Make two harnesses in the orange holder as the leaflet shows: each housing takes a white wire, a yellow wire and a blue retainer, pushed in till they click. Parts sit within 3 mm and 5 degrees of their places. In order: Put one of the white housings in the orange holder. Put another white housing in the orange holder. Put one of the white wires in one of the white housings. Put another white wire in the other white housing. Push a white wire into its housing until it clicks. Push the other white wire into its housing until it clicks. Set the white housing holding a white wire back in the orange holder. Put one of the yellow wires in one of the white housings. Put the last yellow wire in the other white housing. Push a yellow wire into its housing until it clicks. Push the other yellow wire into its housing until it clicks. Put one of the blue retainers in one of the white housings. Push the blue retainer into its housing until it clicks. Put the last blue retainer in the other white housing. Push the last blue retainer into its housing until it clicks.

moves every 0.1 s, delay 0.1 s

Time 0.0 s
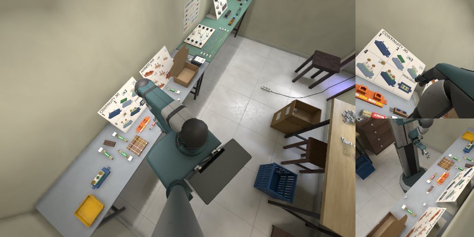C566 R467721340467588533445453569096t515488623i521606624m504606625e462626353

hold
Rm500498500
Ri498500500m500481499
Ri496500500m500456485
Ri495500500m501445462
Rm502458456
Ri498500500m502481468
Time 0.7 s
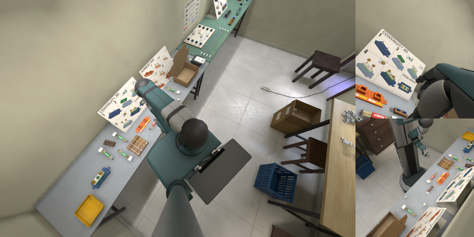C566 R467721340467588533445453569074t515488623i516605624m505548592e462626353

Rm501495486
Rm501499494
Rt500501500i499499500m500500496
R499503508500502500500t500511501i499489501m500500497
R497508520500504500500t500514501
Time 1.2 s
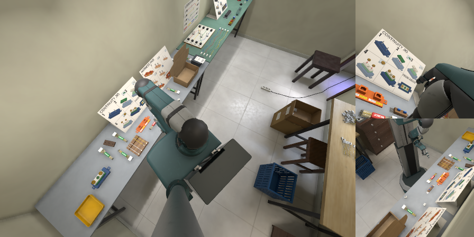C566 R467722342468588534446453570067t515491624i515601625m506543575e462625354

R494512532500506500500t500515501i500486501m500500499
R493515540501507499500t500513500i500487500
R493517545501507499500t500513500i500487500
R493517547500507499500t500513500i500489500
R495517548500506499500t500512500i500488500
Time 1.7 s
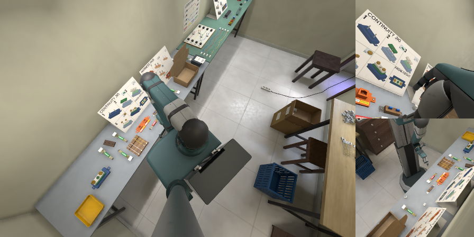C566 R463731363472588538454453575035t515513624i515581625m506544574e470620360

R497517549501506499500t500504500i501495500
R501517549501507499500t501517497i502482497m500500497
R505517549500507499500t500502500i500498500m500501500
R508517549500507499500i500499500m500500501
R510516549501507499500t499495501i499506501
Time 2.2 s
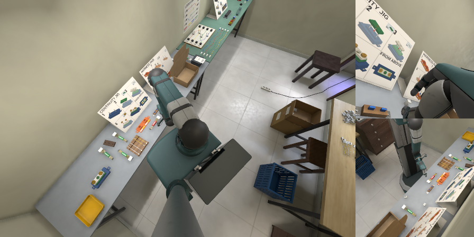C566 R464741390479588542463453580019t515523624i516570625m506544574e480622366

R511515547501506499500
R511515544500506499500
R509513539500505499500
R508511533500504499500
R506507521
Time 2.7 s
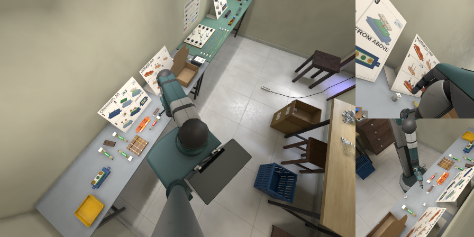C566 R469749413484588544470453583022t515521624i515572625m506543575e489627368

R503502509
hold
hold
hold
hold
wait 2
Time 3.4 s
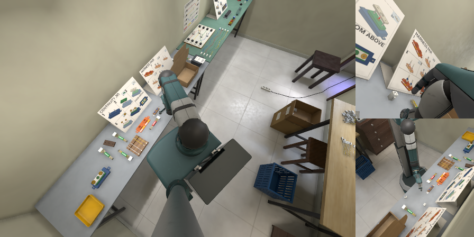C566 R469749415485588544471453583022t515521624i515572625m506543575e490628369

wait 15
R500499500e499500502
Re500499503
hold
hold
hold
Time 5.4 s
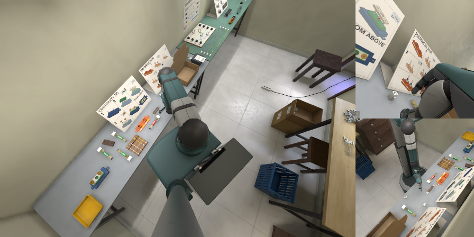C566 R469745415485588544471453583022t515521624i515572625m506543575e490623369

R500500500
hold
R500499500
hold
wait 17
R500486506500499498500
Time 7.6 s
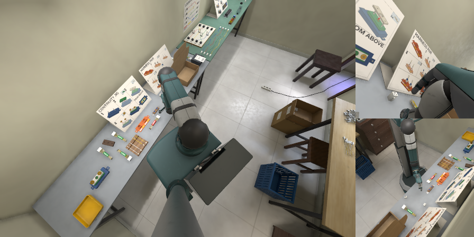C566 R469745415485588544471453583022t515521624i515572625m506543575e489623369

R500471513500499495500
R499461518500498494500
R499456520500498493500
R499453521500497493500
R499451521499497492500
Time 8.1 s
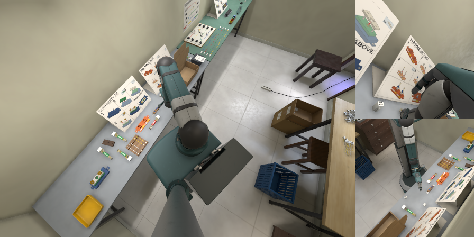C566 R469726423492589544464456582022t515521624i515572625m506543575e491601370

R500451521499497492500
R500452521500497493500
R499452522500497493500
R499451522499497492500
R499451521499497492500
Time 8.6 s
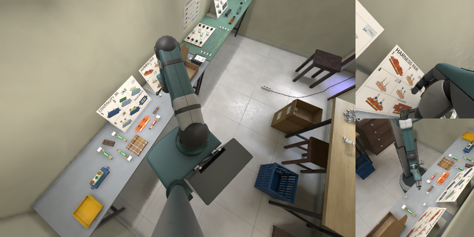C566 R469700435502590543453463580022t515521624i515572625m506543575e494576363

R499452521500497493500
R500455520500497493500
R500458519500497494500
R499465516500498495500
R500473512499498496500
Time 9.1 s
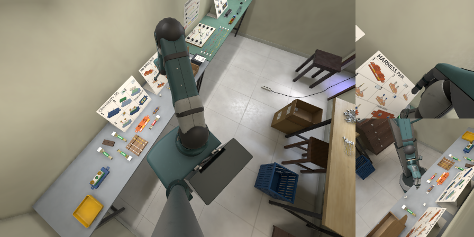C566 R469675446511589543444470577022t515521624i515572625m506543575e497562355

R500485507
R500495502
hold
hold
hold
R500502500
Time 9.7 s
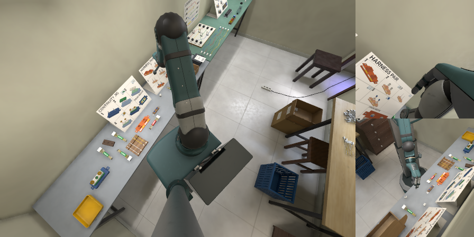C566 R469670448513590543442472577022t515521624i515572625m506543575e498560354

R500506500e500506500
R500510500e500510500
R500513500e500514499
R500516500e500517499
R500520500e500521500
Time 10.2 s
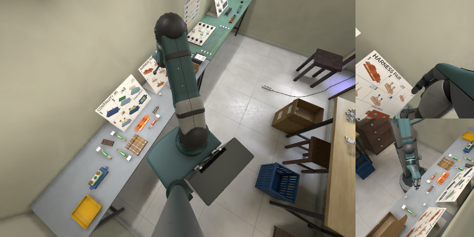C566 R469670448513590543442472577022t515521624i515572625m506543575e498560354

R500523500e500523501
R500527500e499525503
R500525500e499524503
R500521501e500521501
R500520500e500520500
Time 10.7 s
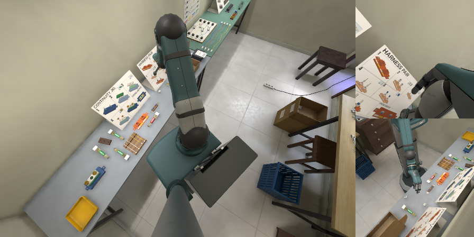C566 R469672448513590543442472577022t515521624i515572625m506543575e497561355

R500519500e500519499
R500519500e500520499
R500520500e500521500
R500520500e500520500
R500521500e500520500
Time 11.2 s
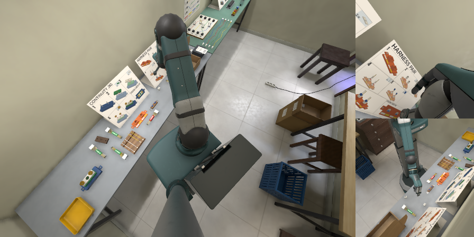C566 R469672448513590543442472577022t515521624i515572625m506543575e497561355

R500520500e500520500
R500519500e500519500
R500519500e500519500
R501519500e500519500
R500519500e500519500
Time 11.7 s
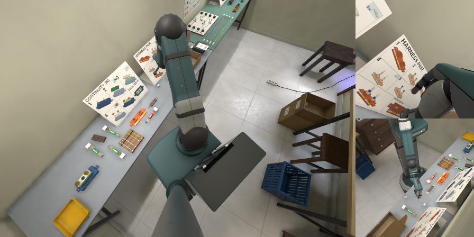C566 R469672448513590543442472577022t515521624i515572625m506543575e497561355

R500518500e500519500
R500519500e500519499
R500520500e500520500
R500520500e500520500
R500520500e500520500
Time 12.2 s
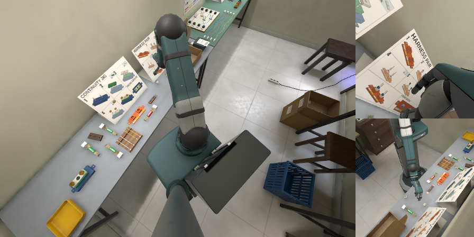C566 R469672448513590543442472577022t515521624i515572625m506543575e497561355

R500520499e500520500
R500520500e500520500
R500519500e500520500
R500520500e500520500
R500520500e500520500
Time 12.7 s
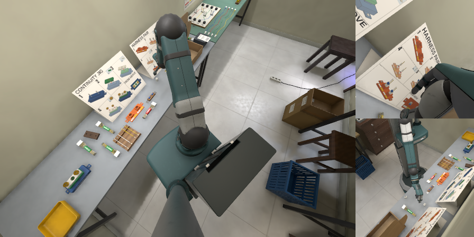C566 R469672448513590543442472577022t515521624i515572625m506543575e497561355

R500519500e500520500
R500519500e500519499
R500520500e500520500
R500519500e500519500
R500516500e501517499
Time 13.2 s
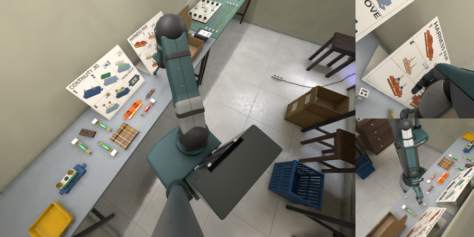C566 R469672448513590543442472577022t515521624i515572625m506543575e497561355

R500512500e501515497
R500508500e501510498
R501504500e500505499
hold
hold
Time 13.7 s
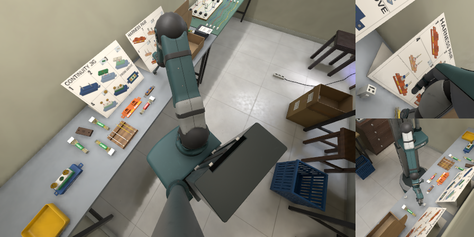C566 R469669448513589543442472577022t515521624i515572625m506543575e498560354

R502501500
R516501503500502499500
R532501506500504498500
R543500508500505497500
R548500508500506496500
R550500509499506496500
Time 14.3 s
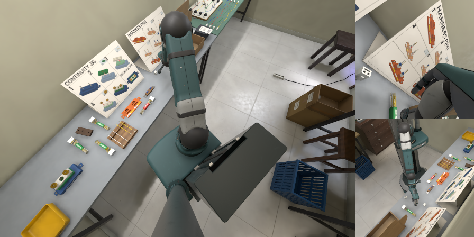C566 R484670451519589542446474580022t515521624i515572625m506543575e505559355

R551500509499507497500
R551500508499507497500
R551500507499507497500
R552500504499506496500
R552500500499506496500
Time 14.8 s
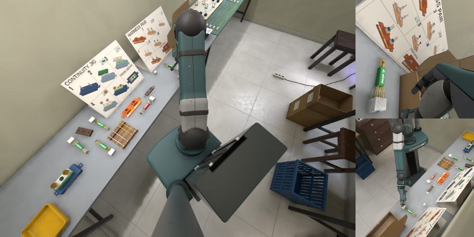C566 R511670455529588537456478587022t515521624i515572625m506543575e515559356

R552500498499507497500
R552500497499507497500
R552500497499506497500
R552500496498506497500
R552500494498506497500
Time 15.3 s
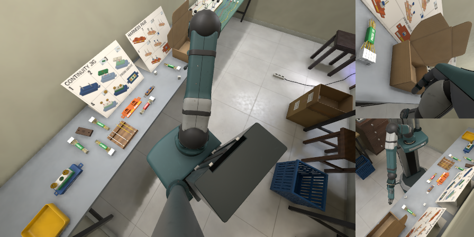C566 R539670453539587531465483592022t515521624i515572625m506543575e526559356

R552500491498506497500
R551500489499506497500
R550500486499506497500
R550500484498506497500
R549500484498506498500
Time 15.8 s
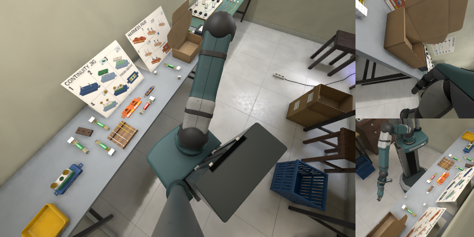C566 R566670447547585523476487596022t515521624i515572625m506543575e537559353

R547500485498506498500
R544500486498506498500
R538500487498505498500
R530500489498504498500
R517500494
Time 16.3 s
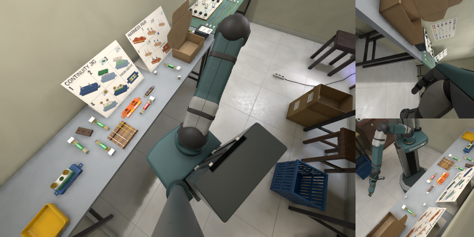C566 R589670440551585514486492599022t515521624i515572625m506543575e546560351

hold
hold
hold
B500500502
B498500508
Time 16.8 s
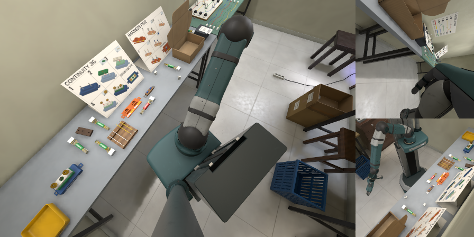C566 R592670439552584514486493599022t515521624i515572625m506543575e546560350

B496500517
B494500525
B492500534
R499500500 B490500542
B489499549
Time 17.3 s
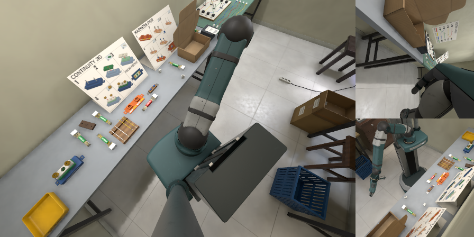C566 R592670439552584514486493599022t515521624i515572625m506543575e545560350

R499499500 B488499556
R499499500500500500500 B486499561
R500500500 B484499566
B483499571
R500500500 B483499576
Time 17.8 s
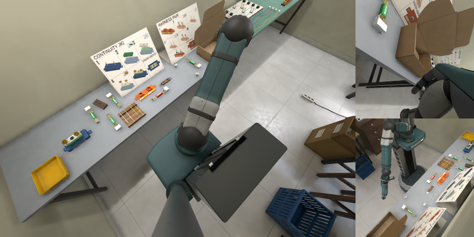C566 R591670439552584514486492599022t515521624i515572625m506543575e545560350

B482499579
R499500500 B481498581
B481498581
B481498580
B482498579
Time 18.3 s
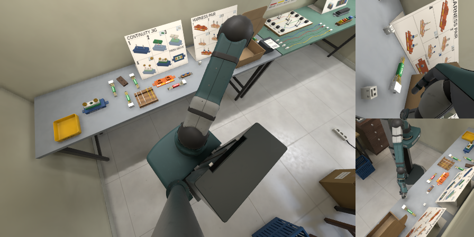C566 R591670439552584514486492599022t515521624i515572625m506543575e545560350

B482498578
B482498575
B483499572
B485499568
B486499563
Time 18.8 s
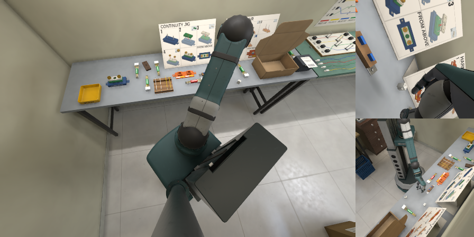C566 R591670439552584514486492599022t515521624i515572625m506543575e545560350

B487499557
B488499551
R501500500 B490499544
B492499535
B494499527
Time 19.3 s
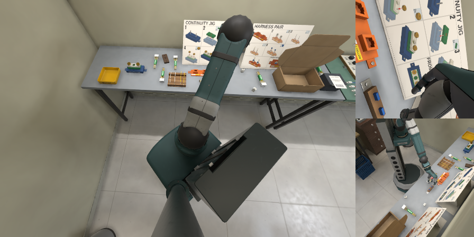C566 R592670439552584514486492599022t515521624i515572625m506543575e546560350

B496499519
R500500500 B498499511
R501500500
hold
hold
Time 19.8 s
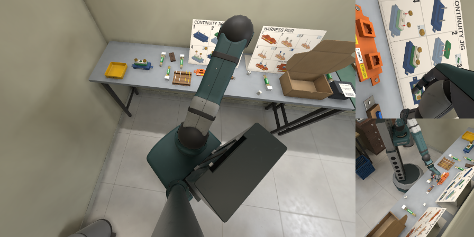C566 R592670439552584513487493599022t515521624i515572625m506543575e546560350

hold
R513501501500501499500 B500500500
R527503502499503499500
R538504503498504499500
R544504503498504499500
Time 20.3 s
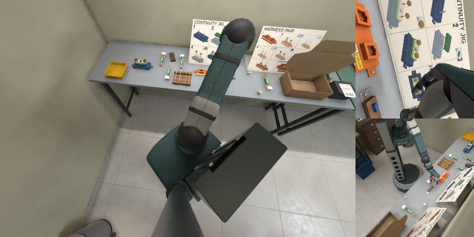C566 R602671439554584510490494599022t515521624i515572625m506543575e551564351

R548504503498504498500
R550505503498504498500
R549505503499504498500
R548504503499504498500
R542504503499503498500
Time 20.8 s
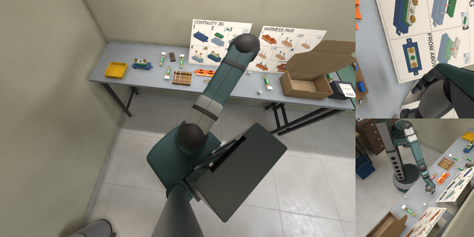C566 R629673441557582503498498600022t515521624i515572625m506543575e562576353

R536504502499502499500
R528503501499502499500
R520501501
R511500500500501499500
R503500500
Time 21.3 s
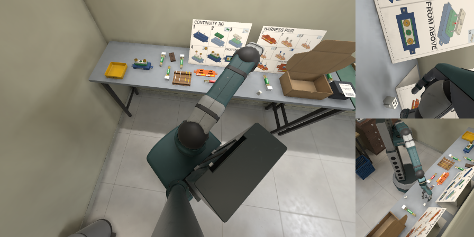C566 R642675442558582499501500600022t515521624i515572625m506543575e567586353

hold
hold
R502507501500501501500t500504500i500496500
R505515502500502502500i500497500m500500499
R507519502500502502500i500497500m500500499
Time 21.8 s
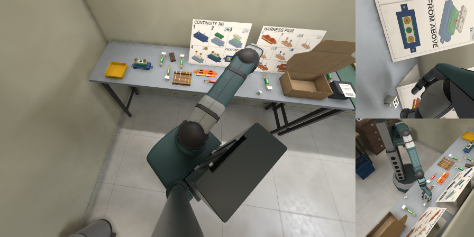C566 R643678442557582499503500600018t515524624i515570625m506543574e568589354

R507519502500502502500t500503500i500498500
R506517501500502502500t500499500i500501500m500500501
R506515500t500504499i500497499m499500500
R506511500500501500500t500499500i500501500m500500501
R505508500t500504500i500497500m500500499
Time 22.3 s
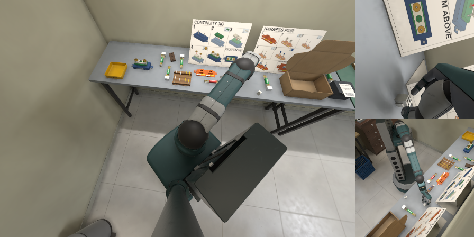C566 R647687443554584497506500600014t515527624i516568625m506543574e570600355

Rt500507499i500494499m500500497
Rt501508498i501492498
Rt500503500i500497500m500500501
Rm500500503
hold
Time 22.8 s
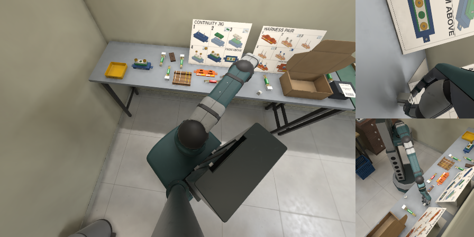C566 R647688443554584497506500600007t515532624i516564625m506543573e571601355

Rt500502501i500498501
Rt500503501
Rt500504500i500496500
Rt500505500i500494500
Rt500503499i500496499
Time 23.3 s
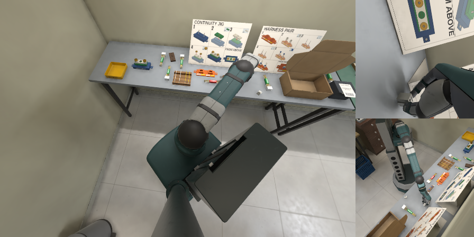C566 R647688443554584497506500600004t515534625i516562626m506543574e571601355

Rt501507498i501493498m500500497
Rt501510496i502491496
Rm500500497
Rt501511497i501490497m500500497
R500499500m500500497
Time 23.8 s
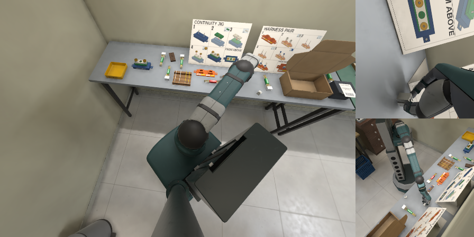C566 R647688443554584497506500600003t515535624i516561625m506544571e571601355

R500494500m500500497
R500488500
R500481500m500500497
R500477500
R500476500
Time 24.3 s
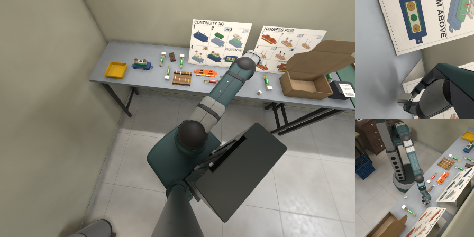C566 R647680443554584497506500600003t515535624i515561626m506544567e570595354

R500477500m500500497
R500485500
hold
Rt500510497m500501498
hold
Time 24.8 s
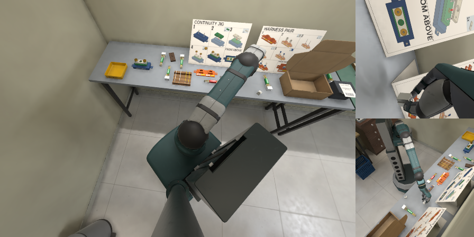C566 R647674443554584497506500600003t515535624i515561626m506544563e570591353

R499500499500501501500
R492498496501505506500
R485496494501509512500
R482496493500510514500
R482496493500511514500
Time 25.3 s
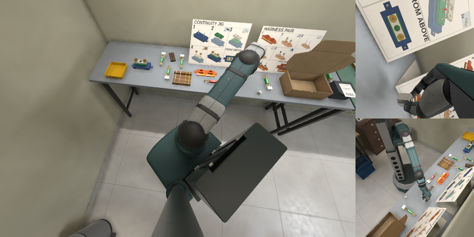C566 R642673440541591492517501599003t515535624i515561626m506545562e568587353

R481496493500512514500
R481496493499512514500
R481497493499512514500
R481497493499512513500
R481496492498513513500
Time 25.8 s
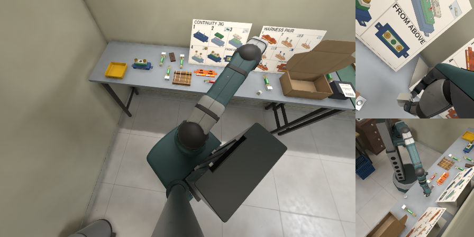C566 R630672436514598485537509592003t515535624i515561626m506545562e566581352

R481496492498513512500
R482497493498513512500
R482497493497514512500
R481498492497514511500
R480498492497514511500
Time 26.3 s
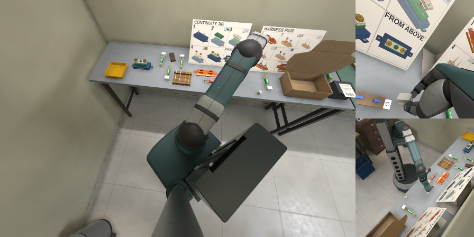C566 R619670431488597481557523579003t515535624i515561626m506545562e564577351

R480497492496514510500
R481497492495514510500
R481497492495514510500
R480497492495514509500
R480498492495515508500
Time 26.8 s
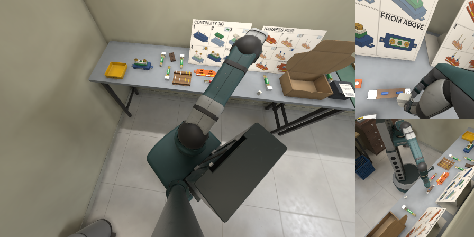C566 R607668427465591480570540559003t515535624i515561626m506545562e561573351

R480498492494515508500
R480498492494515508500
R480497491494515507500
R479497491493515507500
R479498491492515506500
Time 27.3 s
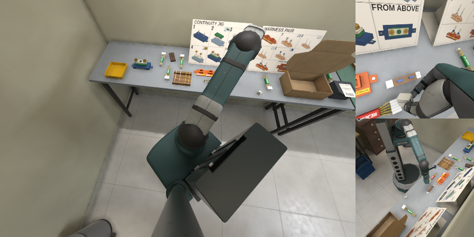C566 R595667423447583483577555532003t515535624i515561626m506545562e558570351

R479498491492515506500
R479497491492515505500
R479497491491515504500
R478498491491515504500
R478497491490514503500
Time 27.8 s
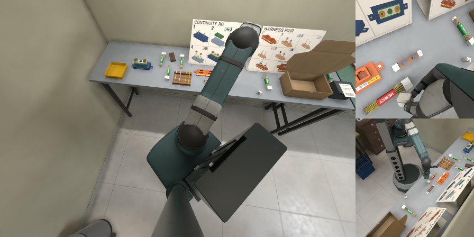C566 R583665418436576489576565500003t515535624i515561626m506545562e554567352

R478497491490514503500
R478497491490514502500
R477497491489514501500
R477497491489514501500
R477497491489514500500
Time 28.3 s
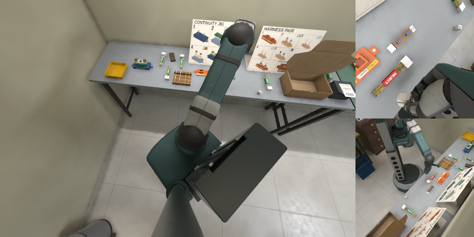C566 R571664413431572493570564467003t515535624i515561626m506545562e550565353

R476497490488513499500
R478497491489512499500
R487498495493507499500t502510497
hold
hold
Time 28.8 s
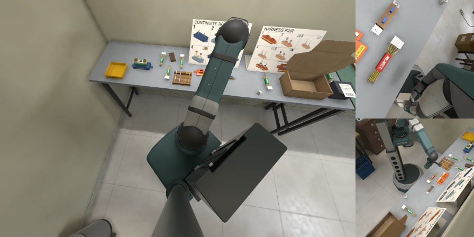C566 R562663410431572494564556447003t515535624i515561626m506545562e546564354

hold
hold
B506500494
B517500484
B529499473
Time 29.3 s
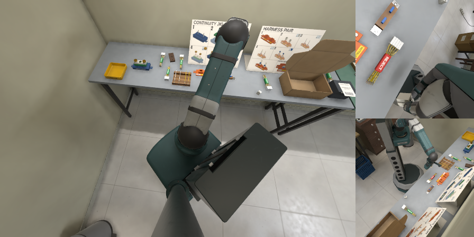C566 R562662410431572494564556447003t515535624i515561626m506545562e546564355

B540499463
R500500500 B549498456
B556498449
B561497444
R501500501 B564497440
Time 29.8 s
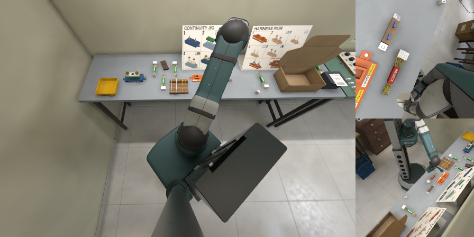C566 R562662410431572494564556447003t515535624i515561626m506545562e546564354

B564496440
B562497443
B558497448
B551498454
R500500499 B542498462
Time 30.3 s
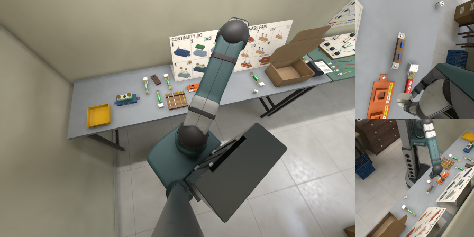C566 R563663409431572493564556447003t515535624i515561626m506545562e547564353

B531499471
R500499499 B519499482
B508499493
R500499499
hold
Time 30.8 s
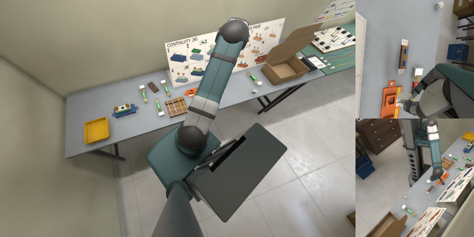C566 R562662410431572493564556447003t515535624i515561626m506545562e546564354

hold
hold
R495504498497506498500 B500500500
R490507495494511496500
R488509495492513495500
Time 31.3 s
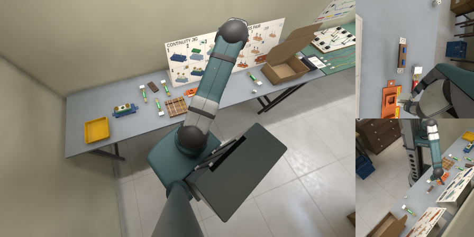C566 R560664409433574496561552440003t515535624i515561626m506545562e545564354

R488509495492513495500
R488509495492513494500
R488509495492512494500
R488509495491512494500
R488509495491512493500
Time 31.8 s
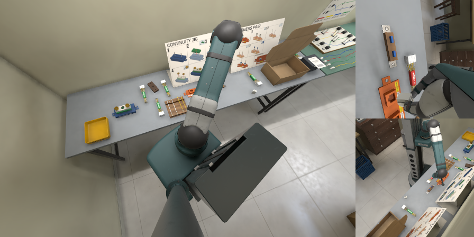C566 R554669406441581499548534419003t515535624i515561626m506545562e542567357

R488509495492512493500
R488510495492511492500
R488513495492510493500
R489515496493509493500
R494516498496506495500
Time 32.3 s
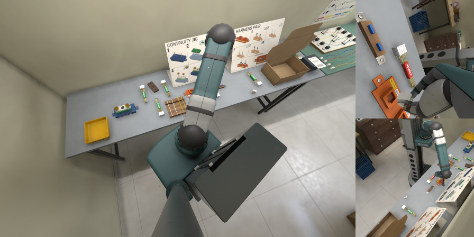C566 R548676403453588498534516407003t515535624i515561626m506545562e539571361

R498514499
R500508500
hold
hold
hold
R500501500
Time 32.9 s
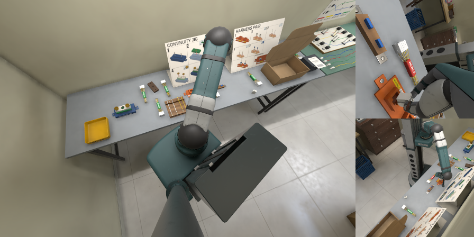C566 R547680403454589498532514406003t515535624i515561626m506545562e539574363

R501503500499500500500
R501505500
R500505500499500500500
R499504499
R499502497
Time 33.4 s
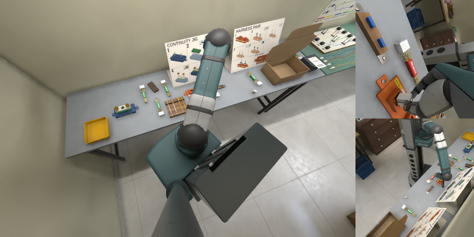C566 R547682403454589496532513406003t515535624i515561626m506545562e539576363

R499501497498500501500
R500501500495499502500
R501502503492499504500
R501503503490499504500
R501504503491499504500
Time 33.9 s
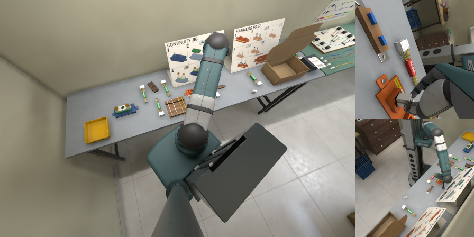C566 R547683403450586486533504406003t515535624i515561625m506545562e540584366

R501504503494499503500
R501504502
R501504501499500501500
R501503501
R501504501
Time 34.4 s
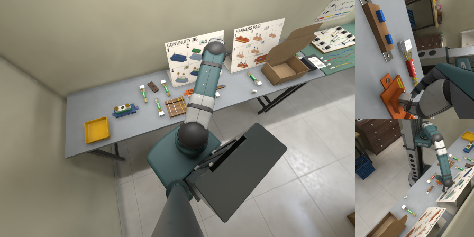C566 R548685404448583481534500406003t515535624i515561625m506545562e541591368

R500503500
R500501500
hold
Rt500510497
hold
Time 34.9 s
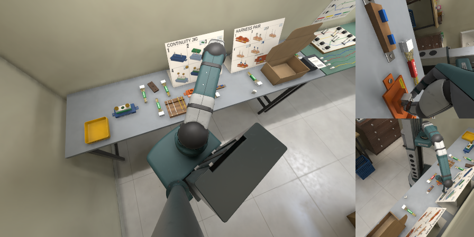C566 R548686404447583481534500406003t515535624i515561625m506545562e541592369

Rt500505499i501494499
Rt501500500i500499500
R499496500t501498500i500502500
R499488500t501496500i500504500
R500480500t500492499i500508499m500500502
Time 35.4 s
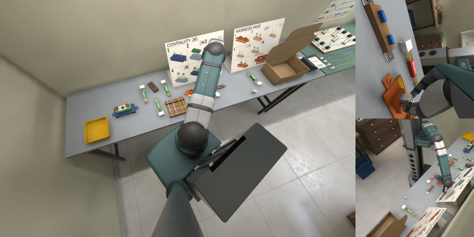C566 R548683404448583481534500406007t515532625i515563626m506545562e541590368

R500474500m500499505
R504476501502499502500t500491500i500507500m500499508
R513487501508496506500m500498508
R520497501513494508500m500500506
R523500501514492509500m500500504
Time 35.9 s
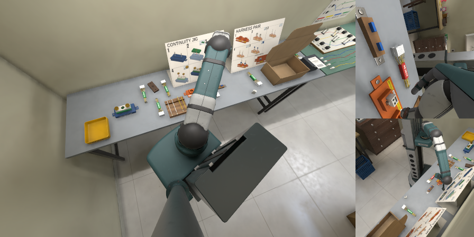C566 R553675405442581487538513408021t515522624i515572626m506543572e543581364

R523500502514491508500
R522501502514491507500
R522500502514490506500
R521500502514490505500
R521500503515489504500
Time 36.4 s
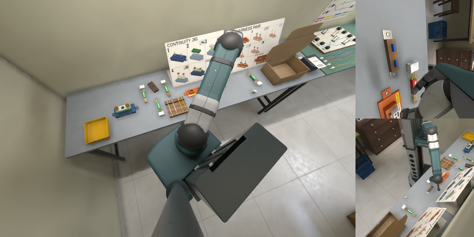C566 R565674406433574496550541424021t515521625i516572626m506543574e550576359

R521500503514489503500
R521499503514488502500
R521499503513487502500
R521500503513487501500
R521500503513487500500
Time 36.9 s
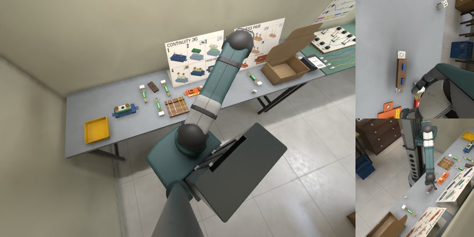C566 R577674408430572499563560451021t515521625i516572626m506543574e555572354

R521499502512487499500
R521499503512486498500
R521500503511486498500
R520500502511486497500
R521499501511485496500
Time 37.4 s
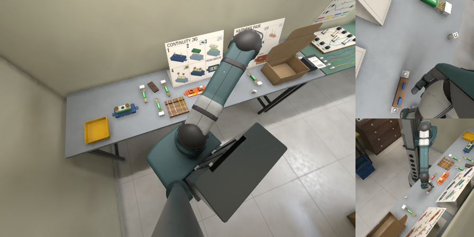C566 R589674409433574496574566483021t515521625i516572626m506543574e559569350

R521498500510485496500
R521499499509485495500
R522500498509485494500
R522499496508485493500
R522499495508485493500
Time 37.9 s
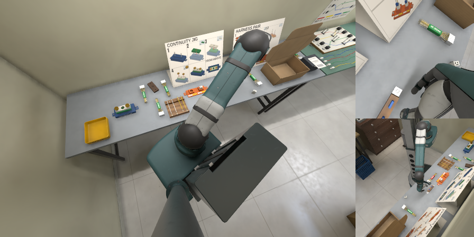C566 R601674408443581491580558517021t515521625i516572626m506543574e562567346

R522499495507486492500
R522499494507486491500
R522499494506485491500
R522499494505485490500
R522499494505486490500
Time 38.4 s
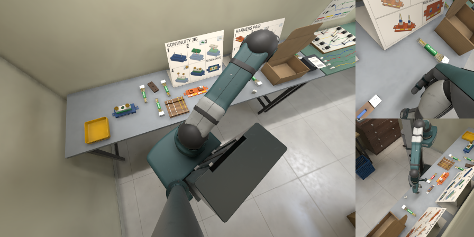C566 R614674405460591487579541546021t515521625i516572626m506543574e565564342

R521499493504486489500
R521499494504486489500
R521499494503486488500
R521499494502486488500
R520499493501486488500
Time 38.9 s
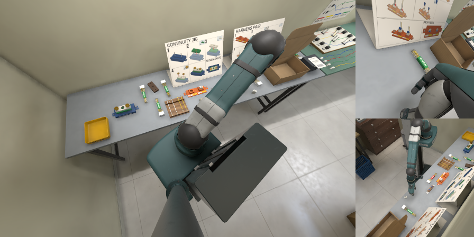C566 R626674402484598485570522568021t515521625i516572626m506543574e567563338

R520500494501487487500
R521500494501487487500
R520500493500488486500
R520500493500488486500
R519500494499488486500
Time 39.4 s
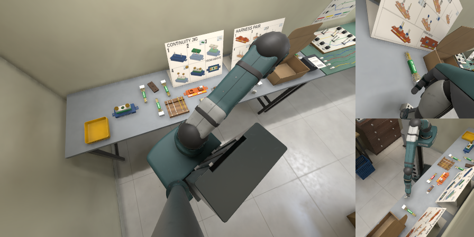C566 R639674398513598485555505584021t515521625i516572626m506543574e569562335

R518501494498490487500
R514500496499493490500
R507500498499496495500
R501500499
hold
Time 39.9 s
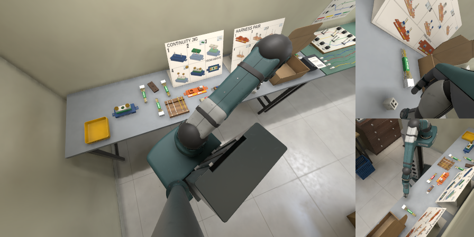C566 R645674397529595486545500589021t515521625i516572626m506543574e571563335

hold
R501507500t500503500i500497500
R501516501t500507499i500493499m500500499
R501521502501501500500t500503499i500497499m500501500
R501521502t500506499i500494499m500500499
R502519500t500500501i500499500m500500501
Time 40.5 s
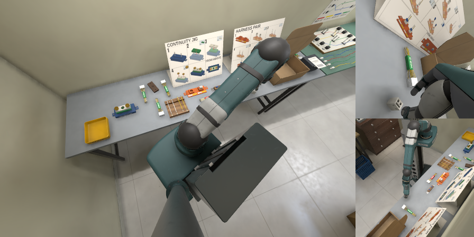C566 R645681397528595486545499589015t515526624i516568625m506543573e573568337

R502516499t500504499i500495499m500500499
R502512499500501500500t500498501i500503501m500500501
R502509499t500498500
hold
hold
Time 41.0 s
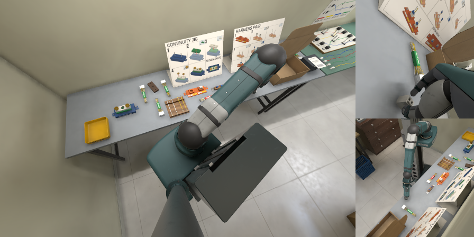C566 R646688397528595486546500589014t515526624i516568626m507543574e575573338

Rt500505500i500494500
Rt500505500
Ri500494499
Rt500504500i500494499
Ri500495500
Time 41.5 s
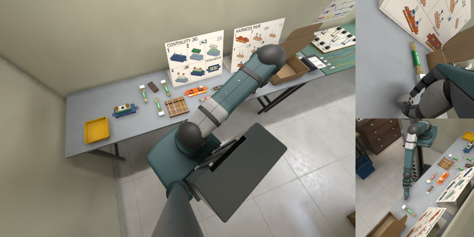C566 R646688397528595486546499589007t515530624i516562625m507543574e575573338

Rt500503500
Rt500501499i500499499
Rt501505498i501496498m500500498
Rt500509497i501493497m500500497
Rm500500497
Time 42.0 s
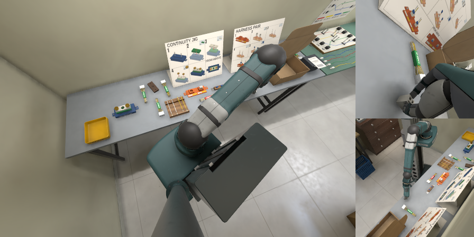C566 R646688397528595486546499589005t516532624i516560625m507543573e575573338

R500499500i501493498m500500497
R500494500m500500497
R500488500t501507499m500500497
R500482500m500500497
R500478500
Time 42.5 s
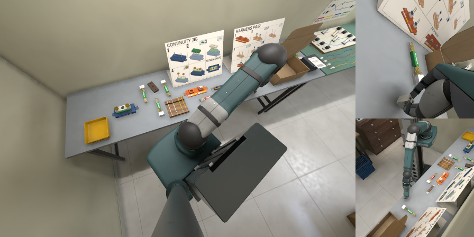C566 R647684397528595486546499589004t515533624i516559625m507544569e574570337

R500476500m500500497
R500477500
R500485500t501507498m500500497
hold
hold
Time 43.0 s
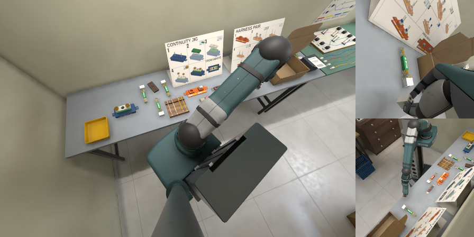C566 R647674397528595486546499589004t515533624i516559625m507544565e571564335

Rm500501498
R497499499
R483497500500498500500
R466495501500496500500
R455493501500494500500
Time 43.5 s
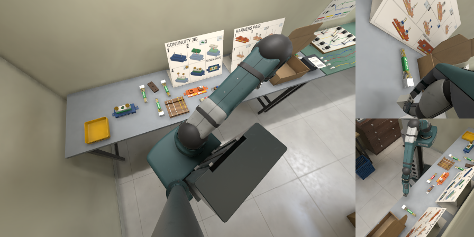C566 R641673397528595487544499590004t515533624i516559625m507545562e568560334

R450493501499494500500
R448493501499493501500
R447493501500493501500
R447493501500492501500
R447493502499492501500
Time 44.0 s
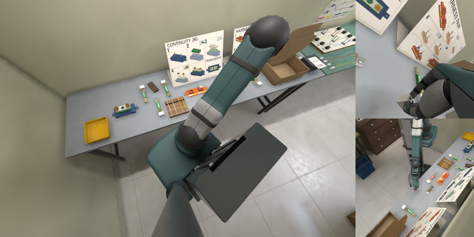C566 R614669397530595490533499595004t515533624i516559625m507545562e555549333

R447493502500491501500
R447493502500491500500
R446493502500491501500
R447493502499490501500
R449494502499490501500
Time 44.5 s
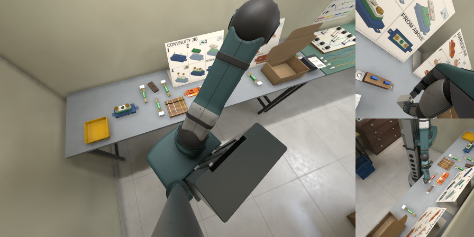C566 R586665398531595495516500599004t515533624i516559625m507545562e541540329

R451494502500491501500
R458495502500492501500
R467496502500493500500
R480497502
R492499501500499501500
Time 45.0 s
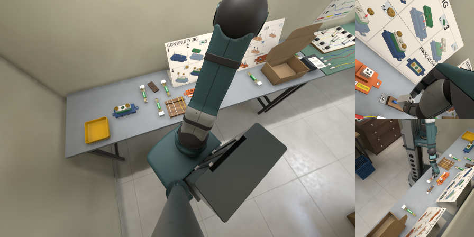C566 R565662398532595500501500600004t515533624i516559625m507545562e533537326

hold
hold
R499500501 B500500501
B497500511
B492500528
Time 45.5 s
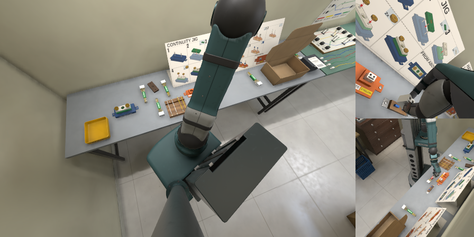C566 R564662399531595500501500600004t515533624i516559625m507545562e533537326

Rt502507498 B488500544
R500499499500499500500 B486499551
R499500500 B487499549
R500500500500500500500 B490500535
B495500516
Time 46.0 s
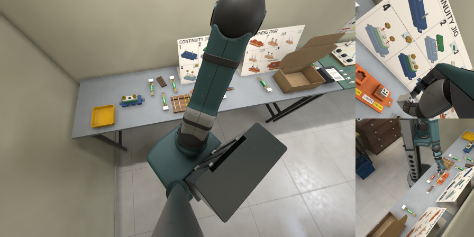C566 R564662399531595500500500600004t516533624i516559625m507545562e533537327

R501500501
hold
hold
R500500499
hold
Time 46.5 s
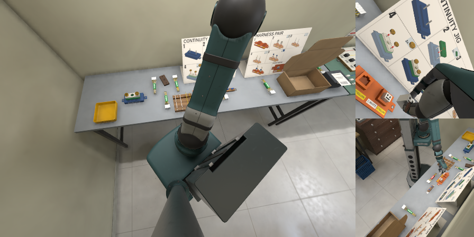C566 R564662399531595500500500600004t516533624i516559625m507545562e533537327

hold
R489507501503497498500
R477516502505493497500
R468521503507491496500
R465524503508490495500
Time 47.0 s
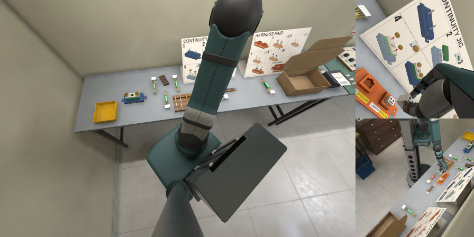C566 R558667399534594507494495600004t516533624i516559625m507545562e532539332

R468524502508490496500
R474523502506493497500
R485521502503496499500
R493517501
R498510501501499500500
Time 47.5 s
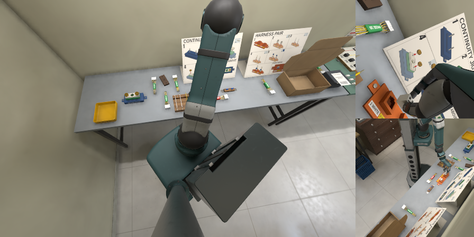C566 R546679401538590520480486597004t516533624i516559625m507545562e531548344

R499503500
hold
hold
Rt499507498
R500502500500499499500
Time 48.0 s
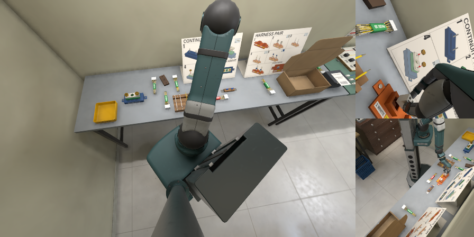C566 R545680401538590521480485597004t516533624i516559625m507545562e531549346

R500505499
R500505499499499499500
R500504499
R499502498
R498501497
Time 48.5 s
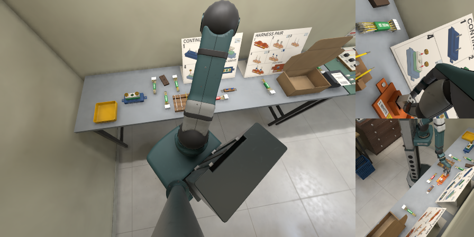C566 R545682400539590521478487597004t515533624i516560625m507545562e531551347

R499501499497501502500
R501501502493501503500
R502502504491502504500
R502502503491502504500
R502502503493502503500
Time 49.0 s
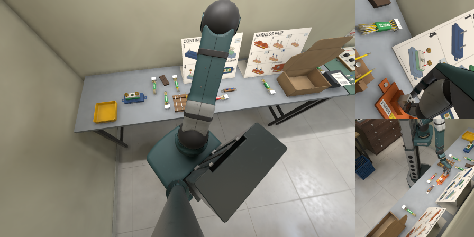C566 R545683401535593511481495598004t515533624i516560625m507545562e531549345

R501502503495501502500
R501503502
R501503501
R501504500
R500504500
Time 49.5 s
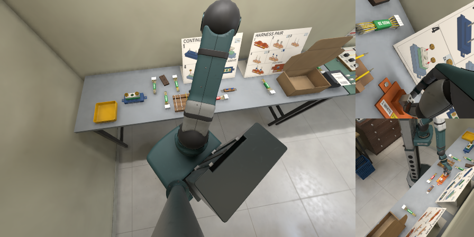C566 R546685402533594505482501598004t515533624i516560625m507545562e531550346

hold
hold
Rt501505498i501494498
R501499501t500502500i500498500
R501492500t500499500i500501500
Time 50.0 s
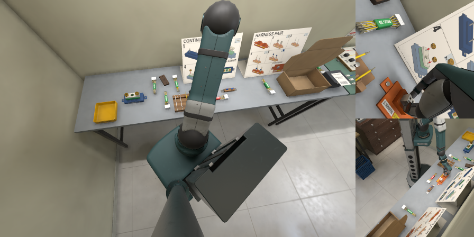C566 R546686402533594505482501598005t515532624i516560625m507545562e531550346

R500483500t500497500i500503500
R500475499t500495500i500505500
R498472500499499500500t500502500i500499500m499499512
R485480503494495500500t501507499i501494499m499499511
R472491505490490500500t501512497i501489497m500500505
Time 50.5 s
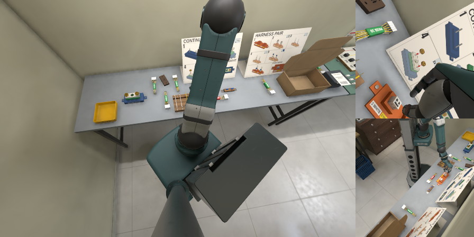C566 R543674402533594503479504598005t515532624i516561625m506543571e528542338

R466496506488488500500t500501500i499500500m500500503
R464496505487487500500t500501500i499500500m500500501
R464496505487487499500t499497502i499503502m500500503
R463496505487487499500t500499500i500499500m500500501
R463496505487487499500t500499501i500500501m500500501
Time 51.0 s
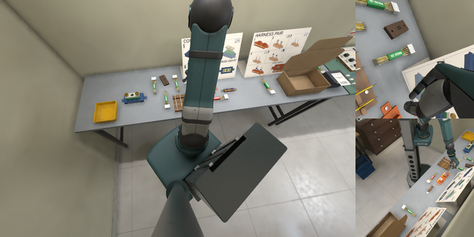C566 R525672404535593489457527586001t515535624i516558625m506543574e520542338

R463496505488487499500
R463496505488487498500
R463497505488487498500
R463497505488487498500
R463497505488487498500
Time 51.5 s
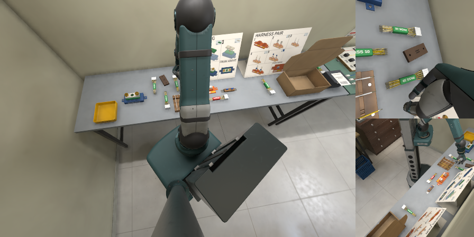C566 R506670406543587478439546564001t515535625i516558626m506543574e511545342

R463497504488487497500
R463497504488488497500
R465497504488489497500
R470497503490489497500
R483498502494494498500
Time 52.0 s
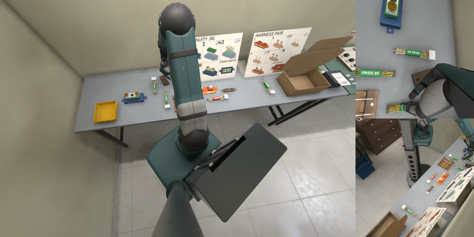C566 R488668408553579470430561537001t515535625i516558626m506543574e501554349

R495500501
R500500500500500500500
hold
hold
B493500501
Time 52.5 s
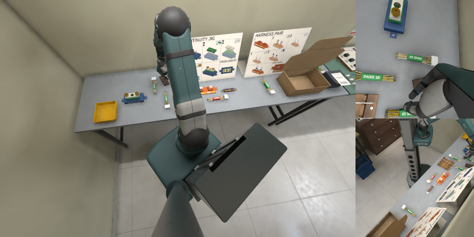C566 R486667408554578470430562535001t515535625i516558626m506543574e500555350

B481500502
B467500504
B456500506
B447500508
B442499508
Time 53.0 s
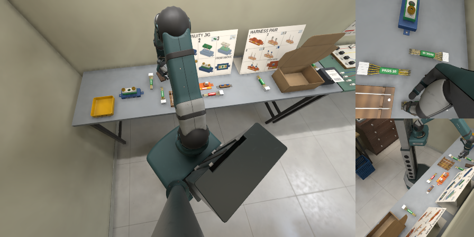C566 R486668408554578470430562535001t515535625i516558626m506543574e500555350

B439499508
B439499506
B443500505
R500500501 B450500505
B460500505
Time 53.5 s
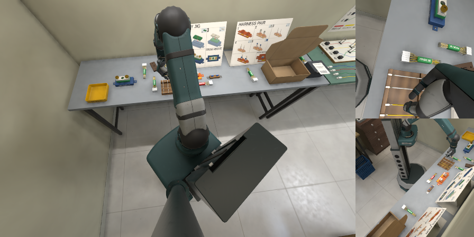C566 R486667409554578470430562535001t515535625i516558626m506543574e499555351

B471500504
B484500502
hold
hold
hold
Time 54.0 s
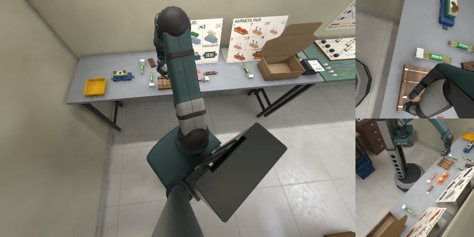C566 R486668408554578470430562535001t515535625i516558626m506543574e500555350

hold
hold
hold
R488507504497496499500
R475514507493492498500
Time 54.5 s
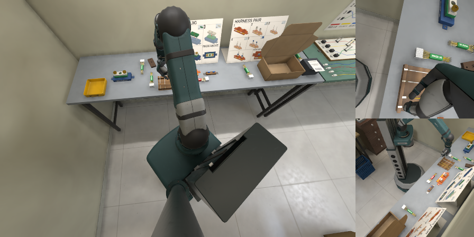C566 R484668409555578470429563532001t515535625i516558626m506543574e498557352

R465520511491490497500
R461521512490489497500
R463520511491490497500
R467519510492491497500
R475515507494493498500
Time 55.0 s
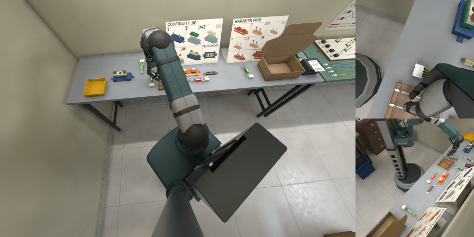C566 R465679415565569468429570507001t515535625i516558626m506543574e485581362

R482511505496495499500
R491505503498497499500
hold
R500500501500500500500
R501500500
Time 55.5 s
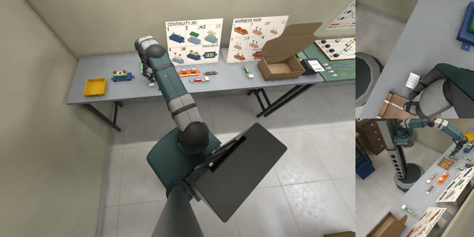C566 R460681417568566468430572500001t515535625i516558626m506543574e481590364

hold
R505504500500501500500
R509509500
R511512500500502500500
R511512500501502500500
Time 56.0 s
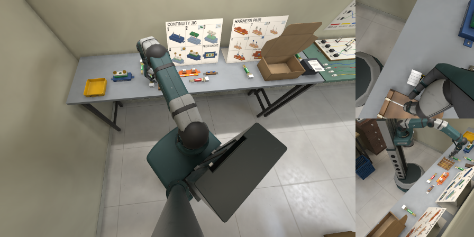C566 R464685416567566467430572501001t515535625i516558626m506543574e483590364

R510511500501502500500
R508509501
R506507501500501500500
R505505501
hold
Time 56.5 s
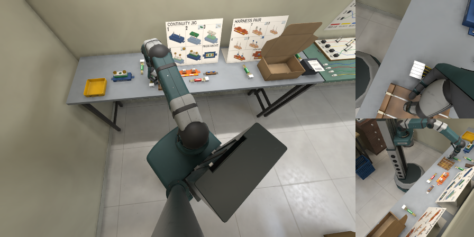C566 R468689417566567466430571504001t515535625i516558626m506543574e485592366

hold
Rt500506500i501495500
hold
R500500500t500506500i501494500
Rt500502499i500497499
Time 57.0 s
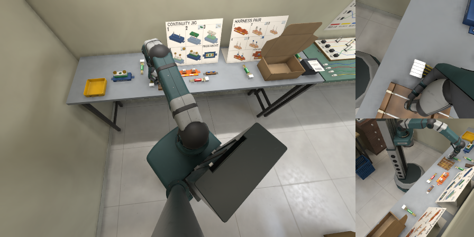C566 R468690417566567466430571504000t515539625i517554626m506543574e485592366

Rt500505498i500494498m500500499
Rm500500497
Rt501506498
Rm500500497
Rm500500497
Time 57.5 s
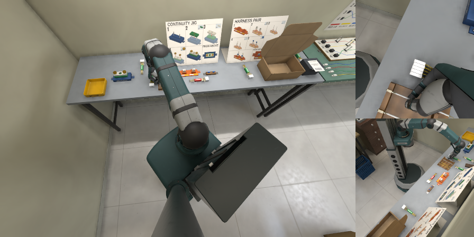C566 R468690417566567466430571504000t515541624i516552626m506543571e485592366

Rt500504499i501495498m500500497
Rm500500497
hold
Rt501505499
hold
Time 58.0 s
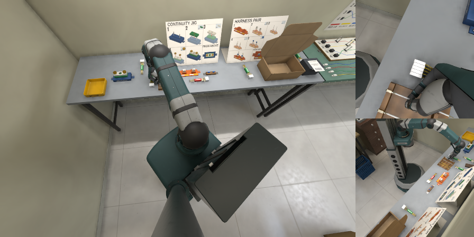C566 R468690417566567466430571504000t515540624i517552625m506544567e485592366

R500497500
R500490500
R500483500
R500477499
R500474500
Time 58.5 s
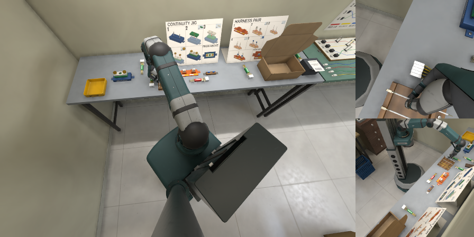C566 R468683417566567466430571504000t515541624i517552625m506544567e485587364

R500483500
hold
hold
R500500500
R502499500501501500500
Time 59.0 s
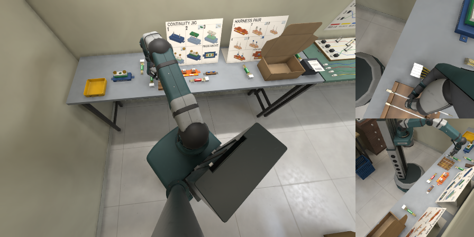C566 R468678417566567466430571504000t515541624i517552625m506544567e486584364

R510497504507501503500
R520495508514501506500
R525494508517502507500
R525494508517502507500
R525495509517501506500
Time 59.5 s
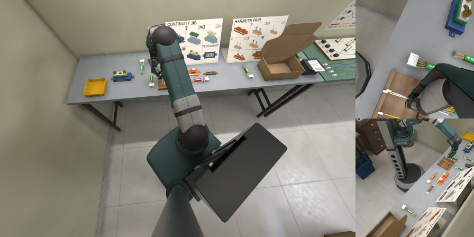C566 R478677421558579481424561521000t515541624i517552625m506544567e494568359

R525495509518501505500
R525495508518502505500
R524495508518502504500
R524496508518501503500
R525496509519501503500
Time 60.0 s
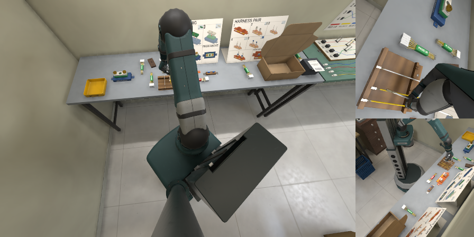C566 R491675426551586508420544542000t515541624i517552625m506544567e503555352

R525496509519502502500
R524496508518502502500
R524497509518502501500
R525497509519502500500
R525498509519502500500
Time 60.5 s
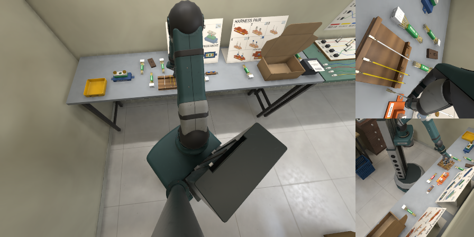C566 R504673432549580535421524557000t515541624i517552625m506544567e509551348

R524498509519502499500
R524498509519502499500
R525498508518502498500
R524498509518502498500
R524498509519503498500
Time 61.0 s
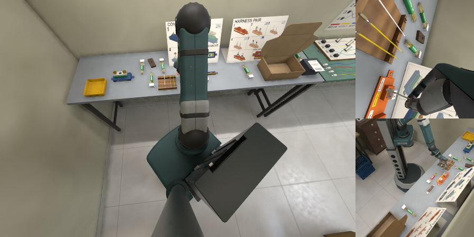C566 R517671438553562558424504565000t515541624i517552625m506544567e514554352

R525499510519503497500
R526500512518503496500
R526502515514504497500
R525503517510504498500
R519504515506503498500
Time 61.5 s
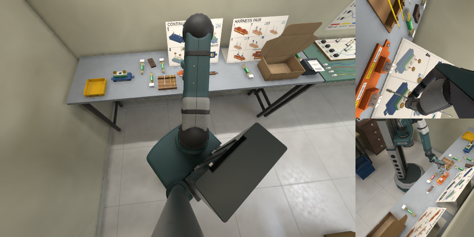C566 R530670446559542569428489569000t515541624i517552625m506544567e520565360

R513503511502502499500
R507502506
R502500502
hold
Rt500505498i500496499m500501499
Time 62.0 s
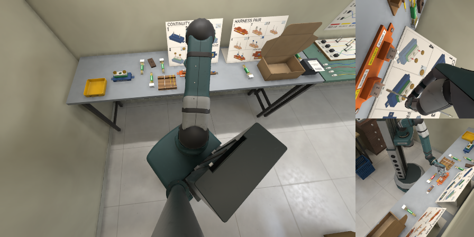C566 R534671449561540569429488570000t515541624i517552625m506544567e522567362

hold
hold
R500502500501500499500
R500503500502499498500
R500504500
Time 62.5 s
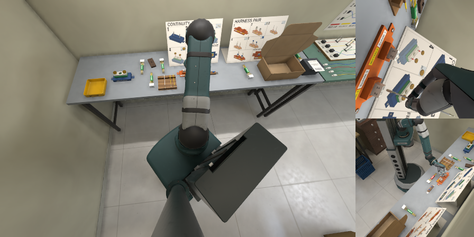C566 R534671449561538569429488569000t515541624i516552626m506544566e522568363

R500504500
R500503500500500500500
R500503500
R500504500
R500504500
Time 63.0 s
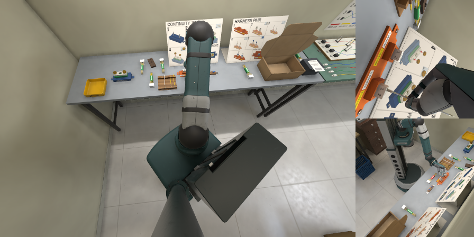C566 R534674449561538570429488569000t515541624i516552626m506544566e522570364

hold
hold
hold
R499502500
R499504499
R499505499
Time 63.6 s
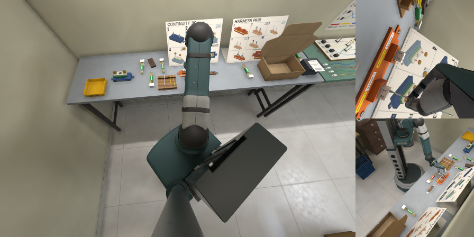C566 R534675449561538570429488569000t515541624i516552626m506545566e522571364

R500504500
R500503500
R500503500t501503499i501496499
Rt500501500i500499500
Rt500499500i500501500
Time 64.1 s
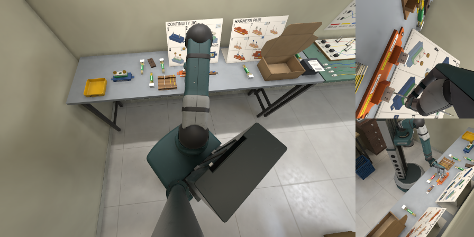C566 R534677449561538570429488569000t515541624i517553626m506545566e522573365

Rt500497500i500503500
Rt500495500i499505500
Rt500494500i499507500m500499504
Rt500497500i499504500m500501503
Rm500501504
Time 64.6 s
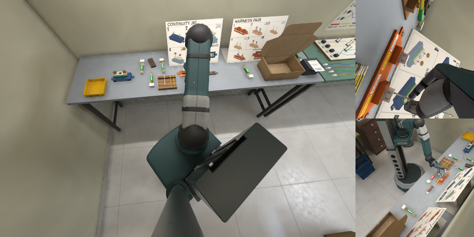C566 R534677449561538570429488569002t515535624i516559626m506544569e522573365

R499500499m500500502
R495500494500499500500m500500502
R490499489500498500500m500500502
R485494485500497500500t500499500m500500502
R482492482498497500500t501500500
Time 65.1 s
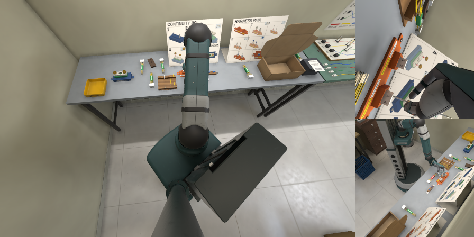C566 R529676444559538571427488567002t515535624i516559626m506545572e520571364

R480494485492497501500
R479498489486497502500t500501500m500499501
R479500491483497502500
R479501492482497502500m500499501
R478501491482497502500
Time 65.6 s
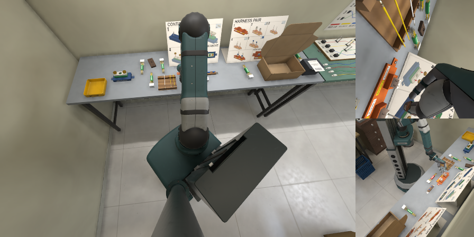C566 R518675438554556563423502564001t515535624i516559626m506544574e515560357

R477500491482497502500
R477500492482497501500
R477501492482497501500
R477502492482498501500
R477501492482498500500
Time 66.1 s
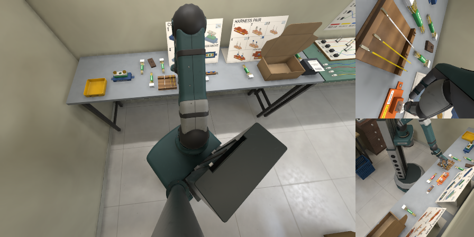C566 R506677432550575544420521556001t515535624i516559626m506543574e510553351

R476501492482497499500
R476502492482498499500
R476502492482498499500
R476502492482498498500
R476502492482498497500
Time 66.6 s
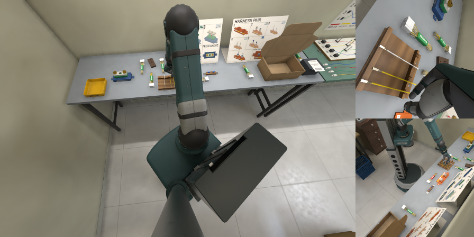C566 R494678427551584519418540542001t515535624i516559626m506543574e504555351

R476503492482498497500
R477504492483498496500
R476503492483498496500
R476503491483498495500
R477504491483497495500
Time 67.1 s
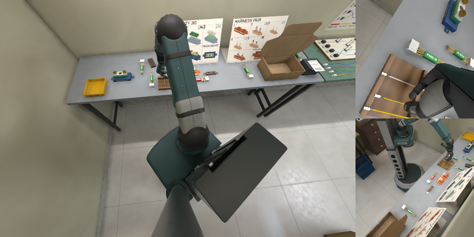C566 R481680422557582494421556522001t515535624i516559626m506543574e496564357

R477504492483498494500
R478504492483498494500
R480503492485498494500
R483503494488498495500
R490502496493499497500
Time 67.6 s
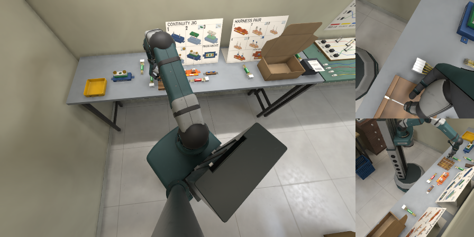C566 R470681417566571474427568501001t515535624i516559626m506543574e487580363

hold
hold
hold
R505505501500501500500
R509510502500502500500
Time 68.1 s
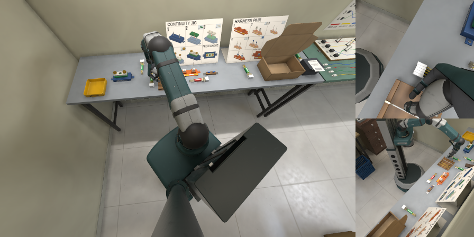C566 R470682416566570472427569500001t515535624i516559626m506543574e487582363

R511512502500502500500
R511513501500502500500
R510512501500502500500
R508509501500502500500
R506507501
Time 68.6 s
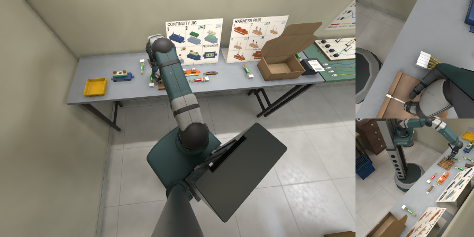C566 R475688417565570470428569503001t515535624i516559626m506543574e489585365

R505505500500501500500
R503503500
hold
Rt500504500i501495500
hold
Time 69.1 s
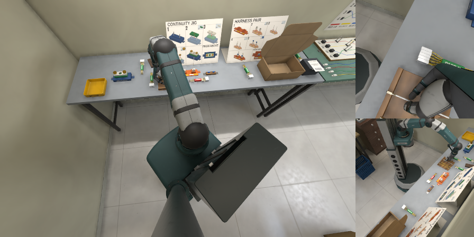C566 R477690417565570469428569503000t515536624i516557626m506543574e490586366

R500500500t500504500i501495500
Rt500504500i500495499
Rt500504500
Rt500502499
Rt501504498i501496498m500500498
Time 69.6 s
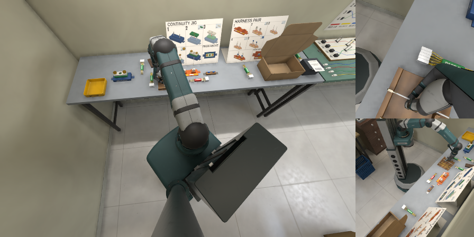C566 R477690417565570469428569503000t515540625i516553626m506543574e490586366

Rm500500497
Rt501505499i501495499m500500497
Rt500505499m500500497
Rm500500497
R500499500i501494498m500500497
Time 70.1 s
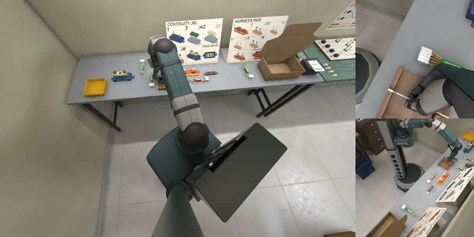C566 R477690417565570469428569503000t515540624i517552626m506544570e490586366

R500497500m500500497
R500490500
R500483500
R500477500
R500474500
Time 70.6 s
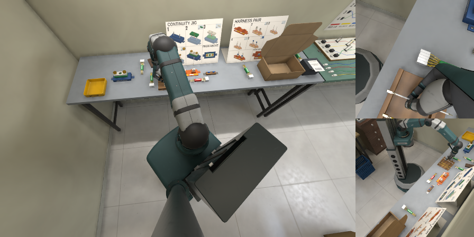C566 R477683417565570469428569503000t515540624i517551625m506544567e490581364

R500482500
hold
hold
hold
R506498503507500503500
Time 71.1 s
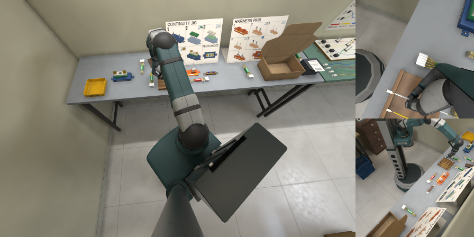C566 R477678417565570469428569503000t515540624i517551625m506543567e491579363

R512496506514500505500
R514494507517500506500
R514495507518500506500
R513495507518500505500
R513495507518500505500
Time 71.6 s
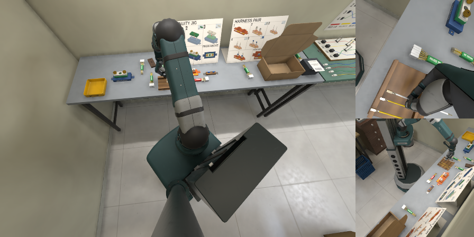C566 R483677422557582492421557523000t515540624i517551625m506543567e497563356

R514496507518500505500
R514496507518500504500
R513496507518500504500t502506498i500496499m500501499
R513496507518500503500
R513497507518500503500
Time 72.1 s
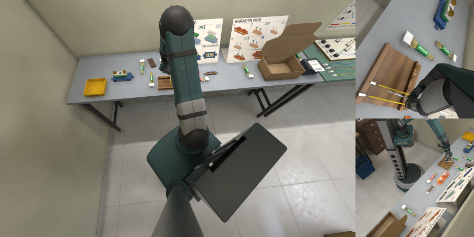C566 R490674427550584521417540540000t516541624i517552626m506544566e503553350

R514497508518501503500
R514497508518501502500
R514498507519500502500
R514498507519500501500
R513498508518500501500
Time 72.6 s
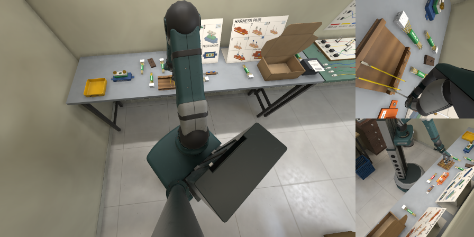C566 R498673432547574548417520551000t516541624i517552626m506544566e507551348

R513498508518501501500
R514498508519501501500
R514498508519501500500
R514499508519501499500t500505498
R514500510519501499500
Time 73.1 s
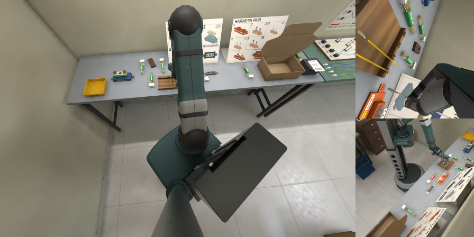C566 R505671437548554569417501556000t516541624i517552626m506544566e509557354

R515500512518502499500
R517502515515503499500
R517503517512503499500
R514504516507503499500
R510503513502502500500
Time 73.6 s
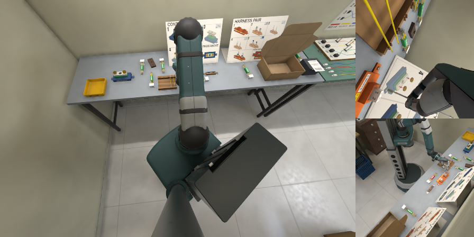C566 R513671445552535578420488559000t515541624i517552626m506544566e512568362

R506501507
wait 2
R500500500
hold
R500502500500500499500
R500503500501500498500
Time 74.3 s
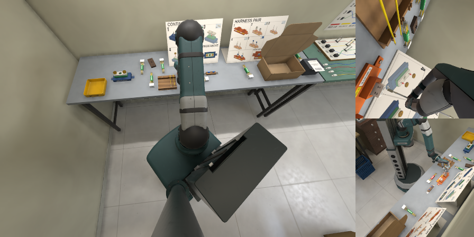C566 R515672447553535577421488560000t515541624i517552626m506544566e513569363

R500503500501500499500
R500503500
R500503500
R500504500
R500504500
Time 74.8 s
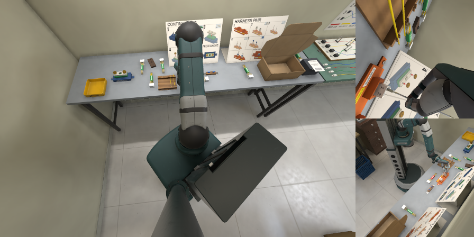C566 R515673447553534578420488559000t515541624i517552626m506544566e513571364

R500504500
hold
hold
hold
R500502500
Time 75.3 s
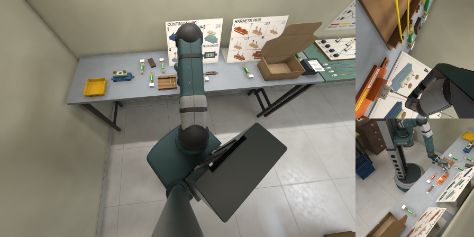C566 R515675447553534578420488559000t515541624i517552626m506544566e513572365

R500504500
R500504500
R500504500
R500503500
R500503500t501503499
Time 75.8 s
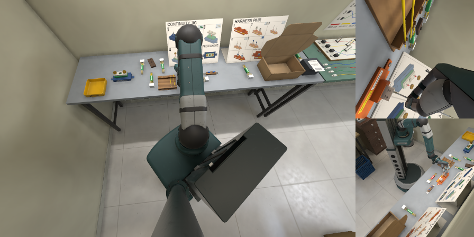C566 R515677447553534578420488559000t515541624i517552626m506544566e513574365

Rt500501500i500499500
Rt500499500i500501500
Rt500497500i500503500
Rt500496499i499506500
Rt500494500i498511500m500499504
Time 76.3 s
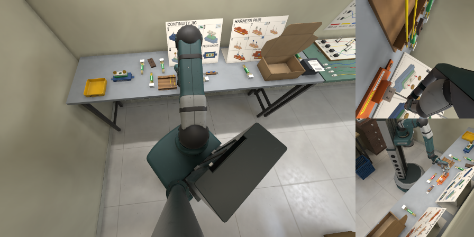C566 R515677447553534578420488559000t515537624i517551625m506544566e513574366

Rt500494500i498513499m500499505
Rt500498501i499506499m500500506
Rt500501500i500502500m500500502
Ri500498500m500500502
R499500499i500498500m500500502
R494499492499499501500
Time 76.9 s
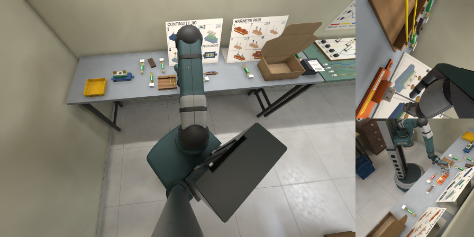C566 R515677447553534578420488559003t515534624i516560625m507544572e513574366

R488498485497498502500
R485496483491498504500
R485494483485499506500m500500501
R485492485483500507500
R486492487483501507500
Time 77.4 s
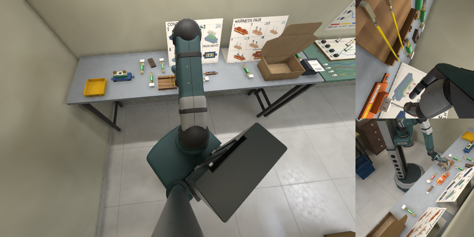C566 R508676439548550572420492559003t515534624i516559625m507544574e510563359

R486492488482502507500
R487492489483502506500
R492495493489502504500
hold
R499500500
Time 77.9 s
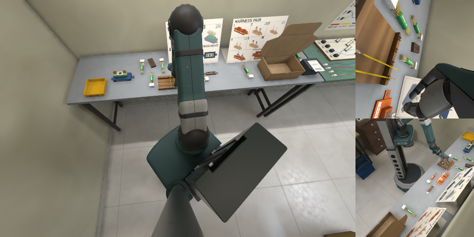C566 R502673433544571555422500563003t515534624i516559625m507544574e508554351

hold
hold
hold
Rt500499501i500503501
Rt500489502i500514502m499501511
Rt500473502i503529502m498513533
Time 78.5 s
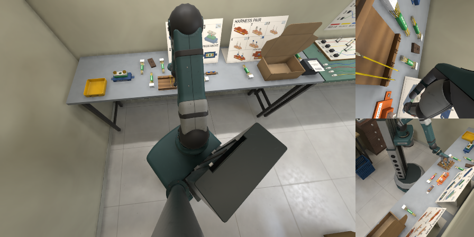C566 R502673433544571555422500563004t515533625i516561626m507544575e508554351

Rt500461500i506536500m498538547
Rt500464497i505533497m500557538
Ri506519496m502543518
Rm502527502
Rm501512499
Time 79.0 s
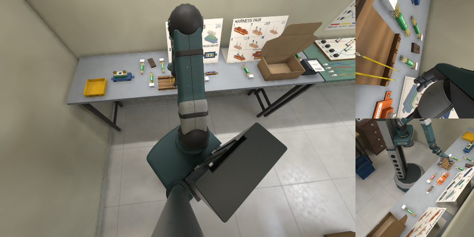C566 R502673433544571555422500563095t515489623i522602625m506597626e508554351

hold
Rm500504500
hold
Rt500504501i501500500m500497500
R501501501t500516502i500490500m500488500
R502501503t500516501m500488500
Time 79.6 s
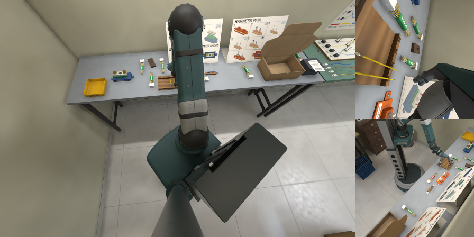C566 R502673433544571555422500563096t515490624i524601626m506604625e508554351

R503502504t500513500i500492499m500488500
R504502504500501500500t500509499i500492499m500488500
R504502504t500513500i500490500m500488500
R504501504500501500500t500514500i500489500m500488500
R504501504t500512500i500488500m500488500
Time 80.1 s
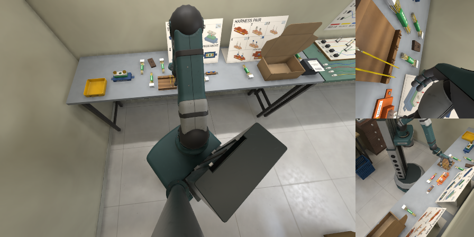C566 R504674435545571554423500564057t515512624i524584626m506584625e509555353

R504502504500501500500t500510500i500488500m500488500
R504502504t500509500i500488500m500488500
R503502504t500509500i500488500m500488500
R503502504500501500500t500505500i500494500m500495500
R504501504t500503500i500495500m500496500
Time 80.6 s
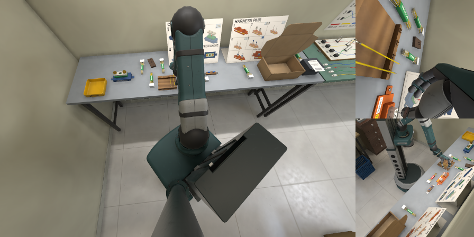C566 R506675438546571554424500565024t515527624i524566626m506566626e510557354

R504501504t501500500
R504502503500501500500t501504499i500496499m500496499
R504502503t500501500i500499500m500499500
R504502504t500504499i500498499m500498499
R504502504500501500500t500501500i500501500m500501500
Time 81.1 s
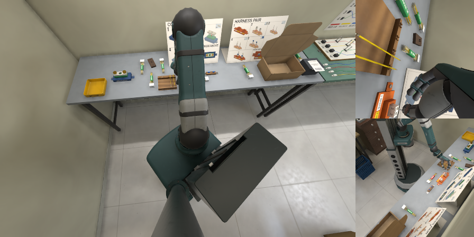C566 R508676440547571553425500566017t515530624i524562625m506562625e511558355

R504502504
R503502504
R503502504500501500500
R504501504
R504501504
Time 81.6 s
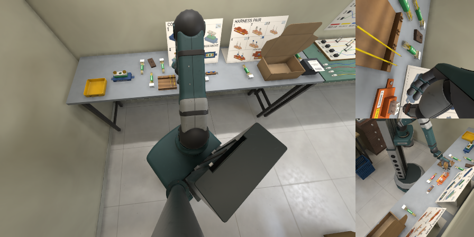C566 R510678442547571552426500567017t515531624i524562625m506563625e512559356

R504501505500501500500
R506501506
R506500506500501500500
R506500506501501500500
R505500505
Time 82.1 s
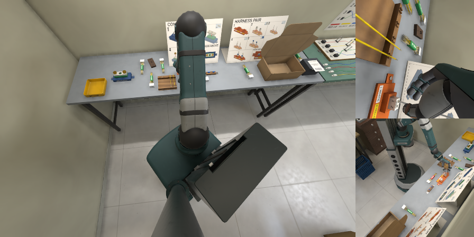C566 R513678445548571551427500569017t515531624i524562625m506563625e513561358

R504500504500501500500
R503500503
hold
hold
Rt500504500i500496500m500496500
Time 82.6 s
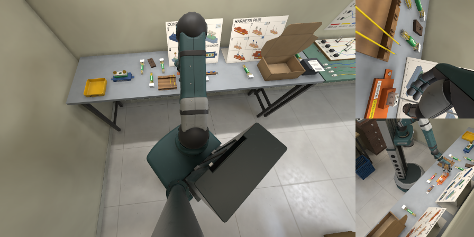C566 R514678446549571551428500569017t515531624i524562625m506563625e514561358

hold
Ri500495500m500496500
Rt500503500i500495500m500495500
Rt500503500i500495500
Rt500503500i500495500m500495500
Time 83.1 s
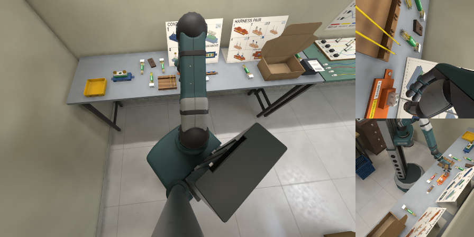C566 R514678446549571551428500569005t516536624i524556625m506556625e514561358

Rt500503500i500495500m500495500
Rt499503500i500496500m500495500
Rt499504500
Rt500501499m500500499
Rt501503499i499498499m500500499
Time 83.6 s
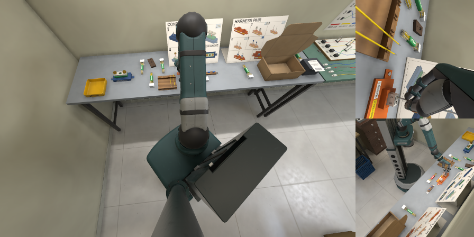C566 R514678446549571551428500569000t515539624i524552626m506551625e514561358

hold
Rt501504499i499497499m500498500
hold
hold
Rt500505499i499496499m500497499
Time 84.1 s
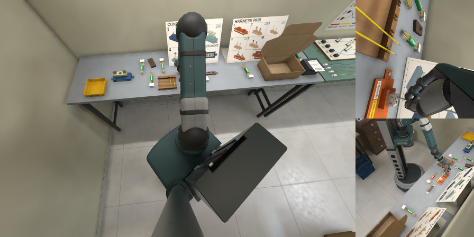C566 R514678446549571551428500569000t515539624i524551626m506551625e514561358

Rt501510497i499494498m500496498
R500501499t501514495i498492497m499494497
R500503500t501514495i498492497
R501505500t501514495i497492497m499493497
R501506501t502514494m500492496
R501507501t503516494i497493497
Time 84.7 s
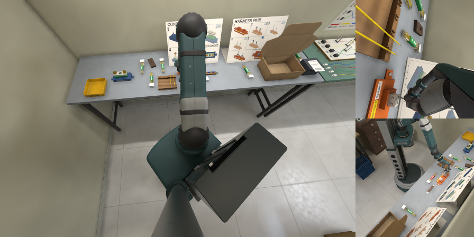C566 R514679446549570551428500569000t514543623i523547625m506550625e514562359

R501508501t504516493m499491495
R501509501t505517493i498493497m498490495
R502510501t506518493
R502511501
R502511500t505517493i498493497m499491495
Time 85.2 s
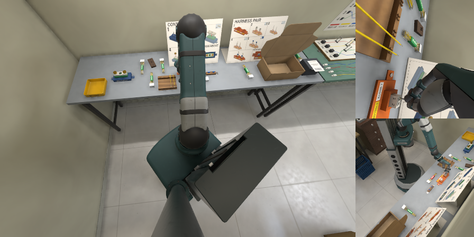C566 R514680447549570552428499569000t512542623i523547624m506549625e514563360

R502512500
R502512501
R502510501
hold
hold
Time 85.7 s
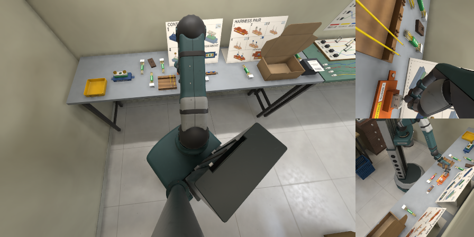C566 R514681447549570552428499569000t511542623i523546624m506549625e513564361

R502505500t506514495i499495498m499494496
R502500500t506511497i499496499m500495497
R502497500t505508498i499497499m500496498
R501493500t503505498i499498499m500497498
R501494500t500502499i500499500m499498499
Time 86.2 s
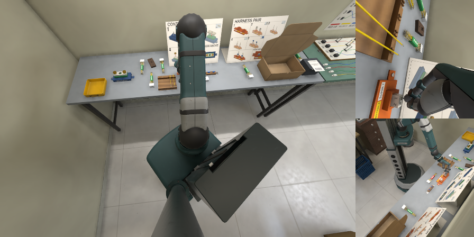C566 R514679446549571551428500569000t512543623i523547625m506550626e514562359

Rt499499499i500501500m499500499
Rt499497500i500503501m500502500
Rt500495500i500506501m500505500
Rt502488501i501517502m500513500
Rt503492501i501516499m500514499
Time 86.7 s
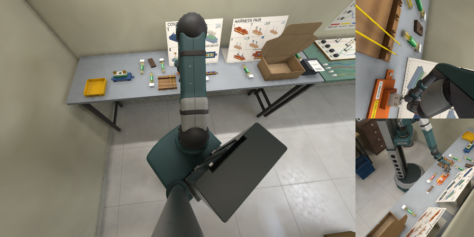C566 R514679446549571551428500569003t511536623i523551626m505557626e514562358

Rt503495501i500520497m501511498
Ri500518497m501505498
Rt502500500i500514499
R500500500t501500500i500502501m501498500
Ri500492502m500496501
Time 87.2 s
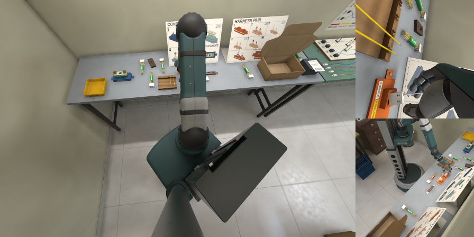C566 R514679446549571551428500569024t515531624i524573623m506568624e514562358

Ri500490502m500495501
hold
Ri500496501
hold
R499500499
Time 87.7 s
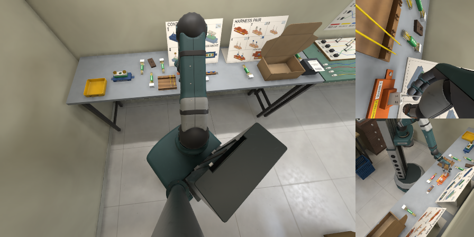C566 R514679446549571551428500569017t515531624i524563626m506563625e514562358

R497499497
R494499493500499500500
R491498490500498500500
R492498488
R504495482500500500500
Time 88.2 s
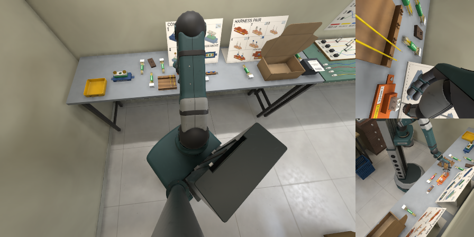C566 R511678442548571552426500568017t515531624i524563626m506563625e512560357

R517494476500503500500
R529495482500506500500
R535498494499507500500
R531501511499506500500
R522504523500504500500
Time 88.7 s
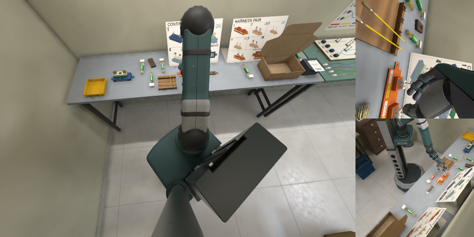C566 R525676437552571547433500574017t515531624i524563626m506563625e518557354

R514505524
R510504519500502500500
R509502513
R508500508500501500500
R507500506
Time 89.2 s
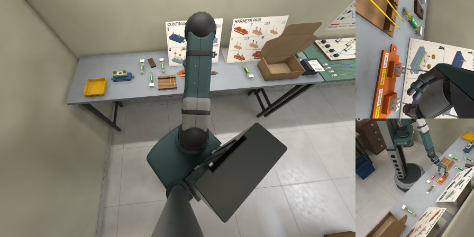C566 R531678446554571545436500577017t515531624i524563626m506563625e521561358

R506500505500501500500
R505500504
R504500504
hold
hold
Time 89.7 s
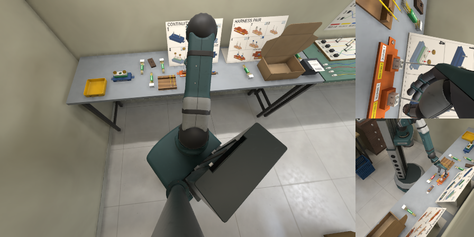C566 R533678448555571544437500577017t515531624i524563626m506563625e522563359

Rt500504500i500494500m500495500
hold
R500500500500500500500t500504500i500494500m500495500
Rt500504500i500493499m500495500
Rt500504500i500494500m500495500
Rt500504500i500495500m500495500
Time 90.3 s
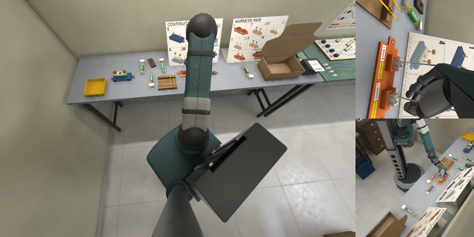C566 R533678448555571544437500577004t515536624i524554626m506556625e522562359

Rt500505500m500495500
Rt500502500i500497499m500499500
Rt501504499i499496499m500499499
hold
Rt501505498i499495498m500498499
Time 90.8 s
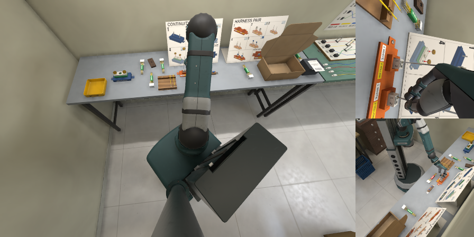C566 R533678448555571544437500577000t515539625i524551626m506552625e522562359

hold
hold
R501499500t501506498m500498499
R501500500501500500500t501511497i498494498m499496498
R501502500t502515495i497492497m499494497
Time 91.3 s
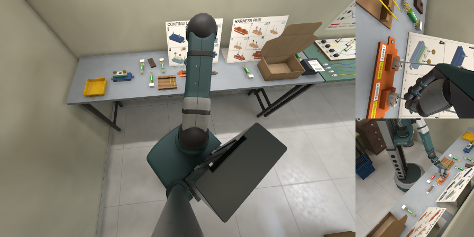C566 R533678448555571545437500577000t515540624i525550625m507551625e522563359

R501504500t502515495i497491497m499494497
R501504500
R501506500t503514494i497493497m499493496
R501507501t503515494i497492497m499492496
R501508500t504517493
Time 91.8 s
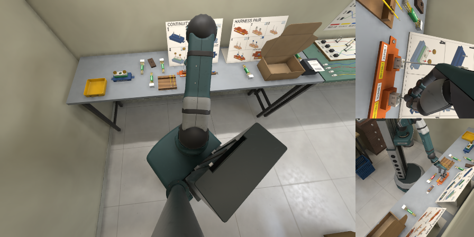C566 R533679449555570545437499577000t513543623i523547625m505550624e522564360

R502509500t505517493
R502510500t506517493i497492497
R502510500
R502510501
R502510501
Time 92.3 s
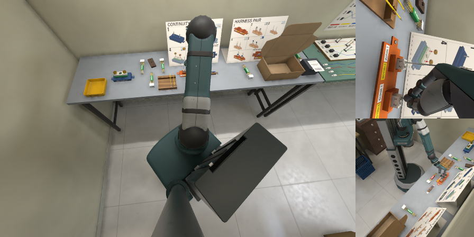C566 R533680449555570546437499577000t513543623i524547625m505549624e522565361

R503511500
hold
hold
R502503500
R502498500t504517493m500493496
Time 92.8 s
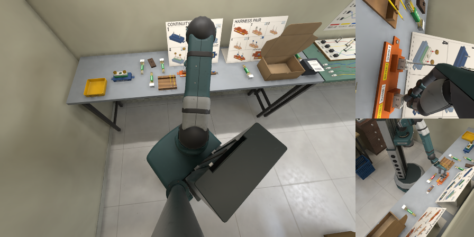C566 R533681449555570545437499578000t513543623i524547625m505549624e522565361

R502494500
R501491500t502512495i497493497m500494497
Rt500504499i499497499m500498499
Rt500498500i500501500m500501500
Rt500496500i500502501m500503500
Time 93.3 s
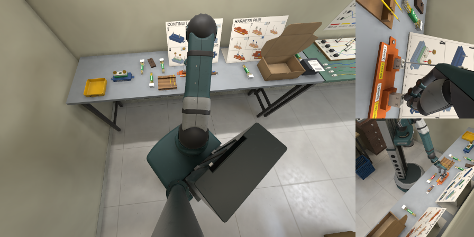C566 R533679448555571545437500577000t513543623i525548625m505551625e522563359

R501500500t501494500i501507501m500505499
Rt501490501i500514500m500512500
Rt502491501i499519499m501513500
Ri498517497m501510500
Ri498516497m502505499
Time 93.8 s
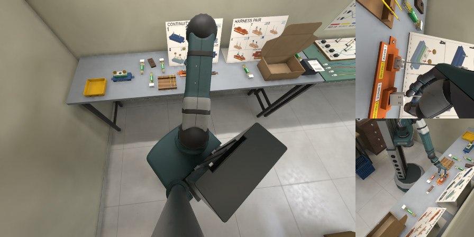C566 R533679448555571545437500577018t515532624i524564624m505566625e522563359

Ri500503501m501499500
Rt500499500i501496502m501496500
Ri501492502
hold
hold
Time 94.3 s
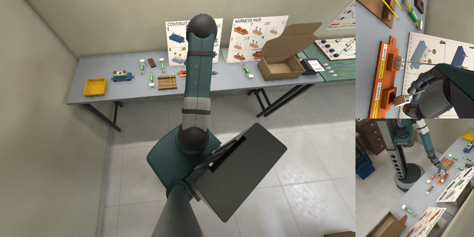C566 R533679448555570545437500577017t515531624i524564625m507563625e522563359

R499500499
R496499497
R493498494500499500500
R490498492500498500500
R488497490500498500500
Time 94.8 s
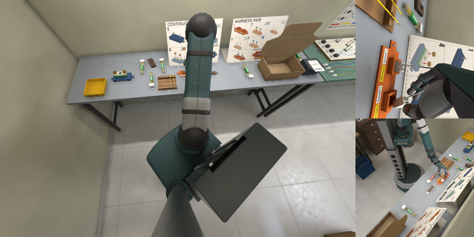C566 R530678446554571546435500576017t515531624i524563625m507563625e521562358

R483493485500497500500
R477489481500496500500
R477487481500496500500
R480489484500496500500
R488494490
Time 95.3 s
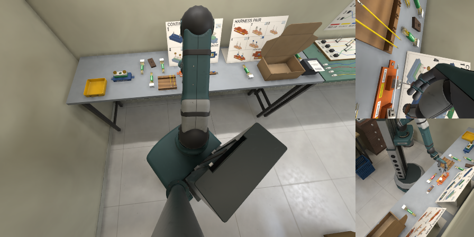C566 R520673437551570550430499572017t515531624i524563625m507563625e516554352

hold
hold
hold
hold
hold
Rt500495502i500506502m499496498
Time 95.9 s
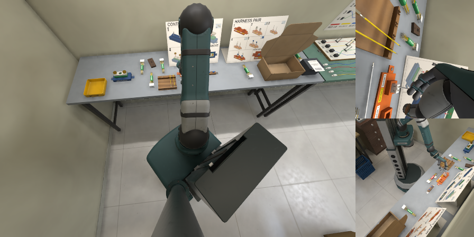C566 R519672436550571550430499571017t515531624i524563625m507563625e516554352

Rt500482503i498520503m498485486
Rt500468501i495533501m499480468
Rt500464498i495535497m500485456
Rt500473496i494523495m501495466
Ri495511497
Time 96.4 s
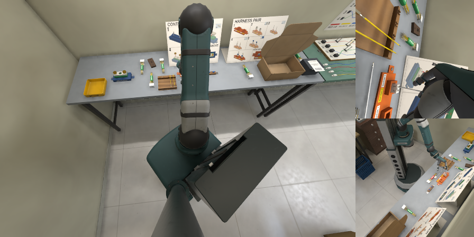C566 R519672436550571550430499571063t515494625i518602625m506542580e516554352

Rm501501494
hold
hold
hold
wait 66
R500500489t500504501i500496501
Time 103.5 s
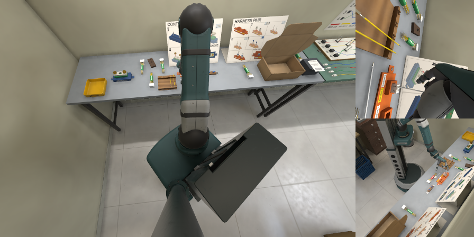C566 R519672436550571550430499571071t515488623i515605623m507543575e516554352

R500500478t500517501i500482502
R500500476i500482502
R500500481t500513500i500486500
R500500489t500512500i500489500
Rt500515500i500488500
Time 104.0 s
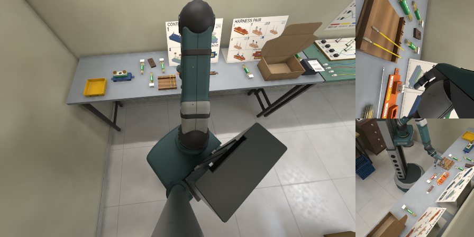C566 R518672426550571550430499571042t515507624i515585625m507543575e515551349

Rt500515500i500488500
Rt500511500i500488500
Rt500509500i500488500
Rt500508500i500488500
Rt501509500i501489500
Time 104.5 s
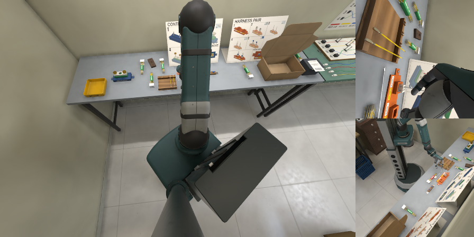C566 R519672426550571550430499571015t515525624i515566626m507543575e516551349

Rt500510500i500494500 B502500502
Rt500501499i500497499 B509500507
Rt500506498i501491497m500500498 B520500516
Rt500501500i500499500m499500500 B532501525
R498501501t501508498i501494498m500500499 B543501533
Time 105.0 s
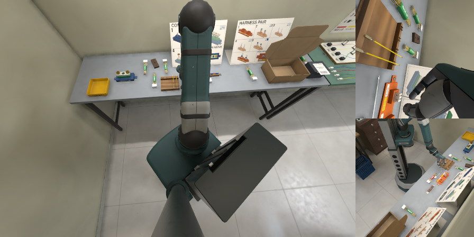C566 R518672426550571550430499571000t515534623i516555624m506543573e515551349

Rt501513496i502490496m500500497 B552502538
Rt502517494i503484493 B558502543
Rt501512496i502489496m500500497 B562503546
R500500500500500499500t501505498i501495498m500500497 B564503548
R499500500t499494502i498508503m500500504 B564503547
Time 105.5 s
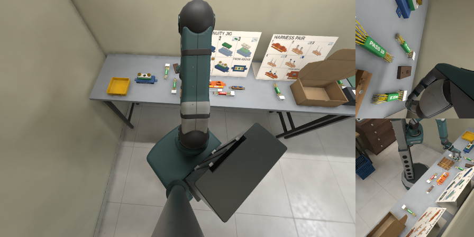C566 R518672426550571550429500571000t516540622i517550623m507543570e515551349

R499500500500500500500i498509503m500499503 B561502545
Rm500500504 B556502541
B548502537
B539501530
R501499499 B528501520
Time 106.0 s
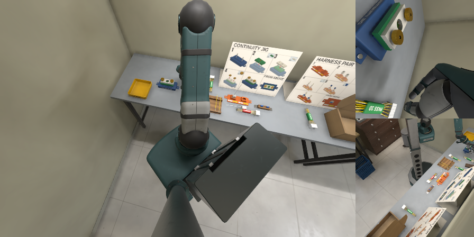C566 R518672426550571550429500571001t515535624i516559626m507543574e516551348

B516501512
R502499499
hold
R500500499
hold
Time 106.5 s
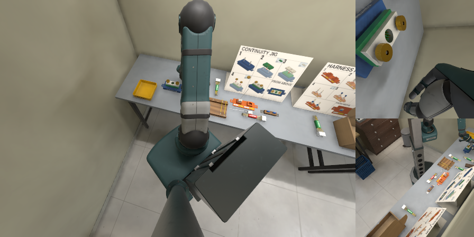C566 R519672426550570550430500571002t515535624i516559626m507543574e515551349

hold
hold
R513501496500503500500 B500500500
R526502492499506500500
R536503488499508501500
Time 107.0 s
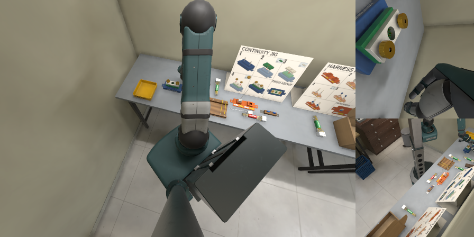C566 R524673424552571548433500574002t515535624i516559626m507543574e518550349

R542503487500510501500
R546504486500511501500
R549504484499512501500
R550504483499512501500
R550504482499512501500
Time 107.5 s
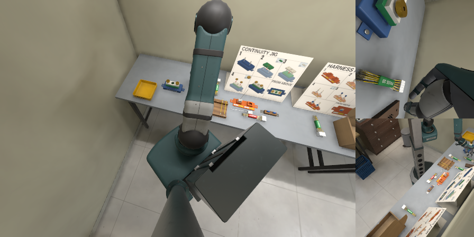C566 R548675416559573535449499586002t515535624i516559626m507543574e529550347

R548504479499512501500
R546504475499512501500
R545504472499512501500
R544504470499512501500
R544504469499513501500
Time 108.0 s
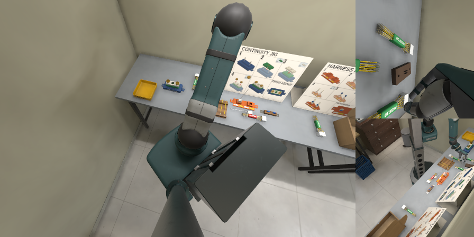C566 R572678402563575520470500595002t515535624i516559626m507543574e541551344

R543504469500513501500
R541504467500512501500
R539505465499513501500
R537505462499513501500
R534504459500513501500
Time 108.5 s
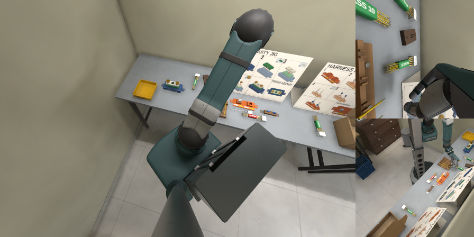C566 R593680383564577504494500600002t515535624i516559626m507543574e553551337

R532504459500513501500
R530504460499512501500
R527504464499511501500
R523503469500510500500
R518503475500508500500
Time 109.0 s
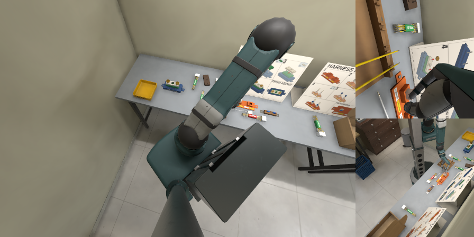C566 R607682363562578491515500599002t515535624i516559626m507543574e563552330

R513502481499505500500
R508500490499503500500
R503500496
R501500499
hold
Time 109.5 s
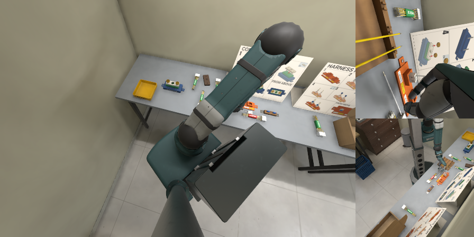C566 R611683358561578487520500598002t515535624i516559626m507543574e565552327

R501500500
R506504499500501499500
R512509498
R515512498500502498500
R515513497500502498500
R513512498
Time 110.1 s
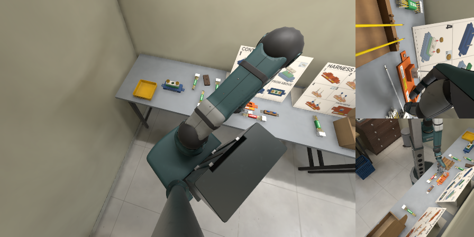C566 R616687357562577486522500597002t515535624i516559626m507543574e570558328

R511511499500501499500
R508509499500501499500
R505507499
hold
R500501500
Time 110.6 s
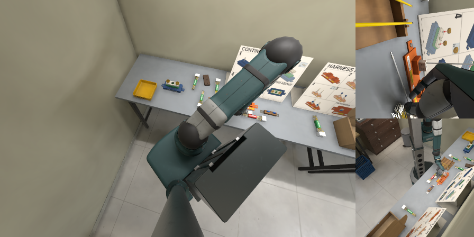C566 R621692357563576484524500597002t515535624i516559626m507543574e574562329

Rt500504501i500495500
hold
Ri501494500
Rt501506500i501495500
Rt501504499i501496499
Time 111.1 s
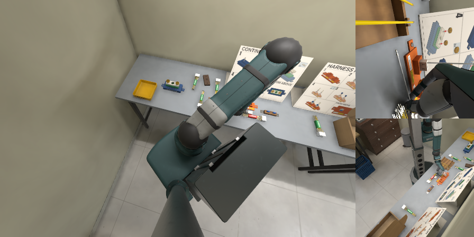C566 R621692357563576484524500597000t515538625i516555626m507543574e574562329

Rt501508497i501492497m500500498
Rt501508497m500500497
Rm500500497
Ri501497498m500500497
Rm500500497
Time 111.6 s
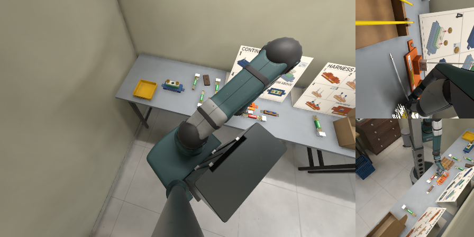C566 R621692357563576484524500597000t515538625i517550625m507543571e574562329

hold
Rm500500497
R500498500
R500493500m500500497
R500489500
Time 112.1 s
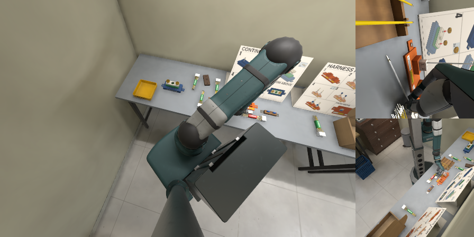C566 R621691357563576484524500597000t515538625i517550625m507543566e573561329

R500485500
R500482500t502509497i500498499m500501499
R500480500t502507498i500500499m500501500
R500481499m500500502
R500488499t501507498
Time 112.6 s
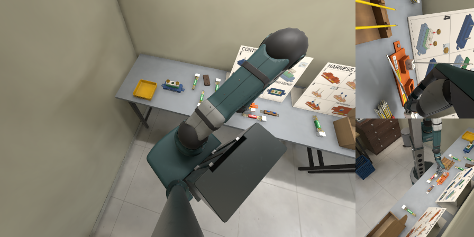C566 R621681357563576484524500597000t515538625i517551625m507544565e567553325

Rm500500502
hold
R500500500
hold
R501499500501501501500
R507497498505506503500
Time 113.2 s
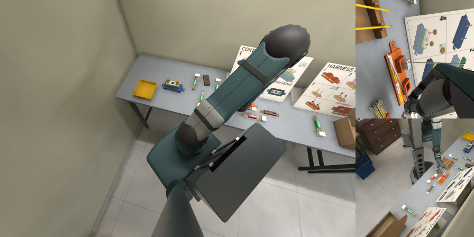C566 R621680357563576484525500597000t515538625i517551625m507544567e567552324

R514495496509511505500
R517494495510513506500
R516494495511513506500
R516494495511513506500
R516494495511513506500
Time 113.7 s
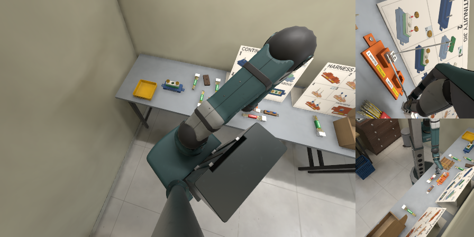C566 R629677354550585487547486587000t515538625i517551625m507544567e568551320

R515494495511513505500
R515494496512513505500
R514495498512512506500
R514495498512512506500
R513495499512512505500
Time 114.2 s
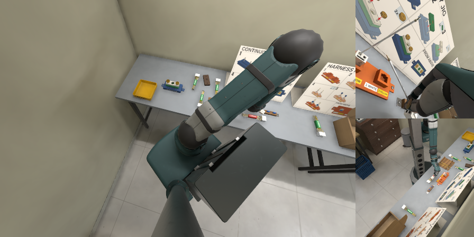C566 R636675353538592496568475569000t515538625i517551625m507544567e570551317

R513496499512512505500
R513496500513512505500
R512496500513512505500
R511496500513511505500
R511497501513511505500
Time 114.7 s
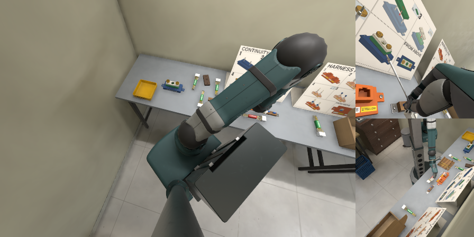C566 R642673354529595512584468544000t515538625i517551625m507544567e571552316

R511497501513511505500
R512497502513511505500
R511498502513511506500
R511498503513511505500
R511499503514511505500
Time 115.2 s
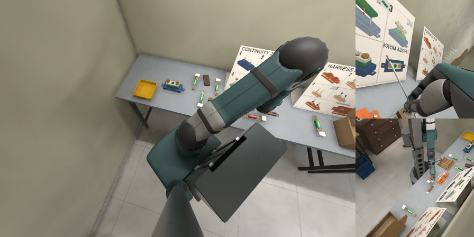C566 R648671356524592530594470518000t515538625i517551625m507544567e574553315

R510499504514511505500
R510499505514510505500
R510500505514510505500
R510501505514510505500
R510501505514510505500
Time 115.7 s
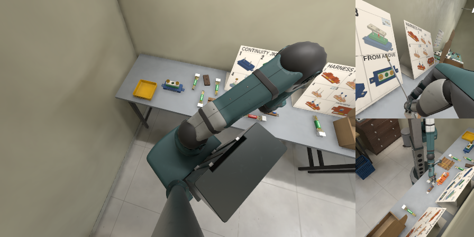C566 R654671360523584549597479492000t515538625i517551625m507544567e577557316

R510501506514510505500
R509503507514510506500
R509503508514509505500
R509504507514509505500
R509505507515510505500
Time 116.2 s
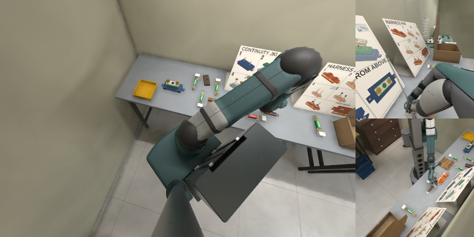C566 R659672364525571566595494471000t515538625i517551625m507544567e580562318

R509509507514509506500
R507516506511507505500
R505522504508505503500
R503520501504503501500
R501515500
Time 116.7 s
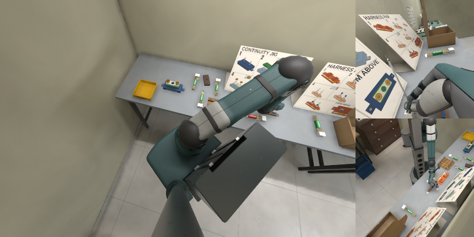C566 R663680368528559576591508460000t515538625i517551625m507544567e585571321

R500508499
hold
hold
hold
R499502500502501500500
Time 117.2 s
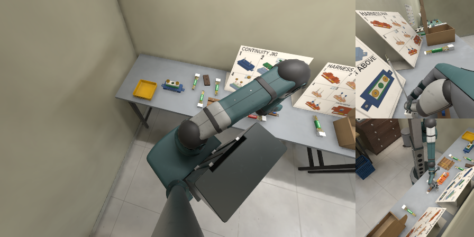C566 R663682367528559575591508460000t515538625i517551625m507544567e586572321

R499503500504502500500
R499503499503502500500t502508497
R500502499
R500501500
R500501500500500500500t501505499
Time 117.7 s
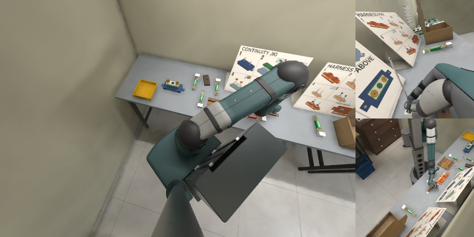C566 R663683367530556577590510458000t515538624i517551626m507544567e586574322

Rt500502500i500499500
R500500500t500499500i500501500
Rt500497500i499504501
Rt500495499i499505501
Rt500492499i498515500m500500503
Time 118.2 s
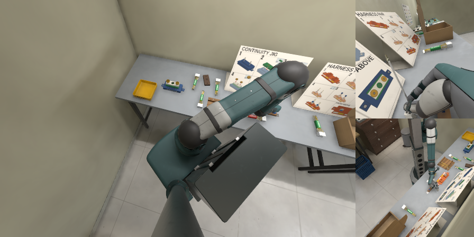C566 R663684367530556577590510458000t515534625i517552626m507544567e586574322

Rt500494500i498512500m500499505
Rt500500501i499506499m500500505
Rt500503500m500500502
Rm500500502
Ri500499500
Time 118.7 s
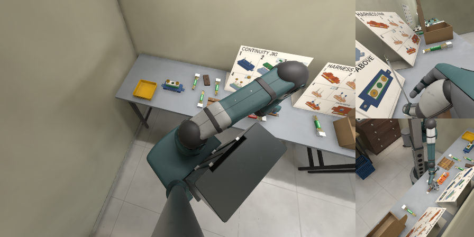C566 R663684367530556577590510458006t515532624i515562626m507544573e586574322

R498499495
R495499490500501500500
R493497486500502500500
R491494483500502500500
R491490481500503500500
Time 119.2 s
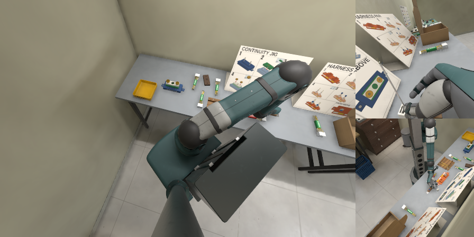C566 R660682361532556576589509456005t515533624i515561626m507543574e586571319

R491488482499502500500t500494500i500506500
R489490493495497498500t500489500i500511500
R488492503490492495500
R489493508487490494500
R489494509486489495500
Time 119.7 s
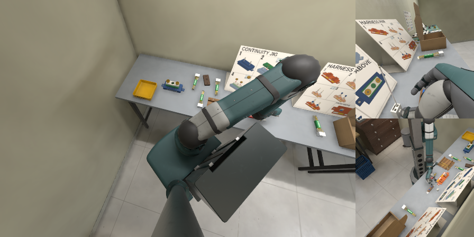C566 R654677358530564571593499463020t515523624i515572626m507543574e582564317

R490494508487489495500
R490494507487490494500t500499500
R491495508487489494500
R491496508487489495500
R492496507487490495500
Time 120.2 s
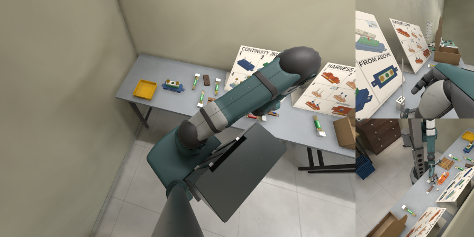C566 R649675362524578558597482484021t515521624i515572626m507543574e578560318

R493497506487490494500
R494498506487489494500
R495498506487489495500
R496498506487490495500
R496498506487490495500
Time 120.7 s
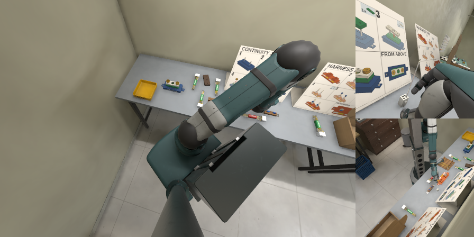C566 R646674364523588542595470510021t515521624i515572626m507543574e575557319

R497499505487489495500
R498499505487489494500
R499499505487489495500
R500499505487490495500
R501499505487489495500
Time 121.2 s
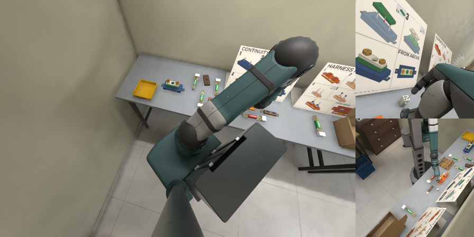C566 R645674366526594523587467536021t515521624i515572626m507543574e573556320

R502500505487489495500
R503500505487489495500
R503501505487489495500
R504501505487489496500
R505500504487489496500
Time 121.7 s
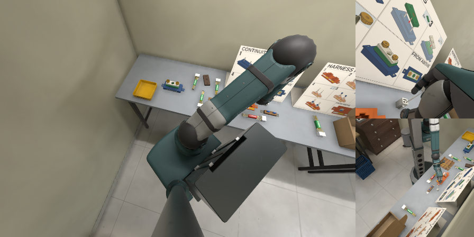C566 R647674368532595505574472561021t515521624i515572626m507543574e573556322

R506500505487489495500
R506501505487489496500
R507500505487489496500
R508500505487489496500
R508501505487489496500
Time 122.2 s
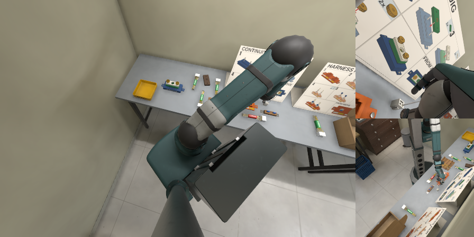C566 R651674370540591489557485581021t515521624i515572626m507543574e573557323

R509501505488489496500
R510501505488488496500
R509500505488489497500
R505500503493493498500
hold
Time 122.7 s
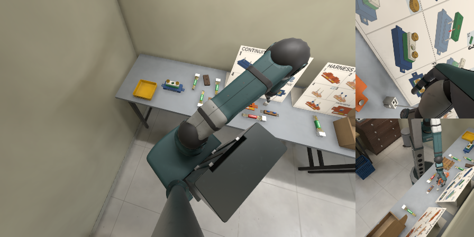C566 R656675371548585479540500592021t515521624i515572626m507543574e575560325

hold
R502507500t500504500i500496499
R504515500i500495499
R505520499500501500500i500497500
R505521498t500502500i500497500
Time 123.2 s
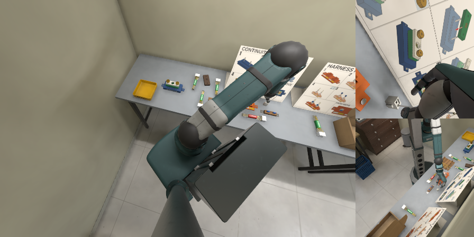C566 R658680371548585479540500592016t515525624i515568625m507543574e577564326

R505518498t500499500i500501500
R505514498500501500500t500504499i500497499
R505511498t500500501i500501500
R504508498t500500501
R502504499
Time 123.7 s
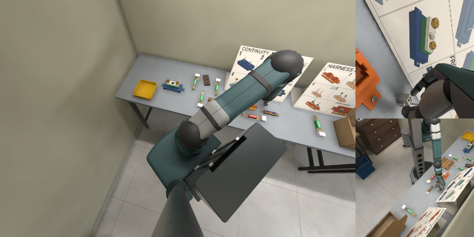C566 R660688370548585478541500591015t515526625i516568625m507543574e581570327

Rt500499500
hold
Rt500507499i499496500
hold
Ri500496500
Rt500504500i500495500
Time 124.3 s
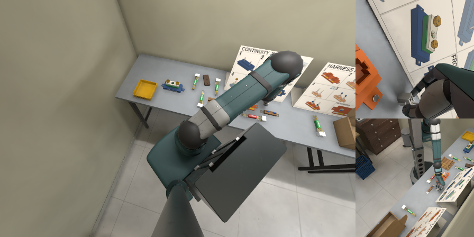C566 R660688370548585478541500591008t515531624i515565625m507543574e581570327

Rt500503500
Rt500503500i500495500
Rt500499500i500499500
Rt501503499i501496499
Rt501507498i501492498m500500497
Rt501509497i501492497
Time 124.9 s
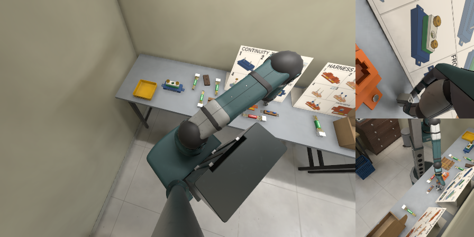C566 R660688370548585478541500591004t515533624i516561625m507543574e581570327

Rt500509497i501492497m500500497
Rm500500497
R500497500i501492498m500500497
R500491500m500500497
R500484500
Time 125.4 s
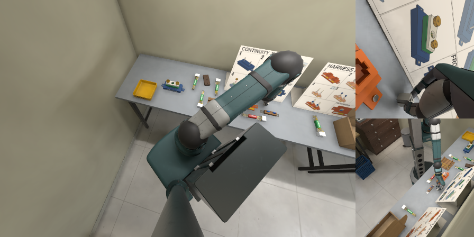C566 R660687370548585478541500591003t515534624i515561625m507544569e581569327

R500479500t501508498m500500497
R500477500
R500476500
R500481499m500500497
R500491499
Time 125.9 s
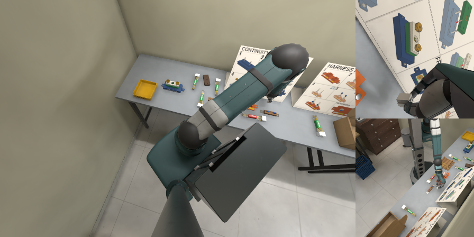C566 R661675370548585478541500591003t515534624i515561625m507544566e576562324

hold
Rm500501499
R500500500
R497498496501502502500
R491496489502505505500
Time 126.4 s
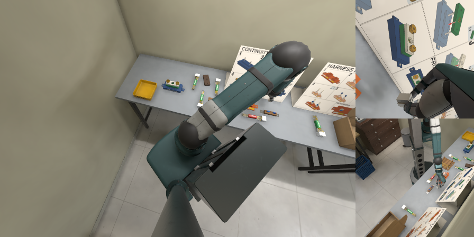C566 R660674370547586478542500591004t515534624i515561625m507545563e576561324

R486494483504509508500
R482493478505511510500
R480493477504512511500
R479494478504513512500
R479494480504513511500
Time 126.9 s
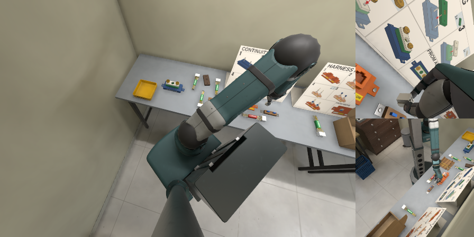C566 R649671359526594478560502580004t515534624i515561625m507545563e571552318

R478494482504513511500
R478495483504514512500
R477496485504514512500
R476497486504514511500
R476497487503513511500
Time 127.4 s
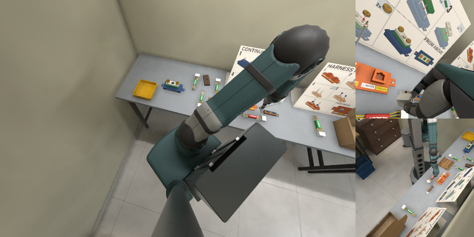C566 R635669350501598483577511563004t515534624i515561625m507545563e565545313

R475497489503513511500
R474497491503514511500
R474497492502514511500
R473498493502514511500
R472498496501514511500
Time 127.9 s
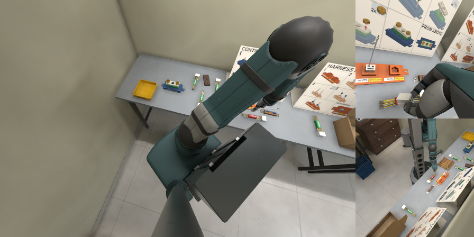C566 R620667346477597491588525541004t515534624i515561625m507545563e559541310

R470498498501514511500
R468498500500514512500
R467498502499514512500
R466498505499513511500
R464499507498513511500
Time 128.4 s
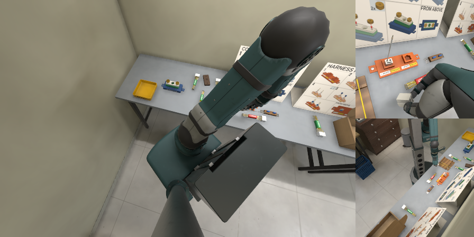C566 R602666346456590500588543518004t515534624i515561625m507545563e553537310

R462499510497513512500
R460499512495513512500
R458499515494513511500
R456500518492512510500
R455501521490511510500
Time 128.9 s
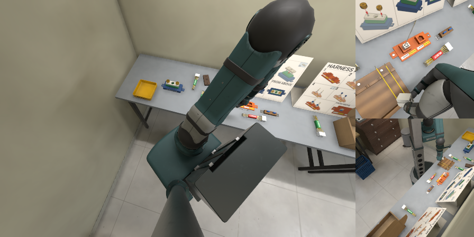C566 R578665354439579505579561492004t515534624i515561625m507545563e547536315

R455501523489510509500
R455501524488509507500
R456502524487508505500
R457502524486507503500
R458501525485506501500
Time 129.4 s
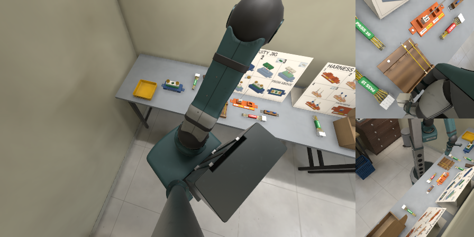C566 R552666367431573498568564464004t515534624i515561625m507545563e540539327

R460501523485505499500
R465501521487505498500t502508498i501491497
R471501517489504497500
R478501513491503497500
R486500509494501498500
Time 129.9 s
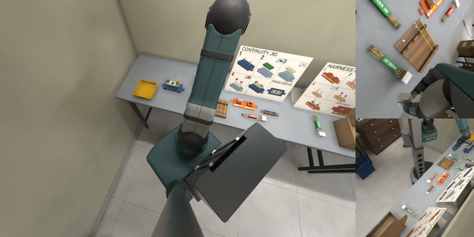C566 R533666377434574487567549444004t516534624i516560625m507545563e531545340

hold
hold
hold
hold
R500500500500500500500
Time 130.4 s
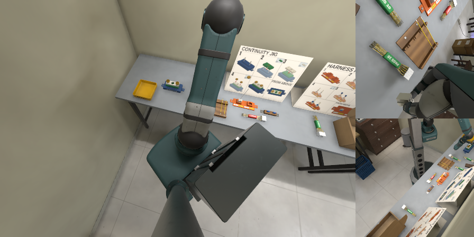C566 R532666378435574485567548443004t516534624i516560625m507545563e531546342

R500500500 B499500500
B491500500
B478500500
B463500500
B452500500
B446500500
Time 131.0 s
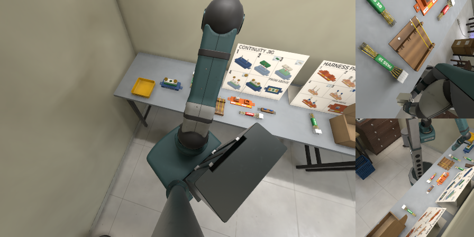C566 R532666378435574485567548443004t516534624i516560625m507545563e533546339

B446500501
B451500501
B462500500
B476500500
B491500499
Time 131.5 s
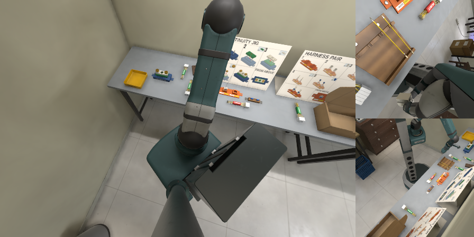C566 R532666378434574485567548443004t516534624i516560625m507545563e531546342

B502500492
B507500481
B509500468
R501500500 B512500457
B515499447
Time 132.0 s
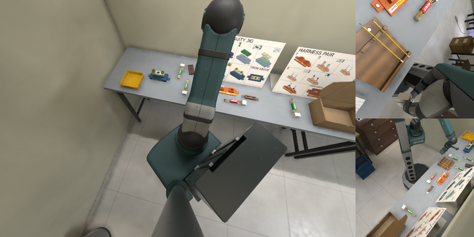C566 R532666378435574485567548443004t516534624i516560625m507545563e531546342

B517499439
R501500500 B519499433
R501500500500501500500 B520499429
B521498425
R500500500 B521498423
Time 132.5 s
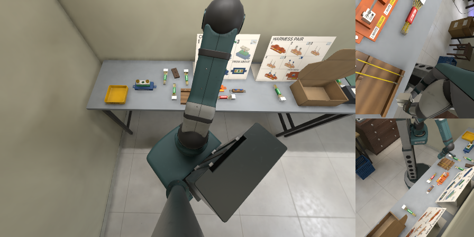C566 R532666378435574486567548443004t516534624i516560625m507545563e532546342

B521498425
B521498428
Rt500508498 B520499432
B517499439
B515499446
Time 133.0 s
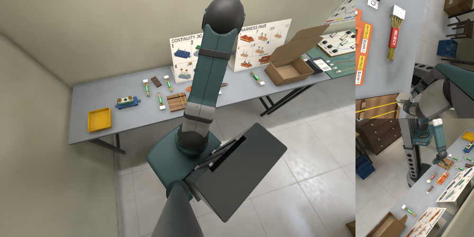C566 R532666378435574486567548443004t516534624i516560625m507545563e532546342

B513499454
R499500500 B510499466
B506499477
B503500489
R499500500500499500500
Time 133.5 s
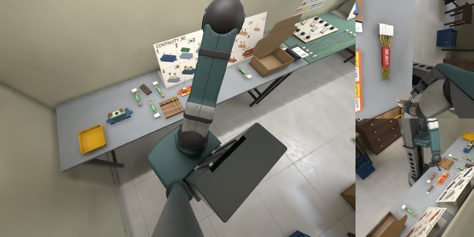C566 R532666378435574485567548443004t516534624i516560625m507545563e531546342

hold
R499500500500500500500
hold
hold
R500503510498504497500
R500505520495509495500
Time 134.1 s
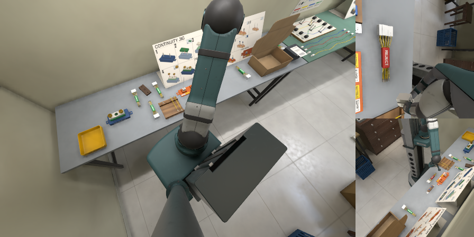C566 R532666379435574485567547442004t516534624i516560625m507545563e531547343

R500507525494511493500
R500508527494513492500
R500508528494513491500
R501508529493513491500
R500508529493513491500
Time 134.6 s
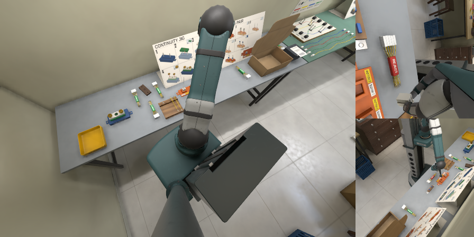C566 R532671393444582490557530424004t515534624i516560625m507545563e530559355

R500508528494512491500
R500511526495511491500
R500515522496509492500
R501517513498505496500
R501515504499502499500
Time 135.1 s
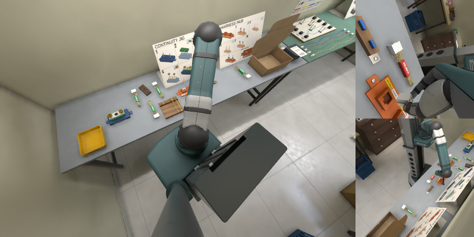C566 R532677407455589491544513411004t515534624i516560625m507545563e529574365

R501508500
R501503500501500500500
hold
hold
hold
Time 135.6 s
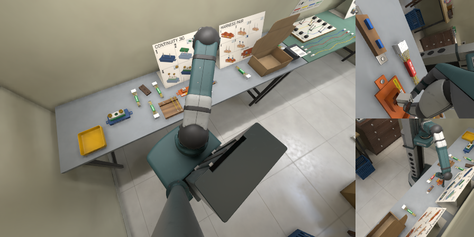C566 R532681408455589492543513411004t515534624i516560625m507545563e529575365

R500501499
R500503499500499501500
R500504500
R499504500
R499502498
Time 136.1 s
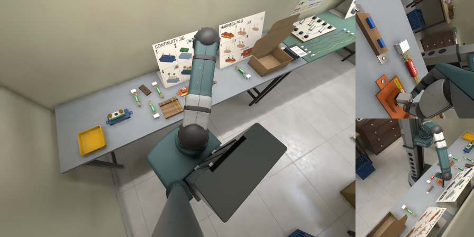C566 R532682407455589491544513411004t515534624i516560625m507545563e529576366

R499501496499500500500
R499501499496500501500
R500502502493500501500
R500503504491500502500
R501504504490500502500
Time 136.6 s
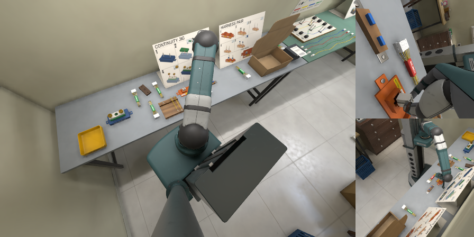C566 R532683407454587483544506410004t515534624i516560625m507545563e529582368

R501504503492500502500
R501505502495500501500
R500505501
R500500500500500500500
hold
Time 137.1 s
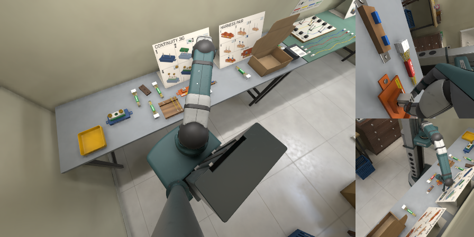C566 R532683408452585476544499410004t515534624i516560625m507545563e530590371

hold
hold
hold
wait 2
R500502500499500500500
R500503501
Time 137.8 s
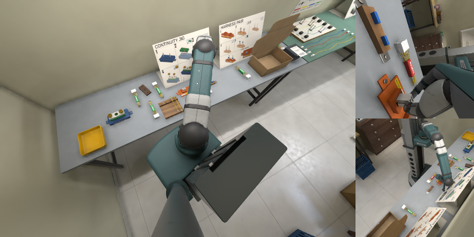C566 R532683408452585476544500410004t515534624i516560625m507545563e530590371

R500504501
R499505500
R499506500499500500500
R499507500
R499507499
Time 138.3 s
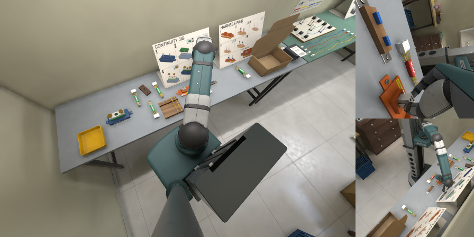C566 R533684409452584475544498410003t514534624i516560625m507545563e530592371

R499500500
R500495500t502509498i501492498
hold
hold
hold
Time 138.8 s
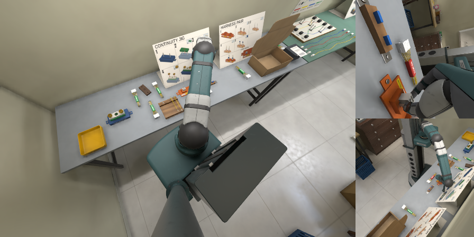C566 R533684409452584475544498410004t515534624i516560625m507545563e530592371

hold
R499499499
R498500499
R498500499
hold
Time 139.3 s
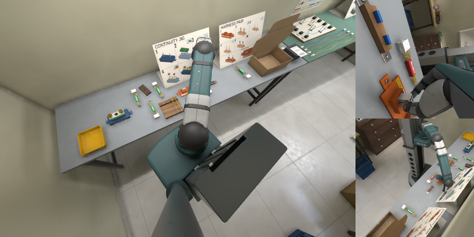C566 R532684408452584475544498410004t515534624i516560625m507545563e530592371

R500501500
R500502500
R500502500
R500502500
R500502499
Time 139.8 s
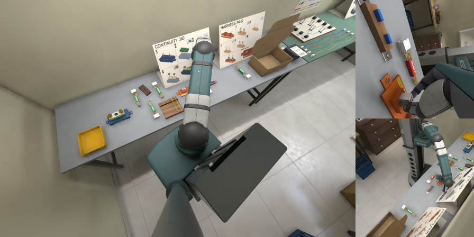C566 R532685408452584475544498410004t515534624i516560625m507545563e530592371

R500502499
hold
R500501500
hold
hold
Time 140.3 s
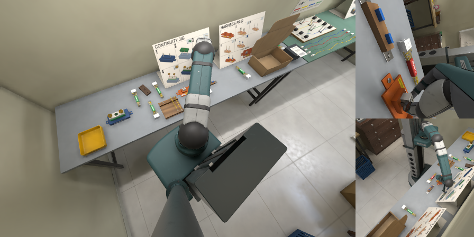C566 R532686408452584475544498410004t515534625i516560625m507545563e530593371

Ri501493498
Rt500504499i500497499
Rt500499500i500501500
Rt500497500i500503500
Rt500495500i500504500
Rt500492500i499507500m500500502
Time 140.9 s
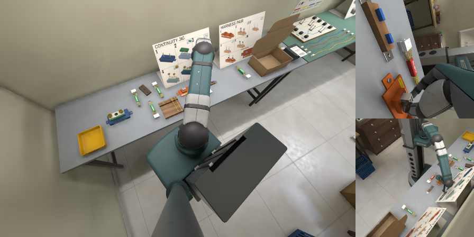C566 R532686408452584475544498410007t515532625i516562625m507545563e530593371

Rt500494500i499505500m500499507
Rt500497500i500503500m499500505
Rm499500503
Rm500498504
Rm500498504
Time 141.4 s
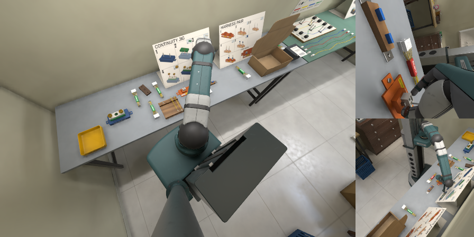C566 R532686408452584475544498410016t515525625i515568625m506544569e530593371

R502496501m500499504
R505491502
R509486504500502500500m500501502
R512483505500503500500
R517481506500503500500
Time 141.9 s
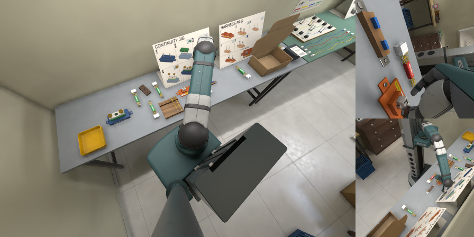C566 R536680410452584476542498409015t515525625i515568625m506543573e532591371

R522479506500504500500m500501501
R524480506500505500500
R522481506500504500500t500503500i500497500
R516478503504501502500t500506500i500495500
R510471499510497503500i500495500
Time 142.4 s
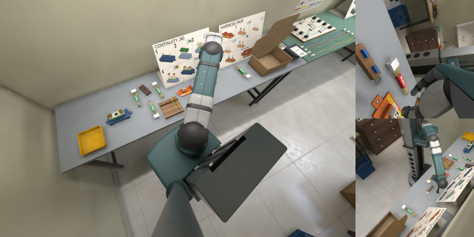C566 R547669413449584481536501407012t515528625i515566626m506544574e539589368

R505465496514494504500t500505500i500495500
R503464495514492504500t500505500i500495500
R501467495514491504500t500504499i500496499m500500499
R499470494514490504500t500501500i500498500m499500500
R496472492513489504500t500503499i500497499
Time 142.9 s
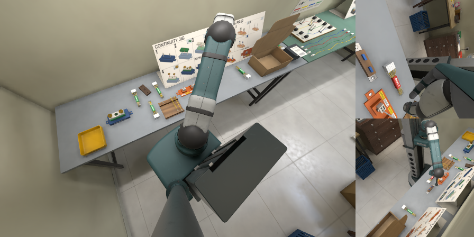C566 R549651411444583496548529417002t515535624i516559625m506544574e538563356

R494475492512489503500t500506498i501494498m500500498
R493477492512489502500t500501500i500499500m501500500
R493478492512488502500t500502499i500498499m500500499
R495484494508491502500t501505499i501496499m500500497
Rt500498501i500502501m500500501
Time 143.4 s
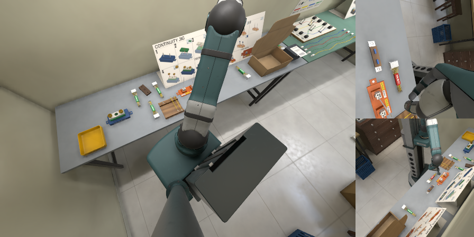C566 R546639407440580502561547436000t515539623i516555624m506544572e534548343

R500500501500500500500
Rm500500502
Rm500500501
B500500505
B500500516
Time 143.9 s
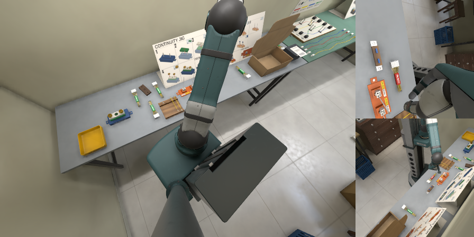C566 R545639407440580502561547436000t515536624i516558625m506544574e533548343

B500500532
R498499500 B500500546
B500500557
R498500500 B500500565
B500500570
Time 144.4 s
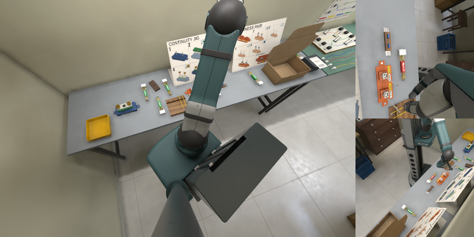C566 R545639407440580502561547436000t515535624i516558625m506544574e533547343

B500500572
B500500571
B500500566
B500500557
B500500546
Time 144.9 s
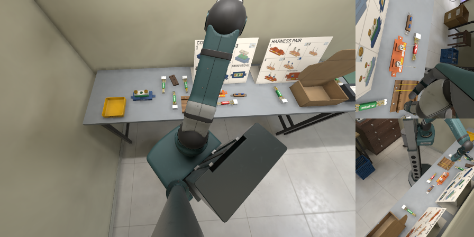C566 R545639407440580502561547436000t515535624i516558625m506544574e533547343

R501500500 B500500533
B500500518
R502500500 B498500506
B491500503
B481500506
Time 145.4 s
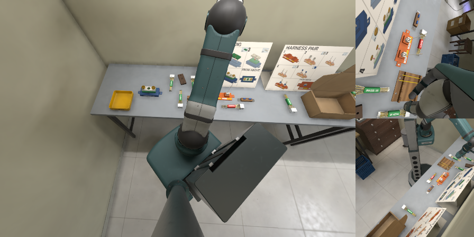C566 R545639407440580501561547436000t515535624i516558625m506544574e534548342

R502499498 B470500510
B460500513
B452499516
B446499519
B440499519
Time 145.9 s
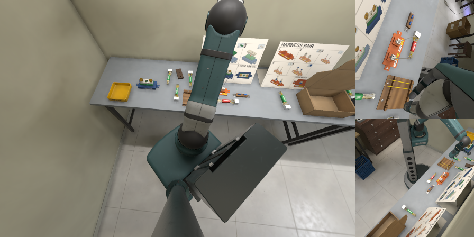C566 R545639407440580502561547436000t515535624i516558625m506544574e534548343

B436499521
B434499522
R499500500 B433499522
B434499522
B438499521
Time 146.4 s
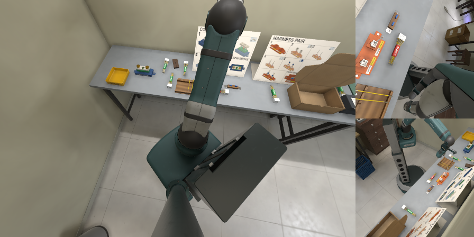C566 R545639407440580502561547436000t515535624i516558625m506544574e533548343

B444499519
B450499517
R500500501 B458499514
B467499510
B477500506
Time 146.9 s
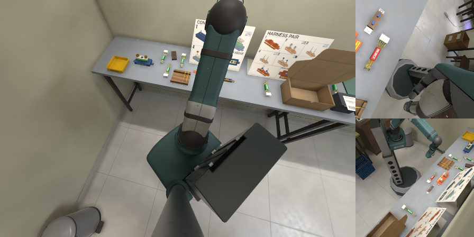C566 R545639407440580502561547436000t515535624i516558625m506544574e533547343

B488500503
hold
hold
hold
hold
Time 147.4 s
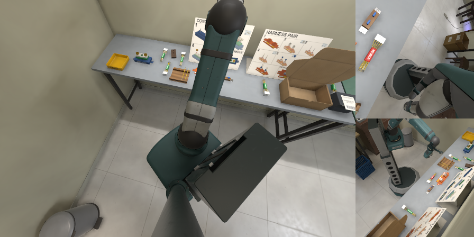C566 R545639407440580502561547436000t515535624i516558625m506544574e533548343

R495511506501497500500
R490523513503495500500
R486531519504493500500
R485535521504491501500
R483539522505491501500
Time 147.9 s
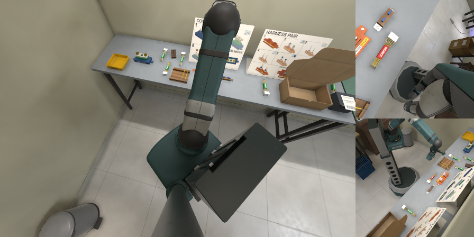C566 R540651414439579499567550445000t515535624i516558625m506544574e532554350

R483541524505491500500
R483540524505491500500
R483539523505492500500
R485534520505493500500
R488529517505494500500
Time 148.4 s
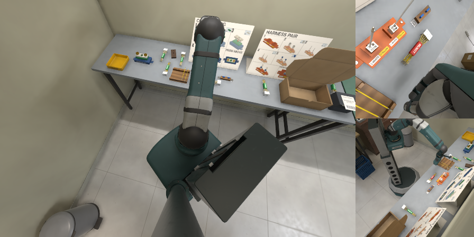C566 R530672426439579495574555461000t515535624i516558625m506544574e528568361

R491522513504495500500
R493516509502496500500
R496509505
R499503502501500500500
hold
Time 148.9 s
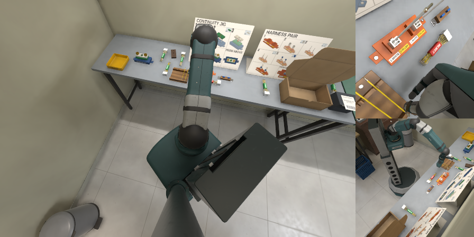C566 R527680431439579495576556467000t515535624i516558625m506544574e527574365

hold
R497505500500499500500
R493510500
R491513501500498500500
R490513501500498500500
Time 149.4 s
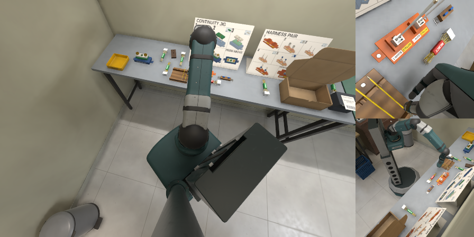C566 R525683431439579494576556469000t515535624i516558625m506544574e526576366

R491512501
R493510502500499500500
R495508501500499500500
R496506501500499500500
hold
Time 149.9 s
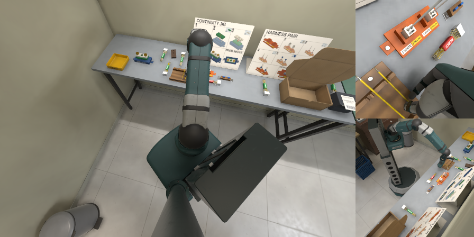C566 R521689432439579492577556470000t515535624i516558625m506544574e524580368

hold
Rt500505500i500495500
hold
Rt500506500i500494500
Rt500503500
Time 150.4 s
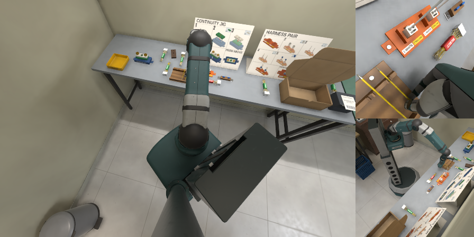C566 R521689432439579492577556470000t515539625i516555626m506544574e524580368

Rt500504498i501495498m500500499
Rt500505497i501494497m500500497
Rt501508498i502492498
Ri501493498m500500497
Rm500500497
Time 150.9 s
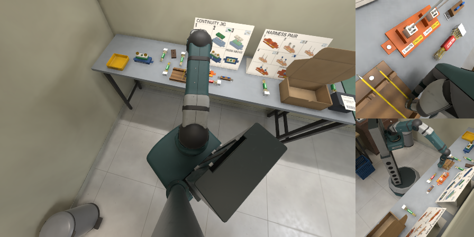C566 R521689432439579492577556470000t515540625i517553626m506544571e524580368

Rm500500497
hold
Ri500497499m500500497
hold
R500499500
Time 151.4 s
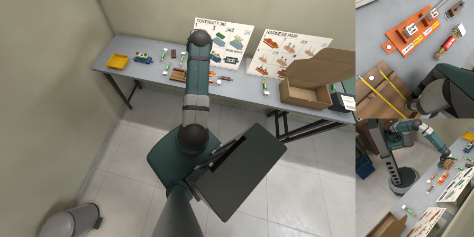C566 R521689432439579492577556470000t515538625i517550625m506544567e524580368

R500497500
R500491500
R500484500
R500476500
R500474500
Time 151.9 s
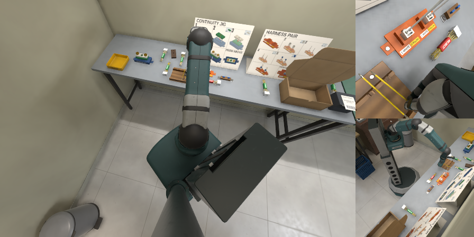C566 R521682432439579492577556470000t515538625i517551625m506544566e523576366

R500483500
R500494500
hold
Rt502510497i500497499
R501500499501500500500
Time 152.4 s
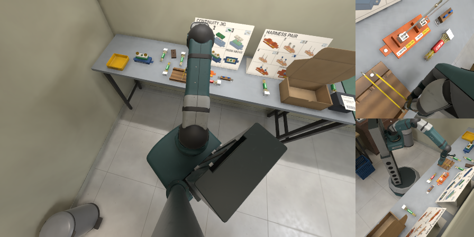C566 R521678432439579492577556470000t515539625i517551625m506544566e523573365

R505499498508501499500
R510497497515502499500
R513496495518502498500
R513497495518502498500
R512497497518502498500
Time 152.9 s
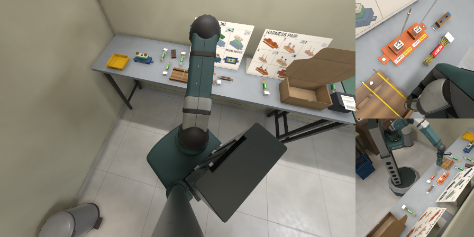C566 R526677431441580514578560483000t515539625i517551626m506544566e525561357

R512497497519503498500
R513497497519503498500
R513497498518502497500
R514498499518502497500
R514498499518503497500
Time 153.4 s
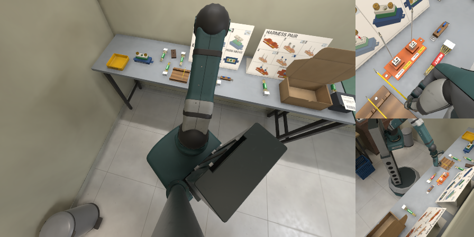C566 R533675431447573543581559501000t515539625i517552626m506544566e527553350

R514498500518503497500
R514498501518503496500
R514499502518502496500
R514499503518502496500
R515499504518503496500
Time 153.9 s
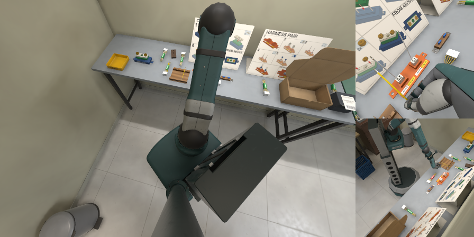C566 R540673433453557568585550516000t515539625i517552626m506544566e530553350

R515499505518503496500
R515499506519503496500
R515500506519503495500
R516500507518502495500
R516499508518502495500
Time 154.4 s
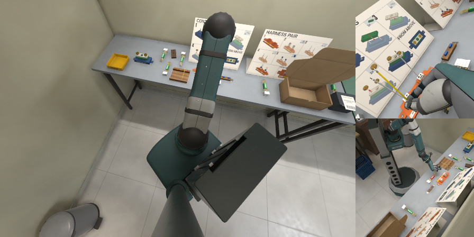C566 R549672437461535585590535527000t515539625i517552626m506544566e535563357

R515500508518503495500
R515500510518502495500
R510502517514501496500
R503505522510499498500
R498505520506499499500
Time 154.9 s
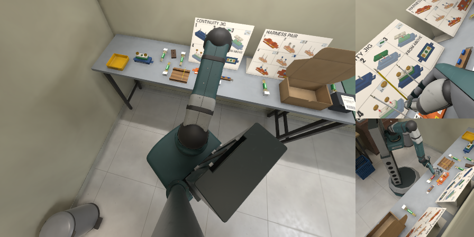C566 R554672445465513593592520533000t515539625i517552626m506544566e539577364

R497503515502499500500
R498501508500499500500
hold
hold
R501500500500500500500
R500500500
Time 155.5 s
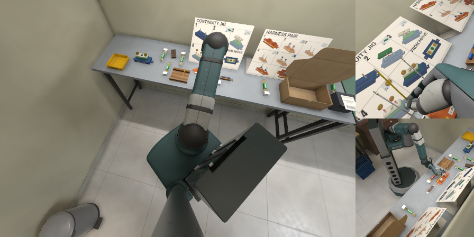C566 R553673449464511592592519534000t515539625i517552626m506544566e538580366

R499502500500500501500
R499504500501500501500
R499504500501500501500
R499503500
R499502500
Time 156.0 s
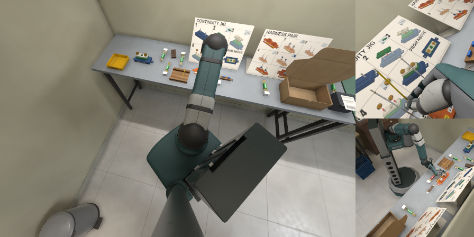C566 R553674449463510593592520534000t515539625i517552626m506544566e538582366

R499503501499500499500
R499503501498499498500
R499503501498499498500
hold
R500501500
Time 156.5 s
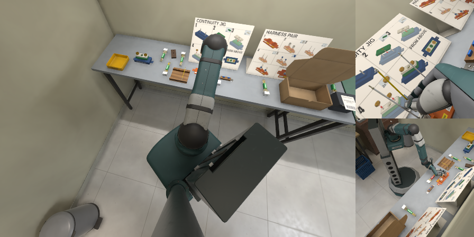C566 R552676450463513592592519534000t515539625i517552626m506544566e538582366

hold
hold
R498500502497499496500
R497500503494498493500
R497500503495498494500
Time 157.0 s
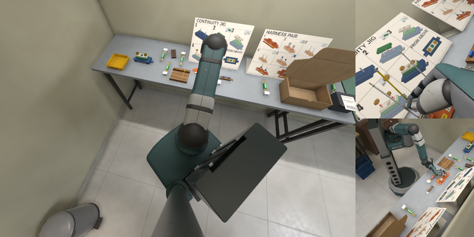C566 R552676450462519591592516535000t515539625i517552626m506544566e538581366

R498501502497498495500
R499503501498499497500
R500503500
R500504500
R500504500t500506498i500497499
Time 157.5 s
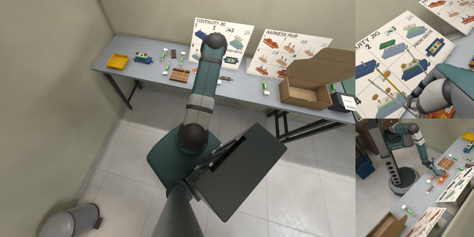C566 R551677451462523589592512536000t517540625i517552626m506544566e538581366

Rt499502500i500499500
Rt499498500i500501500
Rt499496500i499504501
Rt499495500i499506501
Rt498493499i498511500m500500504
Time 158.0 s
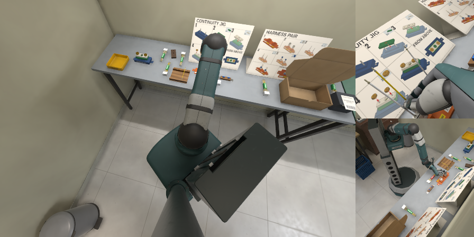C566 R551678451462523589592513536000t517537625i516553626m506544566e538581366

Rt497493499i499508499m500500506
Rt497494499i500504499m500500506
Rm500500502
Rt499501500m500500502
R500500499t500503500
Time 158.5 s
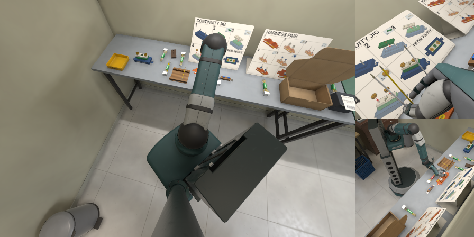C566 R551678451462524589592513536006t515531624i516560626m507544572e538582366

R502500493500501500500m500500502
R505499485500502500500
R508494480500502500500
R508492478499503501500i500499499
R501494485493501503500t501503499i501495498m500500499
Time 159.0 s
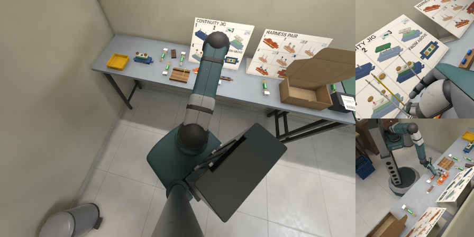C566 R554676443464524590593513533003t515534624i516559625m507544574e540577364

R492498494487499505500t501501500i500499500m499500500
R487500498484498506500t501502500i500498500m500500499
R487500498484498506500t500503499i500498499m500500497
R487499498484499506500i500496499
R487500498483499506500t499500500i500501500m500500501
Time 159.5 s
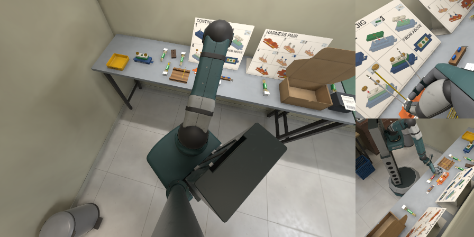C566 R548676440459543581590532529000t516537623i516555624m506544571e535565358

R487500498483499506500t500501500i500499500m500499500
R487500498483498505500t500501500m500500498
R488500499483498505500m500500497
R488500499483499505500m500500497
R487500499483499505500t500497501i499505501m500499503
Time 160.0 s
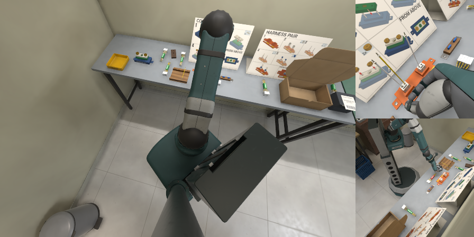C566 R541678439452561563586549518000t515538623i517554624m506544570e531558354

R487500499482499504500i499505502
R488500499482498504500m500500504
R487500499483499504500
R487501499483499504500
R487501499483499503500
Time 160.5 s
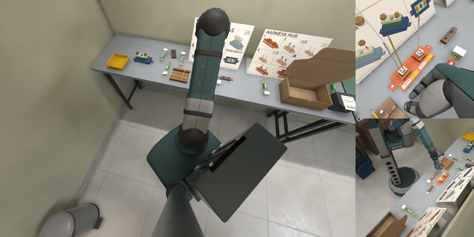C566 R534678437446574540581558501001t515535624i516559626m506543574e528558354

R487501499483499503500
R487501499482499503500
R487502499482499503500
R487502499483499502500
R487502499483499502500
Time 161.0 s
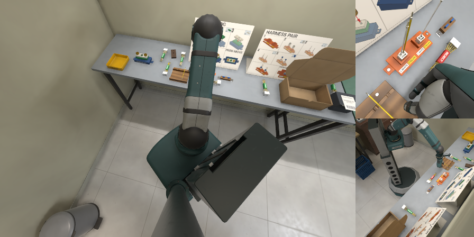C566 R527679435441580514578560483001t515535624i516559626m506543574e526565360

R488502499483499502500
R488502500482499502500
R488502500484499501500
R493501499490499501500
hold
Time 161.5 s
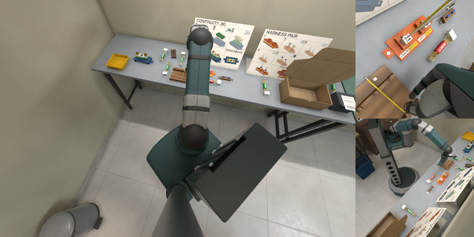C566 R521680434439579490577555468001t515535624i516559626m506543574e524578367

R501500499
hold
R500501501
R497505501
R493510502500499500500
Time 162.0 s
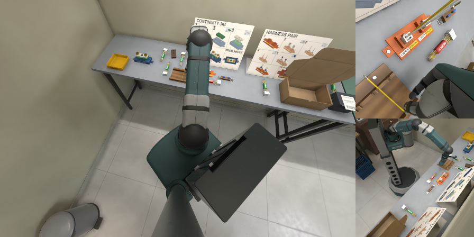C566 R520681434439579490577555468001t515535624i516559626m506543574e523580368

R490514503500498500500
R490515502500498500500
R492512502500498500500
R494510502500498500500
R495508501
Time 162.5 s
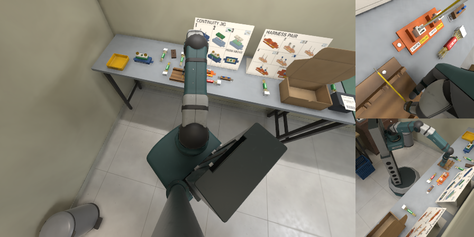C566 R516688436440579487578555470001t515535624i516559626m506543574e521585370

R496506501
R498503501
R499501500
Ri500501500
Rt500504500i501495500
hold
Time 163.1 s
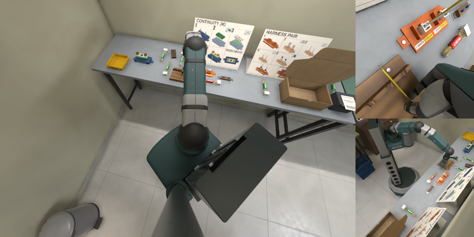C566 R514689436440579487578555471000t515536624i516557626m506543574e520587371

Ri501495500
Rt500503500i500496499
hold
Rt500503499i500496498
Rt500504498i501495498m500500497
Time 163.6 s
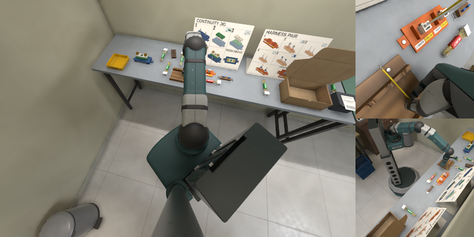C566 R514689436440579487578555471000t515539624i517552625m506543574e520587371

Rt500504498
Rm500500497
Rm500500497
Rm500500497
R500499500m500500497
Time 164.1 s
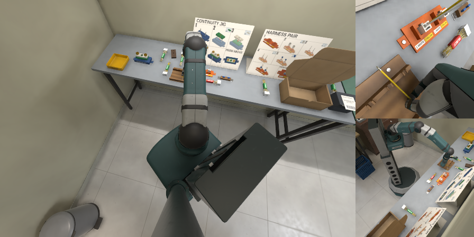C566 R514689436440579487578555471000t515540623i517551625m507543569e520587371

R500494500
R500487500
R500480500t501504499m500501499
R500474500
R500477500
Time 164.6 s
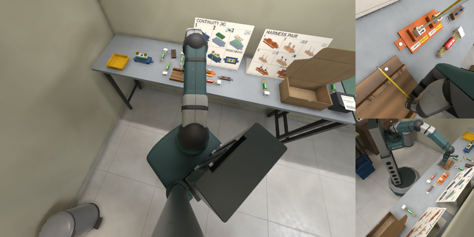C566 R514681436440579487578555471000t515540623i517551625m507544567e520581369

R500489499500499500500
R500498500
hold
hold
R509498497508502500500
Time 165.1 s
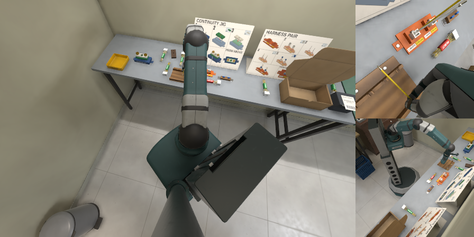C566 R514678436440579487578555471000t515540623i517551625m507544567e520580368

R518497494516504499500
R522495491518504499500
R522496492518504499500
R521497494518504498500
R521497494518504498500
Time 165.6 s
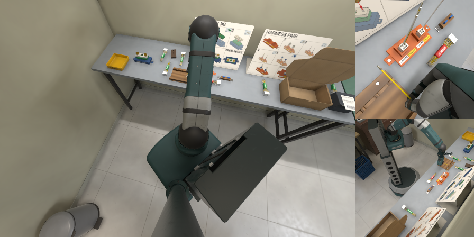C566 R526677433442580517578560485000t515540623i517551625m507544567e525561357

R521497494518504498500
R522497495518504497500
R523498496518504497500
R523498496518504496500
R523498497518504496500
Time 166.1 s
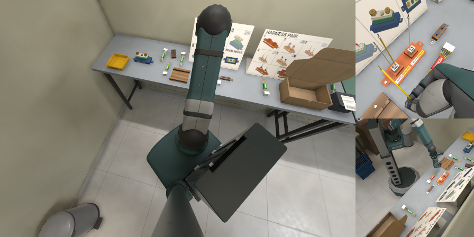C566 R537675432448572547581559499000t515540623i517551625m507544567e529553350

R523498498518504496500
R523498499518504495500
R524498500518504495500
R524499501518504495500
R524499502518504495500
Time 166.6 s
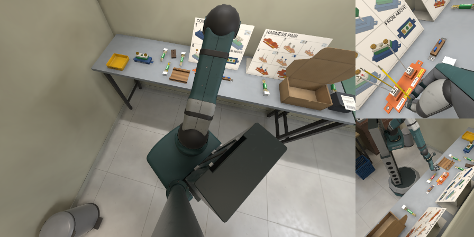C566 R550673433458556572586549512000t515540623i517551625m507544567e535554350

R524498503518504494500
R524499503518504494500
R524499504518504494500
R524499505518504494500
R525499505518504493500
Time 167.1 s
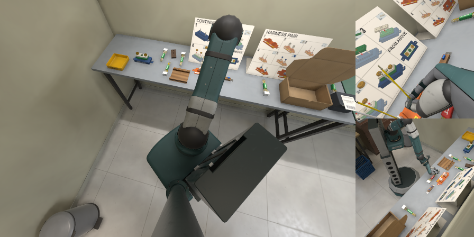C566 R563672436469533589592534519000t515540623i517551625m507544567e542564356

R524500507517504493500
R518503514514502495500
R510505520510500496500
R503504520506499498500
R500503516
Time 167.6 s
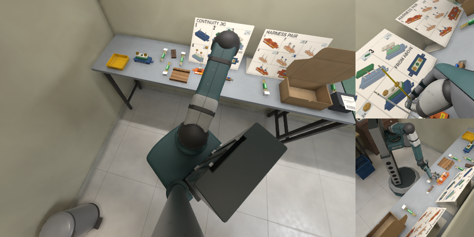C566 R571672444474515595595520523000t515540623i517551625m507544567e546578362

R499502508500499500500
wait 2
R501499500
hold
R500500500
R500502500499500500500
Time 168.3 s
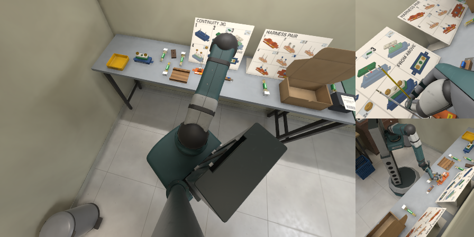C566 R570673446473515595595520524000t515540623i517551625m507544567e546579362

R500503500
R500503500
R500503500500500499500
R499503501499499499500
R499503501498499498500
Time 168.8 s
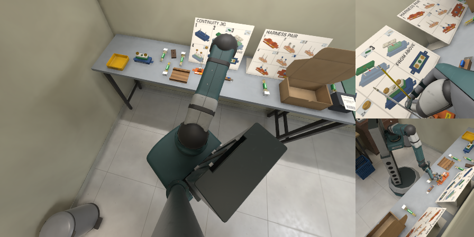C566 R570675447473516595595520524000t515540623i517551625m507544567e546580363

R499504501498499498500
hold
hold
hold
R498501501497499496500
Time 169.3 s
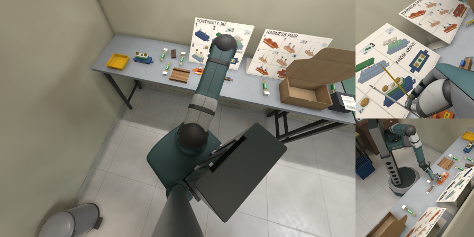C566 R570676447472518594595519524000t516540623i517551625m507544567e546580363

R497502502494497493500
R497501502495497494500
R498501502497498496500
R499502501498499498500
R500503500t500503499i500498499
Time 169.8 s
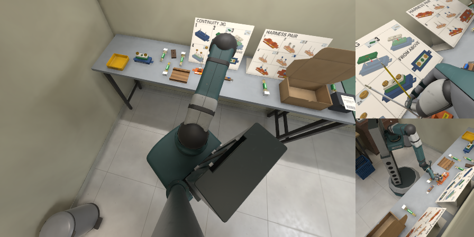C566 R569677448471528592596512527000t516541623i517551625m507544567e545579363

R500502500t500501500i500499500
Rt500498500i500501500
Rt500496500i500503500
Rt500496500
hold
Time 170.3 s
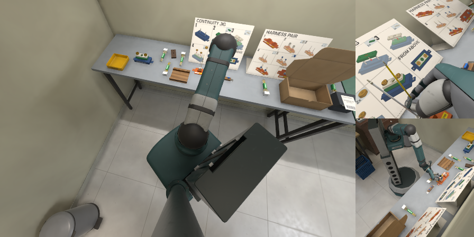C566 R569677448471528591596512527000t517540623i517554625m507544567e545580363

Rt499496501
Rt499495501i500501500
R500500499500500499500
R502500492t499494501
R504499484498501498500t499494502
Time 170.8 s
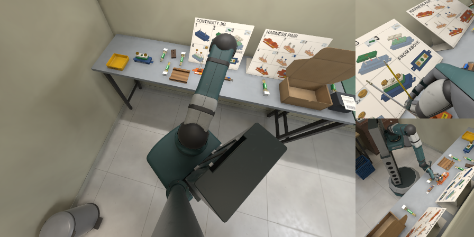C566 R569678446472528592596511526000t517537623i517555625m507544567e546579362

R506496481493500496500t498495501
R507494482488499493500t499499500i499502500m500500501
R507494484486497491500t499502500i499503500m500500502
R507494486486496491500t500502500m500501503
R507493487486496492500i500503500m500501503
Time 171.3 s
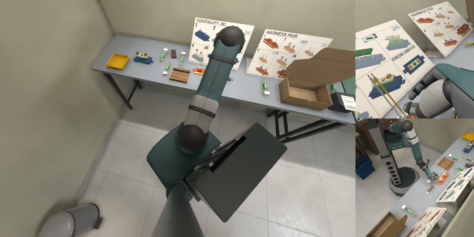C566 R573676437474550583596504528001t515535624i516557625m507544569e547568356

R507493488485495492500m500500502
R507494488485495493500m500500502
R506494489487495494500i499501501m500500502
R504496493492496496500
Rt500499500m500500502
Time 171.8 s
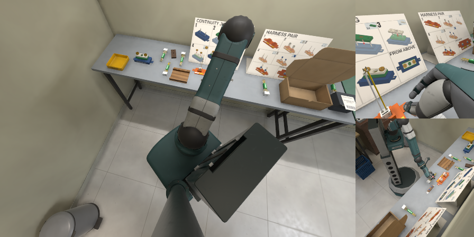C566 R576673430475570567594500535003t515535624i516560626m507545572e547559350

R500500500499500500500
Rm500499501
hold
hold
Rt500495501i500507501m499499504
Rt500481503i501522503m499503522
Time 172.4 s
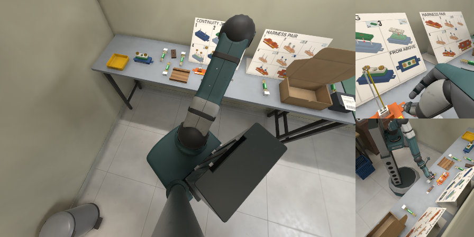C566 R576673430475571566594500535004t515533624i515561626m506544574e547559349

Rt500466502i504535501m498524543
Rt500462499i507535498m499549546
Rt500471496i506525496m499557529
Ri505513497m502536509
Rt500493498m502520499
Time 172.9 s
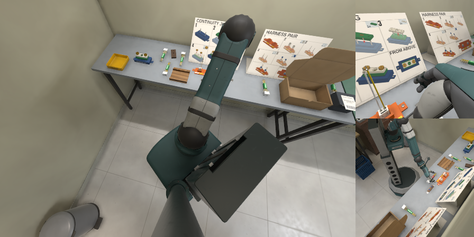C566 R576673430475571566594500535096t515490624i522604625m505598626e547559349

Rm502508499
hold
hold
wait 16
R499501502t500512501i500491501m500493500
R498502504500499500500t500517501i500486501m500488500
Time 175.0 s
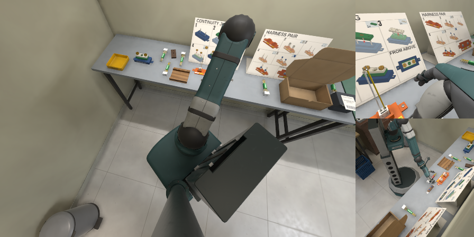C566 R576674430475571566594500535096t515490624i524603625m507605625e547559350

R498502505t500515501i500487501m500488500
R498501505500499500500t500512500i500489500m500488500
R497501505t500513500i500489500m500488500
R497502505500499500500t500513500i500490500m500488500
R498502505t500512500i500489500m500488500
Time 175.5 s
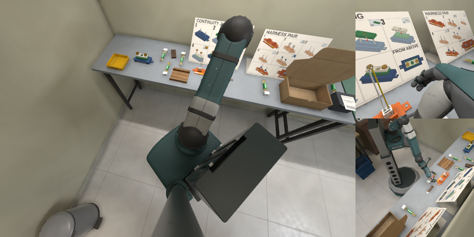C566 R575675433474571565593500537055t515514624i524583626m507585625e546561351

R498501505t500510500i500488500m500488500
R498501505500499500500t500509500i500488500m500488500
R498502504t500509500i500487500m500488500
R497503504500499500500t500508500i500494500m500489500
R497502505t500503500i500494500m500494500
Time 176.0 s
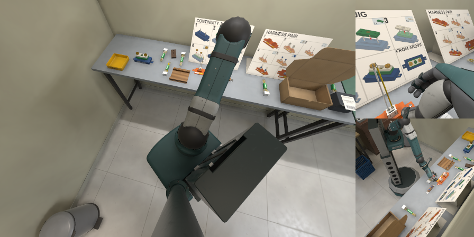C566 R574676436473571565592500538023t515528625i524565626m507566626e546562352

R498501505i500498500m500499500
R498501505500499500500t501503499i500496499m500498499
R497502505t500502500i500499500m500499500
R497502505t500503499i500498499m500497499
R498502505500499500500t500504499i500498499m500497499
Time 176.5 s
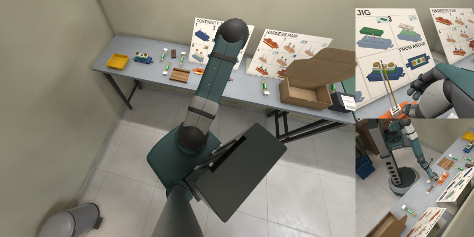C566 R572677438472571565592500539017t515531624i524562625m507563625e545564354

R498502504t500500501i500501500m499500500
R498502504t500499501m500501501
R498501505
R498501505500499500500
R497501505
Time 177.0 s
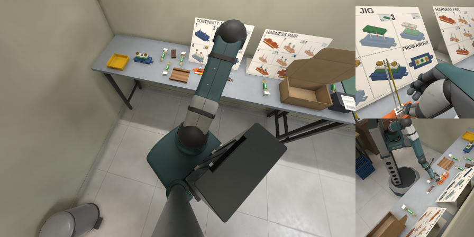C566 R571678441471571564591500541017t515531625i524563625m506563626e545565355

R497501506500499500500
R496501508500499500500
R496500508500499500500
R496500507
R497500506500499500500
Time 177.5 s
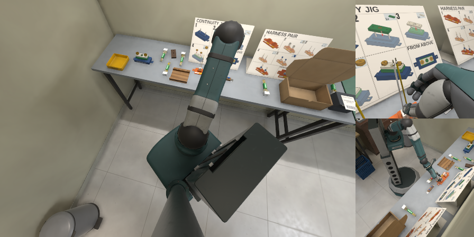C566 R569678445470571564591501542017t515531625i524563625m507563626e544567356

R498500505
hold
hold
Rt500506500i500495500m500494500
hold
Rt500506500i500494500m500494500
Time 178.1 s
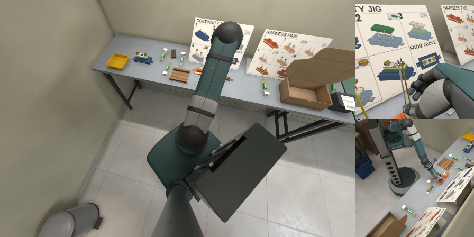C566 R569678446469571563590501543012t515534625i524561626m507560626e544567357

Rt500506500i500494500m500494500
Rt500505500i500494500m500494500
Rt500505500i500494500
Rt500504499i499497499m500497499
Rt501506497i499497498m500497498
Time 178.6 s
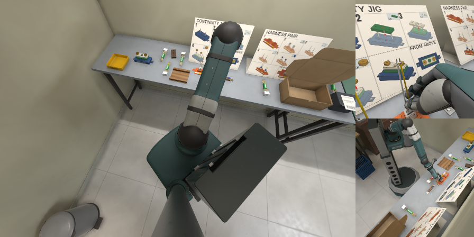C566 R569678446469571563590501543000t515540625i524553626m507552626e544567357

hold
Rt501507498i499496499m499496498
hold
hold
hold
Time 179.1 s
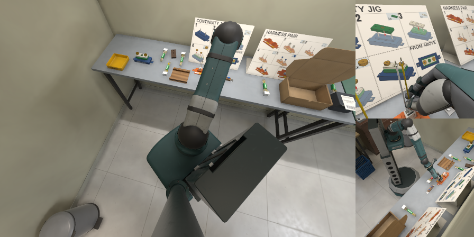C566 R569678446469571563590501543000t515541625i524553626m506552626e544567357

R499500501501500500500t502509497i499495498m500495498
Rt502515495i498493497m500493497
R499502501t503521492i498490496m499490495
R500504501
R500505500i497489496m499489494
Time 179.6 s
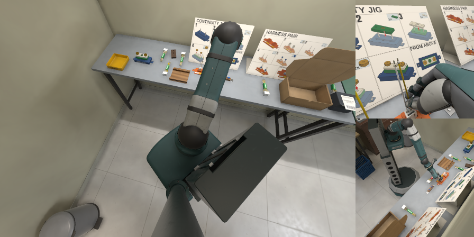C566 R568678447469570564590500543000t514543624i524553626m506552626e544568357

R499506500
R499508500t503518492
R499508501
R499509501
R499511501499499500500
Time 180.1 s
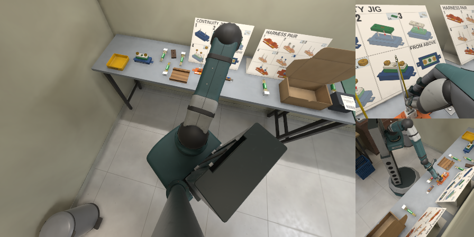C566 R569679447470570565590499543000t516543624i524554626m509552626e544569358

R498512500
R498512500
R499513501
R499513501
R499512501
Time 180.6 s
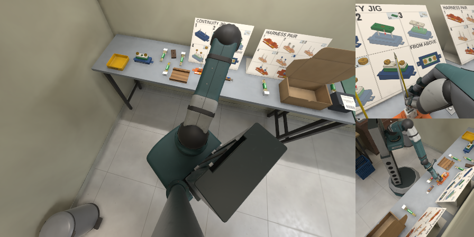C566 R569680448470570565590499543000t517543624i524554626m509552626e544570359

hold
hold
hold
R499512501
R499513501
hold
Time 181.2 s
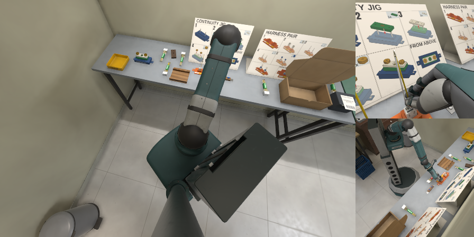C566 R569681448470570565590499543000t517543624i524554626m509552626e544570360

R498513501
hold
R499511501
hold
hold
R499508501t500514494i498489495m496491495
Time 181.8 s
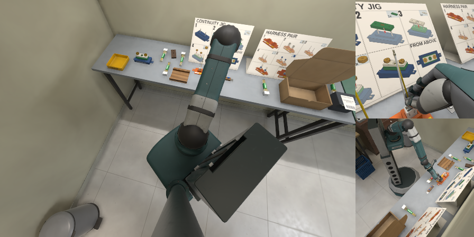C566 R569681448470570565590499543000t517544624i524554627m509552626e544571360

R499505501t499511496i498491496m497492496
R499502500t500509497i498492497m497493497
R500500499499500500500t500506498i498494498m499495498
R500500499t500502499i500498499m500498499
Rt501499500i500501500m501501500
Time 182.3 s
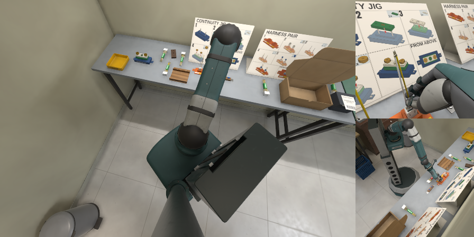C566 R568681447470570564590499543000t516544624i524555626m507553627e544569358

Rt501497500i500503500m501503500
Rt500495500i500505500m500505500
Rt499487500i500509499m500511499
Rt499489500i500506499m499509499
Rt499493500i499503499m499505499
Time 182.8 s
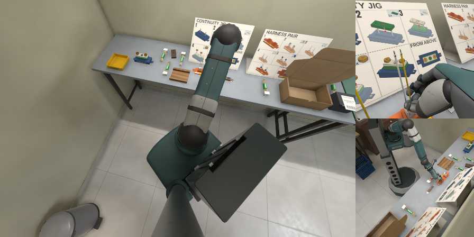C566 R568681446470571564590500543015t516533624i524563626m507562626e544569358

hold
Rt500500501i500499500
R501499500
R502498496
R504498491500501500500m500499500
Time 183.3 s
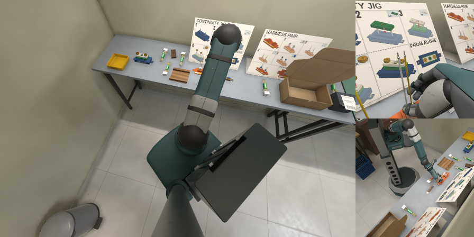C566 R569681446470571564590500543017t515531625i524563625m506563625e544569358

R506497488500502500500
R503496487
R487497488500499500500
R471497492500496500500
R465497503500494500500
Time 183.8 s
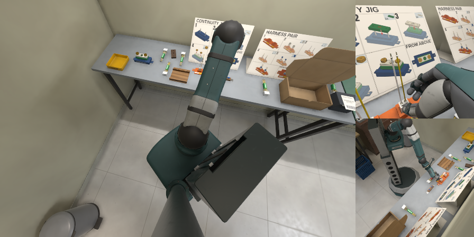C566 R564679440469571564590499544017t515531625i524563625m506563625e542565356

R468498514500494500500
R476499519500495500500
R484499518500496500500
R490498514
R492499510500498500500
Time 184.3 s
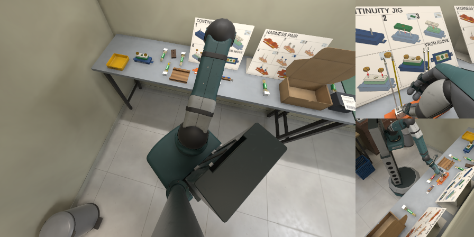C566 R553678448464571561586499551017t515531625i524563625m506563625e537566358

R494500508
R495500507500499500500
R496500506m500501500
R497500504
R498500503500500500500
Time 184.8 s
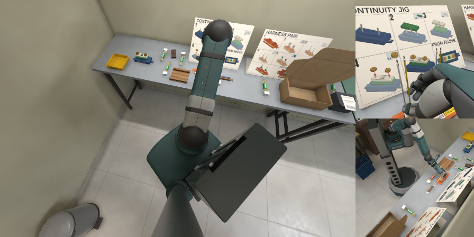C566 R550678451463571560585500553017t515531625i524563625m506563625e536567360

hold
R500500500
Rt500506500i500495500m500495500
hold
Rt500506500i500495500m500495500
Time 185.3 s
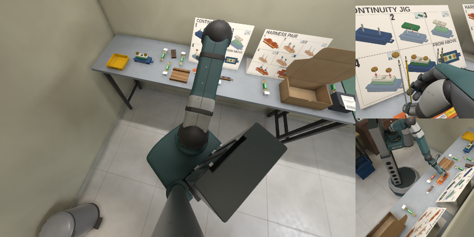C566 R550678451463571560585500553010t515535625i524559626m506560625e536567360

Rt500506500i500495500m500495500
Rt500506500i500495500m500495500
Rt500505500i500494500m500495500
Ri499495500m500495500
Rt500505498i499498499m500499499
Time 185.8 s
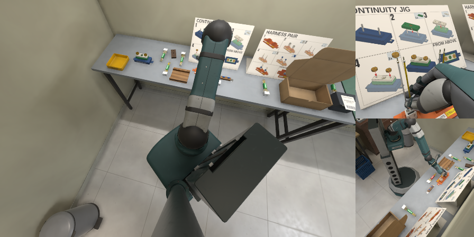C566 R550678451463571560585500553000t516541625i525553626m506553626e536567360

Rt500507497
Rt500508497i499498498m500498498
Ri499496499m500497499
Rt500506499
hold
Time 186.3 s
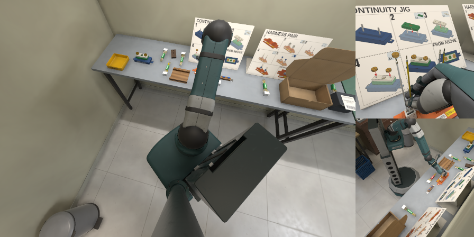C566 R550678451463571560585500553000t515542625i524553626m507553625e536567360

Rt501509497i499495498m500496498
Rt502515494i498493497m499494497
Rt502521491i497490495m499491495
R500501500i498490496
R500503500m499490495
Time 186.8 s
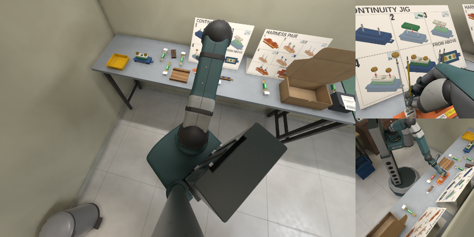C566 R550678451463571560585500553000t515543624i523552625m506553625e536567360

R500505501
R499506501
R499508500
R499509500
R499510500
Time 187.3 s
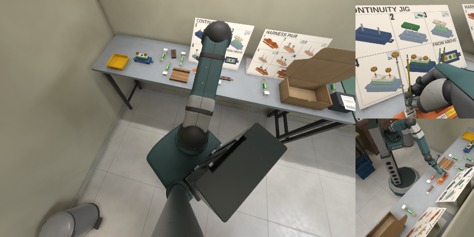C566 R551679452463570561585499553000t516543624i525552625m506553625e536569361

R499511500
R499512500
R499513500
R499513500
R499512501
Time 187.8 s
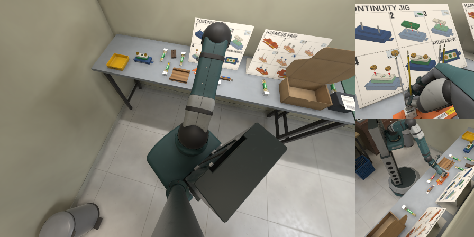C566 R551681452463570561585499553000t517544624i525552625m506553625e536570362

hold
R499510500
hold
hold
R499507501
R499504500
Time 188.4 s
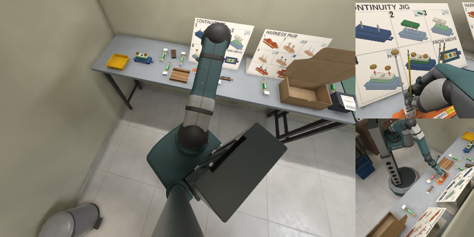C566 R551681452463570561585499553000t517544624i525552625m506553625e536570362

R500502500
R500499500t500515494i497493497m500493496
Rt500505498i499498499m500498499
Rt500499500i500501500m500501500
Rt500497500i501503500m500503500
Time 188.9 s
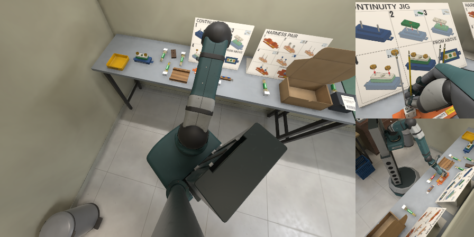C566 R551680451463571560585500553000t517543624i525553625m506553625e536569361

Rt500495500i500505500m500505500
Rt499487500i501511500m500512500
R500500499t499486500i499509500m500508501
Rt499492500i499505500m500504500
R500500500t499498500
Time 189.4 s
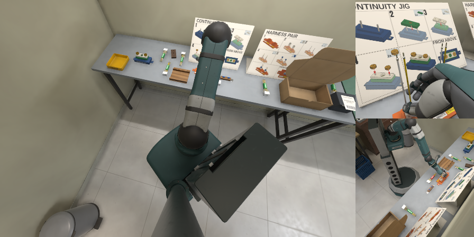C566 R551680451463571560585500553019t516530624i525563625m506564625e536569361

hold
R500500499i499500500
R502499496t500501500
R505497492500501500500
R507496489500502500500
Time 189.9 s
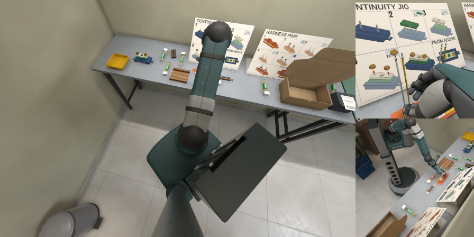C566 R552680449463571560585500552017t515531624i524563625m506563625e537568360

R509496486500502500500
R512491480500503500500
R515486475500504500500m501500501
R515485475500504500500
R514487478500504500500
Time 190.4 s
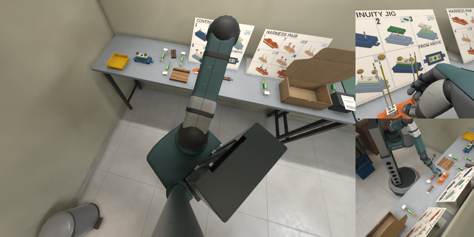C566 R558674439467571563588499547017t515531624i524563625m507563626e539560354

R508493487
hold
hold
hold
hold
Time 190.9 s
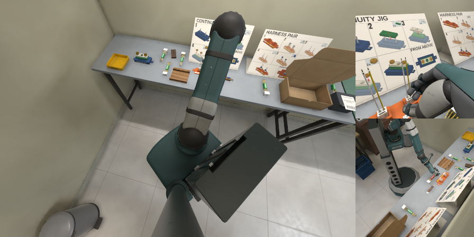C566 R560672435468571563589499545017t515531624i524563625m507563626e540558352

Rt500495501i500506502m499497497
Rt499483502i498520503m498486485
Rt500468501i496533501m498482468
Rt500464498i493534497m500486458
Rt501472496i494523495m501494468
Ri496511497m501499485
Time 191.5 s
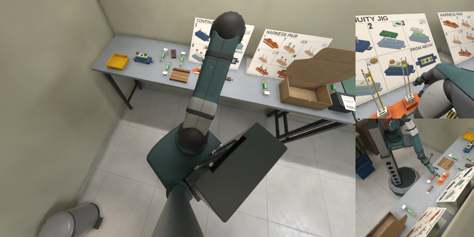C566 R560672435468571563589499545064t515494625i517602625m505543582e540558352

Ri498504498m501499494
Rm500501495
Rm500501496
hold
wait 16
R515501490501504501500t500509502i500492502
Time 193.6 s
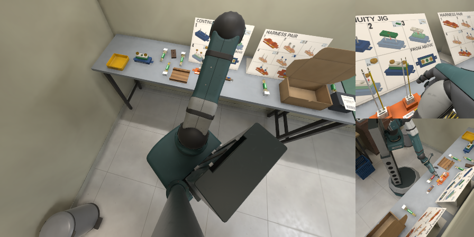C566 R560672435468571563589499545072t515488623i515606623m506544574e540558352

R531502479502508501500t500518502i500481502
R540502473503511501500
R543503471504512501500t500512500i500487500
R544504470504512501500t500511500i500488500
R545504470504512501500t500513500i500488500
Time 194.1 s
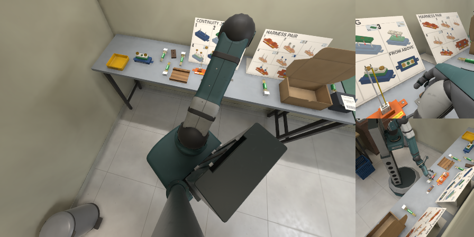C566 R579674423478566572596500529044t515506625i516585625m506544574e550559347

R545503469504512501500t500512500i500488500
R545504468504513501500t500510500i500488500
R543504465504513501500t500509500i500495500
R541503463504512500500t500508500i500495500
R537503460504512500500t500503499i500495499
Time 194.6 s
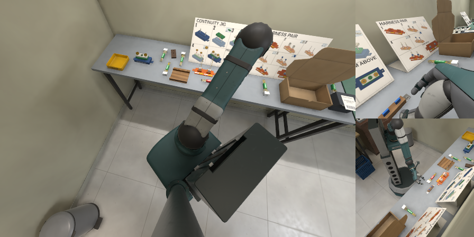C566 R602675406495560580600500506020t515522625i516570626m506544574e562562341

R534504457504513500500t500503500i500498500
R534504456504513500500t500506499i500494499m500500499
R533503456504512499500t500501500i500501500m500500501
R531503457504512499500m500500501
R530503460504512499500m500500501
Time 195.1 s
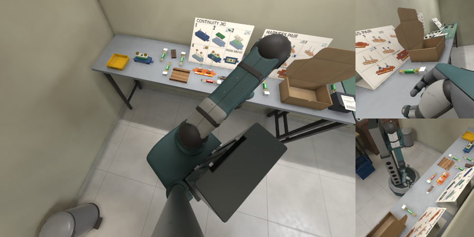C566 R621677384514554583599500483012t515528624i516566625m506544574e574565332

R526503466503510499500i499501500
R520502473502508500500
R512501484
hold
hold
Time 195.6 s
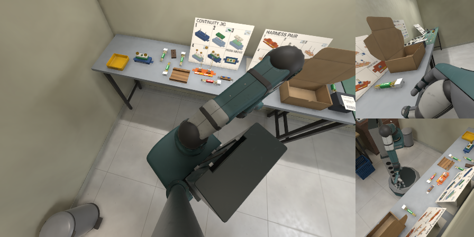C566 R632678370526550582595501470014t515526624i515567625m506544575e579567327

hold
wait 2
B506500500
B518500500
R499500501500500499500 B531500500
B542500499
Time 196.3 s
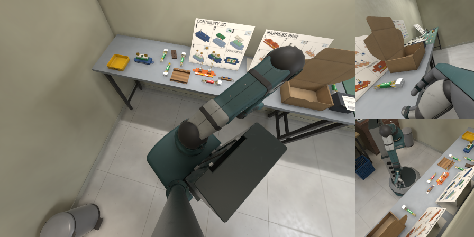C566 R631678371526550582595501470014t515526624i515567625m506544575e577567329

B551500499
B558500498
R499500501 B562500498
B563500499
B562500499
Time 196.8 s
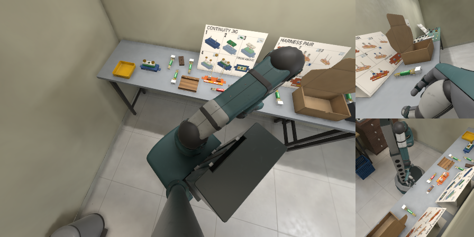C566 R632678370526550582595500470014t515526624i515567625m506544575e577567330

B558500499
B551500499
B541500499
B531500499
B519500500
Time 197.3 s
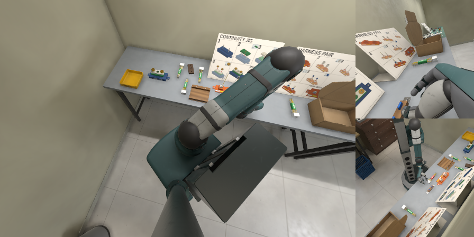C566 R632678370526550582595500470014t515526624i515567625m506544575e578567328

hold
hold
R502505497 B500500500
R502509497500501499500
R502510497
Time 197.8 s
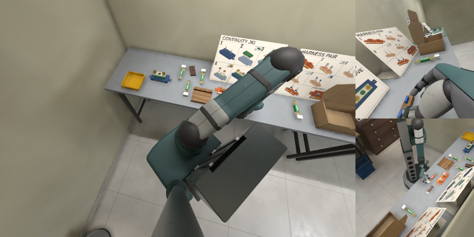C566 R632679370526550582595500470014t515526624i515567625m506544575e580569327

R502508496
hold
hold
R500500500
hold
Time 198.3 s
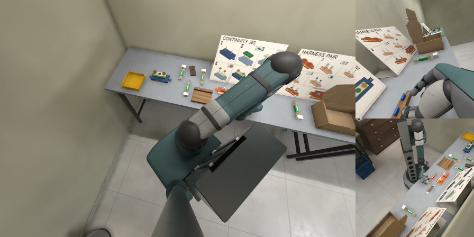C566 R633682369527550582595499469014t515526624i515567625m506544575e581571327

R500501501
R502504506500499500500
R503507512499498500500
R504509517499497500500
R504510518500497500500
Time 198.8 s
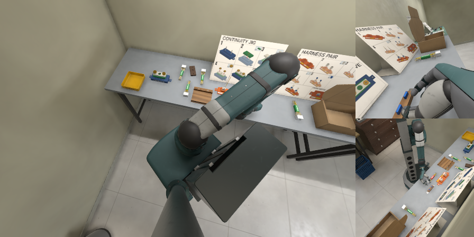C566 R634684373525551582596499472014t515526624i515567625m506544575e582574330

R503510516500498500500
R503509513500498500500
R502507509
R502505506500499500500
R501503503
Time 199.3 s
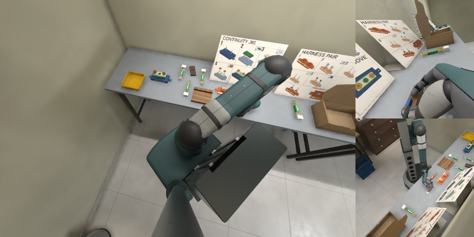C566 R635689380522551583597499475014t515526624i515567625m506544575e582579333

hold
hold
Rt500505500i500496500
hold
hold
Rt500499500i500496500
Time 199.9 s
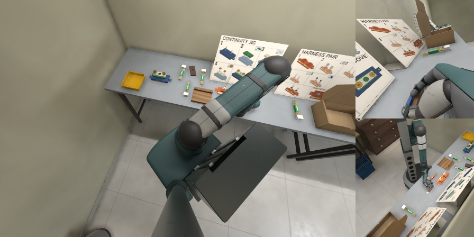C566 R635689380522551583597499475011t515528625i515564625m506544575e583579333

hold
Ri501496501
Ri501496500
Ri501495500
Rt500502500
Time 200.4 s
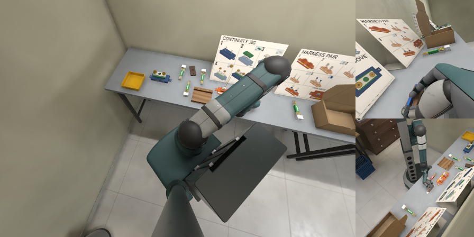C566 R636689380522551583597499475010t515527625i516559626m506544575e582579333

Rt500506499i500495499m500500499
Rt501509498i501492497m500500497
Rt501511497i501491496
Rt501512497i502490497m500500497
Ri501491497m500500497
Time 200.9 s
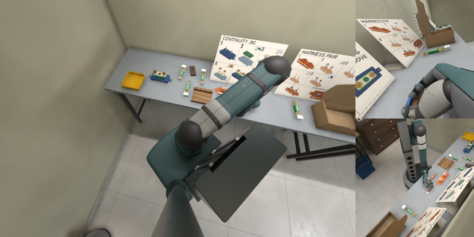C566 R635689380522551583597499475008t515528625i516557625m506544572e582579333

R500498500m500500497
R500494500m500500497
R500490499
R499486497m500500497
R498483495
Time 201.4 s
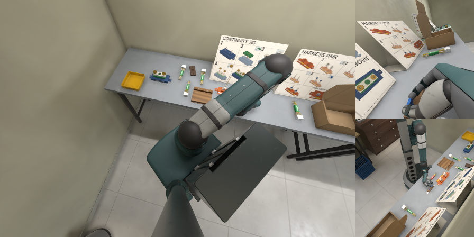C566 R635685380523551583597499474007t515529624i516557625m506544568e581575332

R498481493500501500500
R498485494m500500497
R499493497
hold
Rm500501498
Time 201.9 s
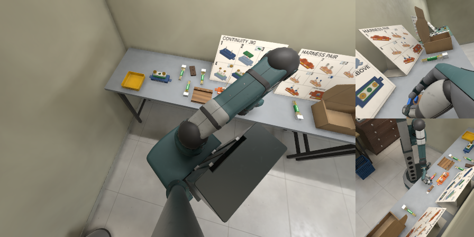C566 R635679377523551583596499473007t515529624i516557625m506544564e579569330

hold
R493498497
R480495492499499499500
R470494488499498499500
R467494486499498499500
R469494487499498500500
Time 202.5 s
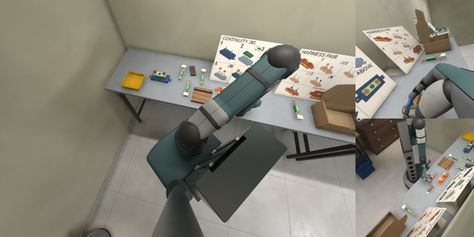C566 R625677373523551583597498475007t515529624i516557625m506545563e577566329

R473495489499498500500
R481496493
R491499498
hold
hold
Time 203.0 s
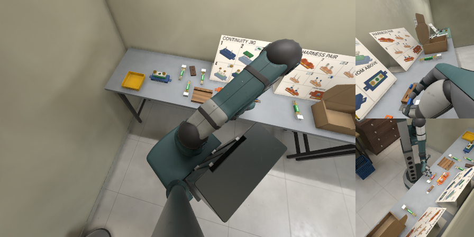C566 R615675369521552583597497477007t515529624i516557625m506545563e575563329

hold
B504500498
B516500494
B532500489
B544499484
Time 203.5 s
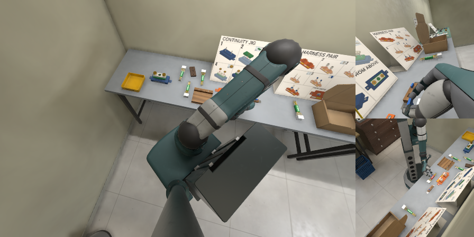C566 R615675369521552583597497477007t515529624i516557625m506545563e574563330

B549499481
B546499484
B536500488
B521500493
hold
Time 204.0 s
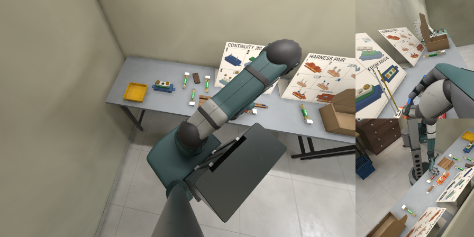C566 R616675368521553582597497477007t515529624i516557625m506545563e575563328

R501499498500500500500
hold
R499500501
hold
hold
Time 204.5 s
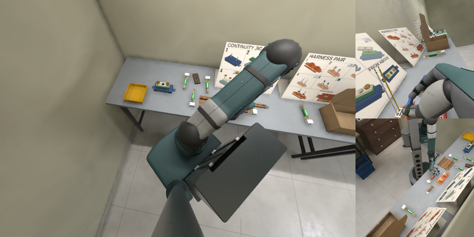C566 R615675369521553583597497477007t515529624i516557625m506545563e575563329

R502503508501499500500
R504506516501498501500
R504507518501498501500
R504505517501498501500
R503505513
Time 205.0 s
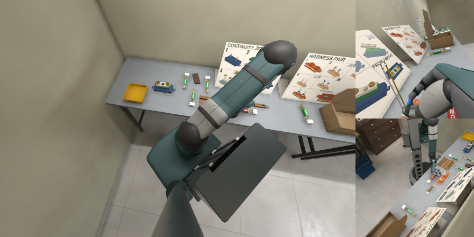C566 R617678376518551584598498480007t515529624i516557625m506545563e575566333

R501505509501499500500
hold
R500500501500500500500
hold
hold
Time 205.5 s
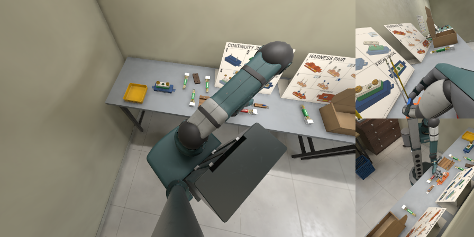C566 R617679378517551584598499481007t515529624i516557625m506545563e575568334

hold
R500502500
R501504500501501501500
R501504500
R500503499500500500500
R499503499
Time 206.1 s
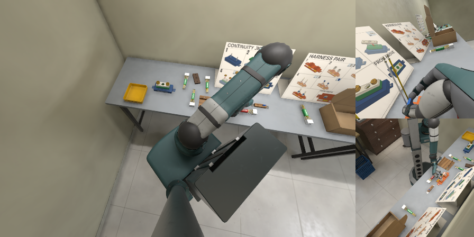C566 R618681378517550585598500481007t515529624i516557625m506545563e576569334

R500503500
R500503500
R500504500
R500504500
R500504500
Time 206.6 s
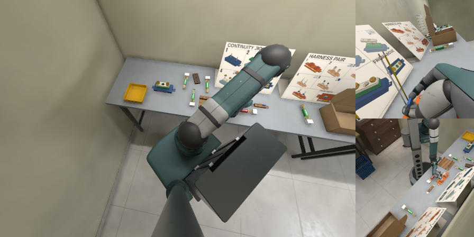C566 R618683378517550585598500481007t515529624i516557625m506545563e576571335

R500503500
R500502500
hold
hold
Rt500508498i501494498
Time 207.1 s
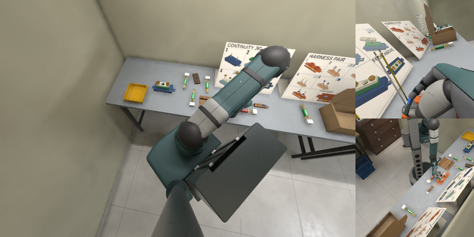C566 R617684378517550585598499481007t516529624i516557625m506545563e577572335

Rt500503499i500498499
Rt500499500i500501500
Rt500496500i500503500
Rt500496500
hold
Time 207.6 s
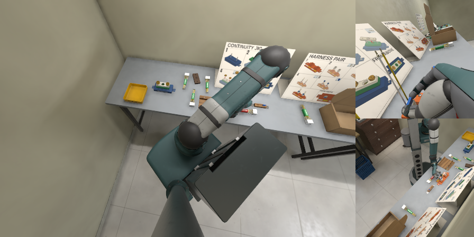C566 R617684378517550585598500481012t516526624i516560625m506545563e577572335

Rt500501500i499504500m500500501
Rm500498503
Rt500503500m500499503
R500497499i500502500m500499507
R499494499m500500505
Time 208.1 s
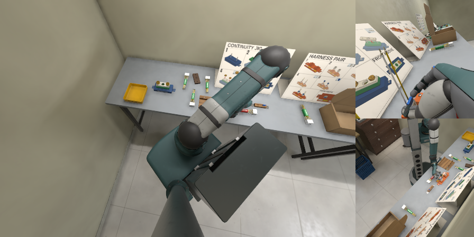C566 R617683378517550585598499481011t516528624i515565625m506544566e577572335

R499493499
R500495499m500500502
R500497500m500500502
R500499500m500500502
Rm500500502
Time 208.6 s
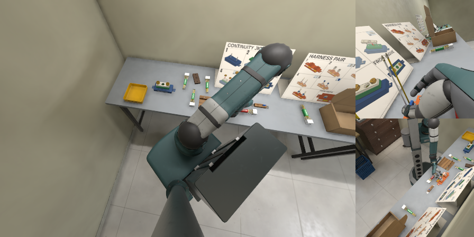C566 R617681378517550585598499480011t516528624i515566625m507543572e576569334

Rt499504500i500495500m500500503
hold
Rt499504500i500495500
Rt500504500i501494500
Rt500504500
Rt501504500i501494500
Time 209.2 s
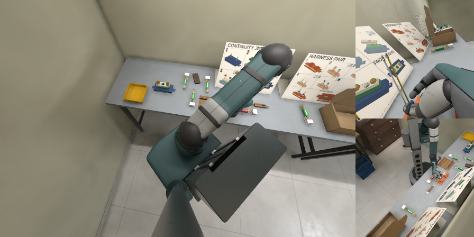C566 R617681378517550585598499480003t515533624i516559626m507543574e576569334

Rt500504500i500494500
Rt500504500i500494500
Rt500504500
Rt500504500
Rt500505500
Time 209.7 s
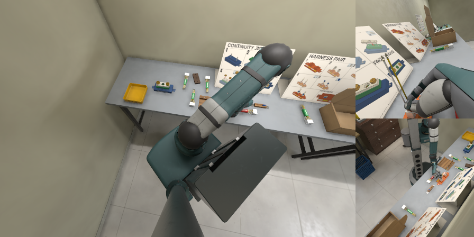C566 R617681378517550585598499480000t515539624i517552626m507543574e576569334

Rt500503499i501496499
Rt501509496i502489496m500500498
R500501500t501515494i503483493m500500497
R500503500t502516494i503483493m500500497
R500504500t501516494m500500497
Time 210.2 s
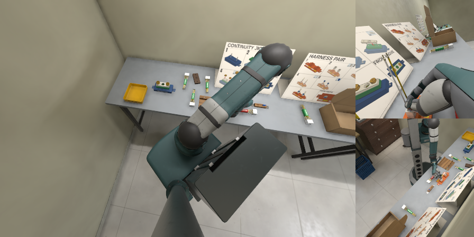C566 R617681378517550585598499480000t516540624i518550625m507543572e576570335

R500505500t500509497i500491496m500500497
R500507500t500506498i501494498m500500497
R500509500t500512496i502488495m500500497
R500510500t501517494i503484493m500500497
R500511500m500500497
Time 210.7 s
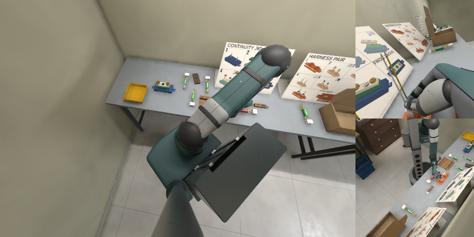C566 R618682378518549585598499480000t516539624i517549625m507544567e577571335

R500512500m500500497
R500513501
Rm500501498
hold
Rm500501499
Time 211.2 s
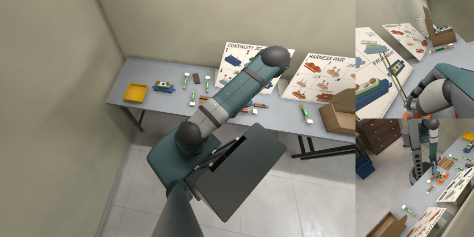C566 R618682379518548586598498480000t517539625i518549625m507545563e578572336

hold
R500512501
R500509501
R500506501
R500503501
R500501501t500516494
R500501500t500509496i501492497m500500502
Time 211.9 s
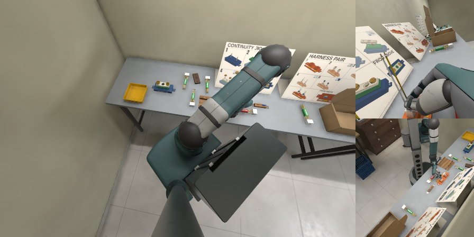C566 R617682378517550585598499480000t516540625i517550625m507545563e576570335

R500501500t499496499i499507500m500499507
Rt499488500i498517501m500500508
Rt499487500i498519501
Ri498517500m500500502
Ri499510500m500500502
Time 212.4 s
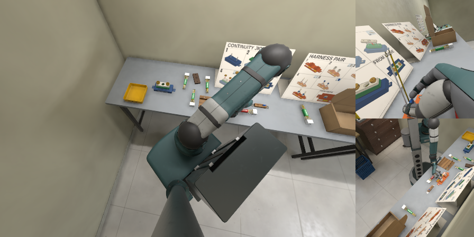C566 R617682378517550585598499480013t515528624i515567626m507545571e576570335

Ri500501500
Rm499500502
R499498495500501500500
R498494489499501499500
R497490485499501499500i500499500m500499501
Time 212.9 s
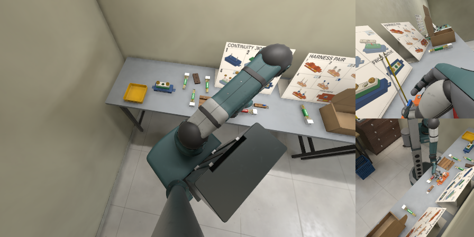C566 R617681376518551584598499480015t515526624i515568626m506544573e576569333

R496488482499502499500
R496486480498502499500
R496485481498502499500
R497490488
hold
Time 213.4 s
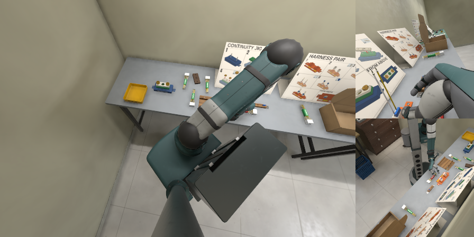C566 R615674367522553582597497476015t515526624i515568626m506543574e575562328

R500501500500500500500
R500501500
B500500499
B500500494
B500500484
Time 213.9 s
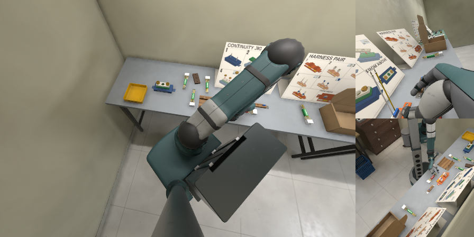C566 R615674366522553582597496476015t515526624i515568626m506543574e575562328

B500500472
R501500499 B500500462
B500500452
B500500443
R500500500500500500500 B500500435
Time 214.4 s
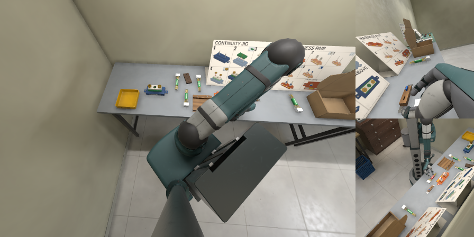C566 R615674366522553582597496476015t515526624i515568626m506543574e575562328

B500500430
B500500426
R500500499 B500500423
B500500422
B501500423
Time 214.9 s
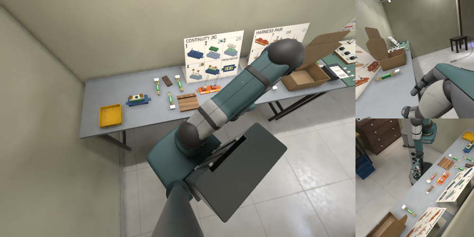C566 R615674366522553582597496476015t515526624i515568626m506543574e575562328

B501500426
B500500430
B500500435
R501500500 B500500443
B500500451
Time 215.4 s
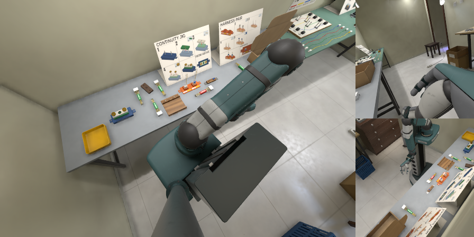C566 R615674366522553582597496476015t515526624i515568626m506543574e575562328

B500500461
R500500500 B500500472
R499500500 B500500483
R499500501 B499500495
B491500510
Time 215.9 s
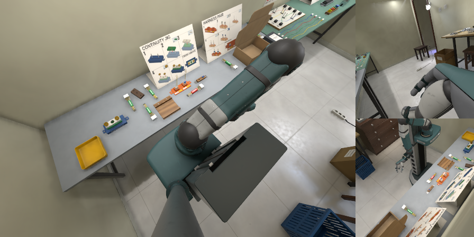C566 R615674366522553582597496476015t515526624i515568626m506543574e575562328

B478500528
B464499544
R500499498 B453498558
R499500500 B446497565
R500500501500500500500 B444497566
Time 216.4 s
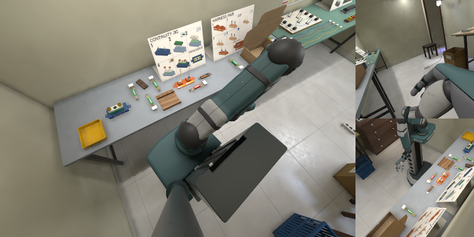C566 R615674366522553582597496476015t515526624i515568626m506543574e575562328

B447497562
B456498553
B467498540
R499500501 B481499523
hold
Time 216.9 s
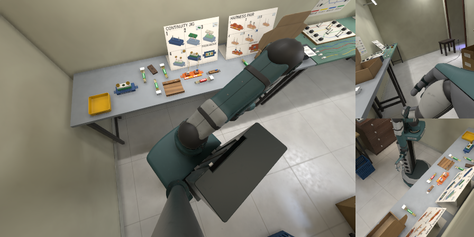C566 R615674367522553582597497476015t515526624i515568626m506543574e574562328

R500500500
hold
hold
hold
hold
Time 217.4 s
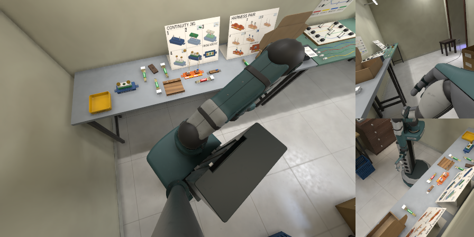C566 R615674366522553582597496476015t515526624i515568626m506543574e574562328

R495501513500497500500
R490503527500494500500
R486504538501492500500
R484505544501490501500
R482505548500490501500
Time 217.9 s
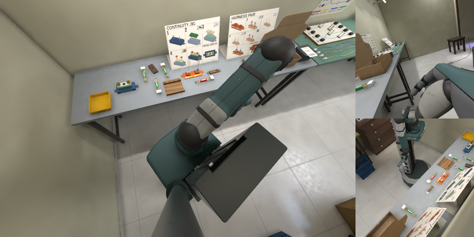C566 R609676381512552584599497488015t515526624i515568626m506543574e571564335

R481505550500490501500
R481505550501490500500
R481505550501490500500
R480505551501491501500
R480505551501491501500
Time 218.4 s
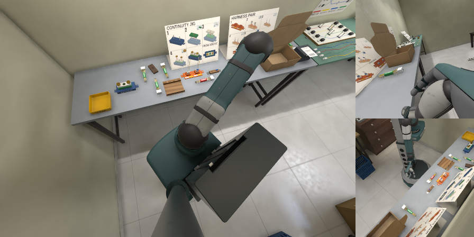C566 R599679409496551586600498506015t515526624i515568626m506543574e562569347

R480505550500492501500
R481504548500492501500
R483504543500493500500
R486504537500495500500
R489503528500496501500
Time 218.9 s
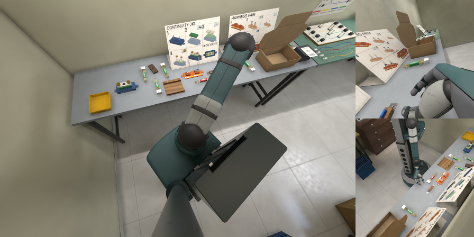C566 R589681433483551585598499520015t515526624i515568626m506543574e555575356

R492501520501497500500
R495501510
R499500503
hold
hold
R498504506499499501500
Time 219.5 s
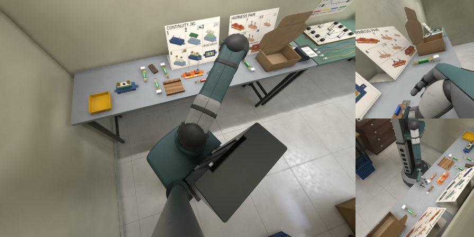C566 R587682439481550585597499522015t515526624i515568626m506543574e554577358

R497508513
R496510516500498500500
R495510516500498500500
R496509514500498500500
R497508511
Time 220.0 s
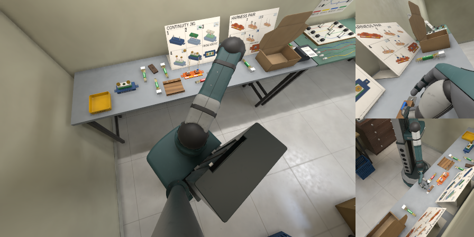C566 R585686446478550584597500525015t515526624i515568626m506543574e553583361

R498507508500499500500
R498505506
R499503503
hold
hold
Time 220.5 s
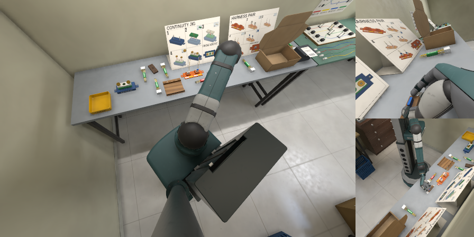C566 R584689449477550583596500526015t515526624i515568626m506543574e552586362

Rt500504501i500494500
hold
Rt500505500i500494500
Rt500506500i501493500
Rt500506500i501494500
Rt499502499i500497499
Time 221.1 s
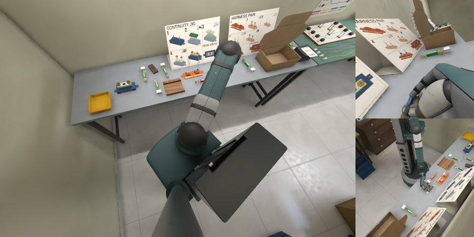C566 R584689449477550583596500526006t516531625i516561626m506543574e552586362

Rt500506498i501494498m500500499
Rt500510496i501490496m500500497
hold
Rt500511497i501489497m500500497
R500499500t500508498i501493498m500500497
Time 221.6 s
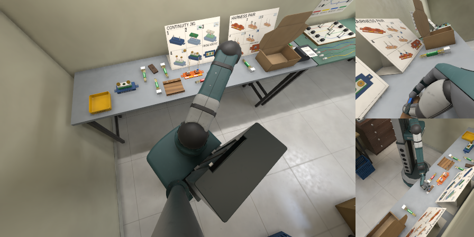C566 R584689449477550583596500526005t515531624i516559625m506543571e552586362

R500496500t500505499i501495499m500500497
R500492500m500500497
R500487498t501506499
R501484496
R501482494
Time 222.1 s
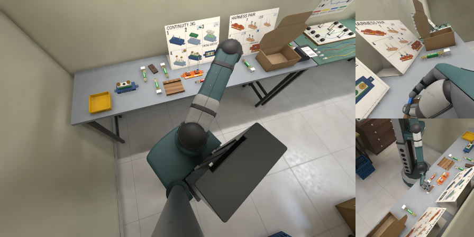C566 R584685449477550583597500526006t515531625i516560626m506544568e552581361

R502482493500501500500
R501489495
hold
hold
hold
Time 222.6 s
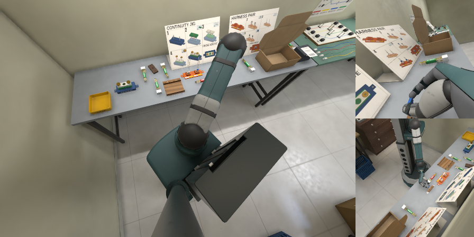C566 R585679446478550583597500525006t515531625i516560626m506544567e552576359

R502486490500501500500
R505472480500502499500
R507463474500503499500i501494498
R506461472499503500500t501507498i501493498
R506460472499503500500t501508498i501492498m500501499
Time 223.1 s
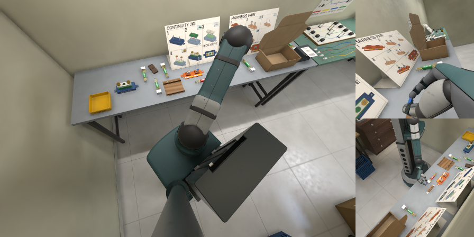C566 R587667438481551584598499522006t515531625i516560626m506544567e551562350

R507460472500503499500t501509497i501491497m500501498
R506462473500503499500t501510498i501490497m500500497
R506464474500503500500t501511497i501489496m500500497
R505469478499503500500
R504476483499502500500m500501498
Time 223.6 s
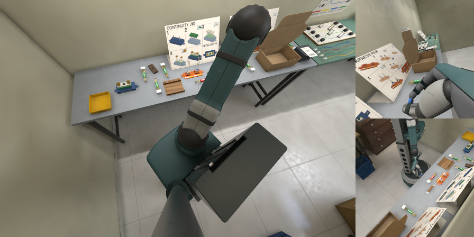C566 R591646423487551585599498516006t515531625i516559626m506544564e546545334

R502487491500501500500t501509498i501492498
Rt501506498i501494498m500501500
Rt501505499i501495499m500499502
Rm500499503
R500499500t501506499m500499503 B501500501
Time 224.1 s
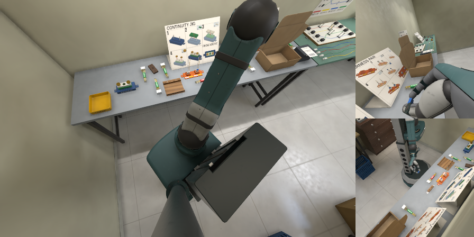C566 R592641419488552585599498514006t516531625i516560626m506545564e544542331

Rm500500503 B507500509
B518500523
B531501543
R497501502 B542503562
B551504573
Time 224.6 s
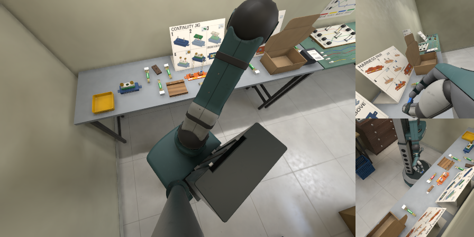C566 R591641420488552585599498515006t516531625i516560626m506544567e541542333

R499500500 B556505577
B557506578
B556506574
R500499499 B552505565
B543504554
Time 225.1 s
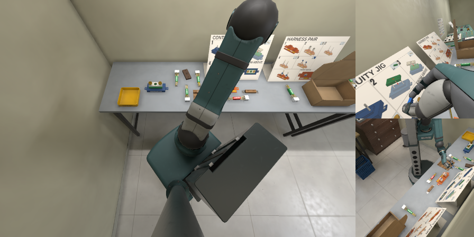C566 R591641419488552585599498515006t516531625i516560626m506544567e541542333

B532504541
R502499498 B520503524
hold
R502500499
hold
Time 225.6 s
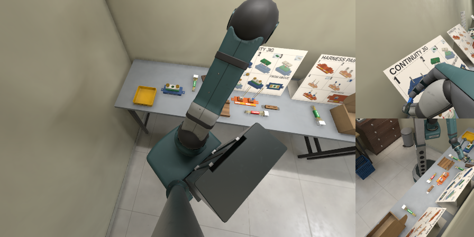C566 R592641419489552585599498514006t516531625i516560626m506544567e545542330

hold
hold
hold
R503504486500502500500 B500500500
R505509472500504500500
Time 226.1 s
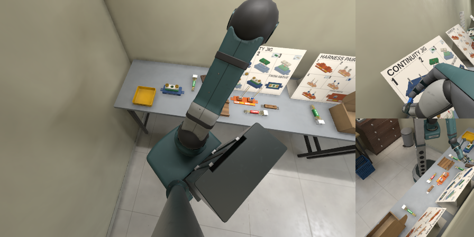C566 R592642419489552585599498514006t516531625i516560626m506544567e545542330

R508512462500506500500
R510515456500507500500i501493498
R511518453500508499500
R512521452499508499500t500507498i501492497
R515524453499509500500t500508498i501492497m500500499
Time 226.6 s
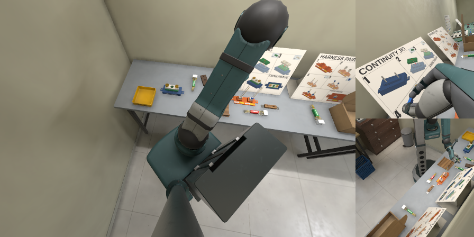C566 R597649396500552586600498502006t516531625i516560626m506544567e551543327

R518526456500510500500t500509497i501491497m500500498
R520530461500510500500t500510497i501491497m500500497
R522534465499509499500t501511497i502490497m500500497
R525537472499508499500
R526537480500507500500m500501498
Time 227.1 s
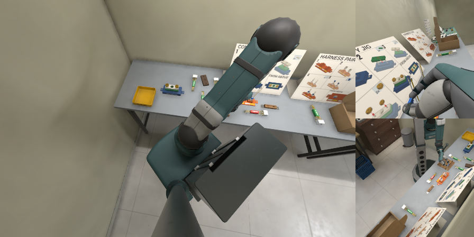C566 R608666375514552584599497485006t516531625i516559626m506544564e568556329

R521530497
R515521512501500501500
R509514516501499501500
R505508513501499501500
R502504507t501509498i500491497
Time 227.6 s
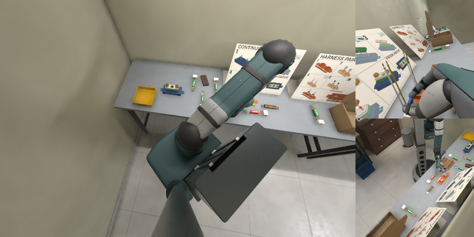C566 R616679377517551584598498481006t516532625i516560626m506545563e574567334

Rt501506499i500494498m500499501
Rt501505499m500499502
Ri501495499m500499503
R500500500m500499503
R499501500
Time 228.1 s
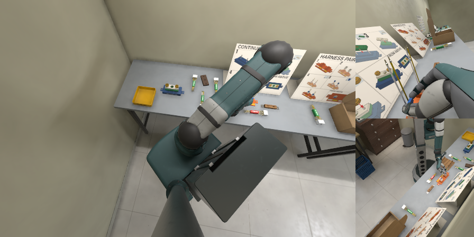C566 R616679379516551584598499482006t516531625i516560626m507544565e575567334

R499503500
R500504500
R500503500
R500503500
R500503500
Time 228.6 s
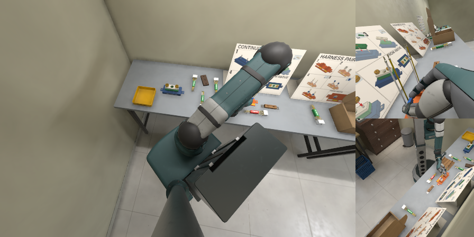C566 R616681379516551584598499482006t516531625i516560626m507544567e575569335

R500503500
R500503500
R499504500
R499504500
R500503500
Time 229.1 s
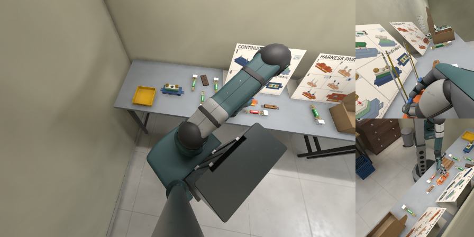C566 R616683379516551584598499482006t516531625i516560626m507544567e576571335

R500502500
hold
hold
R500500500t500504499i500495499m500500501
Rt500501500i500498500
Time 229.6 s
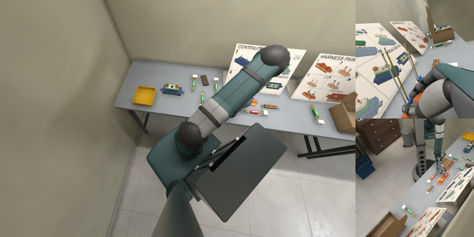C566 R616683379516551584598499482006t516531625i516560626m507544567e576571336

Rt500499500i500501500m500500499
Rt500497500i500503500m500500499
Rt500495500i500505500
hold
R500500500t500499500i500504500m500500502
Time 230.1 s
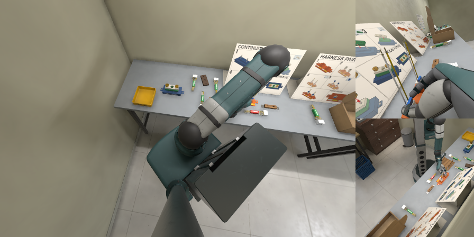C566 R616683379516551584598499482013t516526625i516565626m507544566e576572336

Ri500501499m500500505
Rt499502499
Rm500500505
Ri499500500m500500502
R499498499m500500502
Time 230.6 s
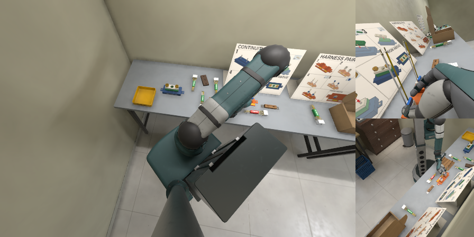C566 R616683379516551584598499482012t515528624i516566625m507543572e576572336

R499495498m499500502
R500494499
R500495500
R500497500
hold
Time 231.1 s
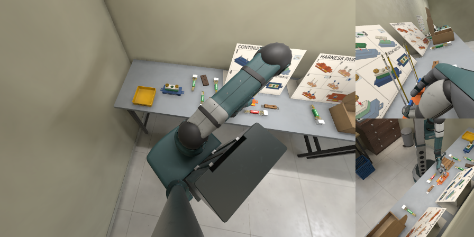C566 R616681378516551584598499482012t515528624i515566626m506543574e575569335

hold
Rt500504500i501494500
hold
Ri500494500
Rt500503501i500494500
Rt500503500i500494500
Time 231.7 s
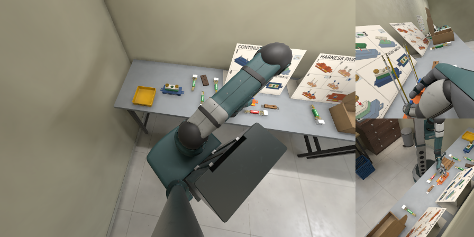C566 R616681378516551584598499482004t515532624i516559626m506543574e575569335

Rt500504500i501494500
Rt500506500i501493500
hold
Rt500505500
Rt500506500
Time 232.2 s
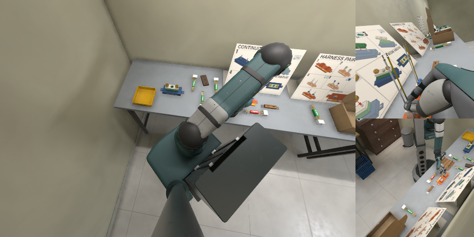C566 R616681378516551584598499482000t515538625i517551625m506543574e575569335

Rt500504499i500497499
R500502500t500505498i501496499m501500497
R500504500i501497499
R500505500
R500506500t500511497i501491497m500500498
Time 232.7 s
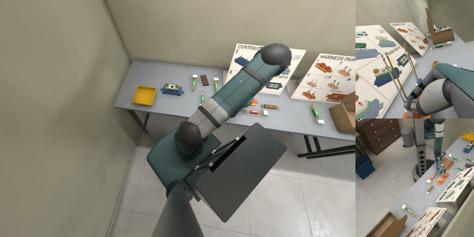C566 R616682378517551585598498482000t517539625i517550625m507543572e576570335

R500507501t500517494i502485494m500500497
R499509501i503482492m500500497
R500510500t500517493m500500497
R500511500m500500497
R499513500m500500497
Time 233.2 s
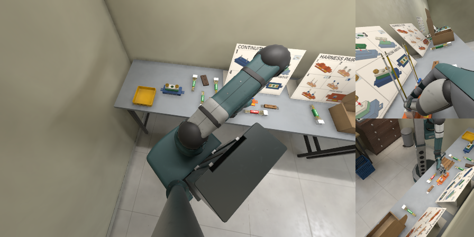C566 R617682379517550585598498481000t517539625i517548625m507543567e577571336

Rm500500497
Rm500500497
Rm500501498
hold
Rm500501499
Rm500501499
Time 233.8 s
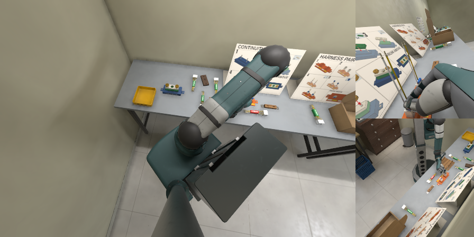C566 R617682379517549585598498481000t518539625i517548625m507544563e577572336

hold
hold
hold
hold
R500508501
R500504501
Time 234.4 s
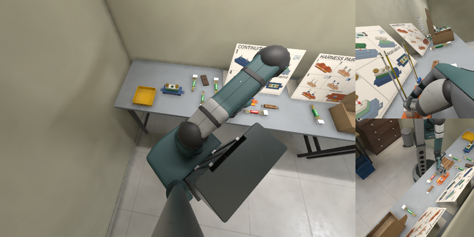C566 R616682379517550585598498481000t518539625i517548625m507545563e577571336

R500501501
R500499500t499517494i503485494
Rt499510496i501492497m500499503
Rt499497499i499508501m500498507
Rt499488500i498520502m500499507
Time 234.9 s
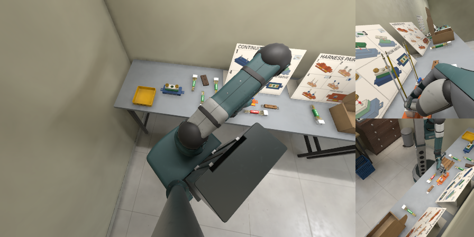C566 R616682378516551584598499482000t516539624i517548625m507544564e576570335

Rt499488500i499516500m500500506
Ri498518499m500500506
Rm500499504
Ri499504500m500500502
R499499499
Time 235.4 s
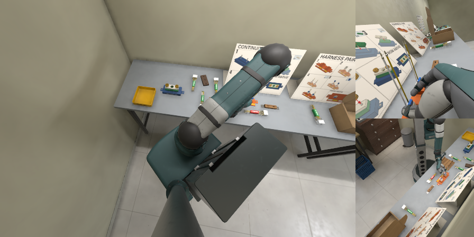C566 R616682378516551584598499482014t515527624i515569625m507543574e576570335

R499496493i500498500
R498492486499502499500
R497486480498502499500i500499500
R497482476498503499500
R501476473498504499500
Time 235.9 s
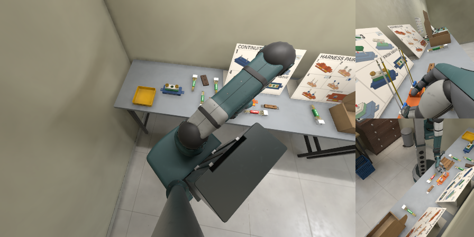C566 R615677371519553583598497479015t515526624i515568625m507543574e575564330

R506471473498505499500t500493500i500506500
R510472476499506499500t500486500i500514500
R512475480499505499500
R510480485499504500500
R507485488500503500500
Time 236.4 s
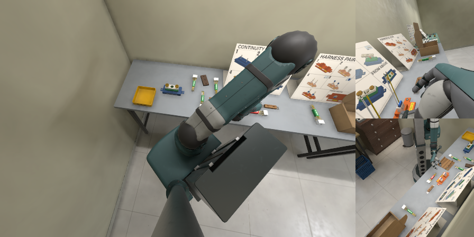C566 R619663358528554579595495470033t515514624i515580625m507543574e568550318

R505492493500502500500
Rt500499500
hold
hold
hold
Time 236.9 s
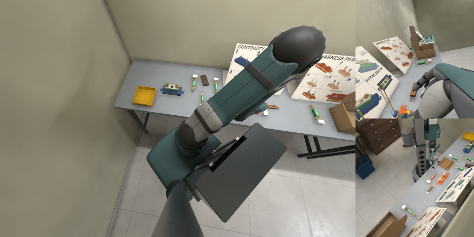C566 R621660356529555578595495468036t515512624i515582625m507543574e567548316

hold
hold
hold
hold
hold
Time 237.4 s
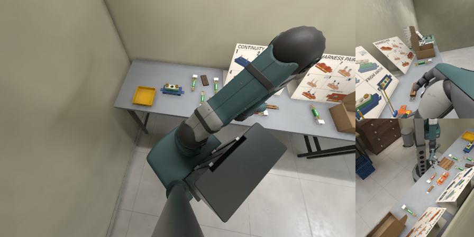C566 R621660356529555578595495468036t515512624i515582625m507543574e567548316

hold
hold
hold
hold
hold
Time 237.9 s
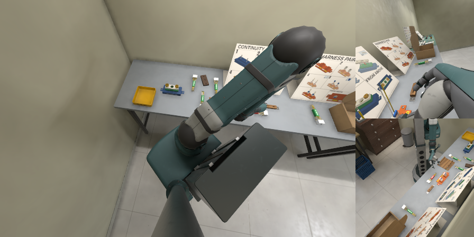C566 R621660356529555578595495468036t515512624i515582625m507543574e567548316

done
